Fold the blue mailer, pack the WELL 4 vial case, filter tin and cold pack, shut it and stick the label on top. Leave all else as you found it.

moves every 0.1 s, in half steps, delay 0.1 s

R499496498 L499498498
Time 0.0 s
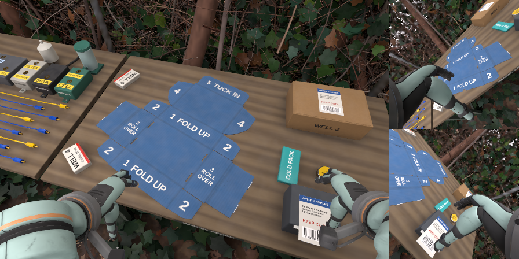C554 R561612288500600500520500598081t513490603i518589604m503590605e556618212 L465611288500600500480500402081t513510603i518411604m503410605e457623220

R499504498e523506500 L499504498e479510507
R499520498e561520500 L499518498e446528517
R502538499e585530502 L500536500e424544525
R500546500e590532502 L500546500e413548529
R500544500e559536505 L500544500e409542532
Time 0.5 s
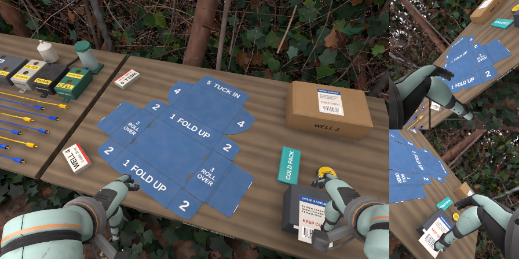C554 R561620288500600500520500598081t513490603i518589604m503590605e573624212 L465619288499600500480500402081t513510603i518411604m503410605e441631224

R499534498e519542510 L499534498e416532538
R499516496e496538514 L499520496e451524534
L499502496e485512518
R499494496
hold
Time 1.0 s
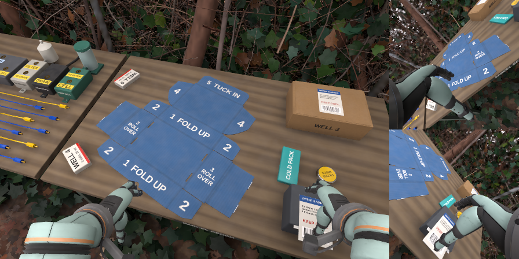C554 R561625288500600500520500598081t513490603i518589604m503590605e574631214 L465624288500600500480500402081t513510603i518411604m503410605e430637230

R501498496
hold
B500501500
B502505497
B505513493
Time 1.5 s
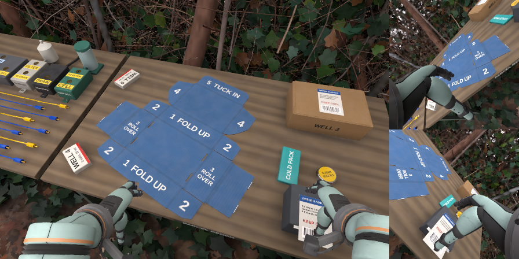C554 R561625288500600500520500598081t513490603i518589604m503590605e573631214 L465624289500600500480500402081t513510603i518411604m503410605e429636230

B508521489
B510528485
B513535482
B516543478
L497498499 B519548475
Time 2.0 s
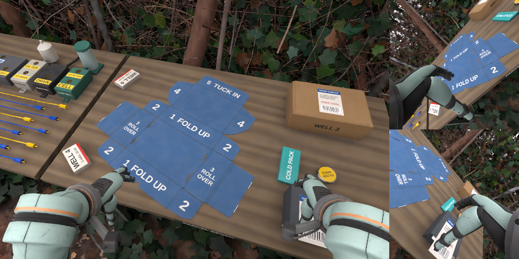C554 R553625293500600500526500597081t513490603i518589604m503590605e560631219 L457624300500600500474500403081t513510603i518411604m503410605e417636244

B521553472
B522557470
B523560468
B524562467
B525564466
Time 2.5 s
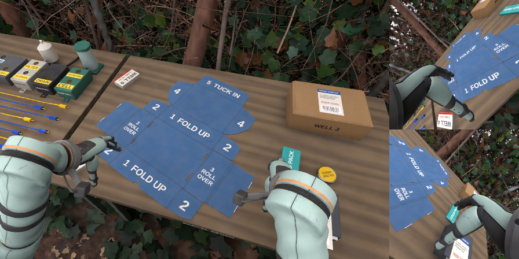C554 R536625306500600500538500592081t513490603i518589604m503590605e537631230 L442624326500600500462500408081t513510603i518411604m503410605e398636272

B525565466
B525564467
B525562467
B523559469
B522556471
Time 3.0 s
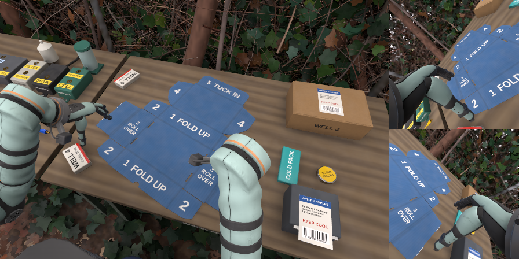C554 R523625320500600500549500587081t513490603i518589604m503590605e513631245 L432625350500600500451500413081t513510603i518411604m503410605e380636305

B520552473
B518547475
B515540478
B513533482
B510527486
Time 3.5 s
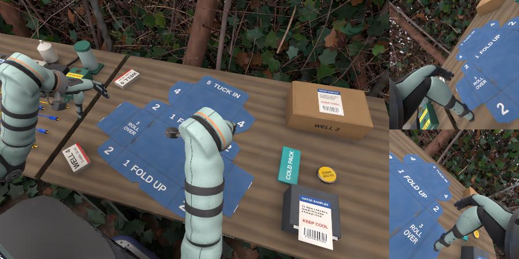C554 R514625332500600500557500582081t513490603i518589604m503590605e497631258 L426625371500600500443500418081t513510603i518411604m503410605e371636329

B507519490
B504511494
hold
hold
hold
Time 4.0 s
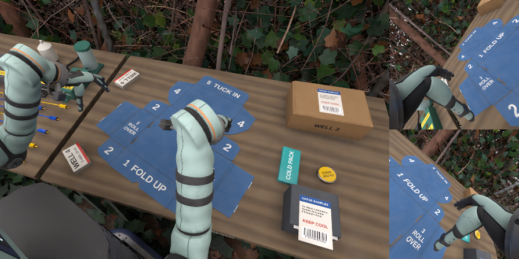C554 R513625334500600500558500581081t513490603i518589604m503590605e494631261 L425624374500600500442500419081t513510603i518411604m503410605e369636334

Lm500502500
Li498500500m500517498
Li496500500m500540486
Li496500500m501548466
Li497500500m502535461
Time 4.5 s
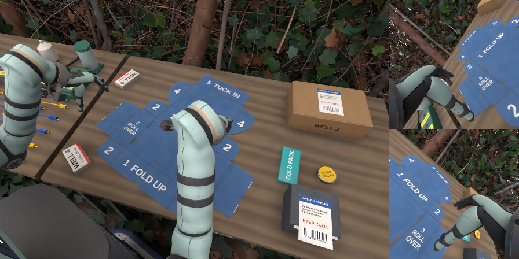C554 R513625334500600500558500581081t513490603i518589604m503590605e494631261 L425624374500600500442500419064t513510603i514411604m504456583e369636335

Lm502515471
Lm501503487
hold
hold
Rm500498500 Lm500500499
Ri498500500m500483498
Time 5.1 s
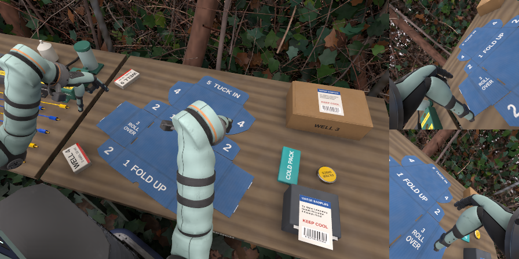C554 R513625334500600500558500581081t513490603i518589604m503588605e494631261 L425624374500600500442500419061t513511603i513411604m505463563e369636335

Ri496500500m500460486
Ri496500500m501452466
Ri497500500m502465461
Rm502485471
Rm501497487
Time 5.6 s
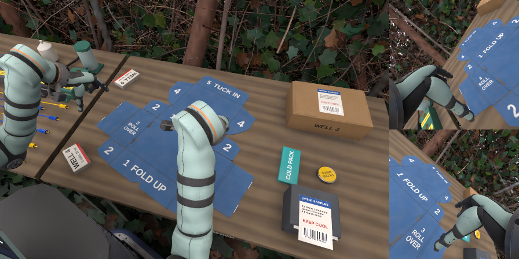C554 R513625334500600500558500581061t513490603i513589604m505537565e494631261 L425624374500600500442500419061t513511603i513411604m505463562e369636334

hold
Rt500501500i500499500 Lt500499500i500501500
R494502489502490499500t500506501i500494501m500500499 L498502494501510497500t500494501i500506501
R490508478504474499500t500509499i499489497 L499508490501526497500t500491499i500511497
R488512470504466501500t500512494i500485489 L497512486501534497500t500488494i500515489
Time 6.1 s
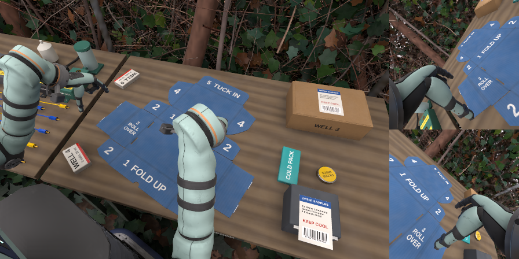C554 R512626332500600501550499586052t513495604i513582605m505537563e496632257 L425626373501600500435501424052t513505604i513418605m505463562e364636335

R486514471504466501500t500513488i500487487 L497514486501536496500t500487488i500513487
R486514471504466501500t500511488i500492490 L495514487501536496500t500489488i500508490
R488514470503466501500t500504493 L496514489501534496500t500496493
R488514472503466501500t500504496 L498514488501534496500t500496496
R488514472504466501500t500503499i501497499 L498516488501536496500t500497499i500503499
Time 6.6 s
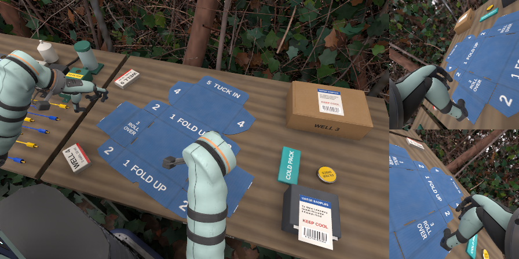C554 R508631323499600505516495599030t513510591i513568592m505537562e498633243 L425631369505600500412504453030t513490591i513432591m505463562e354636334

R488514470504464501500t499500500i500499500 L498516488501536496500t499500500i500501500
R488514470504464501500t499500500 L497516486501534496500t499500500e487504488
R488516472504466501500t500500499i500501500 L497516486502534495500t500500499i500499500e491504486
R488516472503466501500i500501500 L498518488501536496500e490502491
R486514471503466501500 L498518488501536496500
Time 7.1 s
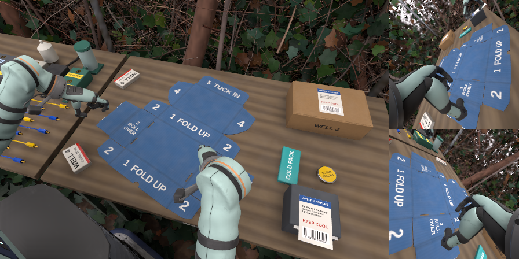C554 R504636316497600508483491598029t513511591i513567591m505537562e498634232 L424636366509600499401509486029t513489591i513433591m505463562e350637331

R486516471504466501500e493502475 L498520488501534496500
R488520472504466501500e490504478 L496524489501534497500
R486524473504464501500 L497528486501536497500
R486530473503466501500 L497532486501536496500
R486538473503466501500 L498536488501534496500
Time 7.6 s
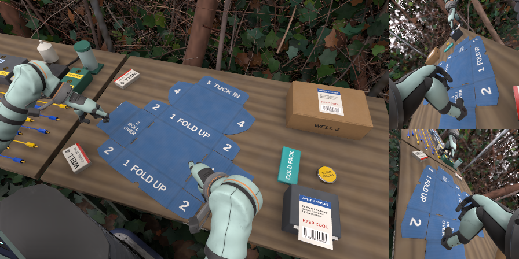C554 R501642309493599510455488588029t513511591i513567591m505537562e496634224 L424644363512599496402512516029t513489591i513433591m505463562e348637330

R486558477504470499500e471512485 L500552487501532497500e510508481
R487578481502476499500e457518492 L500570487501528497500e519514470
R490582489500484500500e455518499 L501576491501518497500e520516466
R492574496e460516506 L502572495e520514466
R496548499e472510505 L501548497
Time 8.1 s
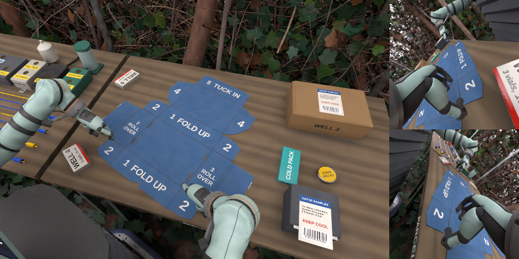C554 R498663306491599511439486578029t513511591i513567591m505537562e486639222 L425662361513599494408514536029t513489591i513433591m505463562e352640322

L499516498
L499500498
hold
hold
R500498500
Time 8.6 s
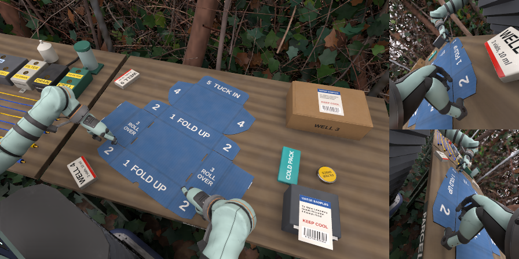C554 R498665306491599510439486578029t513511591i513567591m505537562e485639223 L425665360513599495408514536029t513489591i513433591m505463562e353640320

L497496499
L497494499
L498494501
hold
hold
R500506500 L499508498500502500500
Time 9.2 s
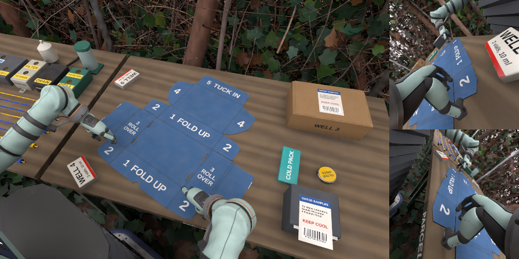C554 R498665306491599510439486578029t513511591i513567591m505537562e485639223 L425664361513599495408514536029t513489591i513433591m505463562e352640321

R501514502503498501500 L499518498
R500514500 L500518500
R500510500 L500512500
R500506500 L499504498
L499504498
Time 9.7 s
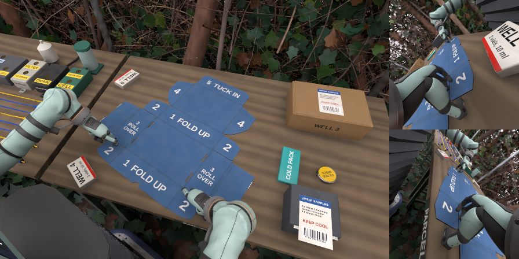C554 R498668306491599511438485577028t513511590i513567591m505537562e484639223 L425668361513599495408514537028t512489590i513433591m505463562e353640320

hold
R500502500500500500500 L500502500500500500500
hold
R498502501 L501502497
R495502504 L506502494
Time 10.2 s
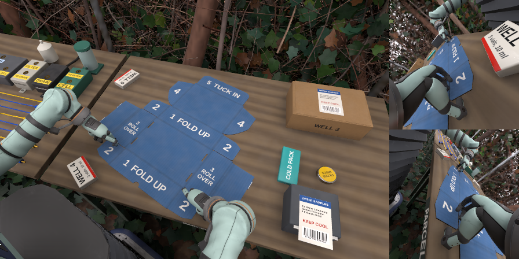C554 R499668306492599511438486577028t513511590i513567591m505537562e484639223 L425668361513599495408513537028t513489590i513433591m505463562e353640320

R490502508 L511502490
R486502509 L513500489
R486500507 L511500490
R491498503 L506498494t501500500
R492494503t501501500 L504494494
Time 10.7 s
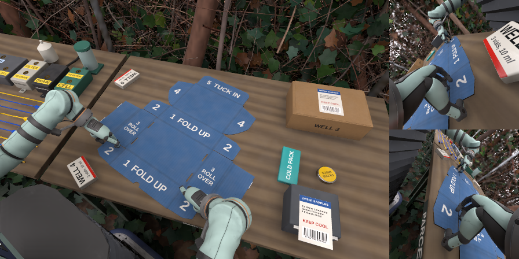C554 R497668308492599511438486577030t512509591i513567591m505537562e483640224 L427668359512599495408513537030t512491591i513433591m505463562e354641320

R493482505 L504482494t502498500e506502498
R491468505t502503500e504500505 L506468494
R486454507t502504499e509498507 L512454487t502496499
R479446512t502505498e516496509 L519448483
R471448519e514496516 L528448477t502494498
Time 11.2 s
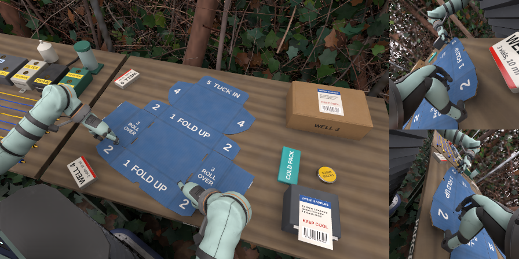C554 R494657310492599511438486577031t511508592i513567591m505537562e486639225 L429658357512599496408513537032t512492592i513433591m505463562e354640322

R469456519t503506498 L530454477
R491470505506500506500t504506498 L508468493497500492500t503493497
R518488485510500509500 L481488513495500487500
R536518470509500507500t501500500 L460520525493500487500t500500499
R539550465508500506500t499498501e473506478 L455552529497500491500t499503501e486504473
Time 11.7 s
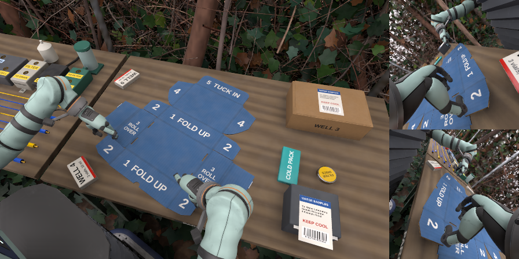C554 R496655308487598516438480576025t515514590i513567591m505537562e489638223 L428655359519598492409520537025t515485589i513433591m505463562e352639324

R522566479t498497501e462512494 L474564516t498504501e505510466
R501562497e465512508 L497560499499498498500
R481534513500504500500 L517534488500496500500e510506481
R471502521500508500500 L529504481500492500500e501502491
R475472519505512502500 L525472481499488496500e497500492
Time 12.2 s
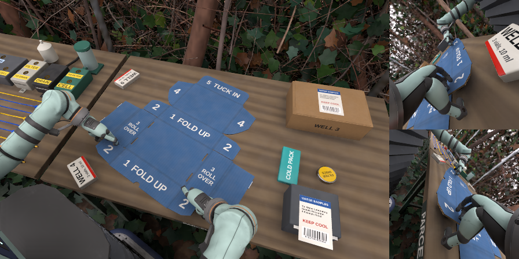C554 R496666309486597518441477578028t513511591i513567591m505537562e479641224 L428667359522597492409523533028t513489590i513433591m505463562e354641317

R480450515508514506500 L518450485499488490500e499502490
R475446519508512506500 L525446481499488490500e502502495
R464452530505510502500e496502508 L539452473498490494500e502500506
R454462537505508502500e501500508 L552462467498492494500e506500506
R447472542505510502500e495502510 L556472461498490494500e510500503
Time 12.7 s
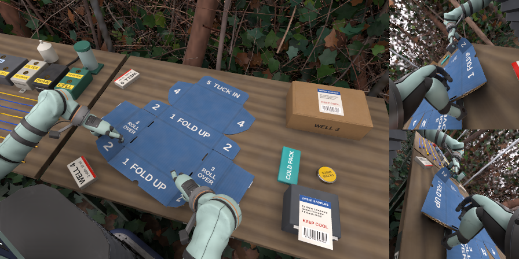C554 R487654316485595526451470582029t513511591i513567591m505537562e477641226 L438655353529596493407529523029t513489591i513433591m505463562e354641317

R443490543503518501500e486504509 L558490459499484496500e508502493
R447508542500524500500e477504506 L554508462500476500500e509504484
R452524538498530501500t503503499e470504504 L550524468501468502500t503497499e512506475
R463538532496534499500e466504501 L542538475500464506500t502498499e513506470
R475546526493534498500t502501499e472504499 L530548483501466508500e508504476
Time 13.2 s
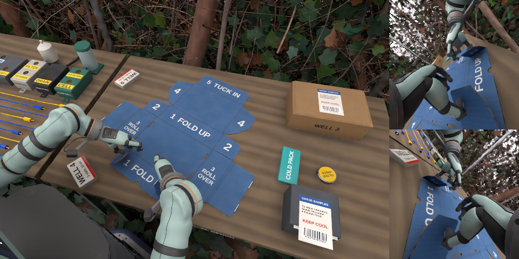C554 R474660328492596527475472593028t513511591i513567591m505537562e471643227 L453660344527596501404527497028t513489590i513433591m505463562e357642313

R486542515492528496500t501501499e490500497 L520542491500472506500t501499500e500502489
R498502501499506498500e537494491 L501500497500496500500e482494532
R510456486507480502500 L483456506500520494500e464484568
R528440471510468503500 L465440516501532491500
R541442460508464504500t499499500 L450442526499536492500
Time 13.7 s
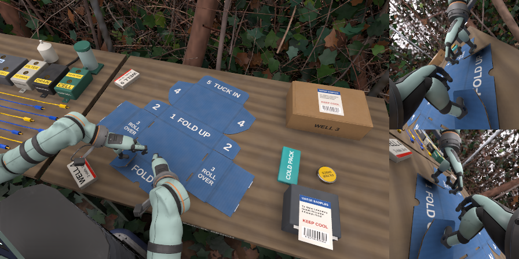C554 R476656327491596528470471591027t514512590i513567591m505537562e483640224 L451656345529596500404529502028t514488590i513433591m505463562e351639323

R549458453503466501500 L442458533499534496500t499501500
R554470454497472499500 L441470538501528502500
R551462469492480496500e574458493 L455460541503520508500
R552450490490488495500e570460518 L476450547502512512500
R564462520490494495500e563462541 L500464568502506512500e524464568
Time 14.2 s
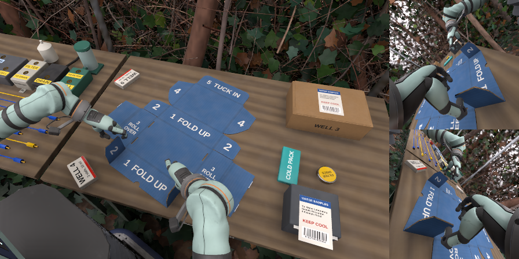C554 R489645318487597522450475583028t513512590i513567591m505537562e506628221 L439645355524597495406525524028t513489590i513433591m505463562e340627344

R580482546492496494500e553468560 L520482588501502510500e545470561
R584496559494498496500e539474569 L533494599500500506500e555474555
R582504564495500498500e530478572 L537504599502500506500e561476546
R580506565497502497500e522476575 L538506595e567476540
R579506563496502495500e517474579 L538506595503500503500e572474536
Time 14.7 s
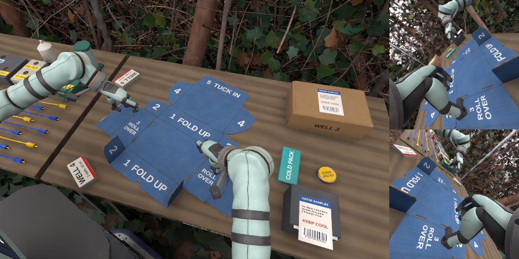C554 R515645336490598515448482584028t513512590i513567591m505537562e516620239 L448645385517598495405518525029t513489590i513433591m505463562e355619358

R579508563 L538508595504500505500e581472533
R578516564497500497500 L539516594504498505500e590474526
R567538557496500495500 L535538581503498503500e588476516
R550562546 L529562560503500503500
R524576526 L518578528
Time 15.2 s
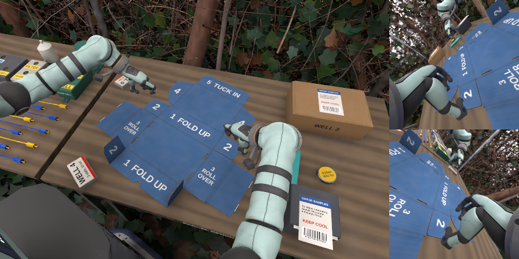C554 R533656351491599512448485584028t513512590i513567591m505537562e517613262 L458656406514599495404515526028t513489590i513433591m505463562e378612364

R500582506 L508582504
R493564498 L500564494
R495538498 L498538494
R497516499 L499516496
R497504499
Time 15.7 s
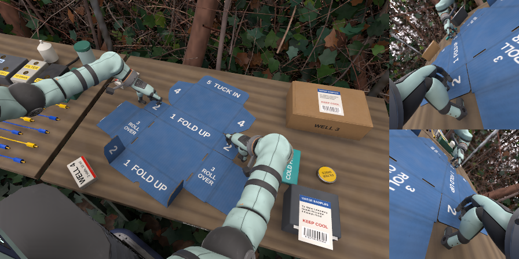C554 R532668351492599513448485584028t513512590i513567591m505537562e512614267 L458668406514599496404514526028t513489590i513433591m505463562e385612362

hold
Rt500499500
hold
R495500504 L505502496
R491500510 L512502492
R487502511t500499500 L513502489
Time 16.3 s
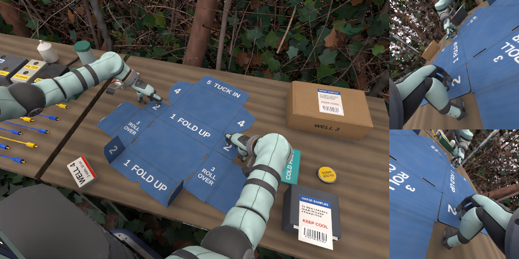C554 R532668352493599512448486584028t513511590i513567591m505537562e512614268 L459668406513599497404514526028t513489590i513433591m505463562e386612362

R488500508 L511500490t501500500
R489498506 L507498491
R492494503 L506494492
R492484503t501502500 L506482492
R491468503 L507468491
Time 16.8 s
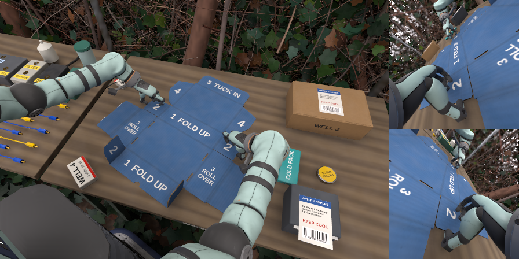C554 R531667354493599512448486584032t511508591i513567591m505537562e512614268 L461667405513599497404514526031t512492591i513433591m505463562e386613362

R484452508t503504499 L510454486t503496499
R477444512 L517446481
R468446518t504505498 L527446476t504495498
R467454520t504506498 L529454475
R489470506506500504500t505505498 L507470491498498494500t505495498
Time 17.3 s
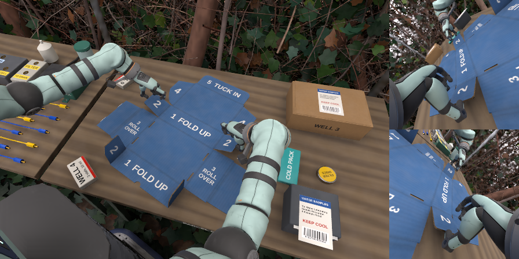C554 R527655356493599512448486584030t510510591i513567591m505537562e514613267 L465655402513599497404513526030t512490591i513433591m505463562e384611363

R516488486511500507500 L479488512496498489500
R536518470511500507500t501500500 L458520525495500487500t501500500
R539550465508500506500t499498501 L454550527496500489500t498502500
R522564478 L473564514t497503501
R499560496 L499560498
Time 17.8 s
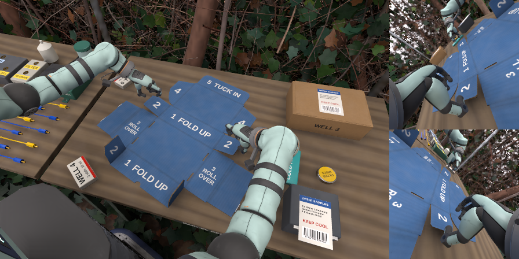C554 R533660352488597519449477583027t514512590i513567591m505537562e514615265 L458660407522597494406523525027t515487590i513433591m505463562e382614362

R479534514t499499500 L518534485
R469502519500500500500 L527502476502500499500
R474470516505500502500 L522470478500500494500
R478448510510500505500 L517448481499500490500
R472444516508500506500 L524444479497500491500
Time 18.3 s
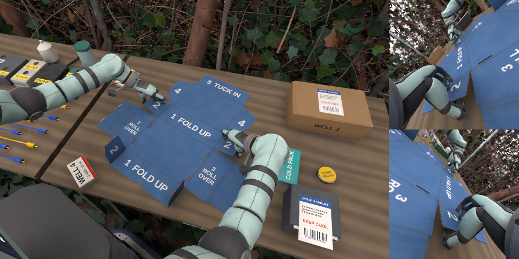C554 R527661356486596523449473582029t513511591i513567591m505537562e511617266 L464661402526596494407526525029t513489591i513433591m505463562e383615360

R461452528506502504500 L537452472498500494500
R452462538505504502500 L549462466499496496500
R444472541503508503500 L558472459498490494500
R443488543503516501500 L558488459499484496500
R447508542502524499500t501500500 L554506462500476500500
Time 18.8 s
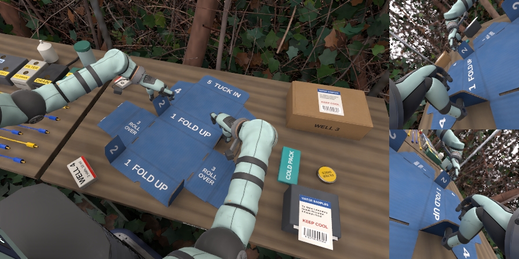C554 R516653365485595527454469583029t513511591i513567591m505537562e507619268 L476653394530595494407531519029t513489591i513433591m505463562e387617357

R454524537497532499500 L548526468501468504500
R463538532493534498500 L542538475502466506500t501499499
R474546524492534496500 L532546482501466508500
R486542515492530496500 L519542489500472506500e517506483
R498500501499506498500 L499500498500494500500e498496507
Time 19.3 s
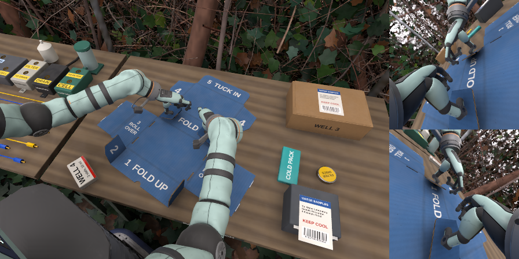C554 R506664375495597525482475595029t513511591i513567591m505537562e499623271 L488664388525597503404525490028t514488590i513433591m505463562e392621350

R509456484506480500500 L481456507501518496500
R527438469509468501500 L463438515502532493500
R540440458508464504500 L450440526501536491500
R547456454503466503500 L442456533501534496500
R551470452498472501500 L440470534500528500500
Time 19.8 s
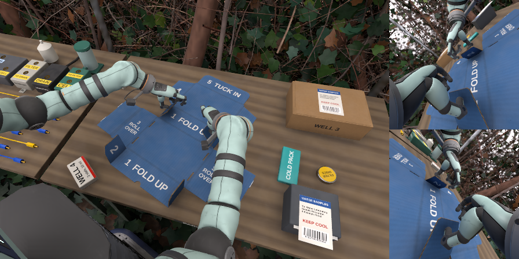C554 R513652368488595528461469587029t513511591i513567591m505537562e508619267 L480652392530595497405530511028t514488590i513433591m505463562e384617358

R541462460494480496500 L448462527500520506500t500501500
R530450464492488494500 L455448518502512512500
R526454446490492495500 L440454510502508512500
R528468422490492495500 L418470503501508510500
R528486410492492496500 L406486499501508508500
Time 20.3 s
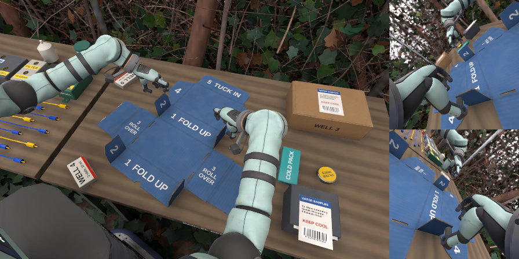C554 R523642355488597520448477582029t513511591i513567591m505537562e518613259 L464642398522597495406523525028t514489590i513433591m505463562e373612365

R526500404495492498500 L401500496500508506500
R523508403495492498500 L401508495502508506500
R526510404495492498500 L401510495502508506500
R524516407495492498500 L403516496500510506500
R522528412495492498500 L409528496500508506500
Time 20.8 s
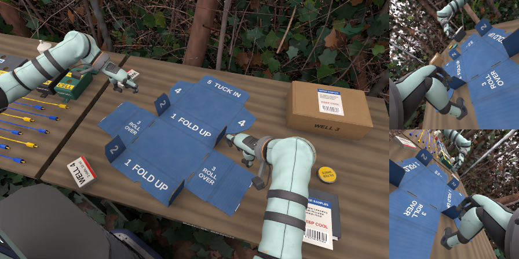C554 R531643329491598515441483579029t513511591i513567591m505537562e522614237 L437644397516599496407516533028t514489590i513433591m505463562e352613363

R515556433495494498500 L432554494499506504500
R507578459496496499500e475530488 L458578496
R500584483 L482584498
R497576497 L497576497
R498554501 L501556497
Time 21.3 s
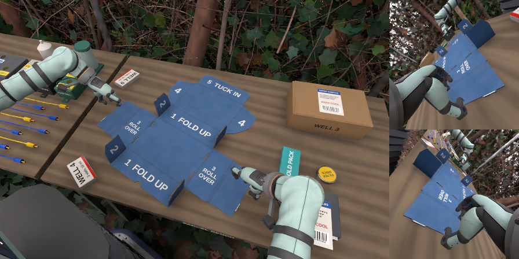C554 R533662316491599511438485577029t513511591i513567591m505537562e517620233 L424662396513599494408515536028t514489590i513433591m505463562e349619357

R497532499 L501532497
R497512499 L499512496
hold
Lt500501500
hold
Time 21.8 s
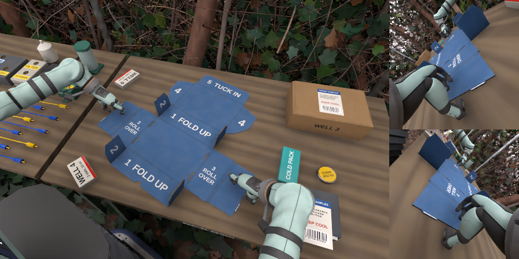C554 R533668317491599511438486577028t513511590i513567591m505537562e515621235 L425668396513599495408514536028t512488590i513433591m505463562e350620356

L502500499500500500500
R495502504 L507500495
R493502509 L513500493
R489502510 L514500491
R489500510 L512500492
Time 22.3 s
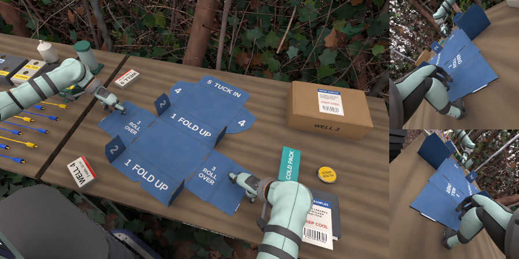C554 R532668318492599511438486577029t513511590i513567591m505537562e515622235 L427668395513599495408514536028t512489590i513433591m505463562e351621356

R491498505t500499500 L508498493t501501500
R493494505t500501500 L506494494t501500500
R493482505 L504482494
R491466505 L506466494t502498500
R486452507t501503499 L513452489t502497499
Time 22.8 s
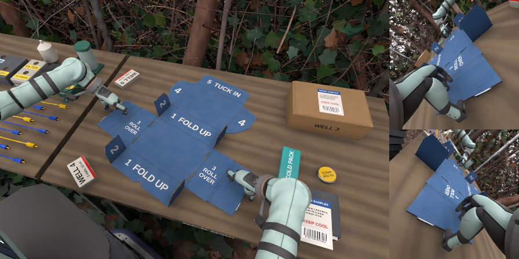C554 R531665319491599511438486577031t512508592i513567591m505537562e516621235 L428665395513599495408514537032t512493592i513433591m505463562e350620357

R479444512t501504498 L519444483t502495498e501492508
R471446519t502505498 L527446476e506494506
R469452521 L529454475t503494498
R489466506506500506500t503506498 L508468493497500492500t503494498
R518486485510500509500 L481486513496500489500t503495498
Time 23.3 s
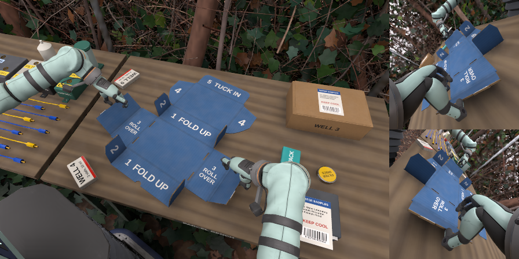C554 R527652322489599513438483577027t514513590i513567591m505537562e519618234 L431653392516599494408517537027t514487590i513433591m505463562e350617359

R538518470509500507500t501500500 L461518527494498489500t500499500
R541552465508500506500t499498501 L455550529495500491500t499502500
R524566479t499497501 L474566516498500494500
R501562497 L497562499t499502500
R479534514 L518534485t499502500
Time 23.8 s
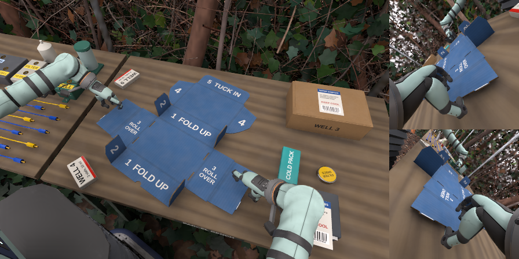C554 R534665317485597518439477576028t513511591i513567591m505537562e515621234 L425666396521597491409523536027t514488590i513433591m505463562e350621355

R467502522 L530502477
R471468519503500501500 L527468476501500497500
R476440515 L521440480499500496500
R472424516503500503500e508492499 L524424479499500496500
R464418523503500503500 L533418474499500496500
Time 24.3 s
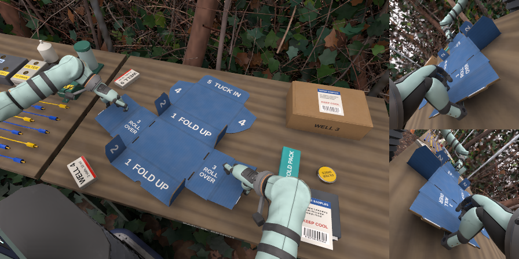C554 R525654323484597520439475575029t513511591i513567591m505537562e516621234 L434654390523597492410524536029t513489590i513433591m505463562e350620356

R456422532 L544422468499500496500
R447430538503500501500 L552430461
R439440543 L558440454e532496512
R436450546t500501499 L561450451t500499500e541500509
R432464547 L565462450
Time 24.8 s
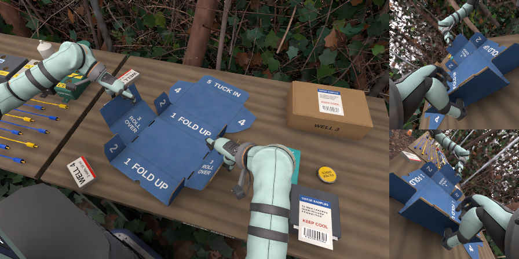C554 R509638335484597521439474575029t513511591i513567591m505537562e518619240 L449638379524597491410525536029t513489591i513433591m505463562e355618360

R439472543 L558472454
R484472508 L513476489
R536474470 L462474526
R559478452e520484467 L438476541
R559478452500500500500e519482470 L436478541t501500500
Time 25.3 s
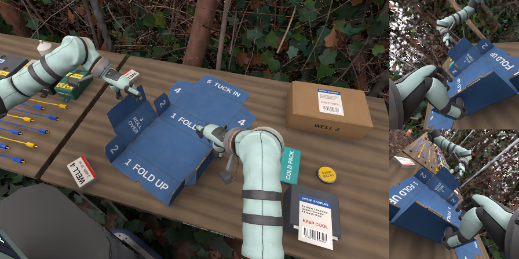C554 R513632332484596521439474575028t513512590i513567591m505537562e520616240 L445632381524597491410526536028t513489591i513433591m505463562e355615362

R543474466494500496500e522474484 L454474531502500506500
R526468483491500493500 L474468517504500511500
R512478492t500499500 L488478508
R503492497497500499500
hold
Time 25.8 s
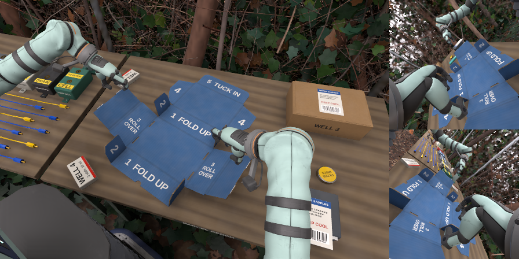C554 R519627328487598517439479576028t513511590i513568591m505537562e525611237 L440627385519598493409521536028t514489591i513433591m505463562e350609365

R497496499 L499496498
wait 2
R497496499 L499498498
R497494497 L499498496
R497496497
hold
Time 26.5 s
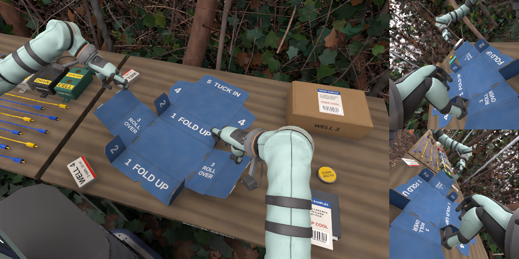C554 R518627328487598517439479576029t513511590i513568591m505537562e525610237 L440627385520598493409521536028t514489591i513433591m505463562e350609365

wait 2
Lt500501501i500499502m500500501
Lt500504506i500494508m499499510
Lt501511512i502486513m499492527
Lt501517512i503483511m498468540
Lt499517506i504488505m499450532
Lt500511501m499455516
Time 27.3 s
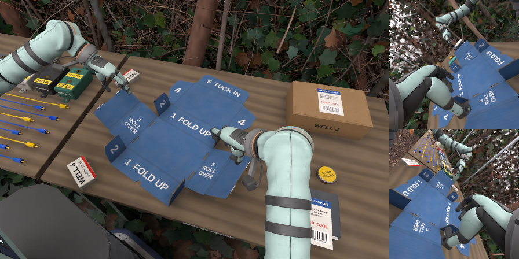C554 R518627328487598517439479576029t513511590i513568591m505537562e525610237 L440627385520598493409521536067t514505604i516413605m504437603e350609365

Lt499505499i502498499m500477502
Lm500490499
Lt499501500
hold
Rt500499502i500502503m500500502
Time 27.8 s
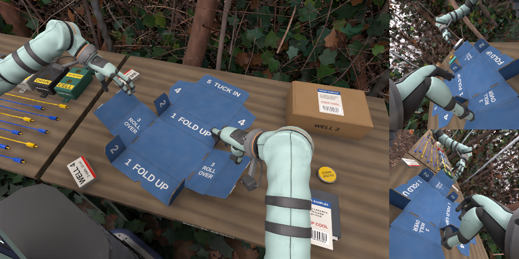C554 R518627328487598517439479576029t513511590i513568591m505537562e525610237 L440627385520598493409521536081t513511603i517415605m504411605e350609365

Rt502495509i500508510m499501515
Rt501488513i502515513m498517534
Rt498482510i504517509m498538539
Rt500484505i505512503m499547528
Rm500538511
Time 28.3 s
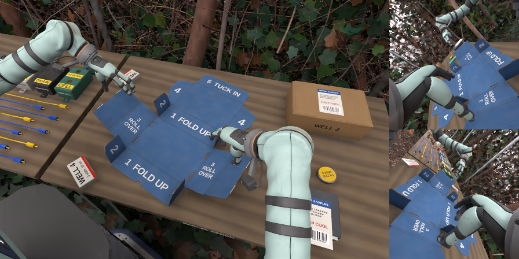C554 R518627328487598517439479576077t513492604i517588604m503575606e525610237 L440627385520598493409521536081t513510603i517415605m504411605e350609365

Rt500496500m500521501
Rt499498500m500509499
Rm500504499
R498496501t499502500i500496501m500499499 L499498496t500499500i500499500m500502500
R481500513497510499500t500507501i500490501m500493500 L489502470504506505500t500493501i500505500m500508500
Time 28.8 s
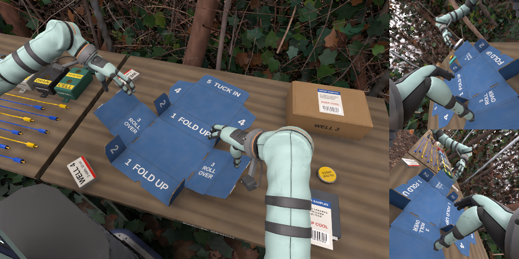C554 R518627328487598517439479576081t513490603i518588605m503589605e525610237 L440627385520598493409521536081t513510603i517415605m504411605e350609365

R462506530492524496500t500512501i500485501m500488500 L476508436510516509500t500489501i500510500m500512500
R450508539490530495500t500515501i500488500m500488500 L468514414512520511500t500485501i500510500m500512500e471508485
R445508543488532496500t500513500i500489500m500488500 L463520401515522512500t500487500i500509499m500512500e470512481
R446510544490534495500t500512500i500489500m500488500 L471532398515522512500t500488500i500510500m500512500e478516478
R448514544490534495500t500513500i500488500m500488500 L481544398510518511500t500488500i500511500m500512500e490524476
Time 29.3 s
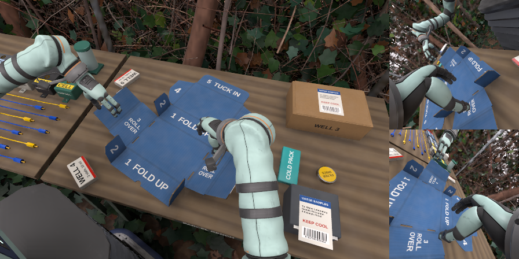C554 R505630339494599509461489592049t513508604i518569606m503571605e522612246 L432633362509600503415506553051t513492605i517429605m504429605e342612361

R446520546490534495500t500512500i500490500m500488500 L492550412507512508500t500488500i500512500m500512500e499532473
R445526549490534497500t500504500i500494500m500495500 L501550430506508504500t500494500i500503500m500501500e505536471
R444538551492534496500t500503500m500495500 L502530457503506503500t500501500i500502500m500501500e506524481
R444550551492532496500i500497500m500499500 L498508484t500498500i500503500m500503500
R448562550495528498500t500510498i500493498m500496499 L499500496t500492499i500507499m500504500
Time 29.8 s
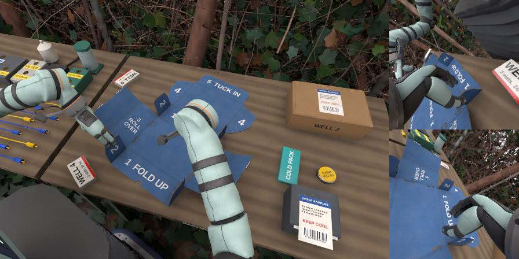C554 R491640353499600501492499600029t513518605i518559606m503560605e513617262 L432643347505600507419500559034t513484605i517438606m504437605e343618355

R453572546499526498500t500502500i500500499m500499500 Lt500499500i500502500m500501500
R459570540500522500500i500502500m500499500 Lt500497500i500503500m500501500
R466562531500516500500 Lt500501500i500499500m500502500
R479540518502510499500
hold
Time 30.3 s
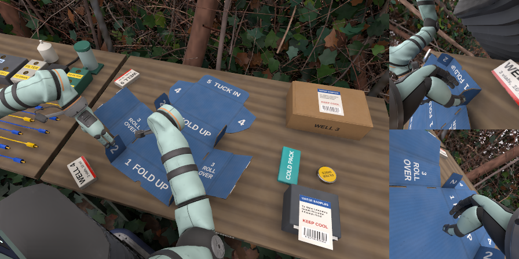C554 R480657364500600500510500599026t513520605i518558605m503559605e499623270 L432644348505600507419500559026t513480604i517442605m504441605e343618355

hold
hold
R501498497
hold
R499502498 L499504498t500496500i500504500m500504500
R499512498 L501522497m500505500
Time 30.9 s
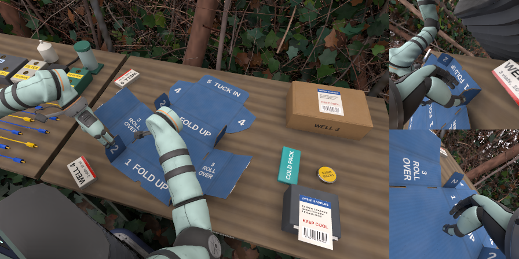C554 R481657363500600500510500599026t513520605i518558605m503559605e499624270 L432644347505600507419500559026t513480604i517441605m504441605e342619355

R501520497 L501534496t500496500i500504500m500505500
R501520497 L501532496t500496500i500505500m500505500
R499518498 L503526497t500496500m500505500
R499516498 L503516497i500505500m500505500
R499510498 L501508496t499496500i500505500m500505500
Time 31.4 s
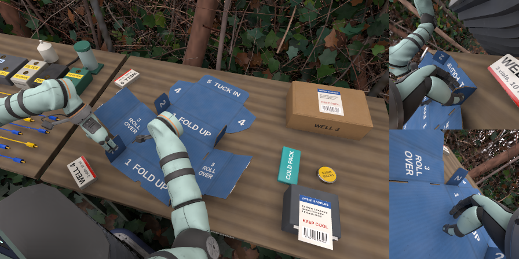C554 R481664363500600500510500599026t513520605i518558605m503559605e498625269 L432652347505600507419500559012t513474604i517449605m504450605e342622351

R501508497 L501502496t499496500i500505500m500505500
R501508497 Lt500496500i500505500m500505500
R501510497 L503498497t500496500i500505500m500505500
L505498496t500496500i500505500m500504500
R501512497 L506498498t500498499i500502499m500501499
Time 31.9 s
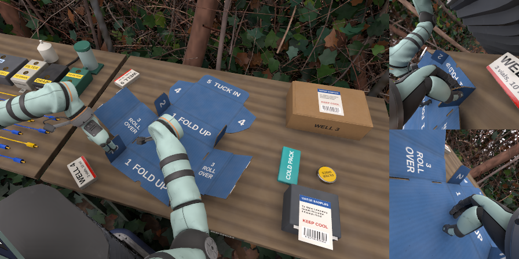C554 R481665363500600500510500599026t513520604i518559605m503559605e498625269 L433653346505600507419500559001t513470605i517456606m504456606e343623350

L506498498t501491497i500505497m500503498
L503498497t502484494i499510495m500505497
Ri500501500 L504496499t502481492i499510494m500506497
L506490504496500501500i499511495m500507497
L510486511493500505500
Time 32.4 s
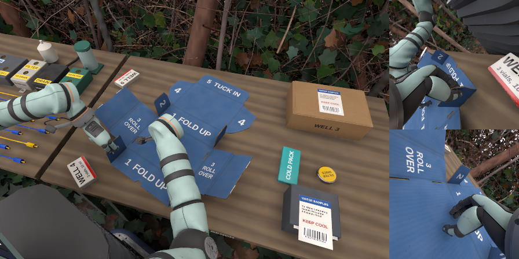C554 R481665364500600500510500599026t513520604i518558605m503559605e498625269 L434653346504600506419500559000t512467604i516457605m503456605e344623351

L515482518490500508500e528488524
Ri500501501 L519480525487500511500i501512495m501508496
L525478534485498512500
L528480539483498512500
Rt500498500 L532484542481500513500
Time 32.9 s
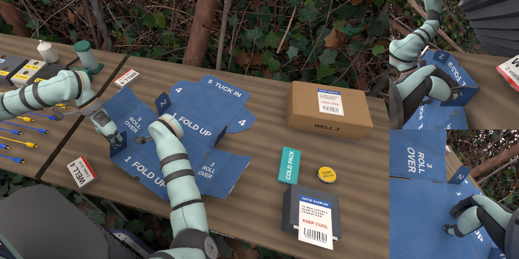C554 R481665364500600501510499599026t513521604i517560605m503559605e498625269 L438649352496600494419500559000t513467604i517457605m502456606e354617360

Rt499497501 L532490544482500515500
Ri501499500 L533498546482500515500
L534506543481500513500
Rt499496501 L530514538483500512500t499483493i499510495m502508495
Rt499495501i501498500 L525518534485500512500
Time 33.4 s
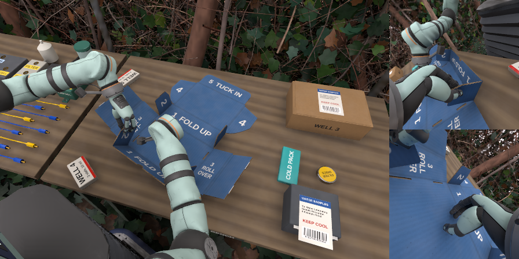C554 R481665364500600501510499599025t513522604i518560606m503559605e498625269 L446648363482595475419500559000t514467604i518458605m502456606e370610366

L521520529487498511500
Rt499494501 L516520522490498508500
Ri500498500 L510520516495500504500
R498500494498502501500t499493500i500498499 L505516509499500503500
R495472493498510501500t499493501i500497499 L501510504501500502500
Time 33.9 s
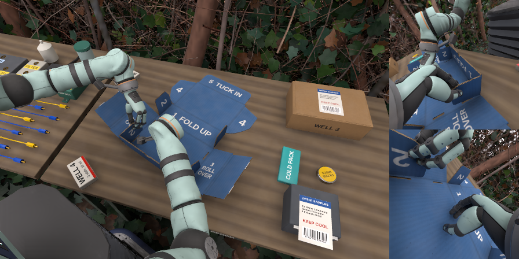C554 R481665364500600501511499599026t513521605i518560606m503559605e498625269 L450653369476591465419501559000t513467604i518458605m504456606e380608367

R493436492499516498500
R489410487499520498500t500502500i500501500
R480410479500526500500t500504499e483500517
R466424470500530500500e484498514
R452446455500534500500e487500511
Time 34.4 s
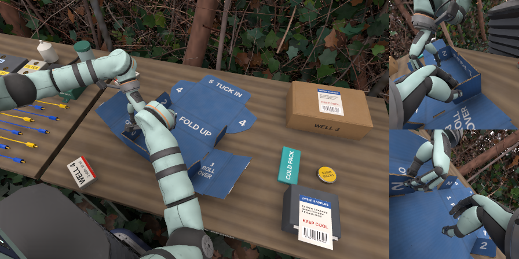C554 R477647360500600500529500596028t512518605i518558605m503559605e494626271 L451653369475591465419500559000t513467604i518458605m504456605e380608367

R440472445499534498500t500501500e485504505
R435490440497534499500e477510502
R438496443498530501500e458520496
R452498455500522500500e448528491
R474500475e466518495
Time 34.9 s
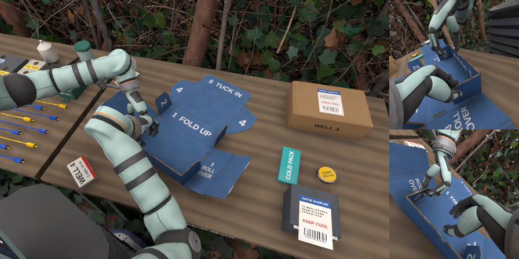C554 R461641345500600501557499582027t512520604i518559605m503559605e485630270 L451653369475591465419500559000t513467604i518458605m504456605e380608367

R491500493498504501500e489504500
R499498498
hold
hold
L499502496
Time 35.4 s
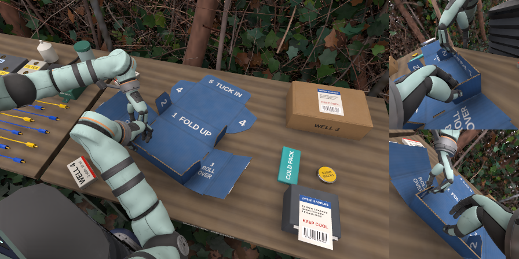C554 R460642344500600500559500581027t512520604i518559605m503559605e484631270 L451654369475591465419500559000t513467604i518458605m504456605e380608367

hold
R501498497
hold
Lt501483493i498509496m500509495
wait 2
R499518503500502500500t500504500i500497500m500496500
R498540505500504500500t500505500i500496500m500495500
R497544503m500495500
R497538499500502500500t500504500i500496500m500495500
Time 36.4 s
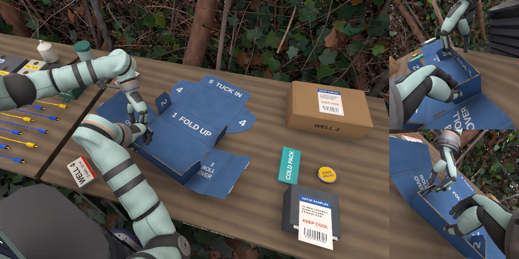C554 R459649345500600500560500580019t512524604i518555605m503555605e486631269 L451654369475591465419500559000t513467604i517457605m504456605e380608366

R499528498t500504500i500496500m500495500
R501518497t500504500i500496500m500495500
Rt500504500i500496500m500495500
R499500498t500504500i500496500m500495500
Rt500504500i500496500m500495500
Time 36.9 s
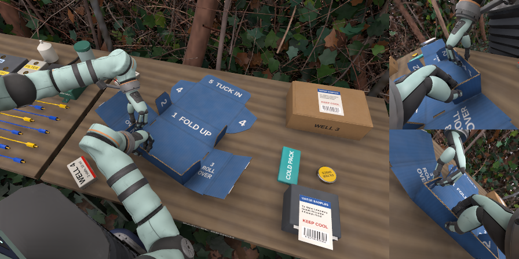C554 R459654345500600500561500579007t513529604i518550605m503547605e487631268 L451654369475591465419500559000t513467604i517457605m504456605e380608366

Rt500504500i500496500m500495500
Rt500505500i500496500m500499500
Rt500505500i500495500
Rt500500499i500495500
R499500498t501511495i499494497m500493497
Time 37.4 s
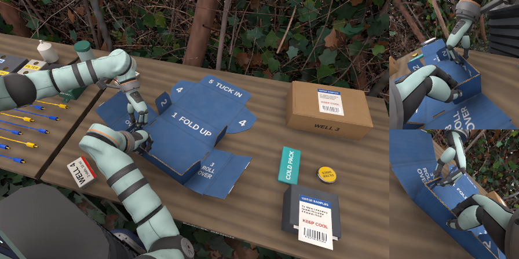C554 R459654345500600500561500579001t513532605i518545606m503546606e487631268 L451654369475591465419500559000t513467604i517457605m504456605e380608366

R499506498t503523489i498487493m501489495e511494502
R501512497t504531483i498481488m501487493
R501510497t504529484i499482490 Lt500483493m500510494
R501508497500500500500i500483491m500489494
hold
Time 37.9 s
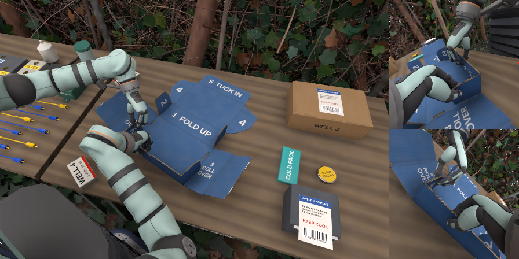C554 R459654345500600500561500580000t512534604i517543604m504544605e488630268 L450653369475591466419500559000t512467604i517457605m502457605e380608366

hold
Lt501487495i500506498m503509495
L499500498t500495499i500502500m501503499
L499498498t500501500i500499500m500499500
L497496499t500501500m499499500
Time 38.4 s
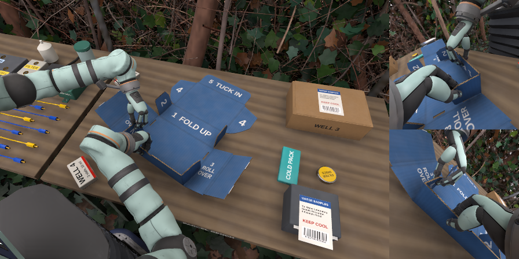C554 R459654345500600500561500580000t513534604i517543604m506544605e488630268 L451653369475591466419500559000t512468604i517457605m502456606e380608366

R499512498 L497492499t500501499i500498499m499498499
R499514498 L499482498t500502500i500497500m499498500
R502514499 L500458500t500505500i500493500m499493500
R503514501 L504436505502500499500t501511500i500488501m500488500
R503512503 L517438526512500492500i501488500m501488499
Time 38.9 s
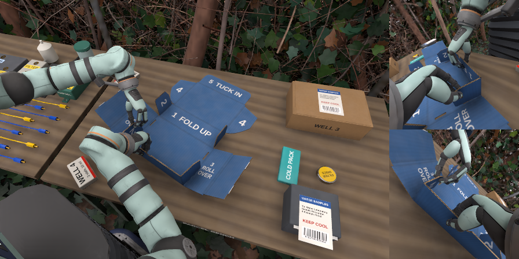C554 R459655345500600501561499580000t513533604i517542604m506543604e488630268 L450647369475591466419500559009t512473604i517452605m501451605e379605369

R503512503 L531456546522502484500t501506500m502492500
L538476559527502480500i501496500m502496500
L539492563528502477500
R502512499 L539498563530502477500
L541500562532500476500m501500500
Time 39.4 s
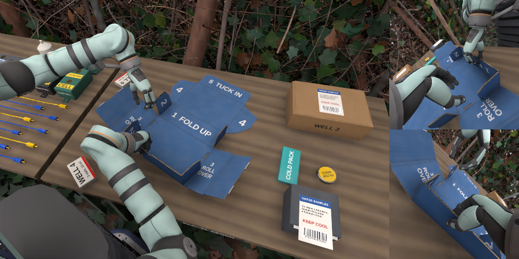C554 R459655345500600501561500580000t512533604i517542604m506542604e488630268 L460639384491599487420501560027t513481604i518441605m503441605e385600370

L541502562532500476500
L538504561531502479500
L533514552528502482500
L527524539521500486500
L514518521512500492500
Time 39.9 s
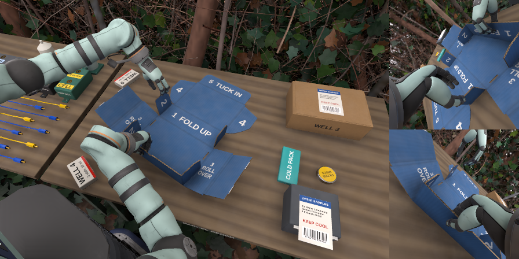C554 R459655345500600501561500580000t512533604i517542604m506542604e488630268 L471642401511598514421500561027t513481604i518441605m504441605e392599368

hold
L500502500
hold
hold
hold
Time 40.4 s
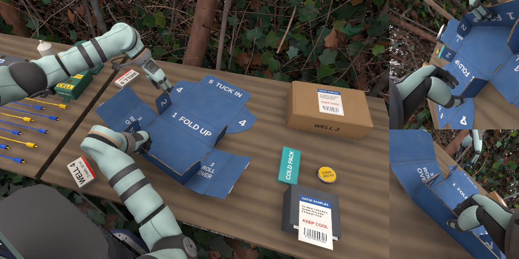C554 R459655345500600501561500580000t512533604i517542604m506542604e488630268 L472644402512598516421500561027t513481604i518441605m504441605e392600368

hold
L502498499
hold
hold
L500498500
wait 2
R502514499 L500518500t500495500i500504500m500505500
L502536499
R503514501 L502538499i500504500m500505500
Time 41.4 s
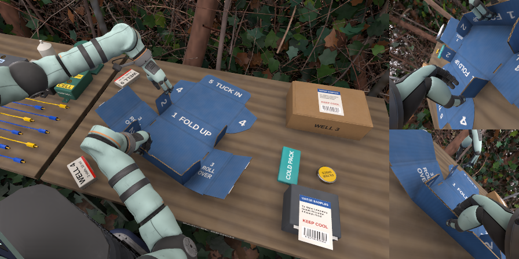C554 R459655345500600501561500580000t513533604i517542604m506542604e488630268 L472648402513598516421500561021t513477604i518444605m504444605e393601367

R503514503 L502530499t500496500i500504500m500505500
R505514502 L502520499i500504500m500505500
L502512499t500497500i500505500m500505500
Lt500496500i500505500m500505500
L501500497i500505500m500505500
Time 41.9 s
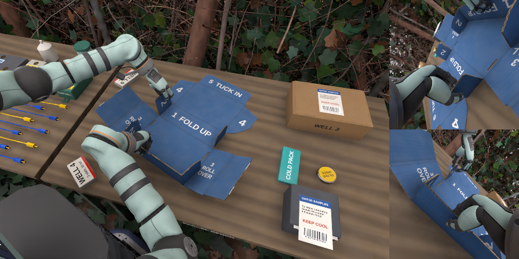C554 R460655346500600500560500580000t512532604i517541603m506542604e489630268 L472653402512598516421500561011t513473604i518449605m504451605e395602365

L503498497t500496500i500505500m500505500
L504498499t500496500i500505500m500505500
L504498499t500496500i500505500m500504500
L505498496t499500500i500503500m500501500
Lt501489496i499507497m500503498
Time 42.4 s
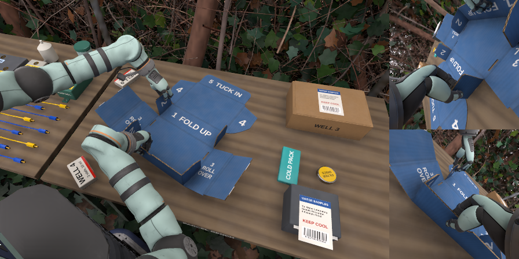C554 R460655346500600500561500580000t512532604i517541603m506541604e489630268 L473653401512598516421500561001t513470605i518456606m504456606e396602365

L503498497t502477489i498514492m500507495
L500496494t504470483i498518489m501510493
L495490491t504472484
R503514501 L488486485t503472485m500510495
L485484480i497518490
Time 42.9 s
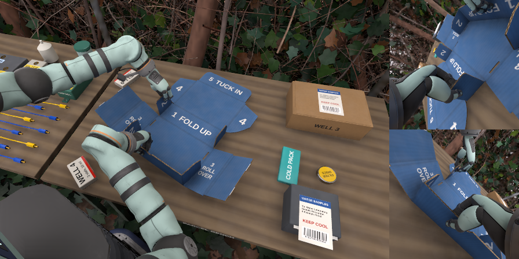C554 R460655346500600500561500580000t512531604i517540603m506541603e489630268 L473651399512598517421500561000t513467603i518458605m507457604e392604366

L479484476t504472485
L475486471
L473490465499500498500
L472494463503500497500
L473500465515500488500
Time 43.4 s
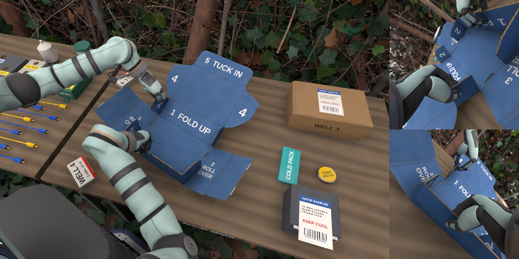C554 R460655346500600500561500580000t512531604i517540603m506541603e489630269 L467649392514597518421500561000t512467603i518458604m507458604e380610365

L475506464525500481500
R502512499 L474510467533500474500t507471484m498511494e430558457
L476514468537500472500e432562445
L477516470537500472500e439556441
L479518471537502472500m502509496e445552434
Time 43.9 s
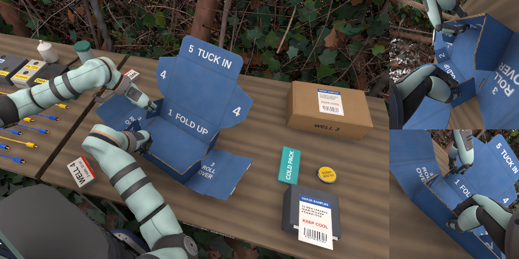C554 R460655346500600500561500580000t512531604i517540603m506541603e489630269 L461651384536581547420500561000t511467603i518458604m501458604e361624354

L481520475535500473500
L482520479532500476500
L486520484529500479500t508471484m500511494
L491518486527500480500
L494514489522500484500
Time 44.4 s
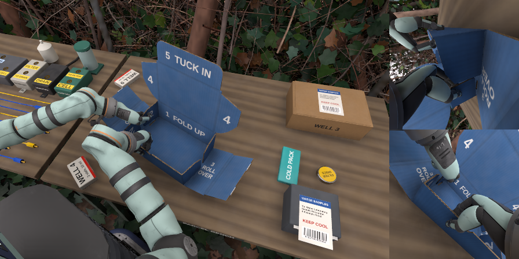C554 R460655346500600500561500580000t512531604i517540603m506541603e489630269 L458655380550556566421500561000t512467603i518458604m503457605e351633339

L494512494515500488500m502509495
L494508496509500495500
L497504499
hold
hold
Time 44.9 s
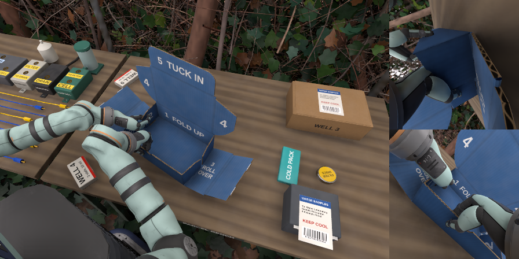C554 R460655346500600500561500580000t512531604i517540603m506541603e489630269 L458656379554546570421500561000t512467604i518458604m503457605e349634336

R502508499t502517494i500493497m499496498 L497502499505500496500
R502504499t501500500i500499500m500499500 L498500501508500493500
R502502499t500499500i500501500m500501500 L498502501509500495500
R502498499t500499500i500502500m501502500 Lt509471484m501510494
R501490497t500499500i500502500m501503500
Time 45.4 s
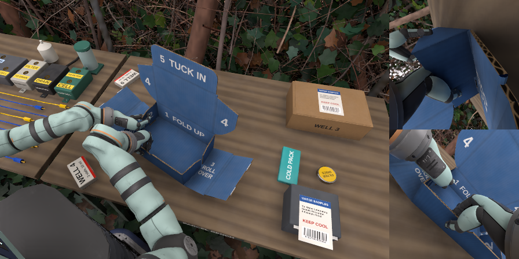C554 R460655346500600500561500580002t513528605i518542603m506542604e488630269 L458655380555543572420500561000t512467604i518458604m504457605e349634335

R499482498t500499499i500503500m501503500 L497504497
R499460498t500493499i500510501m500509501
R503438497500498500500t500487499i501517502m500515502e489496512
R518432490502486499500t500483500i500517502m499519502e517490505
R535438484502476499500t500484500i500520501m499516501e554480496
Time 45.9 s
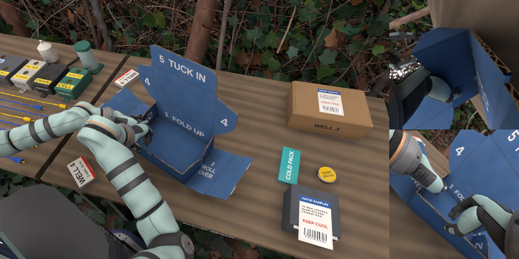C554 R462643345500600501557500582028t512517604i518557605m507557605e488629270 L458655380555543572420500561000t513467604i518458604m504457605e349634335

R545458478502470499500i499515500m497515500e580472480 Lm500511493
R551480476502466499500
R553488475502464499500
R551488476502464499500
R549490476502466499500
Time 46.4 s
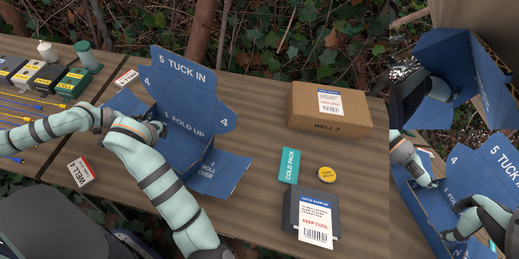C554 R477637339500600503525497597053t512506604i517572605m504572605e510621260 L458655380555543572421500561000t513467604i518458604m504458605e349634335

R551490476502466499500
R553490475503466501500
R553492475503464501500
R553492475502464499500
R555492474502464499500
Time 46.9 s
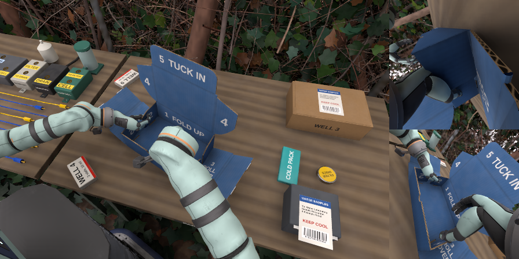C554 R492635332499600505491495599053t512506604i517572605m504572605e524612244 L458655380555543572421500561000t513467604i518458604m504458605e349634335

R558494471503466501500
R560494471504466501500
R563494469504464501500
R567496468503464501500
R573496466503466501500e510476467
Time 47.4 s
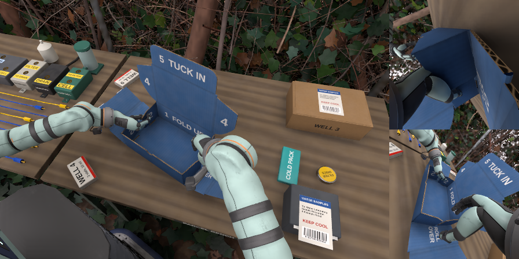C554 R510634324495600508459491591053t512506604i517572605m504572605e530601229 L458655380555543572421500561000t513467604i518458604m504458605e349634336

R574498463503466501500e504484475
R576500463503464501500e504488488
R578500462503464501500
R578500462504464501500
R576504463502464499500
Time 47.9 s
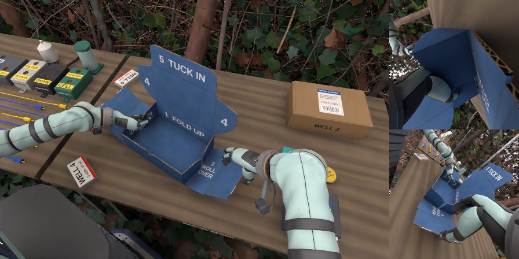C554 R530634314491599509434487574053t512506604i517572605m504572605e531597225 L458655379555543572421500561000t513467604i518458604m504458605e349634336

R568526465499468498500
R558550471499474496500
R532564482496484495500
R509562495495492493500
R497538499495498493500
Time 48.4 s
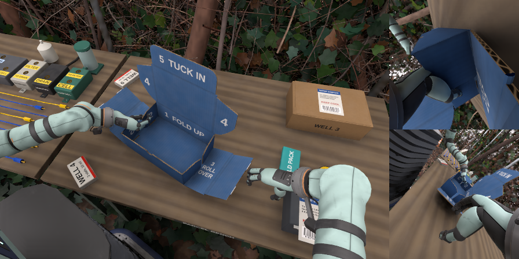C554 R543648308491599506420489559053t512506604i517572605m504572605e531601231 L458655379555543572421499561000t513467604i518458604m504458605e349634335

hold
R496498499
Lt509471483i498517491
R498498501
hold
R493510505503500503500t500495500i500505500m500505500
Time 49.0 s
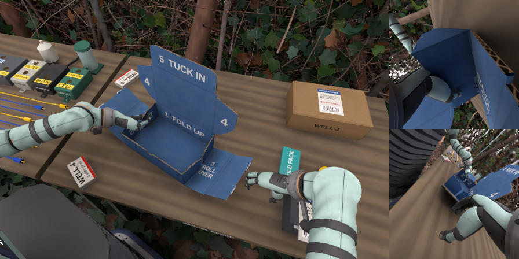C554 R542649308493600505420491560053t512506604i517572605m504572605e530601232 L458655379555543572421499561000t513467603i517457605m504457605e349634336

R484532516508498510500t500490500i500511500m500511500
R476532523508498512500t500485500i500514500m500515500
R472506523507500508500t500487499m500513500
R469490521508500510500i500507499m500510499
R466490523512500517500
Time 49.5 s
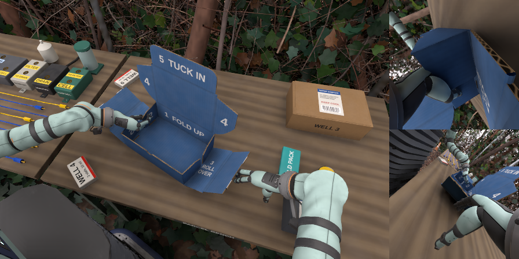C554 R536654314483598512421479558081t512490603i518587605m504589606e527607235 L458655379555543572421499561000t513467603i517457605m504457605e349634335

R461484528517500519500m500501500
R457470534522500515500
R455464541529498511500m500499500
R449468548535498509500
R446476553537498504500
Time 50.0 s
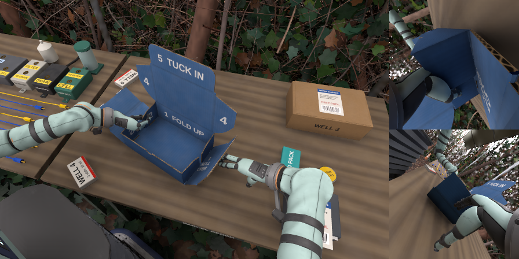C554 R524647325470589535425456549081t512489603i518588605m504589605e523613237 L458655379555543572421499561000t513467603i517457605m504457605e349634336

R445486555535496496500
R444496558532498489500
R443506556528500484500
R446514551524502479500i500502499 Lt508472485m501512493
R449520548521504476500i501504499
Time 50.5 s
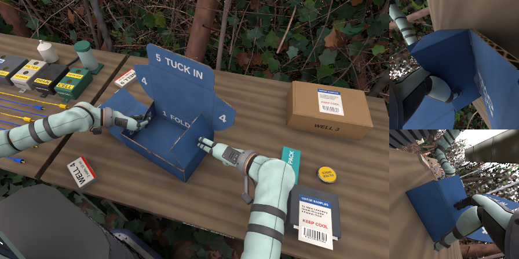C554 R510647341479578558419452534081t512489603i517586605m504589605e513623243 L458655379555542572421499561000t514466603i517456605m503458605e349634335

R456528532519504474500 L498502501501500497500
R465538508515504478500i501504498
R476540493512502485500
R489538493i502500500
R495536498i502499501
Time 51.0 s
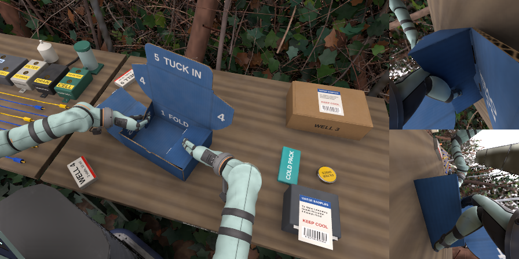C554 R503657344492572569413461530081t512489603i517593602m504589605e503631242 L457655379555542572421500561000t514466603i517456605m502458605e348634335

R496532501i502497502
R494526502i502495502
R494526502i501494502
R495526504i502494502
R494526506 L502504499
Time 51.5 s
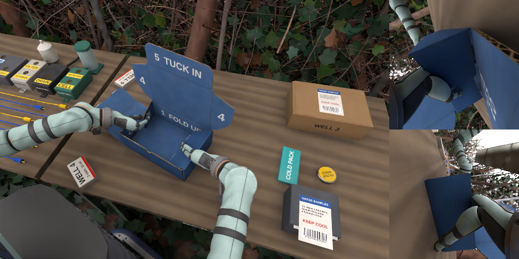C554 R501660345491573568414460531081t512489603i518590603m504589605e502631243 L457655379555542572421500561000t514466603i517456605m502458605e349634336

R491528510i501496502
R489528510
R489528510i501496501
hold
Lt507473485i499519490m502511493
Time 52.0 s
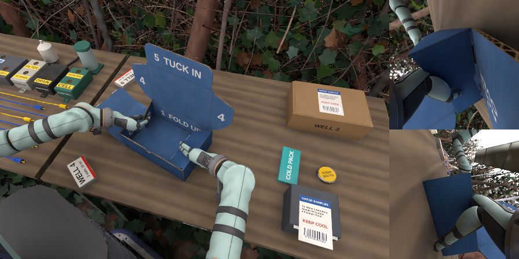C554 R500660346489574566414460531081t512489603i519588604m504589605e502631245 L457655379555542572420500561000t514466603i517456605m502458605e349634336

Ri500498500
hold
R494526508t500502501i499495502m500498500
R490516519506500492500t500505502m500495500
R483502529501496491500i499496501m500495500
R483494529497500491500t500505501i500499500m500495500
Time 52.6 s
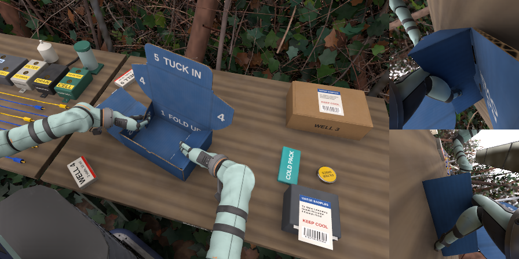C554 R498660348489575565412462530080t513493604i518585606m504585605e503630247 L458655379555542572420500561000t514466603i517456605m503458605e349634336

R492486513492506490500t500505500m500495500
R497484499489508493500t500501500m500495500
R500488494486508496500m500495500 Lt506473486
R501496496484508497500m500495500
R501500497482506498500t500512502i500492502m500497500
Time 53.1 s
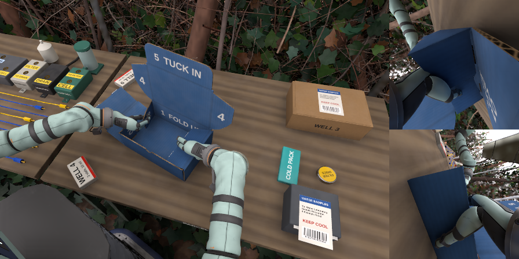C554 R498658349496582557413470538077t513493604i518586605m504580605e506628247 L457655379555542572420500561000t513466603i517456605m503458605e348634335

R501500496480506498500t500526501i499483502m500494500
R501500496480506498500t500521501i499487502m500495500
R501502496478506499500t501517500i500488501m500495500
R499500498477504500500t501517499i500490500m500495500
R499500496477504500500t501517498i500489499
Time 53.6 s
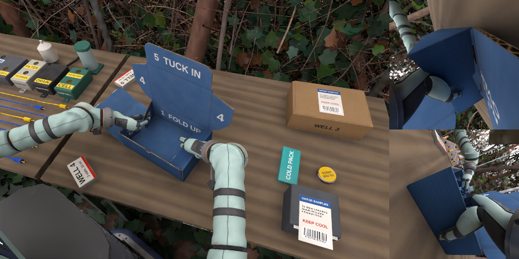C554 R499660348500592538415480549053t512508606i518574607m504573605e510624250 L458655379555542572420500561000t513466603i517456605m503458605e348634335

R499500496478504497500t501518498i500489499m500495500
R499500496478502497500t502519496i500488498m500493499
R499502496480502498500t502523494i500485497m500489498
R499502498482502498500t502525493i500483496m500487498
R499502498482502496500t502524492i500484496m500489498
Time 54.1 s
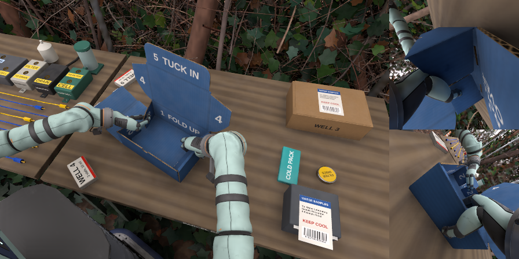C554 R499661346503598521416491554030t513519604i518561605m504562604e513620255 L458655380555542572420500561000t513466603i517456605m503458605e348634335

R499502498485502495500t501523493i499487497m500491499
R499502498492502494500t501523492i499486496m500493499
R501504497494502494500m500493499
R503506497493500492500t502526490i500484495m500491498
R507508495495500491500t502527489
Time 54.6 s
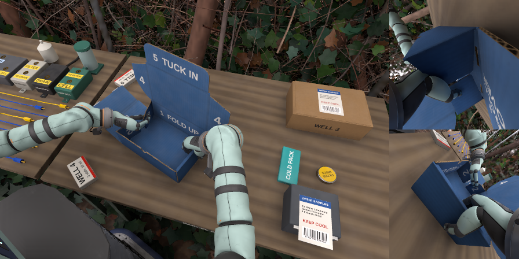C554 R499662346508599511417501556022t513523604i517557604m503557604e515617258 L457655380555542572420500561000t513466603i517456605m503458605e348634335

R508512493t503528489i500483495 Lt506473486m501512492
R510514492497500497500m501490497
R512514492
R513514489
R513516489
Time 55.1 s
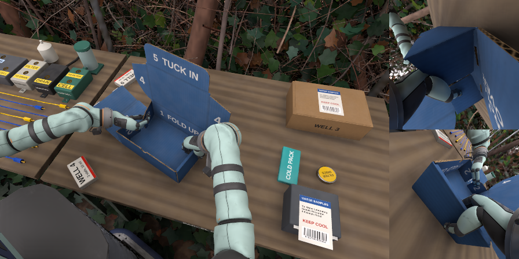C554 R500662345511599510417503556021t514525604i518558604m504558604e515617258 L457655380555542572420500561000t513466603i517456605m504458605e349634335

R513514489
R513514489
R512514492
R512514492
R511514490
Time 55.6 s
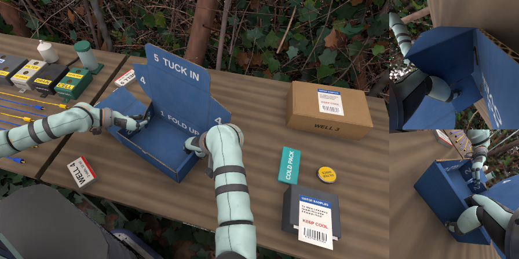C554 R501662345510599510417503556017t514528603i518558604m504558604e515617257 L457655380555542572421500561000t513466603i517456605m504458605e349634335

hold
R508514493497500497500
hold
hold
R506512494
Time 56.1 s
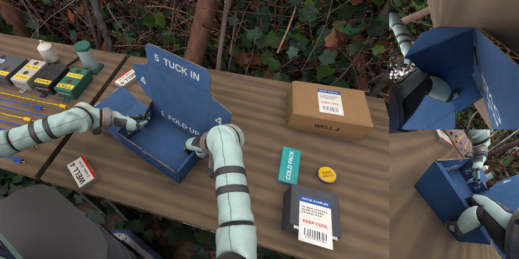C554 R501662344511599510417503556016t514529603i518557604m504557604e515617257 L457655379555542572421500561000t513466603i517456605m504458605e349634335

R503512497
hold
R506512494
R508512493
R508512493
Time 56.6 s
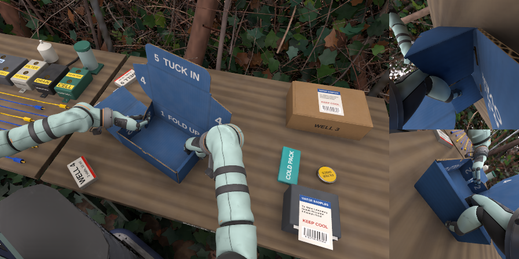C554 R501662344511599510417504556014t514529603i518556604m504556604e515617257 L457655379555542572421500561000t513466603i517456605m504458605e349634335

R508512493
Lt505474486
hold
hold
Rt501513495i499490498m500495499
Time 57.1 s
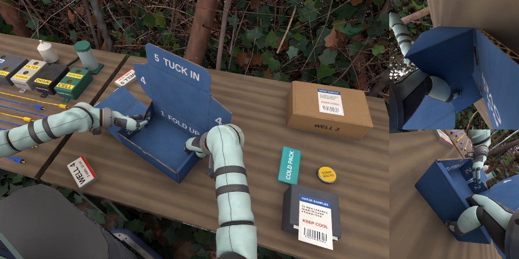C554 R501662344511599510417504556014t514530603i518556604m504556603e515617257 L457655379555542572421500561000t513466603i517456605m504458605e349634335

R508510493t500502499i500498500m500499500
Rt500499500i500501500m500501500
Rt500498500i500501500m500501500
R505510496t500497501i500500499m500501500
R503508497t500497501i500500499m500501500
Rt500497500i500501500m500501500
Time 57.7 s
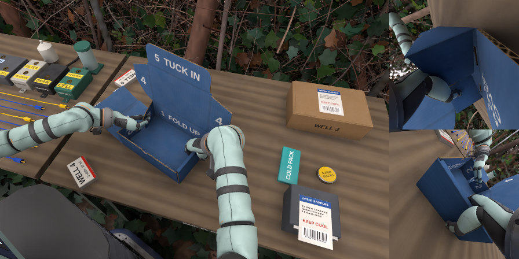C554 R502664344512599509417505556021t513527603i518561604m504560604e515617257 L457655379555542572421500561000t513466603i517456605m504458605e348634335

hold
Ri500499500
Rt500499500m500499499
Rt500498502i500501501m499502501
Rt500499502i500502501
Rt500501501
Rt500503500
R499500498t500504500
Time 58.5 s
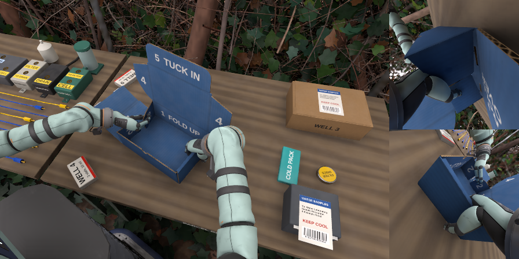C554 R503664344512599509417505556027t513525604i518564605m503564605e515617257 L458655379555542572421500561000t513466603i517456605m504458605e348634335

hold
Rt500503500
Rt500503500
Rt500503500 Lm501513491
Rt499503500
Rt499503500
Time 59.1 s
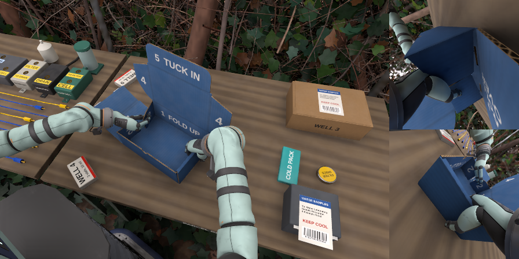C554 R502664344512599509417505556020t513531605i518564605m503564605e515617257 L458655379555542572421500561000t513466603i517456605m503458605e348634335

Rt500504500
hold
Rt500500499i500499500
Rt501510496i500492499m500496499
Rt503522490i499484497m501491498
Rt504529484i499478494m501489497
hold
Rm500491497
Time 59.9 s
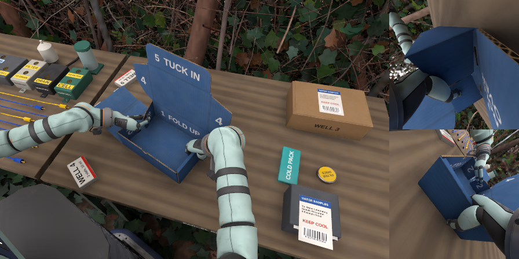C554 R503664343512599509417505556010t513536603i517558604m504558604e515617257 L458655379555542572421500561000t513466603i517456605m503458605e348634335

Rt504527485m500494498
hold
hold
hold
hold
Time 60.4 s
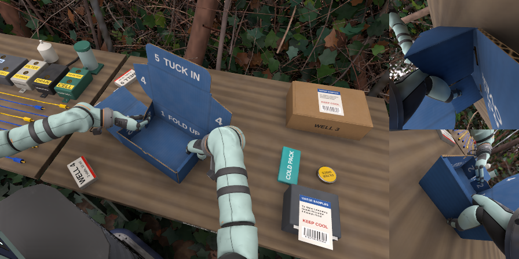C554 R503664343512599508417506556008t513537603i517556604m504557604e515617257 L458655379555542572421500561000t513466603i517456605m503458605e348634335

Ri500487496
hold
Rm500497499
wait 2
R498496501518498498500
R499494503533498493500
R501498502539496491500t503527484i499488496
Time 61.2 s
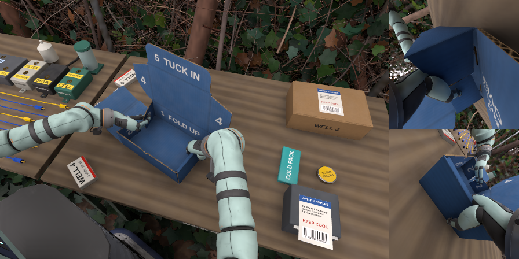C554 R503663344516596522417502556007t516535604i518554604m504555603e515619253 L457655379555542572421500561000t513466603i517456605m503458605e348634335

R501504502538496489500i499489496
R503512501528496488500t499529483i499491497m500499500
R502522499518498491500t499529483i499489496m500498499
R499530498513498493500
R501534497511496494500i500490496
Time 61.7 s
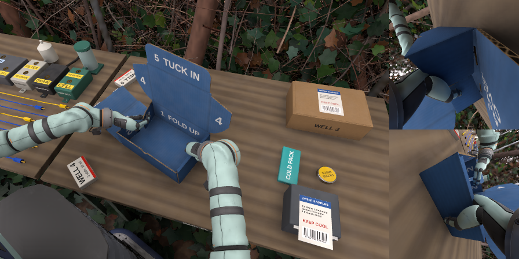C554 R503663345523592532418501557006t519534604i517552603m504553602e512623248 L457655379555542572420500561000t513466603i517456605m503458605e349634335

R502534499
R502534499511496496500
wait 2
R503526497511496496500 L503502501t504480491i499515493m501510494
R503518497509496497500 L503500501t501493498i500505498m500503498
R502516499 Lt500501500i499500500m499500500
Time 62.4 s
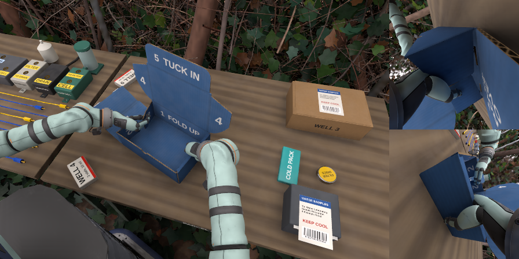C554 R503663345523592530418502557006t519534604i518553603m504553602e513622249 L457655379555542572420500561000t513466604i518456605m504457605e349634335

R502514499 L503498501t500501500i499499500m500499500
L503492501t500501500i499498500m500498500
L501486502500500500500t500502499i500498499m500498499
Rt498528484 L496470499488498508500t500505500i500494500m499492500e508502497
L489452498478496516500t500513500i500488500m500488500e513500506
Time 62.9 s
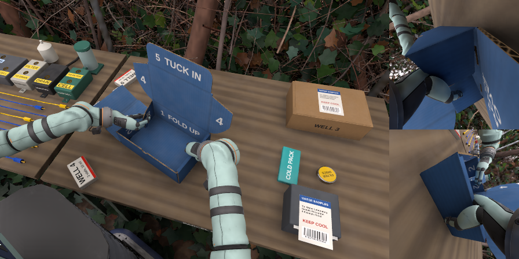C554 R503663345523592531417501556006t519535604i518553603m504553602e513623248 L457653379554544572420500561003t513469604i517453605m503454605e349634335

L484442497473494520500t500519500i500484500m500485500e512490523
L482442498471494521500t500519500i500482500m501484500e512482540
L478446504469496521500t500515500i500484500m500485500e508472552
L470452511469496519500t500508500m500488500
L454462525469498519500t500503501
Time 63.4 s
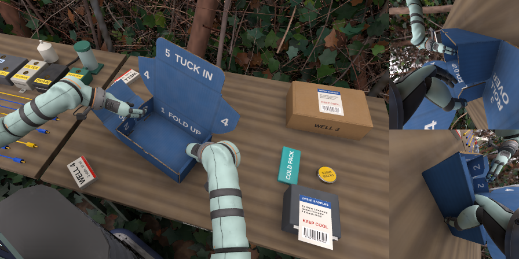C554 R504663345523591533417501556006t519535604i517553603m504553602e512623247 L452639379541570558418500557048t512492604i517431605m503432605e351629346

L437472539468500518500m500497500
L426480549465502516500i501500500
L419486554465502516500e459442540
L418488556467502516500e464446532
L420488556467504516500e469444532
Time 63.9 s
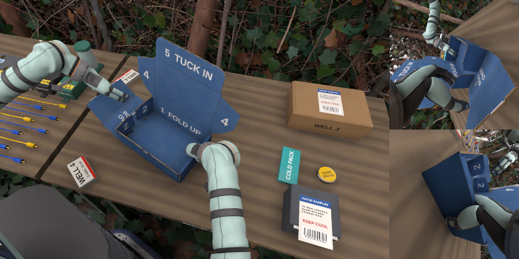C554 R503663345523591534417501556006t519535604i517553603m504553602e512623247 L430634391526592530418505557053t512493605i518428605m503428605e340613359

L419490554465502516500e477446531
L423500552467502516500
L437526543470502517500
L454554533472500516500
L477570519480500515500
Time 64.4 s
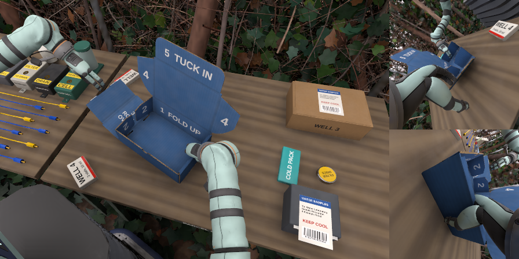C554 R503663345523591534417501556006t519535604i517553603m504553602e512623247 L410640403513599501418510556053t512493605i518428605m503428605e339603365

L493568505488500513500
L500540500
L502512499
hold
hold
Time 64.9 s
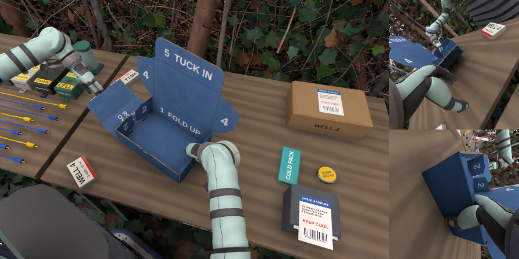C554 R503663345523591534417501556006t519535604i517553603m504553602e512623247 L409649403507600495417509555053t512493605i518428605m503428605e343605366

R500512500501500496500
R498512501499500492500
R499512503499498490500
R499510503497498491500
R499510503497500491500
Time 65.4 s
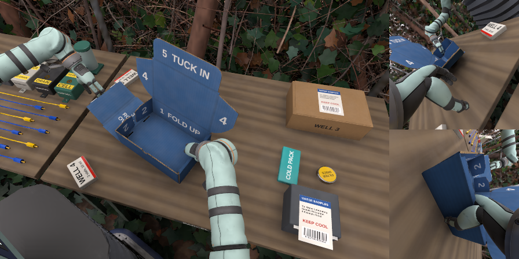C554 R503663345527591530417506555006t518535604i517553603m504553602e513622249 L409649403507600495417509555053t512493605i518428605m503428605e343605366

R499510503499500492500
hold
R502510499503498497500
hold
hold
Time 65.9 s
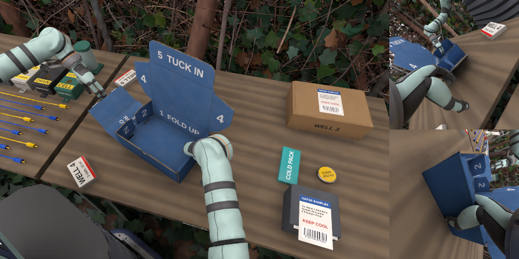C554 R503663345531591528417511555006t518535604i517553603m504553602e513622250 L409649403507600495417509555053t512493605i518428605m503428605e343605366

L507522495495504493500t500507500i500493500m500493500
L514540493492508488500t500512500i500488500m500488500
L523524486492506490500t500516498i500484499m500484500
L529498479493502492500m500486500
L534490475491500486500
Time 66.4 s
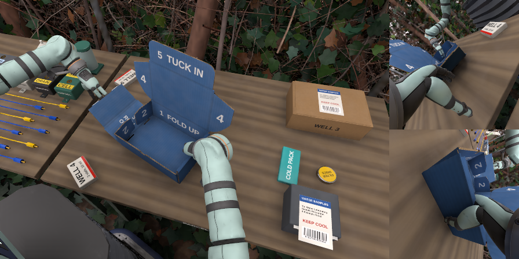C554 R503663345531591528417512555006t518535604i517553603m504553602e513622250 L414654400515598488421519558081t512508604i518412605m503412605e347609364

L536490475486498479500m500498500
L543480472489500474500
L551466471494502470500
R500510500 L556464467499502466500
L563470467505502465500
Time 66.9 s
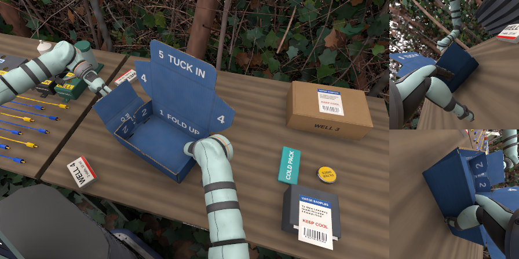C554 R503663345531591528417511555006t518536604i517554603m504553602e513622250 L428648393539590481429542556081t512510603i518411604m503411606e350615361

L568484465511502466500
L573494466517502471500m501499499
L571502467521502476500
L568510465526500483500
L563518467529496486500i499499499
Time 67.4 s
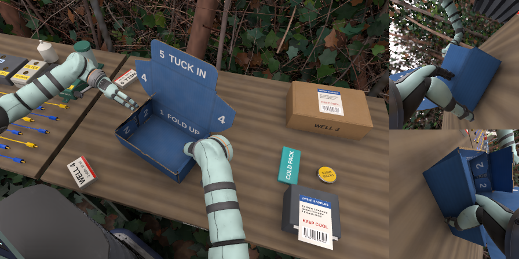C554 R503663345531591528417511555006t518535604i517553603m504553602e513622250 L447646384561579495442548566081t512510603i518412605m504410605e358625353

L556528467530496488500m499500500
L534536469528496490500
L509538471523496492500i501498499
L498538482513498495500
L498538494
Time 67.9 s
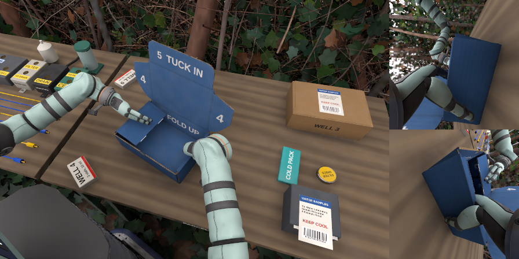C554 R503663345532591528418512555006t518535604i517553603m504554602e513622250 L455656377568572513444539574081t512510603i517413605m503410605e361633342

L501532497i502496499
L505526496
L507524495
L509526495
L513528493
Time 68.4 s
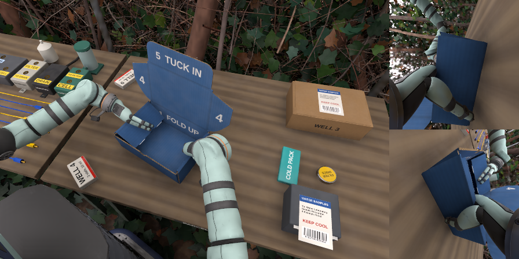C554 R503663345533590527418513556006t518535604i517553603m504554602e513622251 L455660377567573512444540573081t512510603i518409603m503410605e363633341

R503510501 L516530490i501501500
L518530490
L520530491i501501500
Rt501528484 L517530494i501500500
hold
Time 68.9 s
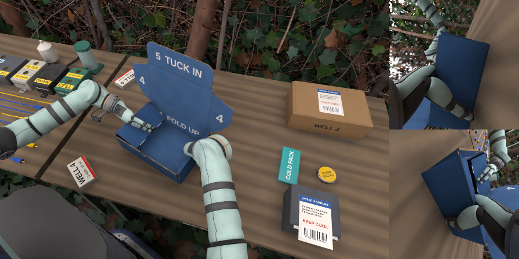C554 R503663345532591528418512556006t518535604i517553603m504554602e513622250 L457660375566574510444540573081t512510603i518412605m503410605e364633341

hold
Li501498499
hold
Li500497499
hold
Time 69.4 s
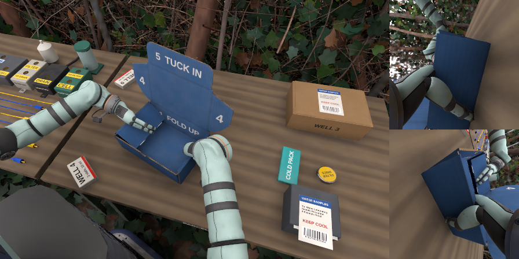C554 R503663345532591528418512556006t518535604i517553603m504554602e513622250 L457660374565575511443539573081t512510603i518411604m503410605e364633341

hold
hold
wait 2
Li500501500
L506524500506498494500t500491501m500505500
L507512495505494496500t500490502i500501501m500506501
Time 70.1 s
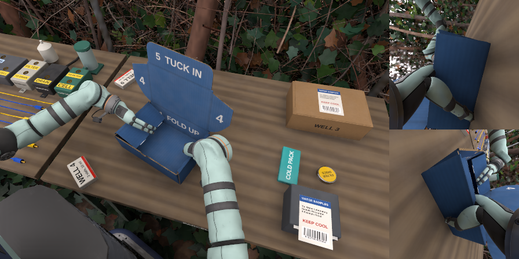C554 R503663345532591528418512556006t518535604i517553603m504554602e513622250 L457660374565575512443538573081t512509603i518410604m503411605e364633341

L506498492506492500500t500491501m500506500
Rt499528484 L504490494506492504500t500497501m500506500
L502486495503492508500m500505500
L501488497500492511500m500506500
L499492498499492515500t500495501i500501500m500501500
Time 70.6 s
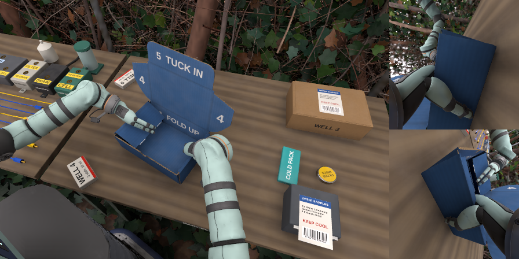C554 R503663345532591528417512555006t518535604i517553603m504553602e513622250 L457659374557580517435532569079t512507604i518412604m503419605e361634341

L497498499497492516500t501481502i500509502m500504500e502494506
L496502499495494517500t502469500i499517503m500508500
L496502499494494519500t503463498i499520503m500511500
L497502499493494522500t504465497
L501500496492496520500t504466494i500510500m500508499
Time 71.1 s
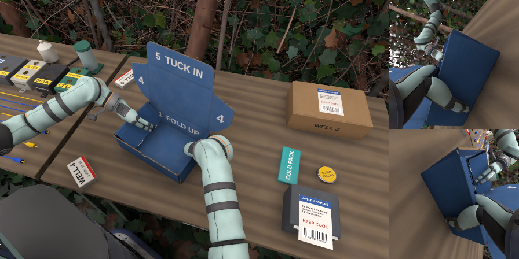C554 R503663345532590528417512555006t518535604i517553603m504553602e513622250 L455660374539591516425521563048t511492606i517434609m503430605e361631345

L502500495490496520500t504467493i500506499m500506499
L502500495490496520500t506459486i500516493m500517497
L502502495492498520500t506457485i500518492m501519497
L502502495494498519500i500517491m501516497
L504500492494498519500t504464487
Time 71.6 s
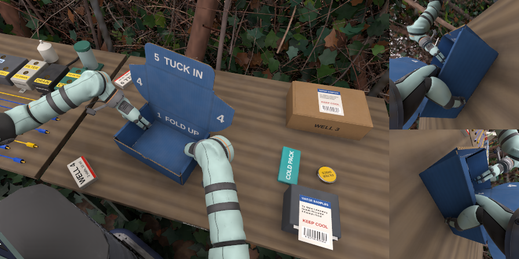C554 R504664345532590529417511555006t517534604i517552603m504553602e513622249 L453661375522597512420511559020t512481604i517448604m504449602e364627351

L506502492494498519500
L504502494495498517500i500508497m500503499
L501504496498498513500
L501504497501500510500
L501504497505500507500m500504499
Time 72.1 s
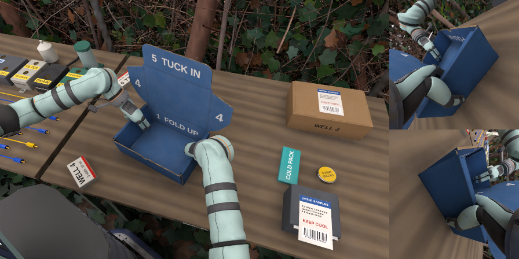C554 R504664345532590529417512555005t517535604i517552603m504553602e513622249 L452662374508599511418500557018t512479605i517448603m504449602e366624354

L499504498505500507500
L498506501502500506500t504469487
L498508501502500506500
L496508501
L494510502
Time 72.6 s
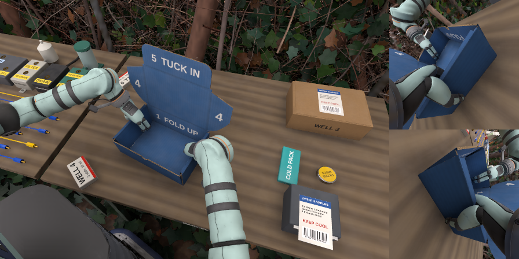C554 R504664345532590528417512555005t517535604i517552603m504553602e513622250 L452663375504599514418495557016t512476604i517448603m504448602e367623355

L492510503t504472488m500506498
L493508505
L493508505
L493508505
L493506505t504477490i500510497m500507498
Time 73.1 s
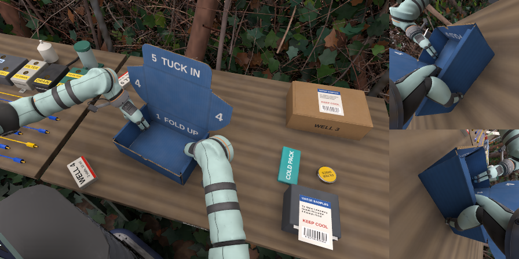C554 R504664345532590528417512555005t517535604i517552603m504553602e513622250 L451663375504599514418495557012t512472603i517448603m504448602e366623355

L493506505
Lt504475490i500514496m500512497
L494506502
hold
Lt504476489i499511496m501510496
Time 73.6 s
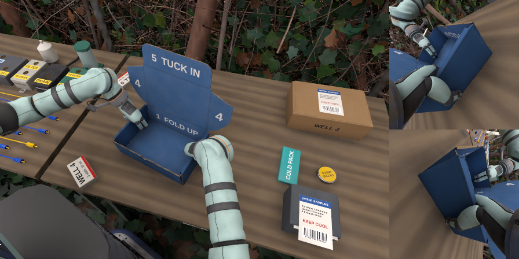C554 R504664345532590528417512555005t517535604i517552603m504553602e513622250 L450663376504599514418495557004t512468603i518452603m503452603e365623355

L498504501501500497500
L499502503510502486500e486520477
L499502503519502474500
L499504504524502471500i500512495m499511495
L502508506522502473500
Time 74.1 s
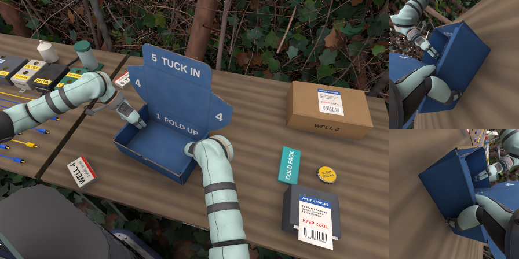C554 R504664345532590528417512555005t516535604i517552603m504553602e513622250 L451663377521594528418502558003t514469603i516453603m505453603e360628349

L502514506517502483500
L499524504514500493500
L499530503509500497500t501472486i501509496m500506497
L499534504
L499534504505502496500
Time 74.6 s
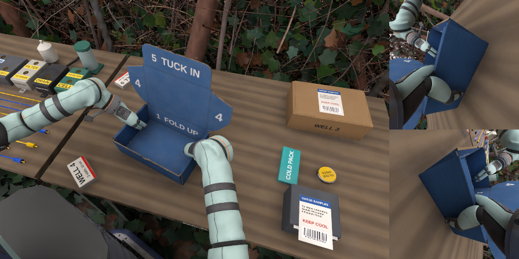C554 R503664345532590528418512555005t516535604i517552603m504553602e512622250 L451663377523591534418500557003t516469603i517453602m504454603e359630346

hold
hold
R499502503 L499526504
R500498500 L498520505
R502496499t501527485
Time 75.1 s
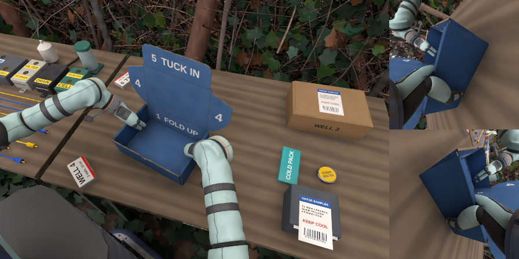C554 R503663344532591528418512555004t516536603i518552603m504553602e513622250 L451663377522591534418499557003t516469603i518453603m504453604e359630346

R506498498 L497520503
R508498497t501525485i499489496
R508498497t501524486m500497499
R508498497t501526486i499485495m500494499
hold
hold
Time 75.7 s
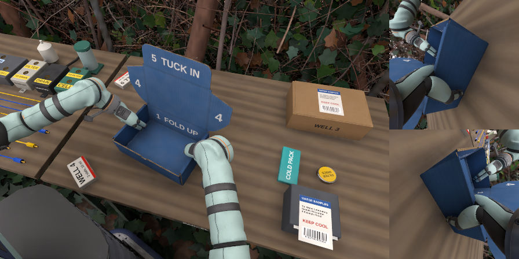C554 R504663344532590528418513555004t516538604i516554604m503555604e513622249 L451663377522591535417499556003t516469603i518453603m504453604e359630346

Ri500483494m500493497
R508500497
R506506498
R506512500
R506518500
R506524500503498501500
R506528500t502528483i501486495m500495499
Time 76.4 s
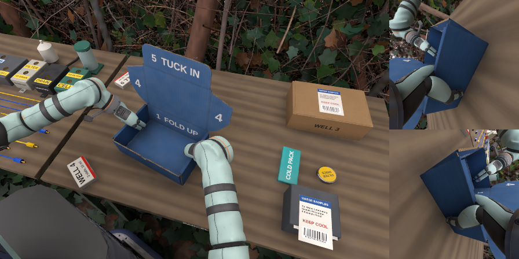C554 R504664344532591527418512556004t515537604i516553604m503554603e513622249 L451663377522591535417499556003t516469603i518452603m504453604e359630346

R504530501
R506530500e484518491
R506530500e486518490
hold
hold
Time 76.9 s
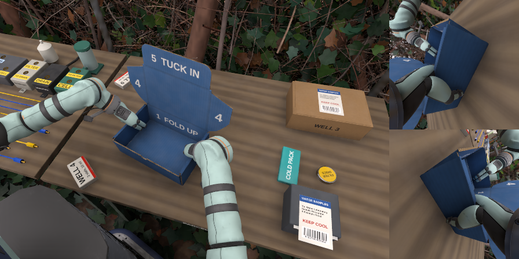C554 R503664344532591527418512556004t514537604i517553604m503554603e512623250 L451663377522591535417499556003t516469603i518452603m504453604e359630346

hold
R504516499507496502500t501520490i500491497m501497499 L500512500502496495500t501482492i500507497m500505498
R502506499t500505499i500498500m500499500 L499504498501490496500t500496499i500502500m500501500
R499498498510496505500t500499500i500501500m500501500 L499500496501492496500t500501500i500499500m500499500
R499492496511494507500t500499500i500502500m500502500 L498496494t500502500i500499500
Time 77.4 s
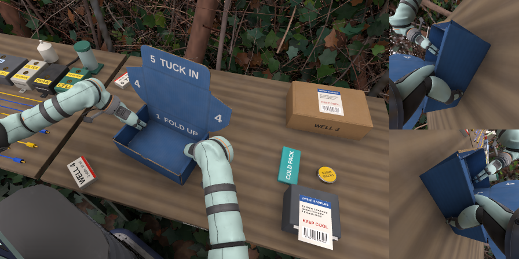C554 R503663344529591530417509555008t515534605i517554604m503554603e513623248 L450663377520591535414500551007t515470604i518451603m504451605e358631345

R496486495510492509500t500500499i500502500m500503500 L497492491t500502500i500498500m500499500
R496484495510492509500t500500499i500503500m500503500 L494490489t500502500i500498500m500498500
R496488495508496506500t499492499i500507501m500507501 L495492491t499507500i500492501m500492500
Rt498485499 Lt498509500i500492501m500492500
R497498499501500502500m500504501 Li500494501
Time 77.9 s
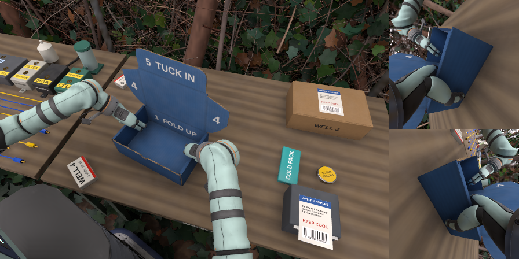C554 R502661343524590535415502552021t514527604i517560605m503561604e513623246 L450661375522591536414500551020t514477604i518444604m504445605e357631344

Rt499492500i501501500m500500501 Lt498503501i500498501m499497501
Rt500498501i501499501m500498501 L500498500i500499501
Rt500500501i500497501m500497501
hold
R497500497i500498500 L497498497
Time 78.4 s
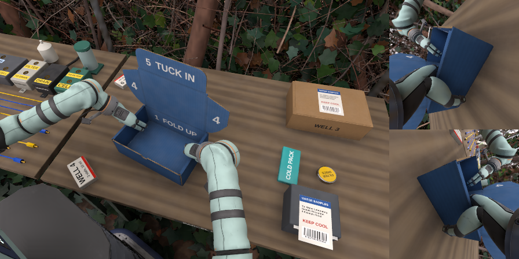C554 R502661344523591535415501552027t513519605i517559606m503559606e513623246 L450661375522591536414500551026t513480605i518442605m503442605e357631344

hold
R497500499
hold
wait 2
R495472491 L495468491
R490442484500498500500 L490436482e491490512
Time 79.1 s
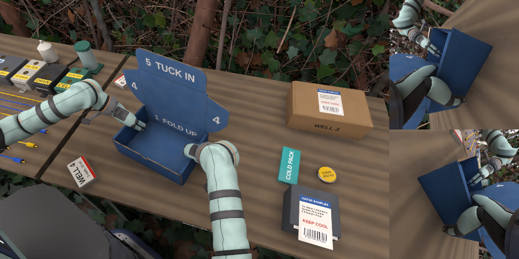C554 R502661343523591535415501552027t513520605i518558606m503559606e514622245 L450661375522591536414500551026t513480605i518442605m503442605e356631344

R486420477 L485416476e490484519
R482410472501498502500 L483408474e491478529
R477412464 L484414478500498500500e494476532
R472426457501498502500 L489430481
R470454451 L493458487
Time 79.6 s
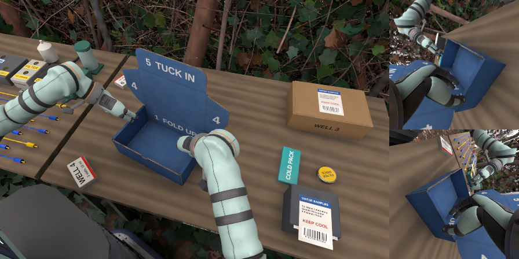C554 R497639336522590536414501551027t513520605i518558606m503559606e522614240 L446638369522590537414500551026t513480605i518442605m503442605e353625351

R473482452
R484494472
R494498489
L500498500
hold
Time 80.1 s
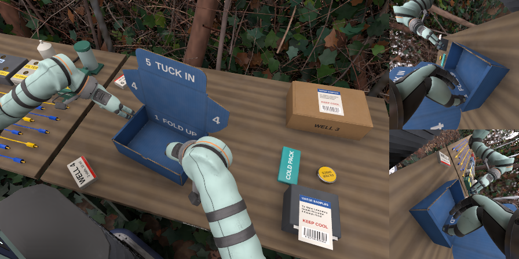C554 R493635328522591536414500551027t513520605i518558606m503559606e523614235 L445635368521591536414500551026t513480605i518442605m503442605e353625352

hold
hold
hold
R500496500
hold
hold
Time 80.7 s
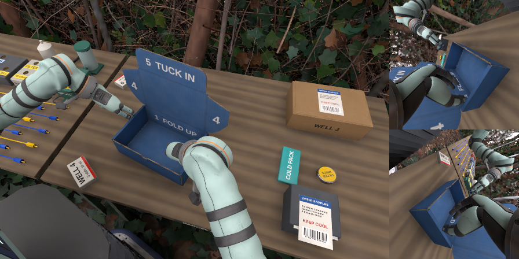C554 R493635328521591536414500551027t513520605i518558606m503559606e523613235 L446635368521591536414500551026t513480605i518442605m503442605e353625352

hold
R497490499e508484499 L499490498e491476518
R497476499e527438497 L499474498e472428546
R497460499e535402496 L497460499e464388555
R499452496e528394496 L497454499e470378547
R499454496e519402500 L497456499e481384536
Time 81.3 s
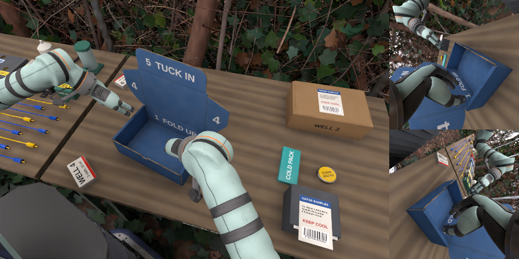C554 R493629328522590537414500551027t513520605i518558606m503559606e529595235 L446629369521590537414500551026t513480605i518442605m503442605e347604362

R499464498e513416502 L497464499e486400526
R500482500e510440503 L497480499e493424522
Re508470504 L500496500e497458516
hold
hold
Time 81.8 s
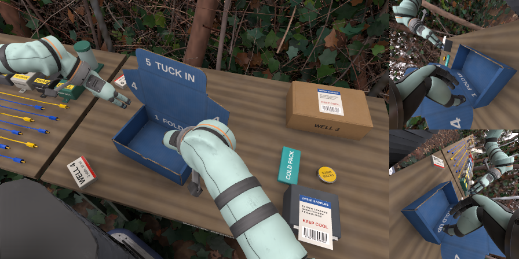C554 R493623328521591536414500551027t513520605i518558606m503559606e531582235 L446624369521591536414500551026t513480605i518442605m503442605e345587367

hold
R497496497
B501498503
B502492514
B504482530
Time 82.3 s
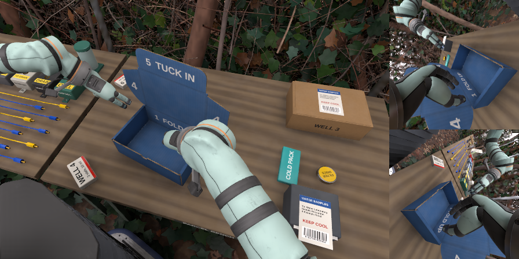C554 R492623329521591536413500550027t513520605i518558606m503559606e533582237 L445623369521591536413500550026t513480605i518442605m503442605e344587366

B506472545
B508465556
B509460564
L501496497 B510457569
B511457569
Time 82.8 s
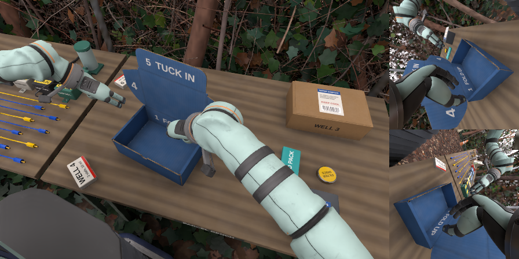C554 R494623340512591540404500529027t513520605i518558606m503559606e554582258 L439623368512591540404500529026t513480605i518442605m503442605e341587343

B510460565
B508465558
B507471547
B505479534
B502489518
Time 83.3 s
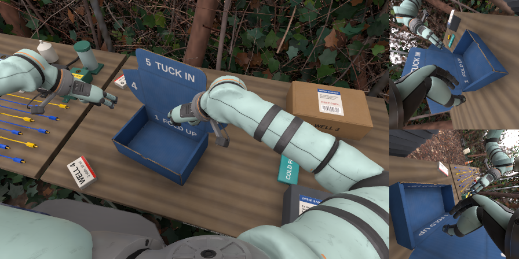C554 R494624350504591542400500509027t513520605i518558606m503559606e568582282 L434623366504591542400500509026t513480605i518442605m503442605e342587322

hold
hold
hold
hold
hold
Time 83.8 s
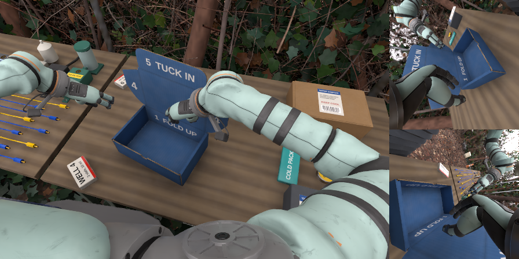C554 R492623350504591542400500508027t513520605i518558606m503559606e568582283 L432623366504591542400500508026t513480605i518442605m503442605e343587321

R523508469500512500500t500498500i500502500m500502500 L496500489491492499500t500502500i500498500m500498500
R540516437500524500500t500493500i500508500m500508500 L488504477483486500500t500507500i500492500m500492500
R545518423500528500500t500487500i500513500m500513500 L484504472480484498500t500513500i500487500m500487500
R548520420500530500500t500483500i500517500m500516500 L482504472480482498500t500517500i500484500m500483500
R551522421500532500500t500481500i500518500m500518500 L480506473480480498500t500518500i500483500m500482500
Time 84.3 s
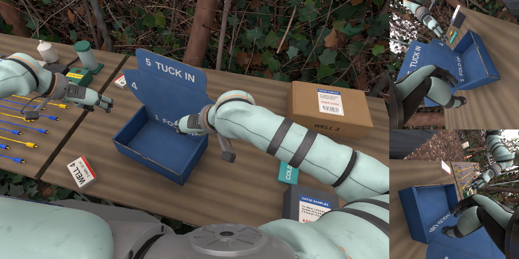C554 R502627337511591541403500526044t513511605i518568606m503568606e575581265 L430625362501595531400502498044t513488605i518432605m503432606e340586319

R551524423500532500500t500483499i500515499m500516499 L479506471480478497500t500517499i500486500m500483500
R546522427500530500500i500510499e509492404 L479508471480478497500
R541518435500526500500e502492415 L479508469480478497500i500494499
R524510460499516498500 L477508466482478498500
R507502485 L475510464485476499500
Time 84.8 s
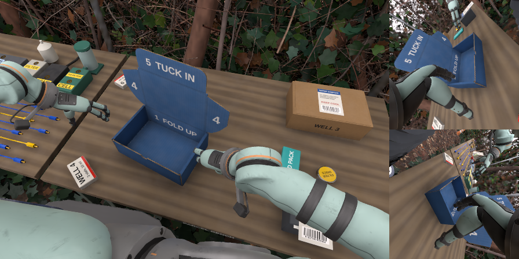C554 R515633318521591537414499550081t513492604i518587605m503586605e578578242 L425628353499599512403502477081t512508604i518414605m503413606e334585314

L475512464484474497500
L474512462486474496500
L473516461491474499500
L475524460496474499500
L475526458498474501500
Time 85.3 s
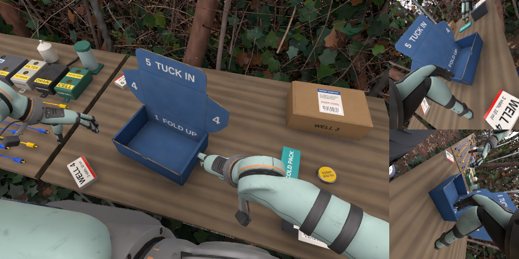C554 R515634318522591536414500551081t513492604i518587605m503587605e578578242 L417633341500600500413500451081t513508604i518413605m503413606e328586304

L476528462498474501500
L482536472500482500500
L490544484500490500500
L493550487500494500500
L494550489500494500500
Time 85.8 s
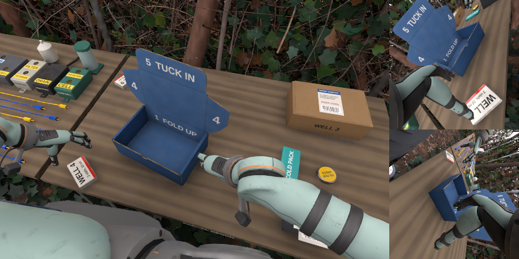C554 R515634318522591536414500551081t513492604i518587605m503587605e578578242 L413645335500600500421500438081t513508604i518413605m503413606e327593293

L495542493
L499536496
L499534498
L499532498
L499518498
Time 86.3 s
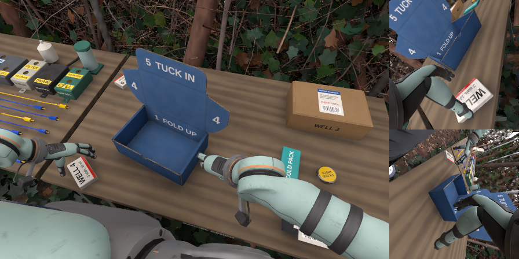C554 R515634318522591536414500551081t513492604i518587605m503587605e578578242 L412655334500600500422500437081t513508604i518413605m503413606e329599288

hold
hold
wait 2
L493512498501498502500t500496501i500505501m500502500
L488526496t500494501i500507501m500504500
L492530496502498499500t500494500
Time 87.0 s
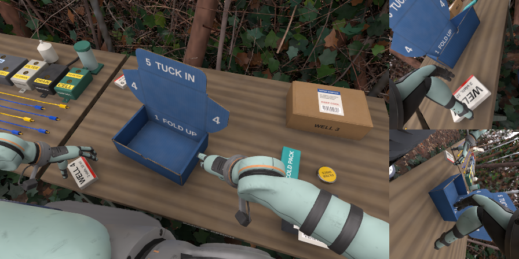C554 R515634318522591536414500551081t513492604i518587605m503587605e578578242 L411659334499600500423499436079t513506604i518415605m503414606e329600287

L495526498i500504500m500504500
L497516499t500497500i500504500m500504500
L500506500t500496500m500504500
Lt500495500i500504500m500504500
Li500504500m500504500
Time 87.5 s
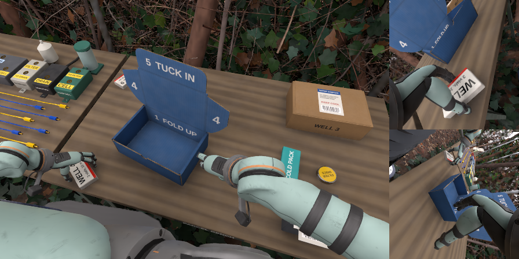C554 R515634318522591536414500551081t513492604i518587605m503587605e578578242 L411664334500600500423500436062t513497605i518424606m503421606e330602285

Lt500496500m500504500
Lt500496500i500504500m500505500
L499498498t500496500i500504500m500505500
Lt500496500i500504500m500505500
Lt500501500i500499500m500505500
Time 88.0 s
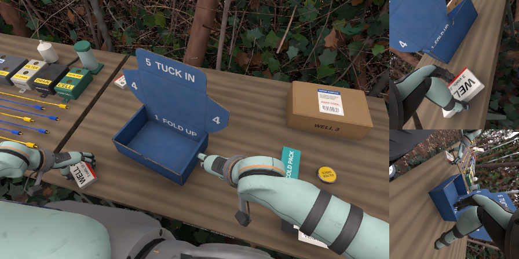C554 R515634318522591536414500551081t513492604i518587605m503587605e578578242 L411665334500600500423500436054t513494605i518428606m503427606e330602285

Lm500505500
L499496498t500492500i500505500m500502499
L499490498t501481498i500511499m500504499
L499480498t501473496i499516498m500506498
L500452500t501476496i499514498
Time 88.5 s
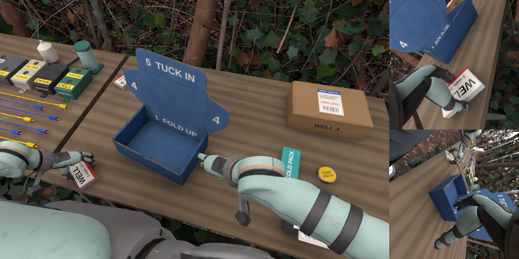C554 R515634318522591536414500551081t513492604i518587605m503587605e578578242 L411663334500600501423500436051t513492605i518429605m503428605e330601285

L502422499t501475496i499516498m500510498
L507398502
L519386510500496500500m501510499
L550406529500490500500
L582440547500486500500
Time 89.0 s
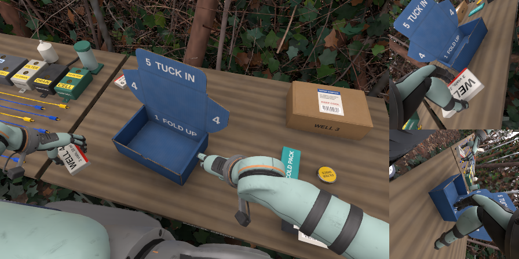C554 R515633317522591536414500551081t513492604i518587605m503587605e578578242 L419637339500600501427500432051t512492605i517429605m503429605e330595296

L602470560500482500500
L609490563500480500500
L612498565500480500500
L609500563502480499500
L608502562501478497500
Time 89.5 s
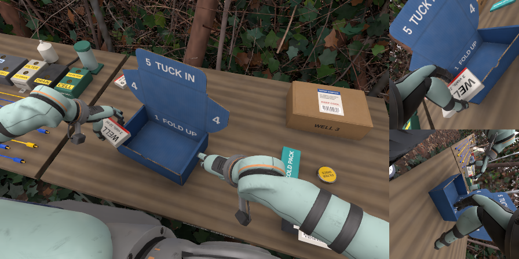C554 R515634318522591536414500551081t513492604i518587605m503587605e578578242 L446635355499600500439499421051t512492605i517429605m503429605e362607317

L603504559501480497500
L579520544502486499500
L549534530502490499500
L522524514
hold
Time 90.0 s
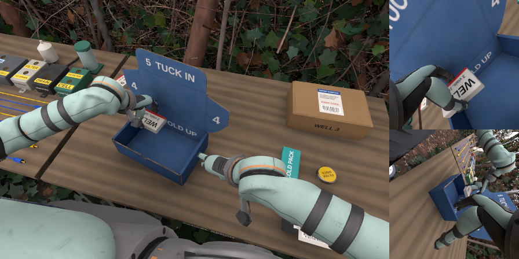C554 R515634318522591536414500551081t513492604i518587605m503587605e578578242 L465641366499600500450499414051t512492605i517429605m503429605e383609323

hold
hold
hold
hold
L497532499
L496566499
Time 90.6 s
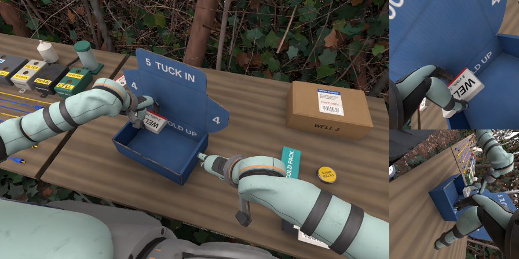C554 R515634318522591536414500551081t513492604i518587605m503587605e578578242 L465642366500600500449500414051t512492605i517429605m503429605e382609322

L495582498
L497584497
L499566498
L497538499
L497516499
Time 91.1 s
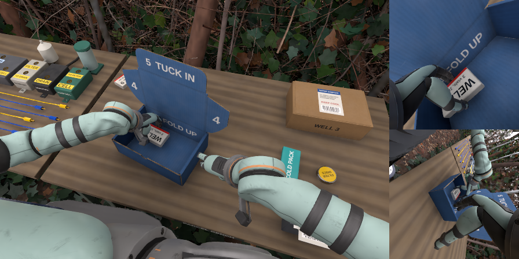C554 R515634318522591536414500551081t513492604i518587605m503587605e578578242 L464663366499600500449500414051t512492605i517429605m503429605e383613318

hold
hold
L497496499500498500500
hold
R524498502497504503500 Lt501487499i500508500m500505500
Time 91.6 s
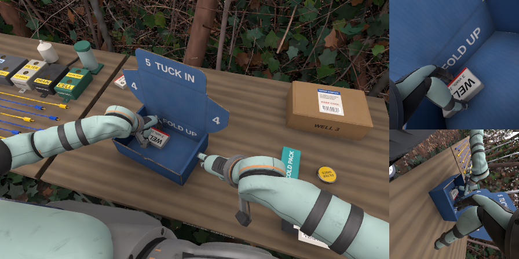C554 R515634318522591536414500551081t513492604i518587605m503587605e578578242 L464664366499600500450500413051t512492605i517429605m503429605e384614317

R568498508492510507500 L499496498t500499500i500500501m500501500
R603498510489514510500 L499494496t500501500i500499500m500499500
R617496514488518513500 L499492496t500502500i500499500m500498500
R618496516488518513500 L496476495t500502500i500498500m500498500
R611496514489518510500 L493450492t500502500i500497500m500497500e486492509
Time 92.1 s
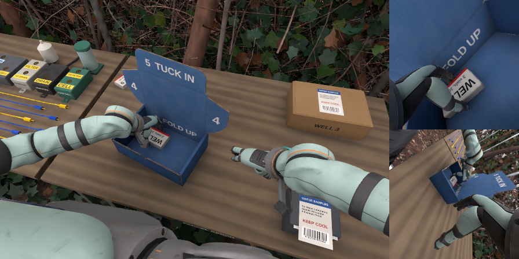C554 R542634321516596524422498562081t513492604i518587605m503587605e581552243 L464661365499600500450500413056t512495605i518427606m503426606e383614317

R607496515490518508500e499480496 L490432489t500508500i500492500m500492500e483488512
R611496514488516508500e499516485 L484408484502504499500t500508500e490492508
R618496511488516513500 L481394481503510501500e476482517
R624496514488518515500 L473418488507522502500
R622498515488518513500 L466450499510532503500
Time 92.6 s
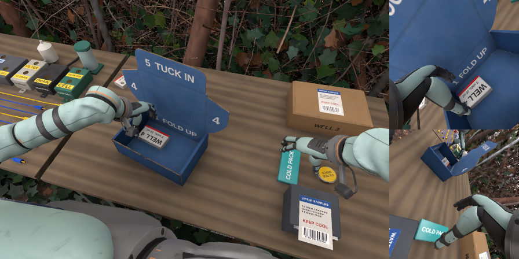C554 R578634325507599510435497576081t513492604i518587605m503587605e581555242 L459638362499600505440503420072t512503605i518419606m503419606e376609321

R618508516487518511500 L461472505510534503500
R609524515486518509500 L464484506510536503500
R580556510490514508500 L464490506510536503500
R548584504495508504500 L464494506510536503500
R520588502 L466496506511534502500
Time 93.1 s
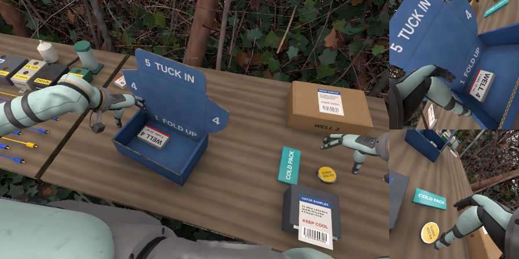C554 R600646328499600501444498583081t513492604i518587605m503587605e579575254 L450635364499599513418507443072t512503605i518419606m503419606e361601323

R500576500 L466494506511534502500
R493544498497500499500 L464496506510536503500
R493514498 L465496508510536503500
R496500499499500498500 L465496508511536502500
L464496506511536502500
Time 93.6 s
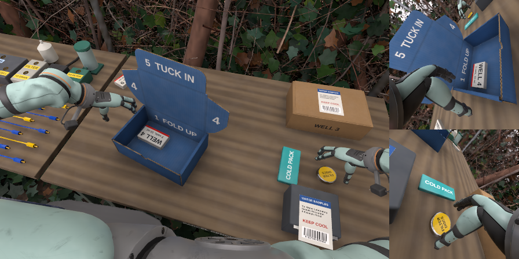C554 R601657328500600500444500583081t513492604i518587605m503587605e576583258 L441635367503597525403509478072t512503605i518419606m503418606e350592324

L466496506510534503500
L467496507510534503500
L465496508511536502500
L464496506511536502500
L464496506510536503500
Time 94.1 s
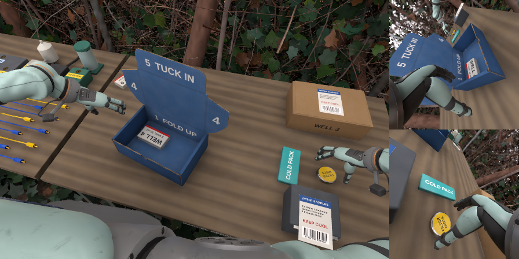C554 R601657328500600500444500583081t513492604i518587605m503587605e576583258 L432634370511594532401507512072t512503605i518419606m503418606e343583324

L465496508510536503500
L467496507511536502500
L467496507512536504500
L464496506512536504500
L467496507510534503500
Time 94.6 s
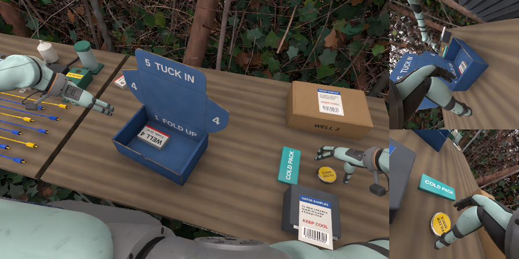C554 R601657328500600500444500583081t513492604i518587605m503587605e576583258 L423633372520591537411501545072t512503605i518419606m503418606e340581322

L480496503505520502500
L494496500502506499500
L497498499
hold
hold
hold
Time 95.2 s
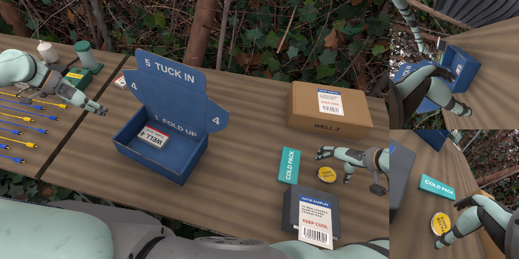C554 R601657328500600500444500583081t513492604i518587605m503587605e576583258 L421633373522590537413501550072t512503605i518419606m503418606e340581322

R497494499
L497498497
hold
R499496498
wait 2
R499510496500498500500t500507500i500496500m500494500
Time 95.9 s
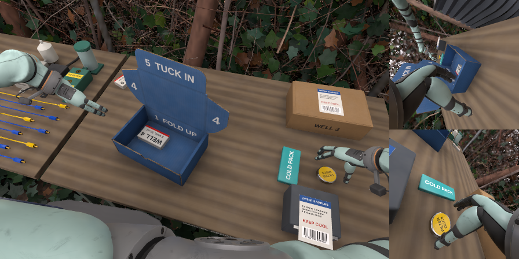C554 R601657328500600500444500583081t513492604i518587605m503587605e576582258 L421634372522590537413501550072t512503605i518419606m503418606e339581322

R499524492
R498530494500498500500t500506500i500496500m500494500
R499528496t500505500i500495500m500494500
R499518498t500506500i500495500m500494500
R497506499t500506500i500495500m500494500
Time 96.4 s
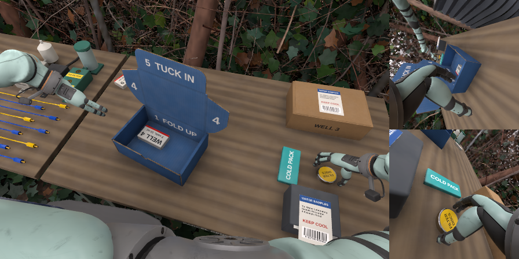C554 R601664327499600500443500582065t513501604i518579605m503577605e573588262 L421634372522590537413501550072t512503605i518419606m503418606e339581322

Rt500506500i500495500m500495500
Rt500506500i500495500m500495500
Rt500505500i500495500m500495500
Rt500505500i500495500m500495500
Rt499500500i500495500m500500501
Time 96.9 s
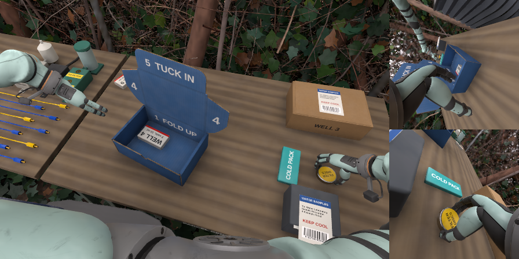C554 R601665327500600500443500582052t513507604i518572605m503571605e573588262 L421634372522590537413501550072t512503605i518419606m503418606e339581322

Rt500505500i500497500m500499500
Rt501515499i500493500m500496500
Rt502524497i499487499m500493499
Rt502525496i499485499m500492499
R499490498i499483498m501491498
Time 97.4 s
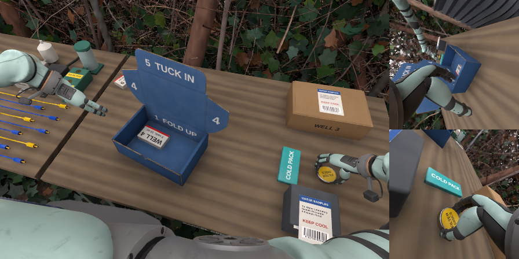C554 R601664327500600500443500582049t513510605i518572605m503571605e573588262 L421634372522590537413501550072t512503605i518419606m503418606e339581322

R499480498m501490498
R499454498
R497426499t501524495
R492402496
R482388496
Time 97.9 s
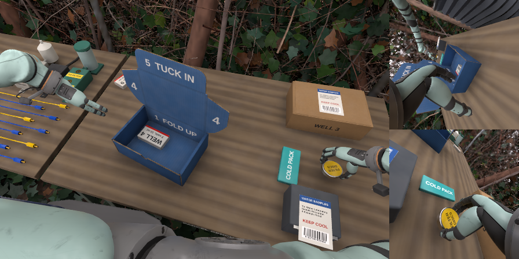C554 R600647327500600500443500582049t513510604i518571605m503570605e578578255 L421633372522590537413501550072t512503605i518419606m503418606e339581322

R450400496500498500500
R417426493500496500500
R393458491501494502500e508436468
R380484489501494502500
R377496488501494502500
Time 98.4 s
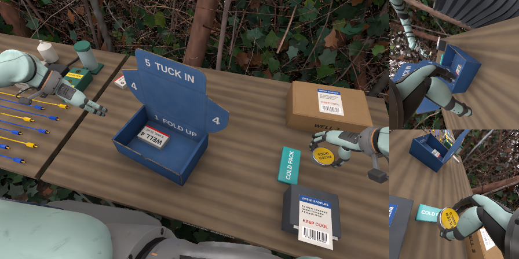C554 R578634326501600500440501580049t513510604i518571605m503570605e581559244 L421633372522590537413501550072t512503605i518419606m503418606e340581322

R378498490501494502500
R377498488501494502500
R375496489501494502500
R376496491501494502500
R377496494501494502500
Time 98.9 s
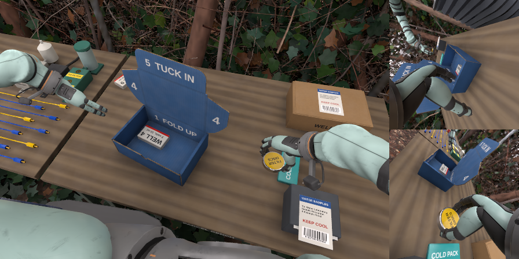C554 R545634323501600500436500577049t513510604i518571605m503570605e581555246 L421634372522590537413501550072t512503605i518419606m503418606e340581322

R377496499501494502500
R377498505499494503500
R381498516501494502500
R382498527501494502500
R383500535500494500500
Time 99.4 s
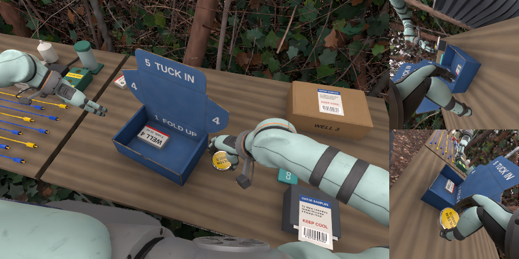C554 R511634326500600500432500573049t513510604i518571605m503570605e578575259 L421634372522590537413501550072t512503605i518419606m503418606e340581322

R386498542500494500500
R389498547501494502500
R393500550501492502500
R393500550500492500500
R393500552502494499500
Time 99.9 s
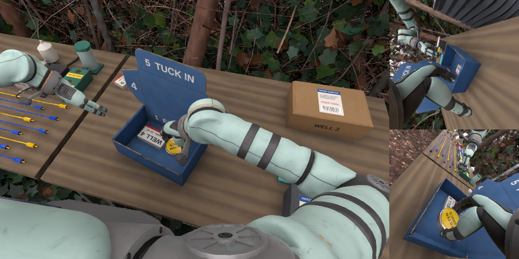C554 R481635340500600500427501568049t513510604i518571605m503570605e560593286 L421634373522590537413501550072t512503605i518419606m503418606e340581322

R393500552503494501500
R398502548501494502500
R423518535501496502500
R454532520501498502500
R482524509
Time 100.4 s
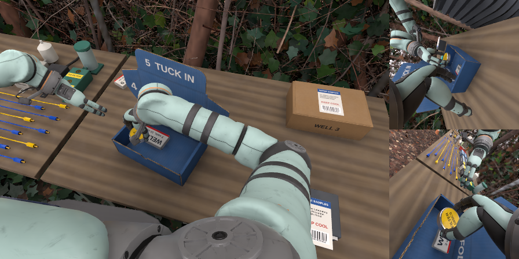C554 R456640352500600500424500565049t513510604i518571605m503570605e539599301 L420634373522590537413501550072t512503605i518419606m503418606e340581322

hold
L501496497501500502500
hold
hold
hold
hold
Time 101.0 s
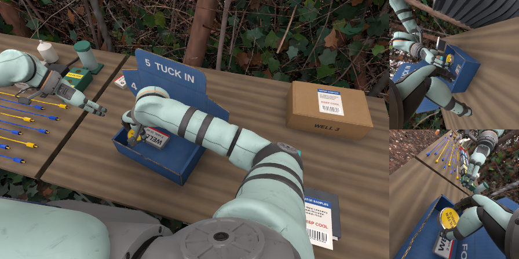C554 R456641352500600500424500565049t513510604i518571605m503570605e539600301 L420634373521591537413500550072t512503605i518419606m503418606e339580322

hold
R503498497
hold
hold
hold
R501520497
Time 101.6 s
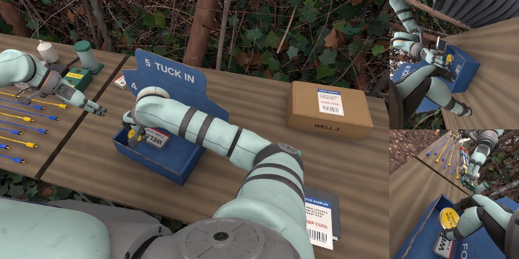C554 R457641352500600500424500565049t513510604i518571605m503570605e539600301 L420634373521591537413500550072t512503605i518419606m503418606e339580322

R503546497
R504564499
R501574497
R501568497
R501552497
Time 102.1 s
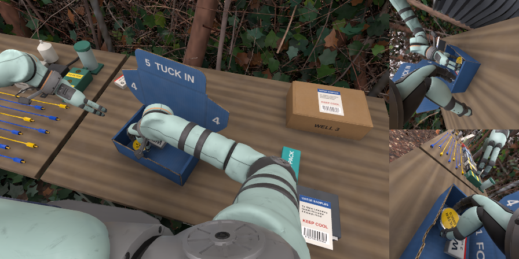C554 R457658352500600500424500565049t513510604i518571605m503570605e535606296 L420634373521591537413500550072t512503605i518419606m503418606e339580322

R501534497
R501518497
R499508498i500484498m500492499
hold
hold
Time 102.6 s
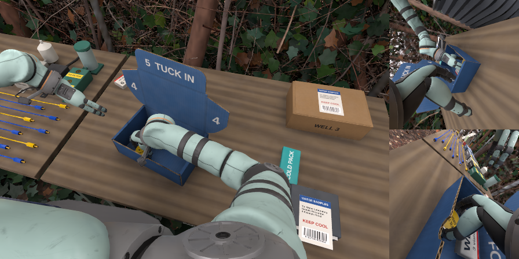C554 R457664352500600500424500565049t513510604i518571605m503570605e534608295 L420634373521591537413500550072t512503605i518419606m503418606e339580322

R501496497t500518497i500488499m500494499
R501494497t500506500i500496500m500498500
R501492497t500499500i500501500m500501500
R501486496
R501458496t501499500i500502500m500502500
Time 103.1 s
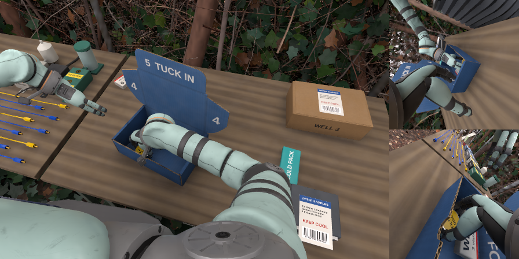C554 R457663352500600500424500565052t513507604i518572605m503571605e534608295 L420634373521591537413500550072t512503605i518419606m503418606e340580322

R501426497t500498500i500502500m500503500
R506398498t500493500i500506500m500506500
R514388493500498500500t500489500i499510500m500510500
R547410477t500486499i499513499m500514500e554462498
R583440458500496500500i500508500m501510500e579468466
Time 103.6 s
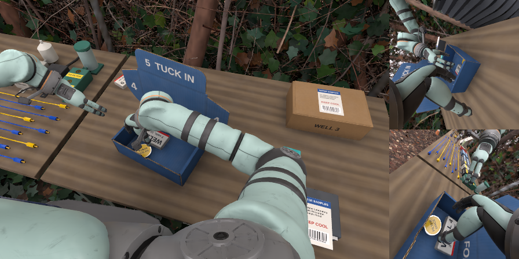C554 R464637348500600501423499564078t513495604i518585605m503584606e544599298 L420634373521591537413500550072t512503605i518419606m503418606e340580322

R604470446 L503496497
R612488444498496501500
R613494441498494501500
R613496441499494498500i500501500
R612496444499496498500
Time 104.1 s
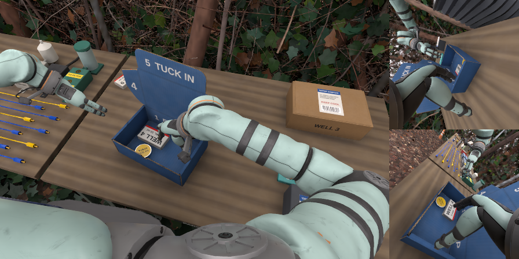C554 R491634335500600501421499561081t513491604i518585605m504587605e568588277 L421633372521591537413500550072t512503605i518419606m503418606e339581322

R613496448498496501500
R616498457498492501500
R621498470499490498500e534422429
R624496486499490498500e521436444
R625496499498490501500
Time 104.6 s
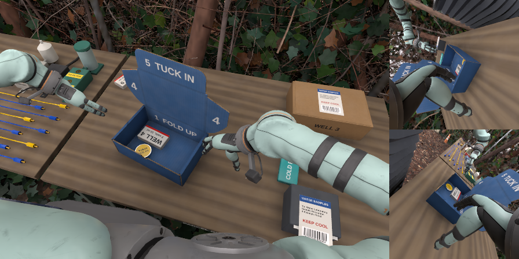C554 R527634325500600500416500554081t513491604i518587605m504587605e580567255 L421633372521591537413500550072t512503605i518419606m503418606e340581322

R621498513500488500500
R619498524499486498500
R616498529499484498500
R615500532500484500500
R612510530500486500500
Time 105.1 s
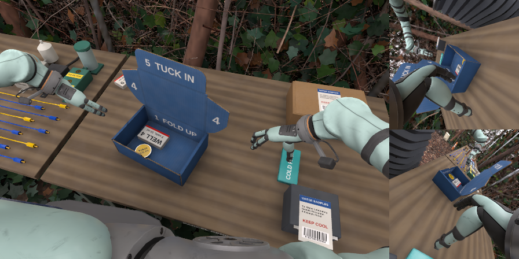C554 R557634332499600500410499543081t513491604i518587605m504587605e580567256 L421634373521591537413500550072t512503605i518419606m503418606e340581322

R604526529501488497500
R573558521501490496500
R543584513499494496500
R519586506
R502574499
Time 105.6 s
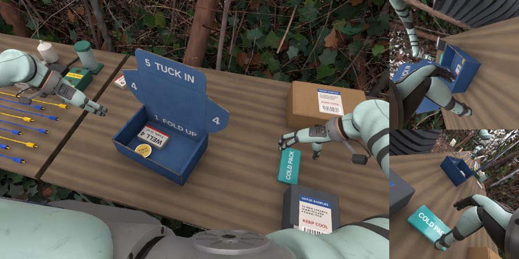C554 R575651337499600500407499537081t513491604i518587605m504587605e574581268 L421634373521591537413500550072t512503605i518419606m503418606e340580322

R495544498499498498500
hold
hold
hold
hold
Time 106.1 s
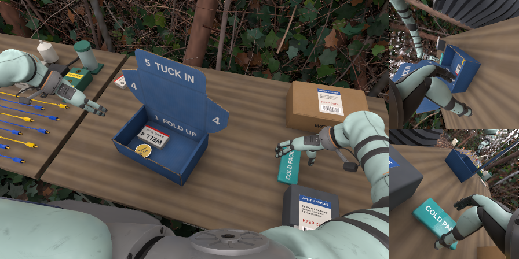C554 R575657337499600500407499536081t513491604i518587605m504587605e572585270 L421633372521591537413500550072t512503605i518419606m503418606e340580322

hold
R496496499
hold
hold
hold
R497512497t500509501i500495500m500496500
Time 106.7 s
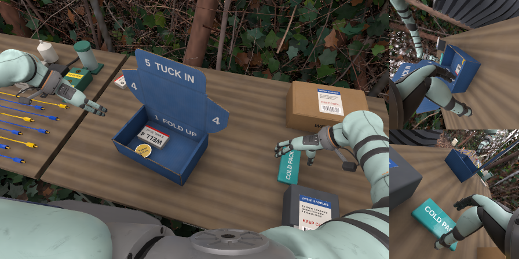C554 R575657337499600500407500536081t513491604i518587605m504587605e572585270 L421634372521591537413500550072t512503605i518419606m503418606e340580322

R495526493
R498530494i500495500m500496500
R499528496t500505500i500495500m500495500
R499516498t500505500i500495500
R497506499t500505500i500495500m500495500
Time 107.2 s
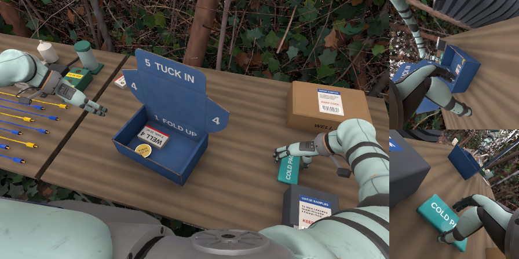C554 R574664336499600500407499536065t513502604i518578605m504581605e569589272 L421634373521591537413500550072t512503605i518419606m503418606e340581322

Rt500505500i500495500m500495500
Rt500505500i500495500m500495500
Rt500505500i500495500m500495500
Rt500499500i499500500m500495500
Rt500499500m500495500
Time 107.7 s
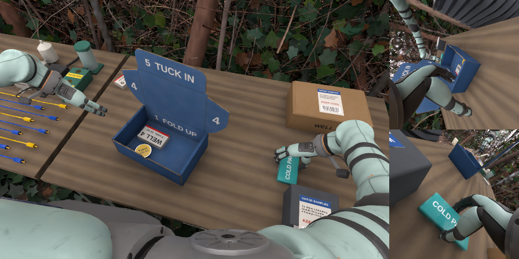C554 R574665337499600500407500536057t513504604i517574605m504573606e569590272 L421634373521591537413500550072t512503605i518419606m503418606e340580322

Rt500504500i500497500m500499500
Rt501515499i500491500m500498499
Rt501524497i500485499m500495499
Rt501525497i500484499m500493499
R499490498t501525496i500483498m500491499
R499480498
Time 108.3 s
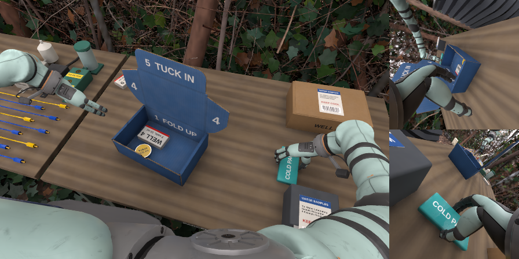C554 R574664337499600500407500536053t512508604i518573605m504573605e569589272 L421634373521591537413500550072t512503605i518419606m503418606e340580322

R497454499i499483498
R497426497t502525496e530454477
R494400496
R483388495500502500500
R453400487500506500500
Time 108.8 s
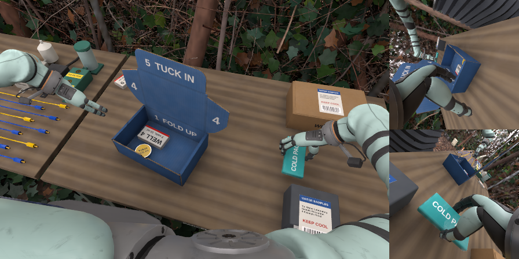C554 R573644336500600500407500537053t512508605i517572605m504573605e577576264 L421633373521591537413500550072t512503605i518419606m503418606e339581322

R420424477501510502500
R396456469501514502500
R384482466501514502500
R381494468501514502500
R379498470499514503500e502484495
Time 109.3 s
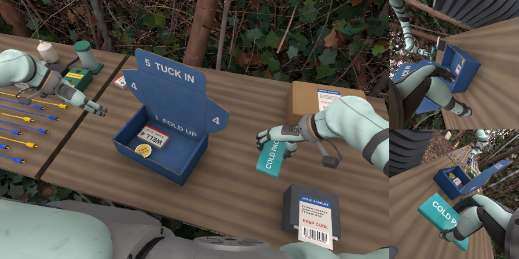C554 R546634329501600500412501548053t512508605i517572605m504573605e581565253 L421633372521591537413500550072t512503605i518419606m503418606e339581322

R378498477499514503500
R377496488501512502500
R379498506
R382498527501502502500
R389500547501500502500
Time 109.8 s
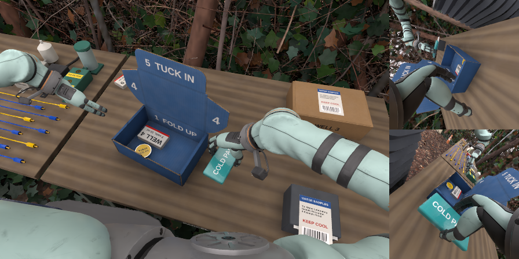C554 R513634329501600500416501555053t512508605i517572605m504573605e578573263 L421633372521591537413500550072t512503605i518419606m503418606e340581322

R397500562501498502500
R402500570501494502500
R408504570500492500500
R431518552
R458530532503498501500
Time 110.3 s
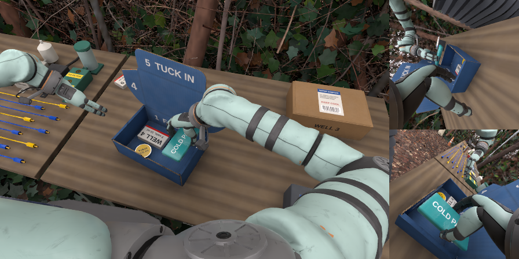C554 R488637346500600499414501551053t512508605i517572605m504573605e563587288 L421634373521591537413500550072t512503605i518419606m503418606e340580322

R483522512
hold
hold
hold
hold
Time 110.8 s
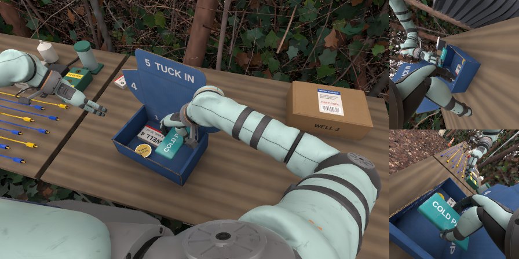C554 R486641348500600500414500551053t512508605i517572605m504573605e560589289 L421634372521591537413500550072t512503605i518419606m503418606e340580322

hold
R501498497
R503498497
hold
hold
hold
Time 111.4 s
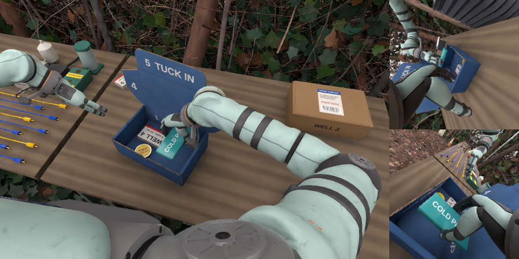C554 R486641348500600500414500551053t512508605i517572605m504573605e561589289 L421634373521591537413500550072t512503605i518419606m503418606e340580322

R499520498
R499546498
R499564498
R501574497
R501566497e477540489
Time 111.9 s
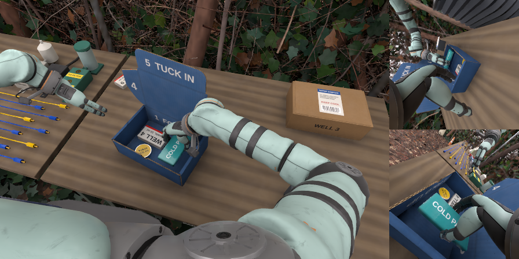C554 R486655348500600500414500551053t512508605i517572605m504573605e557596287 L421634373521591537413500550072t512503605i518419606m503418606e340580322

R501550497
R499532496
R499518498
R499508498
hold
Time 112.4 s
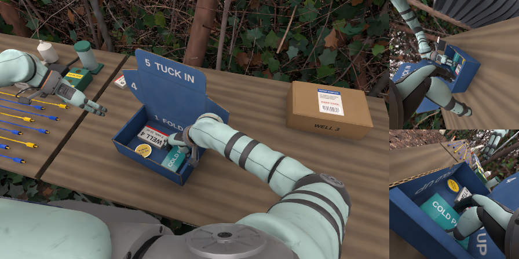C554 R486664348500600500414500551053t512508605i517572605m504573605e554601285 L421634373521591537413500550072t512503605i518419606m503418606e339581322

Rt503525496
hold
Rt502519497i500487499m500494499
Rt500507500i500496500m500498500
R501494497t499500500i500501500m500501500
R501492497t499499500i500501500m500502500
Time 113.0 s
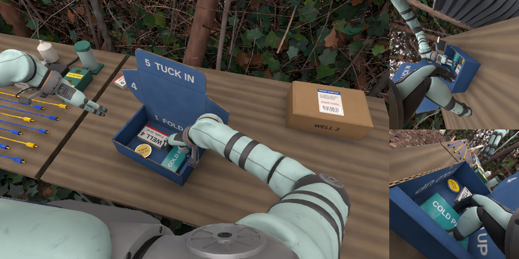C554 R486664348500600500414500551055t513506605i518573605m504574605e554601285 L421634373521591537413500550072t512503605i518419606m503418606e339581322

R499486496t500499500i500502500m500502500
R495462493t500498500i500502500m500502500
R493436487t500493500i500506500m500505500
R492414484t500492500i500507500m500507500
R491404482t500494500i500505500m500504500
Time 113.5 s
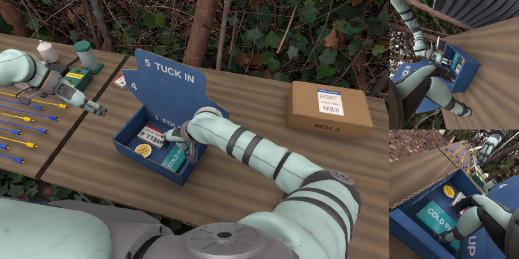C554 R484648345500600501414500551069t512498605i518580605m504580605e558596286 L421634373521591537413500550072t512503605i518419606m503418606e339581322

R492410484
R493426486
R495456491
R499484496t500501500
hold
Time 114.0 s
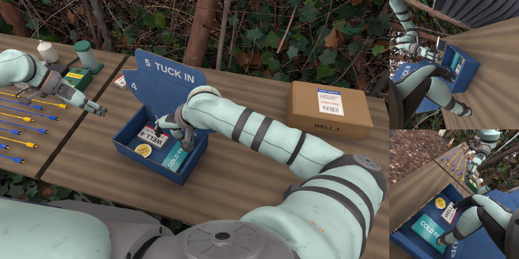C554 R483636343500600500414500551071t512498605i518581605m504581605e562588288 L421634373521591537413500550072t512503605i518419606m503418606e339581322

hold
B500501499
B499504491
B497510475
B495517459
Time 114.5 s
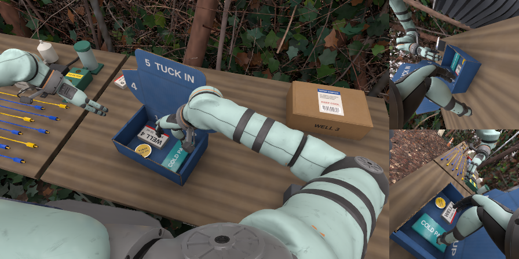C554 R486636341499600500417499555070t513498605i518581605m504581605e561588284 L425634373523591536416500554072t512503605i518419606m503418606e340581326

B494522446
B494525438
B494527435
B494526438
B494522446
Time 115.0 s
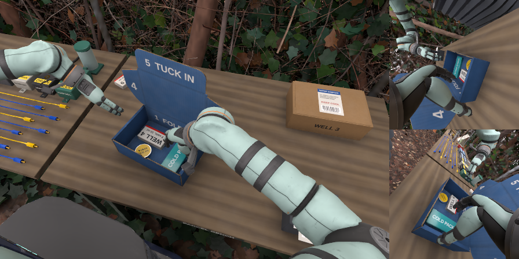C554 R490636329500600500431500573070t513498605i518581605m504581605e552588257 L439634375531591529431500572072t512503605i518419606m503418606e346581347

B496517458
B497510474
hold
hold
hold
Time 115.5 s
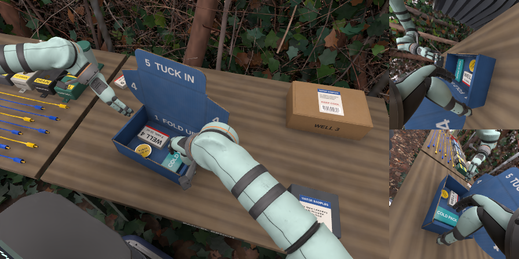C554 R492636325500600500436500577070t513498605i518581605m504581605e547588247 L443634374532591527436500577072t512503605i518419606m503418606e350581355

hold
hold
R486474515507478489500t500501500i500499500m500499500 L489504474500486500500t500499500
R478450533516456480500t500506500i500493500m500493500 L482510449500470500500t500494500i500505500m500506500
R473442539519448476500t500512500i500488500m500488500 L481512439500466500500t500488500i500511500m500511500
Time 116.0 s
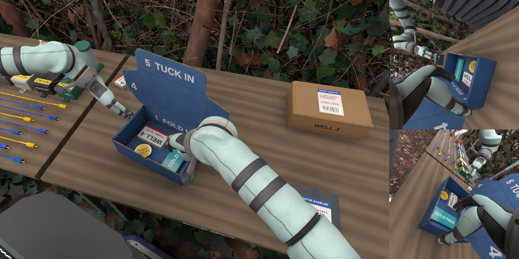C554 R490631329507600507424501566067t513500605i518579605m504579605e547585253 L441635369529591531427500569069t512502605i518420606m503419606e345580353

R473442539519446476500t500511500i500488500m500488500 L482514436500466500500t500489500m500511500
R475440538517446475500t500511500i500488500m500488500 L485522444500470500500t500490500i500510500m500511500
R479438537517446475500t500510500i500488500m500488500 L489528457499478498500t500498500i500500499m500501500
R483436536514446474500t500510500i500495500m500495500 L494518477499488498500t501490499i500505499m500504499
R487434534512444473500t500503500i500495500m500495500 L497504491500496500500t500498500i500503500
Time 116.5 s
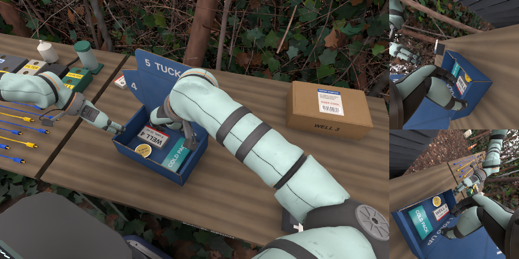C554 R484614341521593530403515520033t513516605i518561605m504561605e544574270 L438641357522591537413501550046t513489605i518431605m503431606e339584347

R493430528507444472500t500503500 Li500503500
R498426524502446470500t500502499 Lt500490498i500508499m500506499
R503424520501448468500t501510498i500493499m500496499 Lt500500499i500501500m500501500
R507422519499448466500t500502500i500499500m499500500 Lt500501500
R510426524496448465500i500501500m500501500 L501496497
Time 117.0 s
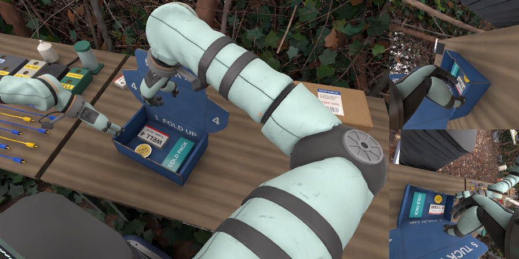C554 R485592350528584546417546467022t513522604i518556605m503558605e537556284 L437641357521591537413500550037t513485604i518436605m503435605e338584347

R516432533494448466500
R526446550491448467500t500498500
R533464565489452468500
R531486565489460474500
R527502554491470480500
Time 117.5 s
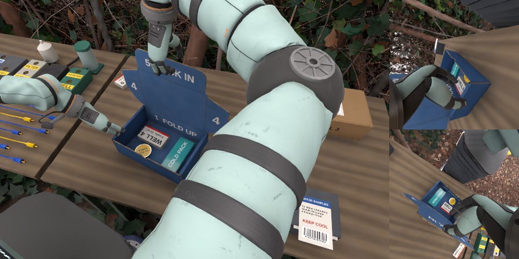C554 R491583364528582551452558434027t513520604i518559605m504559605e521543296 L437641357521591537413500550039t512487604i518435605m503435605e339584347

R516506528496484489500
R506502504
hold
R502498495
hold
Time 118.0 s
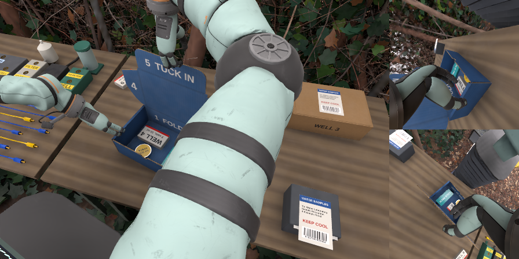C554 R493584368528581551460558429027t513520604i518559605m504559605e517543299 L438641357521591537413500550039t512487604i518435605m503435605e339584347

hold
L501496497
L503496497
R502498495
hold
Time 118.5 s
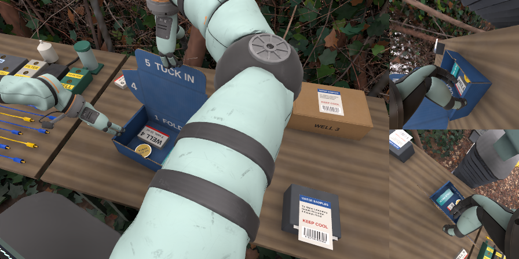C554 R493584368529581551460558430027t513520604i518559605m504559605e517544299 L438641357521591537413500550039t512487604i518435605m503435605e339584347

hold
hold
R508514493499502498500t500505500i500495500m500495500 L511520507t500495500i500505500m500504500
R513532489501504497500 L522546515501502502500
R509536490i500495500m500495500 L521558518t500495500i500505500m500504500
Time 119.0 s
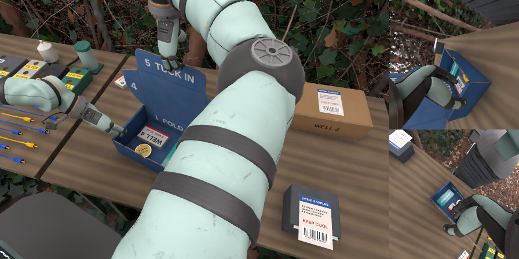C554 R494588367530581551460559430020t513523604i518556605m504556605e519546298 L440646359521591536414500550033t513484604i518438605m503438605e342588347

R506530494t500504500i500495500m500495500 L517560519t500496500i500505500m500504500
R501520496t500503500i500495500m500495500 L512556517t500496500i500505500m500504500
R499512496t500503500i500495500m500495500 L509546514t500496500i500505500m500504500
Rt500504500i500494500m500495500 L505530509t500496500i500505500m500504500
R501498496t500504500i500494500m500495500 L503516503t500496500i500505500m500504500
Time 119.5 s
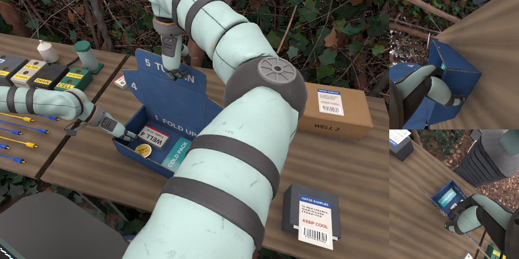C554 R495593367530581551459559430009t513527604i518549606m504549606e520550298 L443661364521591536414500551021t513478605i518446605m503443605e349594347

Rt500504500i500494500m500494500 Lt500496500i500505500m500504500
Rt500506498i500496498m500498498 L501500497t500496500i500505500m500504500
Rt502518493i499490495m500495496 L499502498t500495500i500505500m500504500
R500498494t503528487i499484491m500492494 L499506498t500495500i500506500m500504500
R490500478507500495500t503527487i499483491m500490495 L501506496t500495500i500506500m500504500
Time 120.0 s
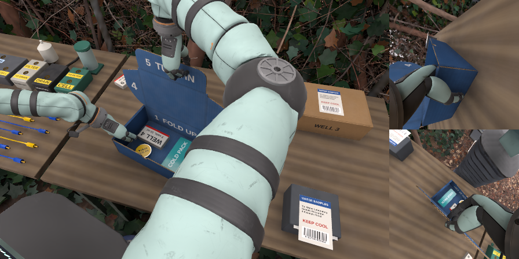C554 R495594366531580551459560431002t513532603i516545605m503547605e520550298 L444663364521591537414500551009t513473605i518452606m503450605e349595347

R480502462514500491500i500483491m500489495 L501506496t500500499i500501499m500504500
R475510454519500489500 Lt500500499m500505500
R473518454523500488500 Lm500505500
R477528457525500487500e525528481 Li500499500m500505500
R479538463526500484500 Lt501493498i500503499m500501499
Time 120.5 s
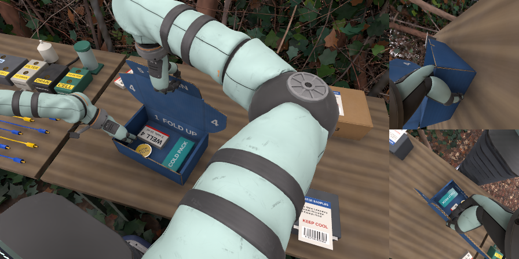C554 R489596356538566564467575443000t512531604i516541603m502543603e528552292 L444663364521591536414500550008t512474604i518453605m503455606e350596347

R484544472528502484500t504526487i500488494m502495498 Lt502482494i499510496m500504497
R491548480527502486500i500491496m501498500 Lt504473489i499516493m501507495
R496546489525500487500 Lt504472487i499517492m501509495
R497540492524500485500
R500532494521500486500 Lm500509495
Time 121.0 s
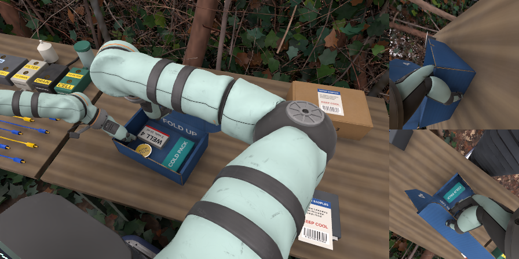C554 R486607351547542578479591464000t514532603i522541604m503542604e529561290 L443663364520591536414499550004t512471604i515455604m504455605e350596347

R501526496518500490500i494489494m501496498
R501516497511500494500
Ri494487493m500495497
hold
R502500499500500500500
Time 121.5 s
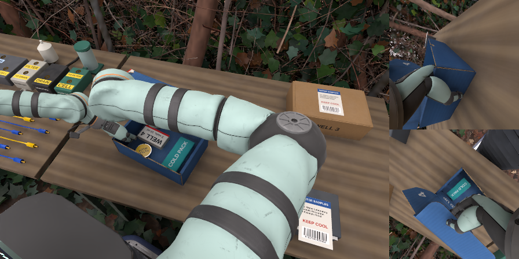C554 R486610351548532581483595472000t513533603i520543604m503544604e529564290 L443663364520591536414499550004t512471604i516456604m503455605e350596347

hold
R501502497t502518492i497488494m501495497
R501506496498500501500t501506498i499496498m501498499
R501512496496500501500t500499500i500501500m500501500
R502518499t500499500i500501500
R503524501t500499500i500502500m499502500
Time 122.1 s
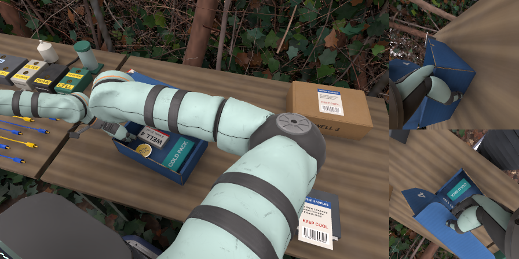C554 R486612351548533581483594471001t513530603i520544604m503544604e529565290 L443663364520591536414499550004t512471604i516455604m503455605e350596347

R503528503t500500499i501503500m500503500
R504530505t501497499i501508500m500508500 Lt503473487
R507530508t500490500i500514501m500513501
R508528510t500484500i499518501m500514501
R505528507497500503500t500485500m500513501
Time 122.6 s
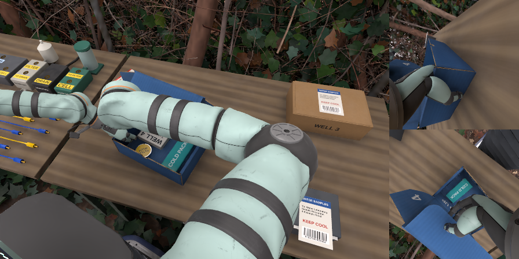C554 R487619353548533581483594471024t513518604i520554605m503554605e528571289 L443663364520591536414499550004t512471604i516455604m503455605e350596347

R503524501493500505500t501490499i498508500
R493506486491500505500m501505500
R482486468491500505500e504496499
R480470462491500505500t500503501
R482462466491500505500t500505501
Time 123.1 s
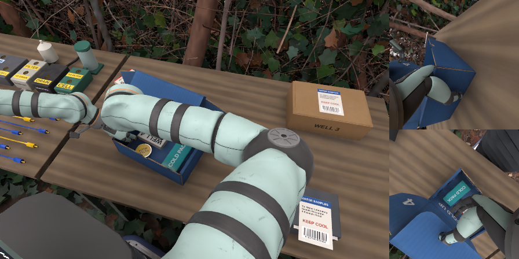C554 R485621349547540579480592465049t513504603i518565605m504565605e528570289 L443663364520591536413499550004t512471604i516455604m503455605e350596347

R483456470t500507501
R482456468t500508501
R476462455t500507500
R471468447 Lt502473488
R481480464t500503500
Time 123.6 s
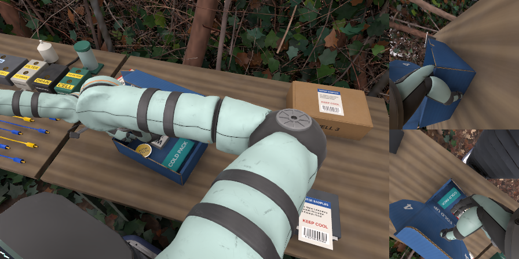C554 R479610339546543578478590463042t513511605i518565605m504566605e528560292 L443663364520591536413499550004t512471604i516455604m503455605e350596347

R493494487
hold
hold
R526502484502510518500 L500498500t501479492i501513494m501506497
R551508471505522539500 L500496500t500493498i501504498m500502499
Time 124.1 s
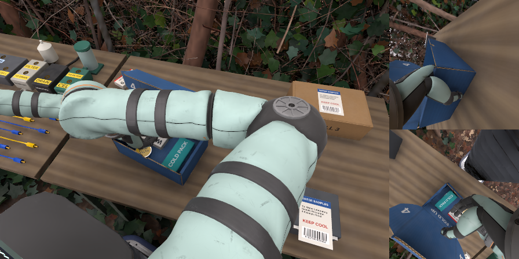C554 R477609335546544577476590463040t513513605i518565605m504566605e531561289 L443663364520591536413499550004t512471604i516455605m503455605e350595347

R566510464506528549500e584550396 L502492499t500501500i499500500m500499500
R572512464507530550500 L501490497t499501500i496498500
R574512470506526553500 L498484494t499501500i498498500m500498500
R577512477504520554500 L495474491t500501500i499498500m500497500
R585514489502514554500 L491450482t500504499i499493500m500493500
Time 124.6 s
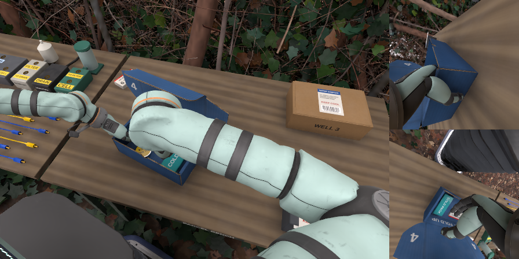C554 R496614327539562568429568479040t513513605i518565605m504566605e552571255 L443661364521591537414499550009t512474605i516453605m503453605e348594347

R592514502501506557500 L487424475t501511499i500487500m500488500
R596514519499494558500e508512427 L482408472t501514499i501484500m500484500
R597514534498488556500e496528472 L480404479501506497500t501509500
R596514543500484555500 L474416516504522494500i501493500e467430514
R587512548501480551500 L466432554507538491500e475430513
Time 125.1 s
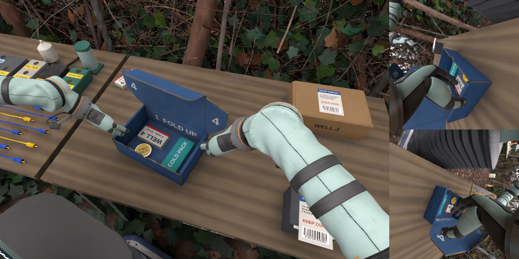C554 R521619331500575566405521477040t513513605i518565605m504566605e553576240 L439639359523590537416500554038t513487604i517437605m503436605e339580349

R560506555501480534500 L465444580510544486500e483454506
R528500560501482515500 L466452590511548483500e497486503
R507498538 L466454590511550483500e513506506
R498496511499496498500 L469456587511550483500
L482462583511550483500
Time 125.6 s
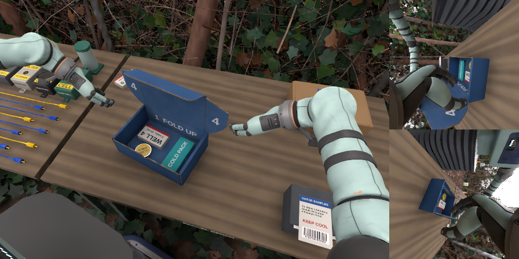C554 R532620344475572565407500464040t513513605i518565605m504566605e549579256 L430626382550582529447502585040t513487604i517435605m503435605e340575351

L500470578512548485500
L524482570508544487500e608518541
L539492556505538490500e623520535
L529498528504522494500
L512498504
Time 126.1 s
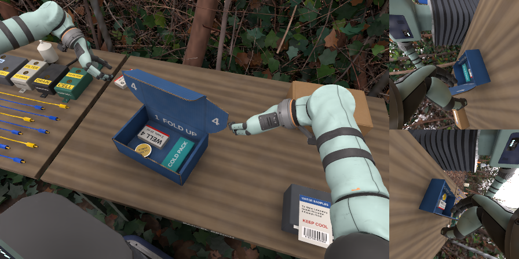C554 R532621344475572564407500463040t513513605i518565605m504566605e549579256 L434620400569572510485501599040t513487604i517435605m503435605e363579360

L501498496
L496498495501500502500
L499498496
hold
hold
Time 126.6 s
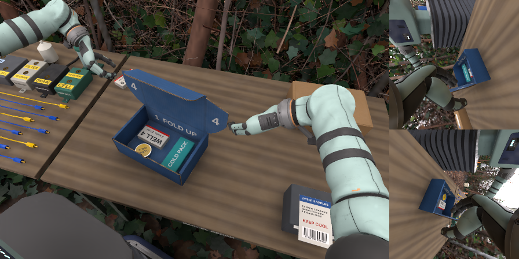C554 R532620344475572564407500463040t513513605i518565605m504566605e549579256 L435620400569572510486500599040t513487604i517435605m503435605e364579360

hold
R497496497
hold
hold
R499496498
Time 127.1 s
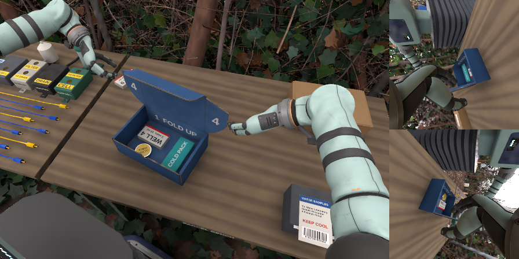C554 R532620344475572564407500463040t513513605i518565605m504566605e549579256 L435620400569572510486500599040t513487604i517435605m503435605e364579360

hold
hold
Re495510504
Re487526505
Re481536507
Re478538510
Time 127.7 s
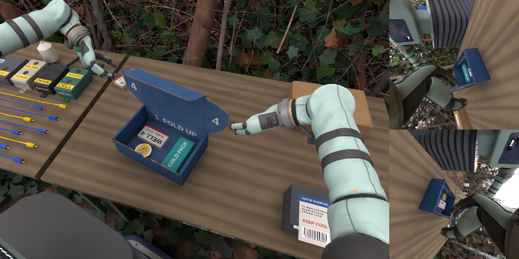C554 R532620344474572564407500463040t513513605i518565605m504566605e547584256 L435620400569572510486500599040t513487604i517435605m503435605e364579360

Re480534509
hold
hold
hold
R480496505503502501500t500504500i500496500m500495500 L518498490499502498500t500495500i501504500m500504500
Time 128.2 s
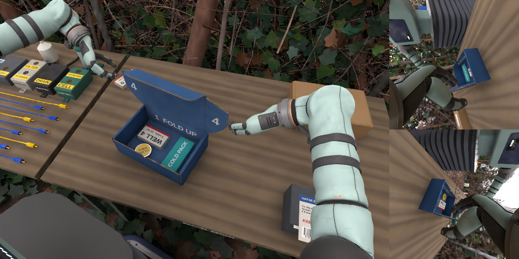C554 R532620344475572564407500463040t513513605i518565605m504566605e544588257 L435620400569572510486500599040t513487604i517435605m503435605e364579360

R462498513504502501500t500505500i500495500 L538498480501502496500e524522496
R454498520507502502500i500495500m500495500 L544498474502502493500i500504500m500504500e520528491
R452498525508500504500t500505500i500495500m500495500 L543498470501500491500t500496500i500504500m500504500
R459498521508500504500i500495500m500495500 L539496473501500491500i500504500m500504500
R467498516510500503500t499504500i500495500m500495500 L531498479501500491500t500497500i500504500m500504500
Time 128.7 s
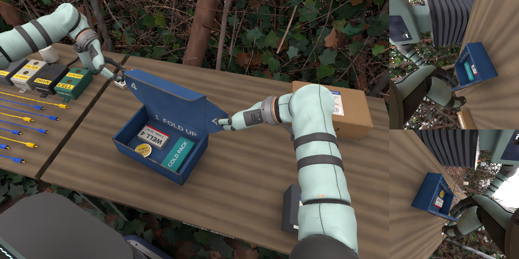C554 R521620350474568568407500464026t513520605i518558605m504558605e541592259 L446620394573568509488500599028t513481604i518441605m503441605e367585358

R478498510508500504500t499505500i500495500m500495500 L520498485501500491500t500497500i500504500m500504500
R487498505505500502500t500505500i500495500m500495500 L511498490t500497500i500504500m500504500
Rt500505500i500495500m500495500 Lt500497500i500504500m500504500
R497496499t500505500i500495500m500495500 L501496496499500498500t500497500i500504500m500504500
Rt500500499i500495500m500500499 Lt500497500i500504500m500504500
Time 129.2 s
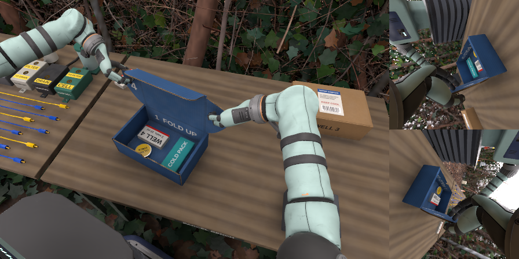C554 R517620352473565571407500464015t513525605i518552605m504553606e539594259 L450620392576565510488500599019t513478604i518446605m503446605e368587357

Rt500499500i500494500m500500499 Lt500499500i500504500m500504500
Ri500494500 Lt500502500i500504500m500499500
R497498497500502500500i500494500 L499498496502498499500i500504500m500499500
R492498488504514501500t500507498i499496498m500498499 L495498487501486497500i500504500
R485498480507526502500t501517494i499491495m500495498 L492498477502474493500i500504500
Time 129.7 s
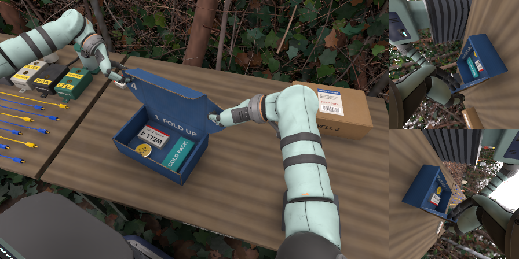C554 R517620352474564572406500466012t513524605i518544606m504552605e539596257 L450620392576564511486500599017t513478604i518452605m503447605e365588356

R478498478509530501500t503525490i499487492m500492497 L491498469503470490500i500505500
R474498480511532500500t503523491i499486492m500491496 L494498466503468490500i500505500
R468498482511532502500t503518493i500486493m500491496 L499500462503468490500t501489498i499504498m500504499
R463500485511530502500m500493497 L505500460503470490500t502480495i499509495m501507498
R460502489513530500500t504519493 L511502458504472488500t503473490i499512492m501509496
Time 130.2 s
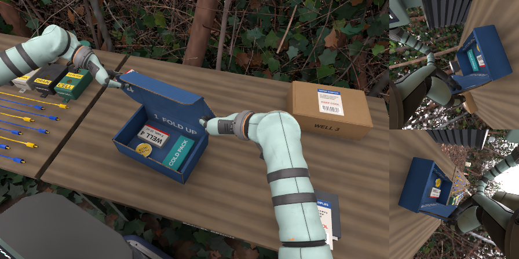C554 R511621347496558582400501495000t511531603i516541603m504547603e536606242 L448621384574557535457499590011t513477604i517459605m503448605e349596346

R457504492513530500500t504520492i500487494 L513504459508470487500t502480493e470526462
R456504496515528499500t504521491m500498500 L518504460510472486500t502480492i500509495m500504498
R456504501518526498500i500485493 L522504460510472486500t502481493
R458506506518526498500 L528506465510472486500i501511495m500502500
R461506509516524497500t499518492m500499500 L530504470511476488500t503480492
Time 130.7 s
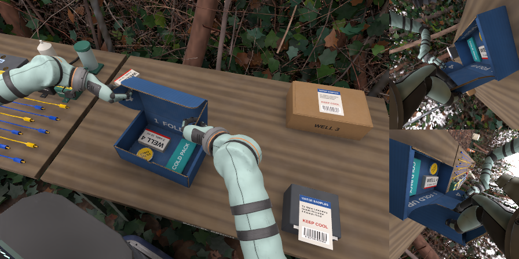C554 R500622346522544587403500525000t515531603i517542605m504543602e523618234 L453622374566544561432500573000t513471603i516461602m504457602e343604335

R473504507509514497500 L523500481507486491500t502480492
R487502505504504499500t500522491i499486493 L510500492t500481492i499513494
R491502503
Li499512494
Rt499524490i498487494
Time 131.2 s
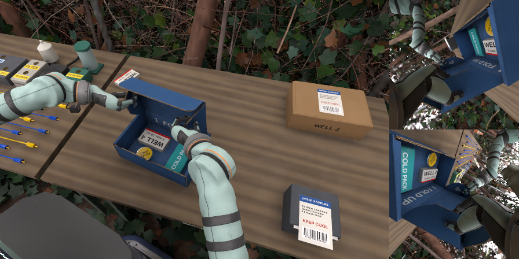C554 R498622347530539587405500533000t515529604i518541604m504543602e515622234 L455622372563539567427500568000t515471603i518460604m504458602e345608331

R492506496502490499500 L504502492504504499500
R490516482510478499500e532484476 L498510477508506493500
R488524472516472497500e547474464 L492516465511508488500
R489530468518472496500e552466467 L491520461512510487500
R489532470518474496500e541470473 L491526463512510487500t500477491
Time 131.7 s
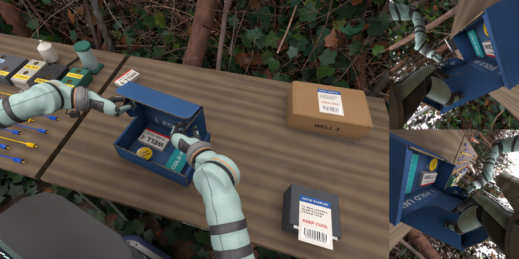C554 R496625343519531593402500520002t514527604i519541605m504542602e523618226 L453625368567530567429500571001t513473604i516461603m504458602e340610326

R491536474516480497500 L491530467511512488500
R491536475515484499500 L491532469509514490500i500509495
R494536477513484500500 L493534473507514491500
R495536480510486499500 L494534477506512494500i500508496
R497534484506488498500 L495532479504512494500t506475490i499507497
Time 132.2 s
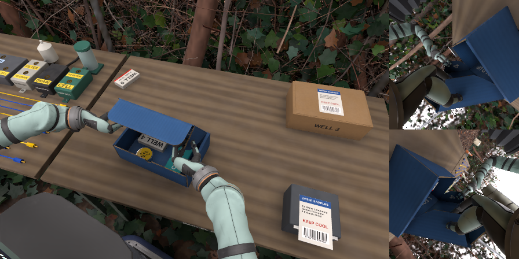C554 R495634335507516598400500507001t509528604i519542605m504542602e519620218 L449632361575516564435500576002t507475604i518462603m504458602e340617312

R497532486502488499500t507524490i497487493 L494532483501512497500
R502530487500486500500 L493532487500514500500t509475490
R506530487500484500500 L491532493500514500500e518514485
R507532489498486501500t509522491i497486493m500498499e490506508 L488534496499512503500t512476491i495508496e522518479
R507528491e486510507 L488530496499512503500t513476491i495509495e516512486
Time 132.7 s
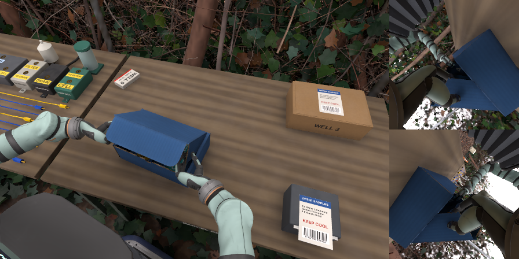C554 R496643331497513599400500497000t508532602i519543605m504544603e514622218 L446641358581513558442500581001t505473603i522460604m504458602e344622304

R505516496497496499500t509519492i497484492m500496497e493504505 L490518497i494511494e506504500
Le500498506
Rt510517493i498483492m501495497 Lt511480491m500501499
hold
Le503502501
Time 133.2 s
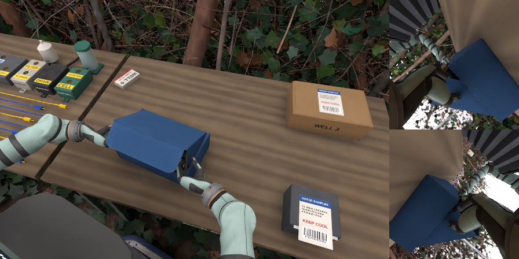C554 R496644330497514599400500497000t509533602i518544605m504545603e512623218 L445643358581513557443501582000t509471602i519459604m504457602e346623303

Lt511480492e521514482
Le541524465
Rt511517493m500494497 Le552524461
Le557520463
Le550514472
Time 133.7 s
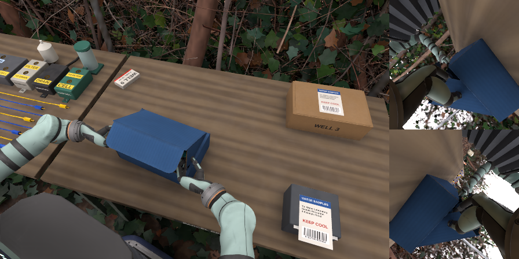C554 R496644330497514599400500497000t510533603i518544605m504545603e512623218 L445643358581513557443501582000t510470603i519459604m504457602e358628292

Lt510480492i497513494m500502499
hold
Rt510517493m500493496
hold
Lt510482493i499512495m500503499
Lt505491497i500506498m500501499
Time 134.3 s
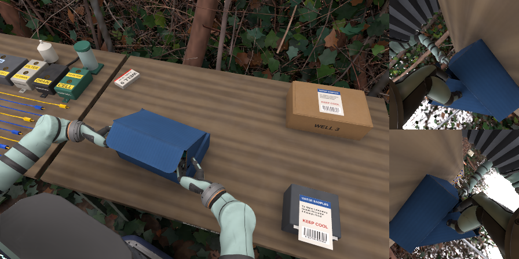C554 R496644330497514599400500497000t512533603i518544605m505545603e512623218 L445643358581513557443500582000t512470603i517458604m504457602e361629290

Lt499500500i499500500m500499500
L494504496t499500500i496499500
Lt500501499i498499499m500498500
Lt500502499i499499499m500498500
Rt508517493i498482491m499493495 L498500494t500503500i500498499m500497500
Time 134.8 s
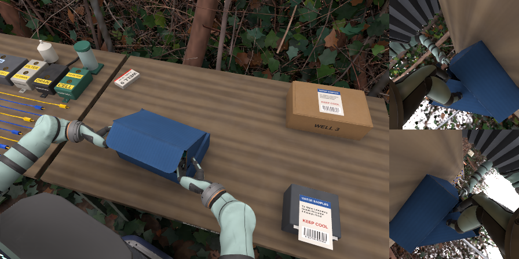C554 R496644330497514599400500497000t513533603i518544605m505544603e512623218 L445643357582514556444500583005t511472602i517454604m504454602e360629290

R503504497 L495500485t500508501i500487500m500489501
L489498474t501507501i500485500m500487502
L482494460t501505501i501486500m500490502
L475494447i501495501m500496502
L463492460499498503500t501501501i501501501e461488463
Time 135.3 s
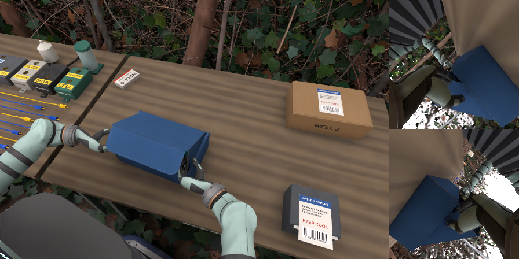C554 R497645330496514599400500496000t513532603i517543605m503544602e513623218 L441643350583514555445500583026t512479604i517439604m504442604e356628283

L449488493494494508500i500503501e452484485
L447476523485488518500e449482512
L456460537474482528500e435474544
L480446541466480535500e439472579
L510436541460480537500m500499500e463472613
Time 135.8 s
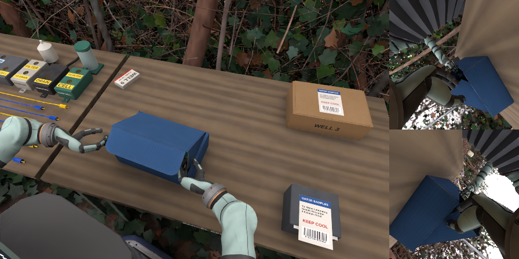C554 R497645330496514599400500496000t513532603i517543605m503544602e513623218 L429637353572536559436501577026t513480604i518441606m504442605e340622290

L525432542456478539500e489468637
L529430541457478541500e507456654
L537434538456478539500e528442660
L549442531454478539500e551432656
L569458516457478534500e579438633
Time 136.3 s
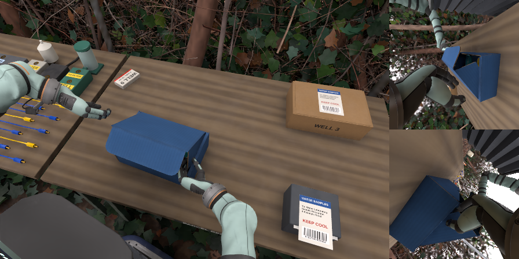C554 R497645330496514599400500496000t513532603i517543605m503544602e513623218 L436621364538580547421502561026t513480604i518441606m504441605e345608332

L594478497461480528500e603458600
L610494481466482523500e617476569
L615506472470486517500e621488542
L596518466476488510500
R499498498 L565532460483492506500
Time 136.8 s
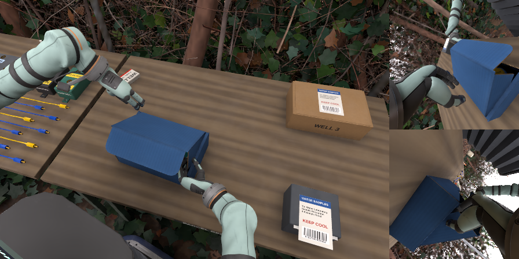C554 R497645330496514599400500496000t513532603i517543605m503544602e513623218 L464621360509598520411499546026t513480604i518441606m504441605e374601349

L529540462491496503500
Rt507517493i499484492 L501540468496498499500
L493526479
L496510489
hold
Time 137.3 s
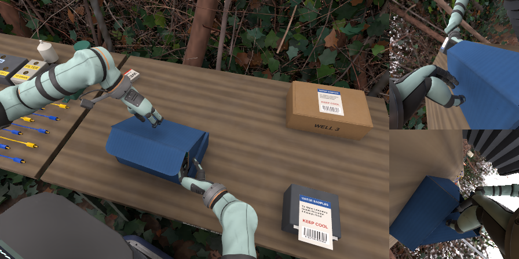C554 R497645330496514599400500496000t513532603i518542605m503544602e513623218 L467629353507598516410500544026t513480604i518441606m504441605e376606345

hold
Rt506516493i498485492m501493495
Rt503508497i499493497m501497498
R499498496t500499500i499500500m501500500
Ri500501500m500501500
R499498496t501499500i500502500m499502500
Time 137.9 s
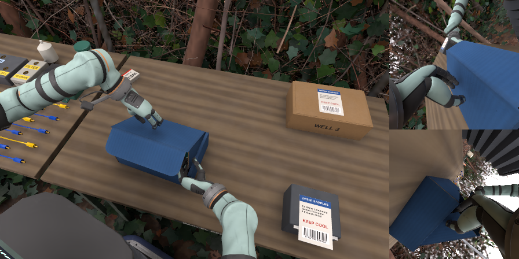C554 R497645330495514599400500495002t512530604i518544605m503545602e513623218 L467629353508598516410500544026t513480604i518441606m504441605e376606345

R496498495t501498500i500502500m499502500
R495498493t501497500i500503500m500503500
R492494484500506500500t500490500i500512500m500511501
R486490473500514500500i500513500m501511502
R479486459500520500500t500494501m501509502
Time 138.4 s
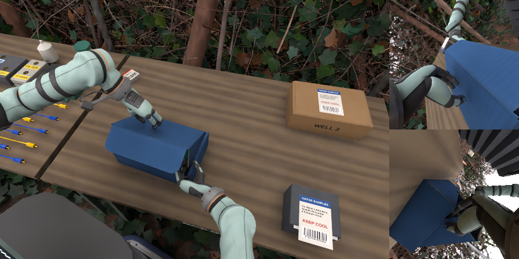C554 R495644325502515599400500502022t513521604i518556605m503556604e511623213 L467629353508598516410500544026t513480604i518441606m504441605e376606345

R473484448500520500500m501504502
R468486439500514500500
R465488436
R455480439496502501500m500501500
R447466446492504501500 Li500499499
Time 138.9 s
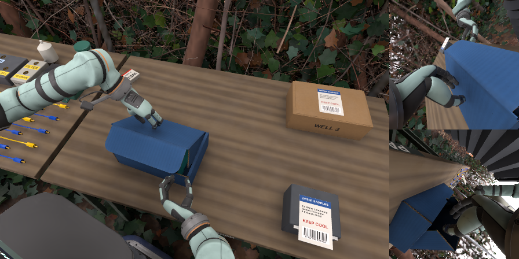C554 R486641311511517598401500512026t513520605i518559605m503558605e501620194 L467629353508598516410500544026t513480604i518442606m504441605e376606345

R441446472488506502500 L497500492500496500500
R437432503486508503500e463512502 L495504487500492500500
R440440536488512502500e406542539 L495506485500490500500i501499500
R448460556488514502500e388550567 L493504486500492500500
R459486559490512501500e423536570 L494502489i501498501
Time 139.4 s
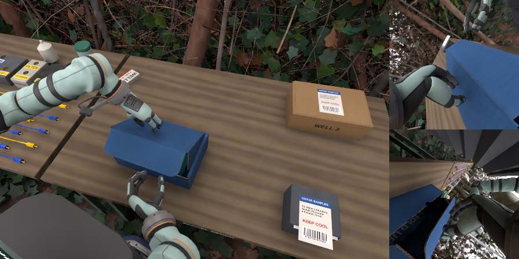C554 R470627315521529593403500522026t513520605i518559605m503559605e485625198 L466631350507598516408500538027t513480604i518441604m504441605e375608343

R475506551494508500500e473522556 L498500494500498500500
R491506529e500510532 L501498497
R498500507e503504509
Re503500501 Li500499501
hold
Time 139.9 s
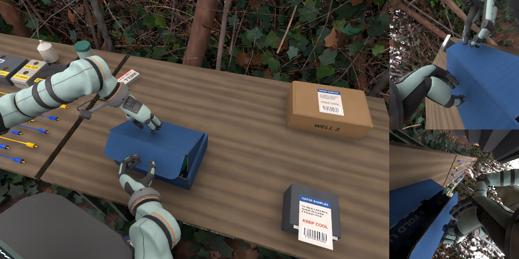C554 R468628321524531592403500525026t513520605i518559605m503559605e482628205 L466631350506598516407500538026t513480604i518442605m504441605e374608343

R499500496
R500506494498498501500
R502514493
R504522501500498500500
R505526507
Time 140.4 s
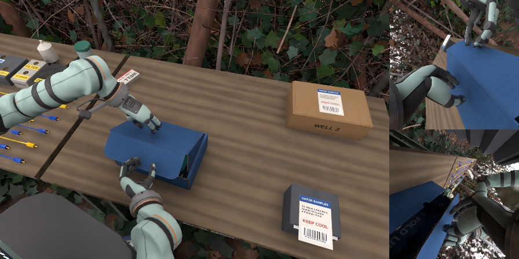C554 R468633321522531592403500523026t512520605i518559605m503559605e485627205 L466631350507598516407500538027t513480604i518441606m504441605e374608343

R506524511t500499500
R507522514
R506520517 L499498498
R507516519
R507514521t502499500e507504521 L499498498i500501500
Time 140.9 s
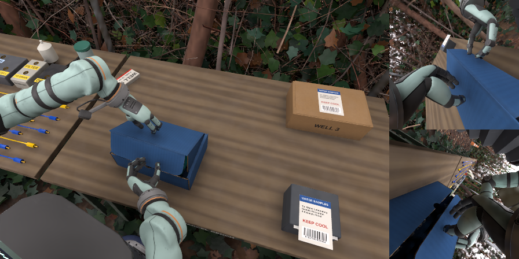C554 R470638325522531592403500523026t511520604i518559605m503559605e489628208 L466631350506598516407500538027t513480604i518441606m504441605e374608343

R509512520e505504520 L499500498
R504508511t503499500 L497508492
R501506502 L493516487i500500499
R499506498 L493520486
R499504496 L493518487
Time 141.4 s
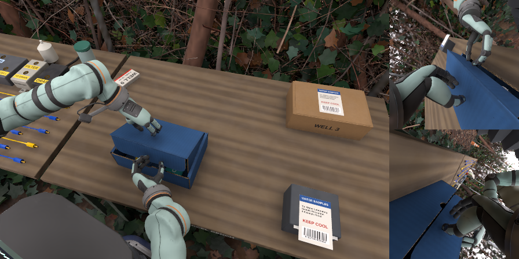C554 R471642327522532592403500523026t516521604i518559605m503559605e490628211 L466634348507598516407500537027t513480604i517441605m504441605e373610341

R493500486t497498500 L496516489
R488494472t496498500 L497516491
R486486465t495498500 L495516491
R485482463t498500500 L495518491i501500501e499514485
R490486476 L497524491e500516481
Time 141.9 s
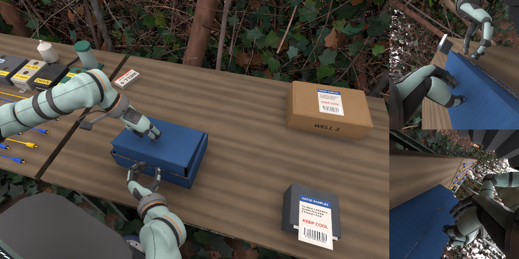C554 R468640320522532592403500523028t512519604i518559605m503559605e487627204 L465639346507598516407500537027t513480604i517441605m504441605e372613338

L497528492i502501501
L498526494
L499522496
L497514497
L497508497
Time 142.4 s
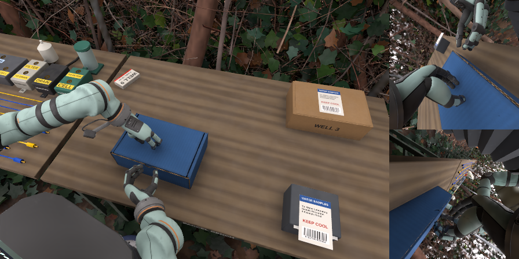C554 R468639320522532592403500523027t512519604i518559605m503559605e487627203 L464645346507598516407500538026t513480604i519442606m504441605e372615334

L499506498i499500500
L500498500
L498476501
L497452503i500499499
L483438517506500498500
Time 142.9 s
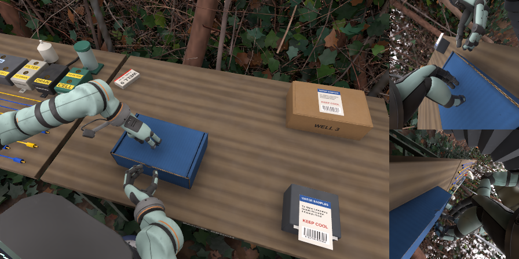C554 R468640320522532592403500523027t512519604i518559605m503559605e487627203 L464641346506598516407500538026t513480604i518442606m504441605e371614336

L466440531509500497500i500499500e471478521
L451464547513498495500
L441488557517498494500
R499498498 L445498553517498494500
L456498543513498495500
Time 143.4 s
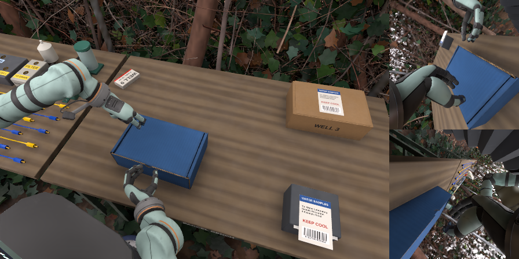C554 R468639320522532592403500523027t512519604i518559605m503559605e487627203 L452633359511595529407500536027t513480604i518441606m504441605e359609338

L475498526508500497500
hold
hold
hold
hold
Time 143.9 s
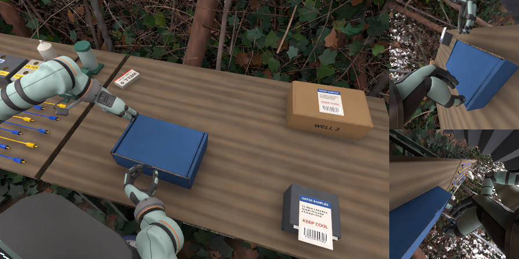C554 R468639320522532592403500523027t512519604i518559605m503559605e487627203 L448633363512594532407500536027t513480604i518441606m504441605e356608338

hold
R499492498e529492503 L499492498e494484508
R499478498e580472510 L501476497e481442530
R499462498502500499500e600450518 L501460497e476404540
R501454497e588438522 L499452498e479394537
R501456496e569438522 L497456499e485400529
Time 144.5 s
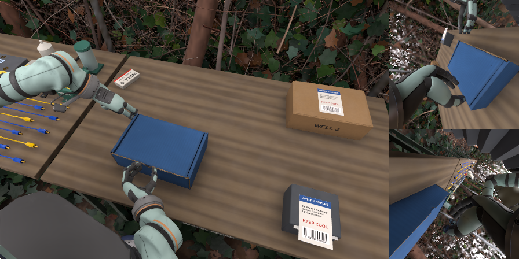C554 R468633320523531592403501524027t512519604i518559605m503559605e505618206 L449627363512594532407499536027t513480604i518441606m504441605e352591345

R499464496e553442519 L497466499e491412522
R499480498e541458520 L499480498e496436518
R500496500499500503500e526480514 L499494498e498466511
L499500498e498490507
hold
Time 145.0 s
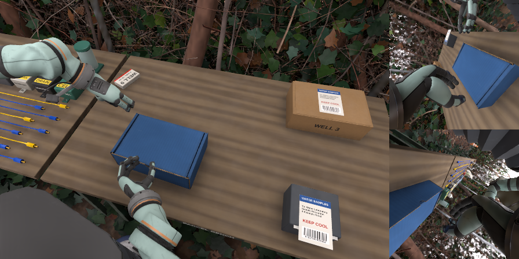C554 R468628320522531592403500523027t512519604i518559605m503559605e514609210 L448622363512594532407499536027t513480604i518441606m504441605e350576349

hold
R504496494499500496500 L499498498
R533500480495496485500 L499518498
R567504466491492474500 L499538498
R590510456486492465500 L501548497499498498500
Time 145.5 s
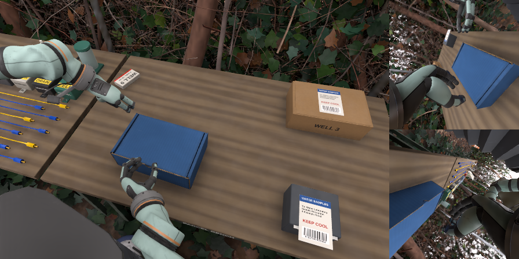C554 R473629317523532592403508521027t512519604i518559605m503559605e522603208 L448625363512594532407500536027t513480604i518441606m504441605e351579348

R600512452484492459500 L500546500
R601510450485490458500 L499526498
R601510450485490458500
R598510448484492459500
R598512448484492459500
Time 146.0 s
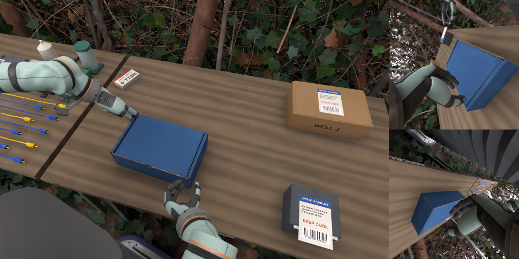C554 R501632304528536589412546509027t512519604i518559605m503559605e543577204 L449633363513594532407501536027t513480604i518441606m504441605e351582346

R597512449484492459500
R594512448484492459500
R592512447484492461500e513438483
R589512445484492461500
R586512444484492461500
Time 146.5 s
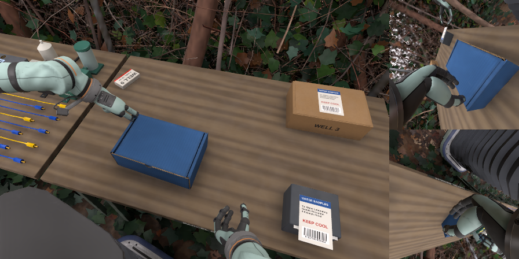C554 R530637288535537586438578491027t512519604i518559605m503559605e549558200 L449633363512594532407500536027t513480604i518441606m504441605e351582346

R587512446485492463500
R587512446485492463500
R587512446484492461500
R587512446486492460500
R581516448487492464500
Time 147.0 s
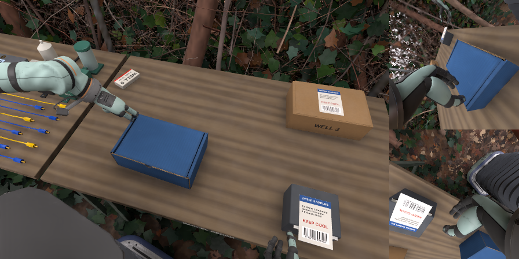C554 R553641275540536584468592476027t512519604i518559605m503559605e549549196 L449633363512594532407500536027t513480604i518441606m504441605e351582346

R558532467489496474500
R533544486493498486500
R514530497
hold
hold
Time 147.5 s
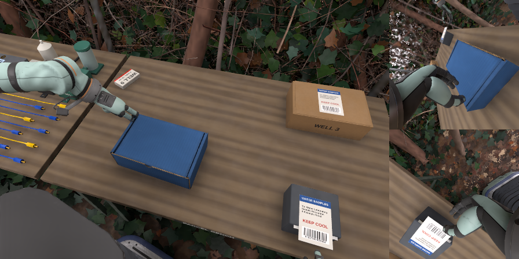C554 R565649269543534584485594469027t512519604i518559605m503559605e548554196 L449633363512594532407500536027t513480604i518441606m504441605e351582346

hold
hold
hold
R496496501 L496496501
hold
hold
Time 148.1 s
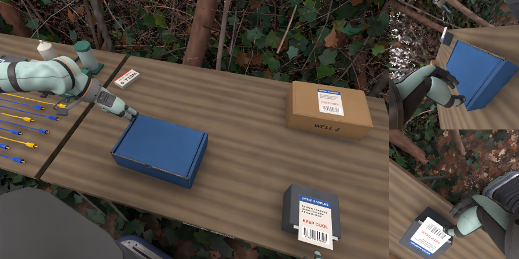C554 R564649269543535583484594469027t512519604i518559605m503559605e548554196 L448633363512594532407500536027t513480604i518441606m504441605e351582346

hold
R505498515t500504500i500496500m500495500
R515498531502502499500
R516498535t500504500i500496500m500495500
R514498529t500504500i500496500m500495500
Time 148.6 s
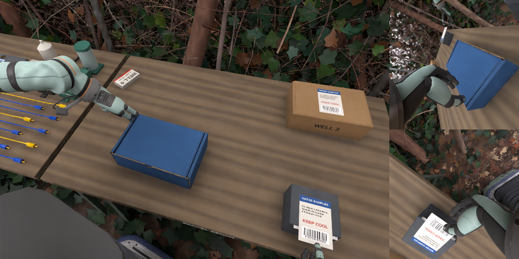C554 R567649274544534583484594470020t512523604i518555605m503554605e549556200 L448633363512594532407500536027t513480604i518441606m504441605e351582346

R510496522i500496500m500495500
R505496515t500503500i500495500m500495500
R503496508t500503500i500495500m500495500
Rt500504500i500495500m500495500
Rt500504500i500495500m500495500
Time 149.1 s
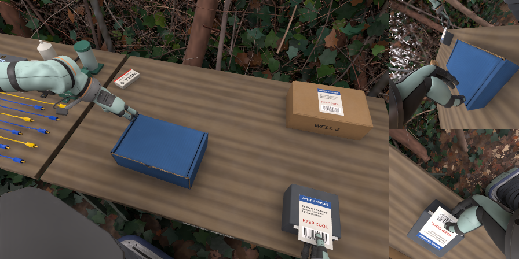C554 R569649278544534583484594470008t513527604i518549605m503547605e550557203 L448633363512594532407500536027t513480604i518441606m504441605e351582346

Rt500504500i500495500m500495500
Rt500504500i500495500m500496500
Rt500504500i500496500
R497494499t500504500
R497484497t501504498i500496498m500497498
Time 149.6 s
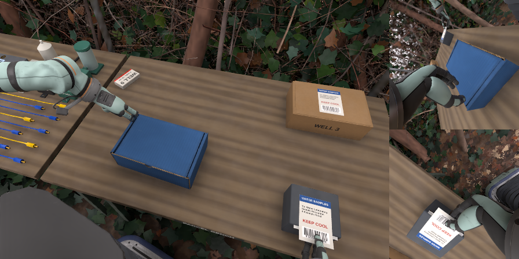C554 R569648278544534583484594470000t513532605i518543606m503543606e550556203 L448633363512594532407500536027t513480604i518441606m504441605e351582346

R496470495501500497500t501510496i499493497m501495497
R497454492505500496500t502515494i499490495m501493496 L497498499
R495442493511500494500m501495497
R494436496514500493500m500495498
R487438500514500493500
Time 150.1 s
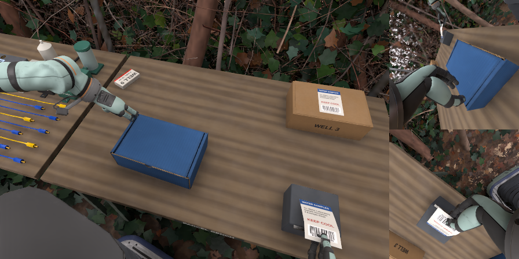C554 R568635277545525586488597478000t513533604i518541605m504542605e549548198 L448633363513594532407500536027t513480604i518441606m504441605e351582346

R465448521511500494500
R443460543507500495500m500494497
R427472557
R418482563
R416486561500502500500
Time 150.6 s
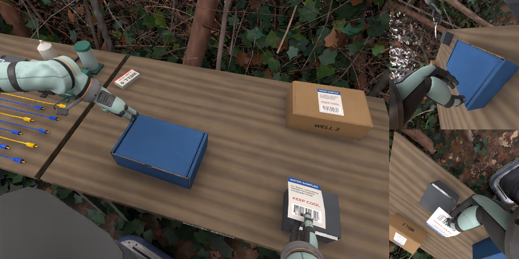C554 R553627289546521586491598482000t513533604i518541605m503541605e550552201 L448633363512594532407500536027t513480604i518441606m504441605e351582346

R416486561
R416488561
R414488564502500499500e485588560
R416490563
R416492561500502500500
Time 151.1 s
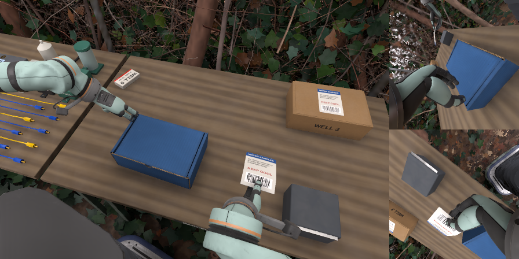C554 R530624306547520586491598482000t513533604i518541605m503541605e548574216 L448633363512594532407500536027t513480604i518441606m504441605e351582346

R416492561
R416494563
R418496563
R417496561502502499500
R416498561
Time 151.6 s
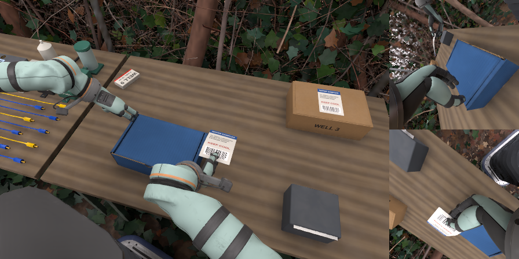C554 R505624326549520585490598482000t513533604i518541605m503541605e534593240 L448633363512594532407500536027t513480604i518441606m504441605e351582346

R416498561500502500500
R417496561
R417498561
R417498561501500502500
R420500556
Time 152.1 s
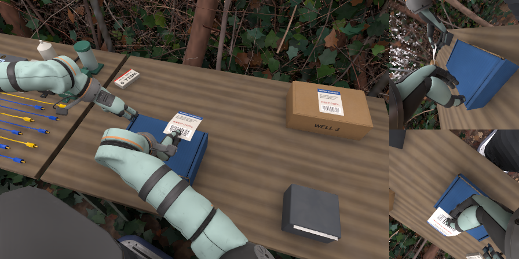C554 R484624342550520584490598482000t513533604i518541605m503541605e514601262 L448633363512594532407500536027t513480604i518441606m504441605e351582346

R432512536498500501500
R449524512
R470530487497500503500
R486534473
R492534471497500503500t500514494
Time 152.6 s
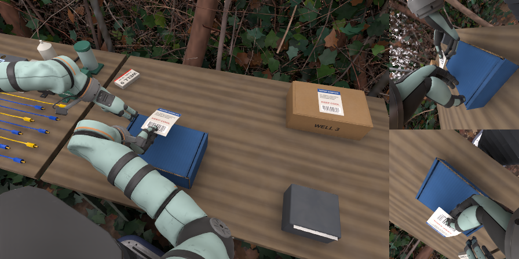C554 R471631345550523583489597480000t513533604i518541605m503541605e503603267 L448633363513594532407501536027t513480604i518441606m504441605e351582346

R493534473495500504500
R494532477495500504500
R495530480497500503500
R498518488
hold
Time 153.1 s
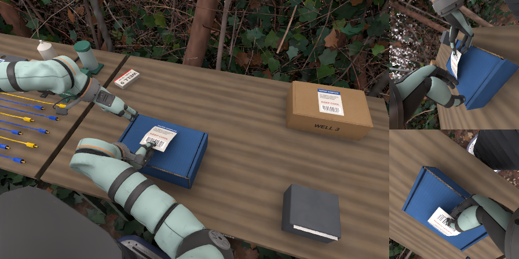C554 R470640339550527583486596477000t513533604i518541605m503541605e503605263 L448633363513594532407501536027t513480604i518441606m504441605e351582346

hold
R499496498
L505496496500498500500
L527494493492488503500
L552494490484478503500
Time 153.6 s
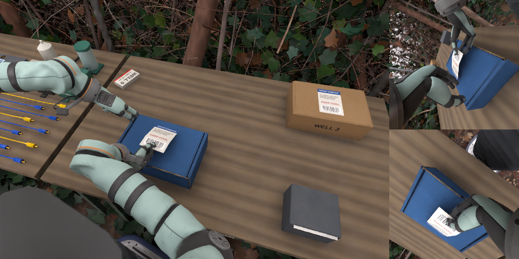C554 R469640339550527583486596477000t513533604i518541605m503541605e503605263 L452633363510595528404501530027t513480604i518441606m504441605e353583347

L564494488478474504500
L567492487478472504500
L566492488480472503500
L563494486480472503500
L560502485478472504500
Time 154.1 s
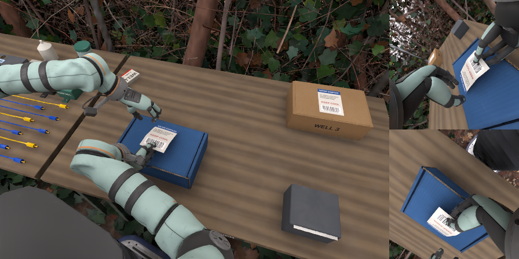C554 R470640339550527583486596477000t513533604i518541605m503541605e503605263 L470632359501600509400501503027t513480604i518441606m504441605e372587348

L557514486480474503500
L537532489487484500500
L516546490496492499500
L504546492
L498538494
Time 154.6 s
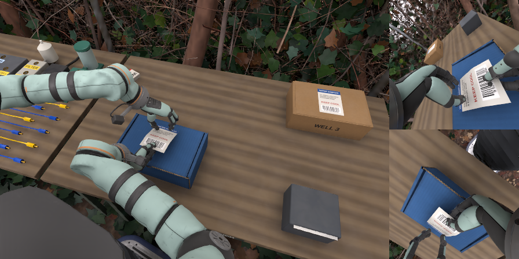C554 R470640339550527583486596477000t513533604i518541605m503541605e503605263 L476643357500600500400500492027t513480604i518441606m504441605e382592344

L497530497
L499520498
Rm501493496 L499512498
hold
hold
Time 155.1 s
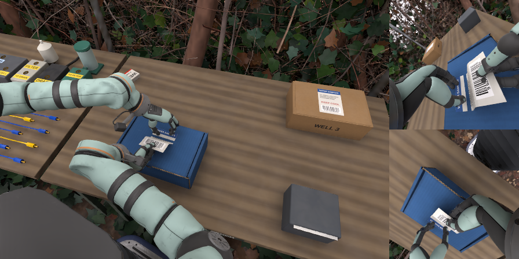C554 R469640339550527583486596477000t512533604i518541605m503542605e503605263 L476646357501600501400501492027t513481604i518442605m504441605e382593343

R503498501t501507497i499496498m501496498 Lm499500500
Rt500501500i500501500m500500501 Lm499499501
R503498501t500499500m500501500
Rt500499500i500502500m500502500
R501496497t500498500i500503500m500502499
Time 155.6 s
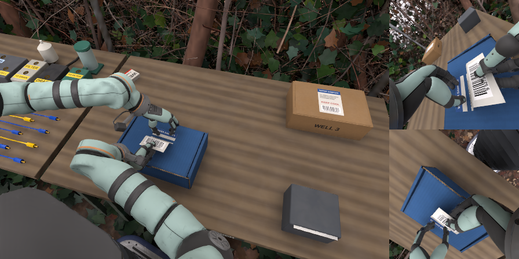C554 R470640340550527583486596477000t512531604i518542605m503543606e503605264 L476646357500600500400501492027t513481604i518442605m503442605e382593343

R500496494498500501500t500497500i500503500m500503500 Lt500498500
R498496488t500492500i501512500m500511499
R495496485498500501500i500514501m500510500 Li500498500
R493496481498500501500t500496501i500514501
R491496475496500501500m501503500 Li500498501
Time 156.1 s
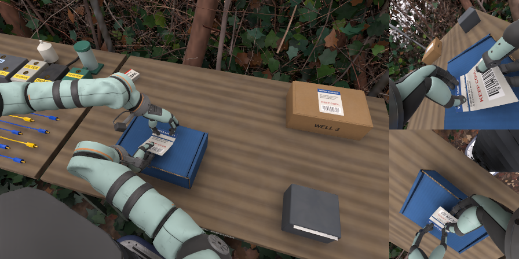C554 R469639337549528582486596475020t512524604i518556605m503557607e502606262 L476646357500600500400500492027t513481604i518442605m503442605e382593343

R489494468496500501500i499500500m501498498
R484492461494500502500t501500500i500496500m501495497 Lm500498501
R482492453495500504500m501494496 Lt498498500i500496501
R482492453495500504500i500496500m501494497
R489494470
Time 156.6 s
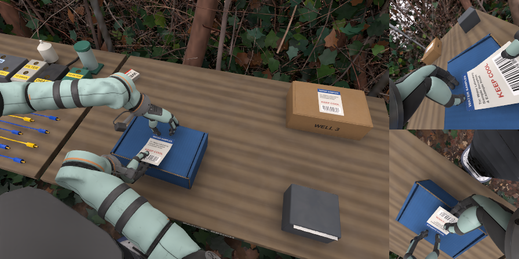C554 R464638326549533581484594471017t513524605i518555605m504553604e500610255 L476646356501600501400501492024t513479604i518442605m503441605e382593343

R497498491498500501500i500499500m500497499 Lt499501500m501498501
Li500496500
Rm499500500
Rm499501501 Li500496501m500498502
Lt499502500i500496501
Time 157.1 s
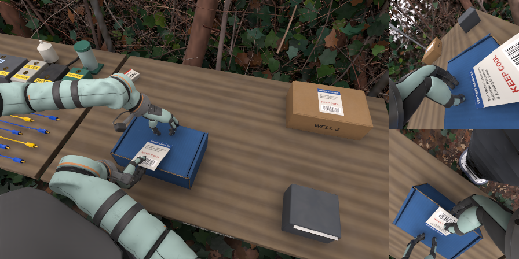C554 R464639326549534581484594470016t513524605i518554605m503552604e500610254 L476646357501600501400501492025t513479604i518441605m504442605e382593343

R502498499m500502501 Lm500497502
R504500501
Rm500502501 Lt499502501
R502498499
hold
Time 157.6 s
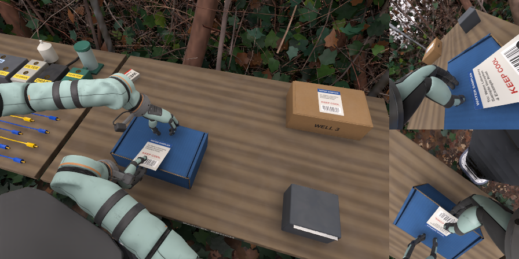C554 R465639326549534581484594470018t513524605i518554605m503554605e500610254 L476646357501600501400501492025t513479604i518441605m504442605e382593343

Li500496501
L497510499t499503500
L497496499m500496502
L497480499
R503496508 L499464498t500501500i500499500
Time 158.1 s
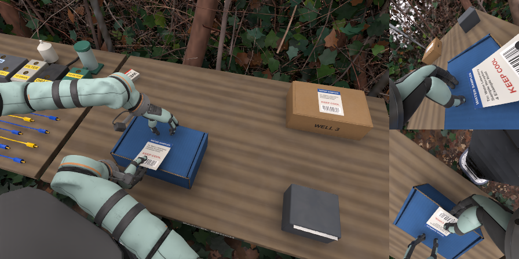C554 R465639326549534581484594470018t513524605i518554605m503555605e500610254 L476644357500600501400500492031t512482605i518438606m504439607e381593344

R506496517 L499458498t500499500i500503499m500502499
R509498525 L499472496t501498500
R513500531
R514500535m501500500
R514500535 Lm500501499
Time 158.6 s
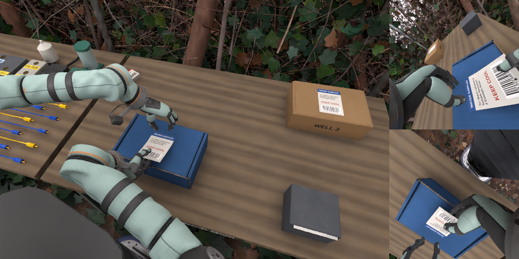C554 R468639334549534580484594470018t513524605i518554605m503555605e501607260 L476639357500600501400500492027t513480605i518441605m504440606e381591345

R512498528
R508498516
R503496508
Rm499500500
hold
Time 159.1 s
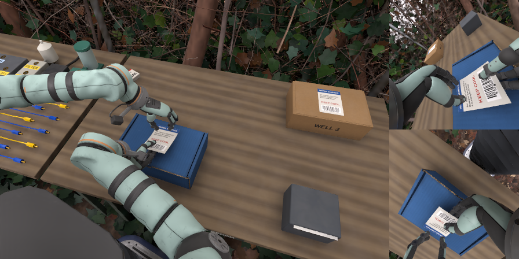C554 R470639339549534581484594470018t513524605i518554605m504555605e502605263 L476639357500600501400500492027t513480605i518441605m504441605e381591345

R501498497
hold
hold
L501496497
L503496497
hold
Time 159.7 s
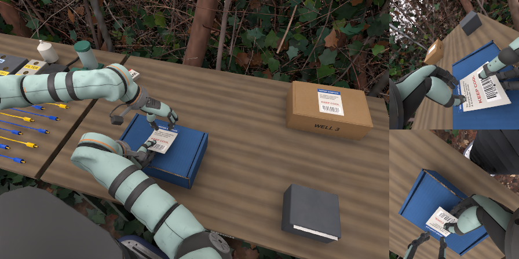C554 R470639339549534581484594470018t513524605i518554605m503555605e502605263 L476639357500600501400500492027t513480605i518441605m504441605e381591345

Rm500499500
hold
hold
hold
L501514497
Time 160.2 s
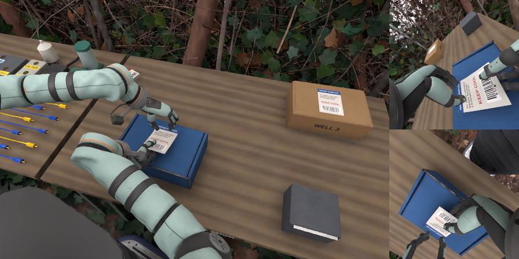C554 R470639339549534581484594470017t513524605i518554605m503554605e502605263 L477639356500600501400500492027t513480605i518441605m504441605e381591345

L503530497
Rm500501500 L501530497
L499522498
L499518498
L499514498
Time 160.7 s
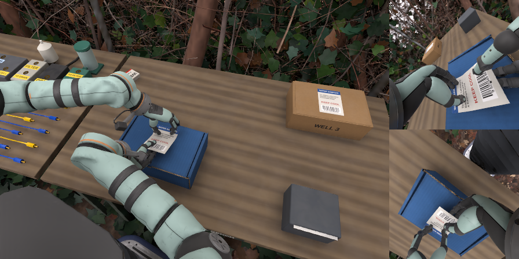C554 R470639339549534581484594470018t513524605i518554605m503555605e502605263 L477646356500600500400500492026t513480605i518441605m504442605e382593343

Rm501500499 L497518499
R500498500 L497522499m500499501
hold
Rm500499500 L497522499t501500500
Li500499501
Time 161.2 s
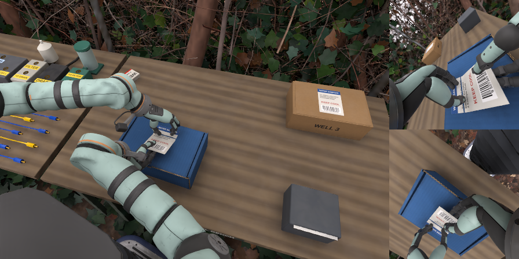C554 R470639338549534581484594470018t513524605i518554605m504555605e502605263 L477646356500600501400500492026t512481604i518442605m504442605e383593343

Ri499500500
Lm500497501
Rm499500500
Li500498501m500497502
Ri501500500 Lt502498501m500497502
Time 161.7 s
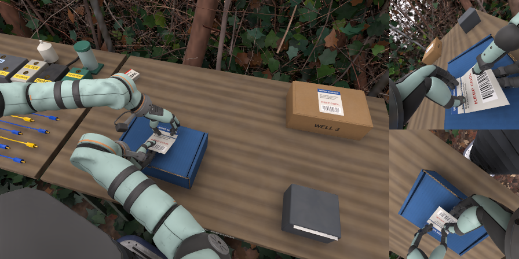C554 R470639338549534581484594470018t513524605i517554605m504555605e502605263 L477646356501600501400501492026t512481604i518442605m504442605e383593343

Li500497501m500496502
R501500496
R497502492
R496504489
R498504488 Lm499496502
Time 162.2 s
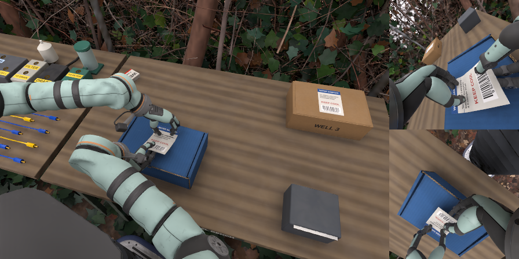C554 R469640337549534581484594470018t513524605i518554605m503555605e502606262 L477646356500600501400501492026t512480605i518442605m504442605e383593343

R500500494 Li501497501
hold
Lt503499500
R503500501 Li501496501m500495502
R502500499
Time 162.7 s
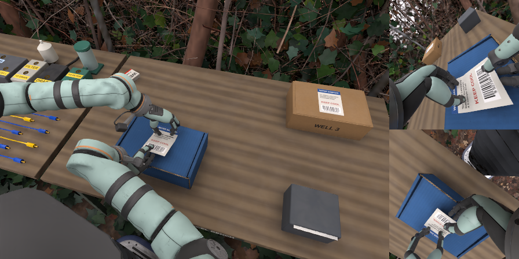C554 R468640336549534581484594470018t513524605i518554605m503555605e502606261 L477646356501600501400501492026t512480605i518442605m503442605e383593343

R500498494
R497498486
R494498477
R491496467 L497520497
R487488458 L496502495
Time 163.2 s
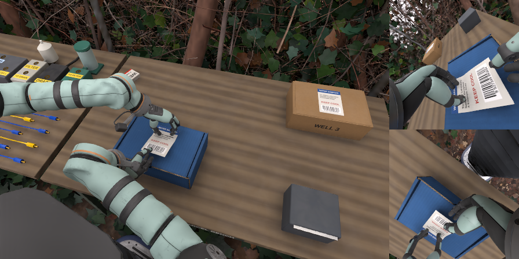C554 R467640331549534581484594471018t513524605i518554605m503555605e501608257 L477646356501600501400501492026t513480605i518442606m503441605e383593343

R490480448499502504500 L493486487t503500499i500496500
R516476450500506519500 L488480466t500501500
R547472454503512533500 L480484450t498501500i499502499m500501499e476516485
R567474462503514539500 L484502459m500503498
R575478472502516542500 L492518477i500503500m500504499
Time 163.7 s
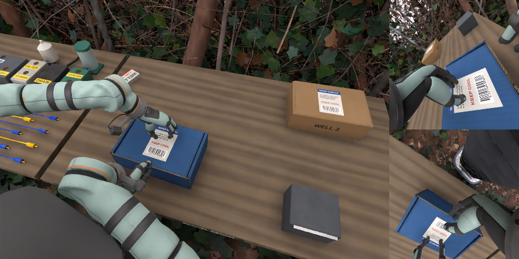C554 R474634318546543578462588473018t513524605i518554605m503555605e511610243 L474644349500600501400500492029t513480605i518440605m503439606e378596341

R577480477503516544500 L499524492m500502499
R577482479503514544500 L500520500
R577480479503514544500 L496518501
R576480480503516544500 L496520499
R574480482502514542500e548454430 Li500499500m500499501
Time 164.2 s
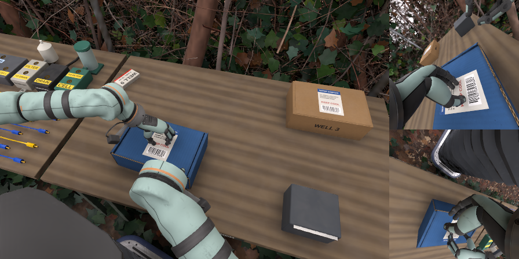C554 R493630312536558573428567482018t513524605i518554605m503555605e531599224 L474646348501600501400501492026t513481604i518442605m503442605e378597340

R569482484502512537500e537458436 L496518499
R544488491502508523500e520474461 L495502498t500499500
L492484490
L483478470
L476484451
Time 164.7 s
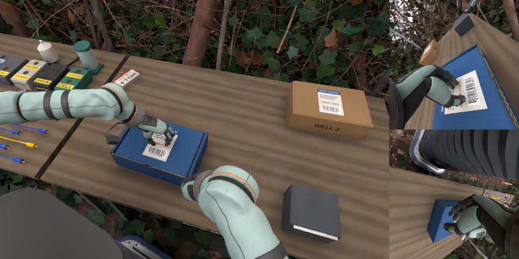C554 R505628310527564571414549489018t513524605i518554605m503555605e536593216 L472644345500600501400500492027t513480604i518441605m503441606e376597339

L482504460
L491520480
L497522492
L499520498
L497518499
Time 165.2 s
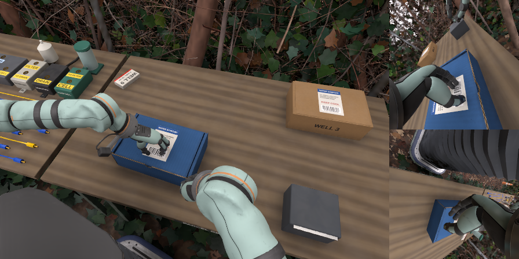C554 R504627309528564572414550489018t513524605i518554605m503555605e535593216 L470646339500600501400500492026t513481604i518442605m503442605e374600337

L496520499
hold
Li500499501m501499501
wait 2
Lm500498501
Li500498501
hold
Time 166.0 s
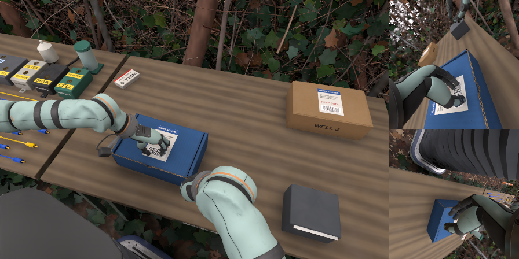C554 R504627309528564572414550489018t513524605i518554605m503555605e535593216 L470646339501600501400501492026t512481604i517442605m504442605e374600337

hold
L496514501
L496508501i500497501m500497502
R499498503 L498508507t501499501
L501508510
L500506513t501500500
L501504515i500497500m500496501
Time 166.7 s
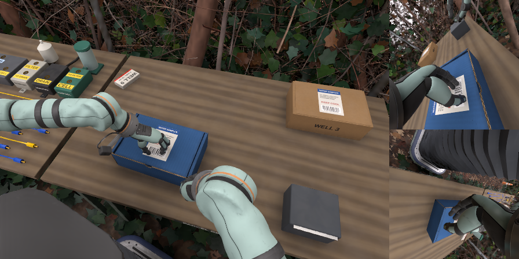C554 R504627309528564572414550489018t513524605i518554605m503555605e535593216 L471646340500600500400500492026t514480605i518442606m504442605e374599337

R501498502 L502496512t499499499
L501486508t499500500
L499484503i501500500
Li500502500m500501500
Lm500502499
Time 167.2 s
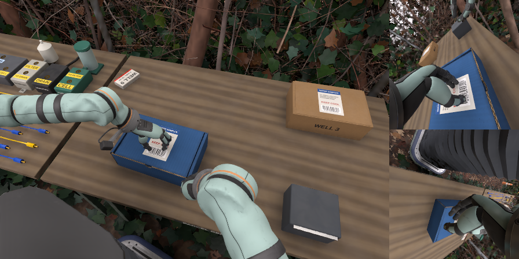C554 R504627310528564572414550489018t513524605i518554605m503555605e536593216 L471644342500600501400500492028t513480605i518440606m504439606e375598339

hold
hold
hold
L498498501
L498498501
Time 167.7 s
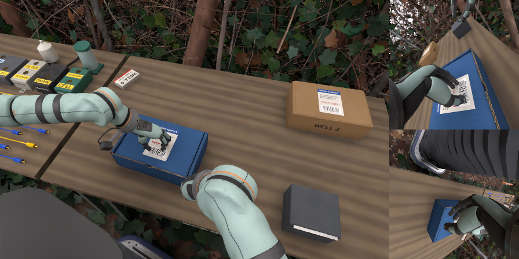C554 R504628310528564572414550489018t513524605i518554605m503555605e536593216 L471644342500600501400500492027t513480605i518441606m504441605e375598339

hold
hold
R526488489t500497500i500503500m500502500 L497468499t500502500i500498500m500498500
R548480479t500492500i500508500m500508500 L492438501t500508500i500492500m500493500
R535484484t500487500i500514500m500513500 L470428504504504499500t500513500i500487500m500488500
Rt500485500i500515500m500515500 L446432508508506497500
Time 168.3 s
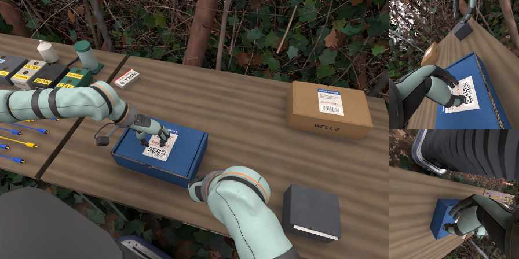C554 R511625307528564572414550489027t513520605i518559605m503559605e539587212 L470636342500600501400500492035t513484605i518437606m504437605e371594342

L420454513511508496500
L402476517513510495500
L398488517514510497500
L398490517514510497500
L398492519514510497500
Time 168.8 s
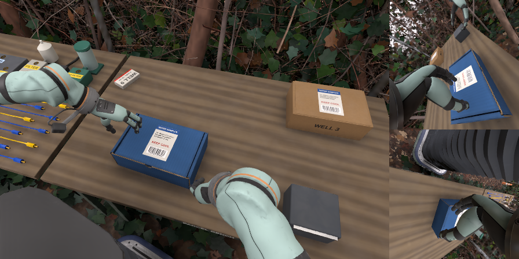C554 R511625307528564572414550489052t513507605i518572605m503572605e539587212 L446627347504599513400504501052t513493605i518428606m504428605e345585342

L400492518514510497500
L406490516514510497500e410440468
L418492514512508498500
L451494506
L484496502502502499500
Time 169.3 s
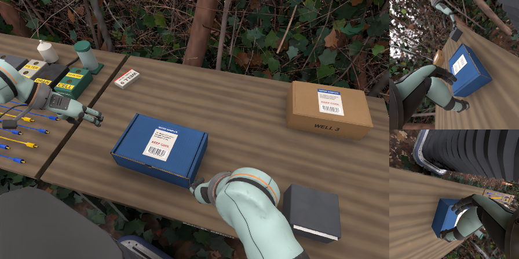C554 R511625307528564572414550489052t513507605i518572605m503572605e539587212 L422625352509597524401507510052t513493605i518428606m504428605e324570335

hold
hold
hold
hold
R499496496 L499498496
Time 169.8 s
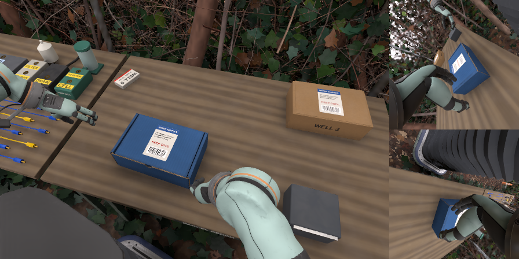C554 R511625307528564572414550489052t513507605i518572605m503572605e539587212 L421625352509596525401507511052t513493605i518428606m504428605e324569334

R498498494 L499498496
hold
hold
hold
hold
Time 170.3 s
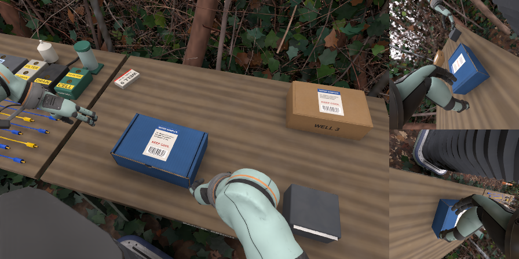C554 R511625307528564571414550489052t513507605i518572605m503572605e539587211 L421625352509597525401507511052t513493605i518428606m504428605e324570334

hold
hold
hold
hold
hold
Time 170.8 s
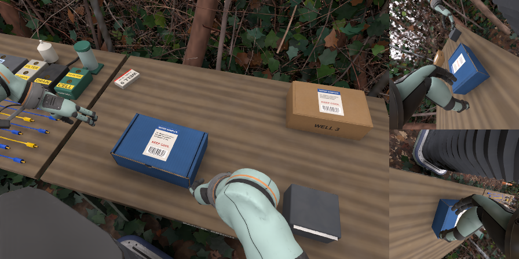C554 R511625307528564572414550489052t513507605i518572605m503572605e539587211 L421625352509597525401507511052t513493605i518428606m504428605e324570334

done
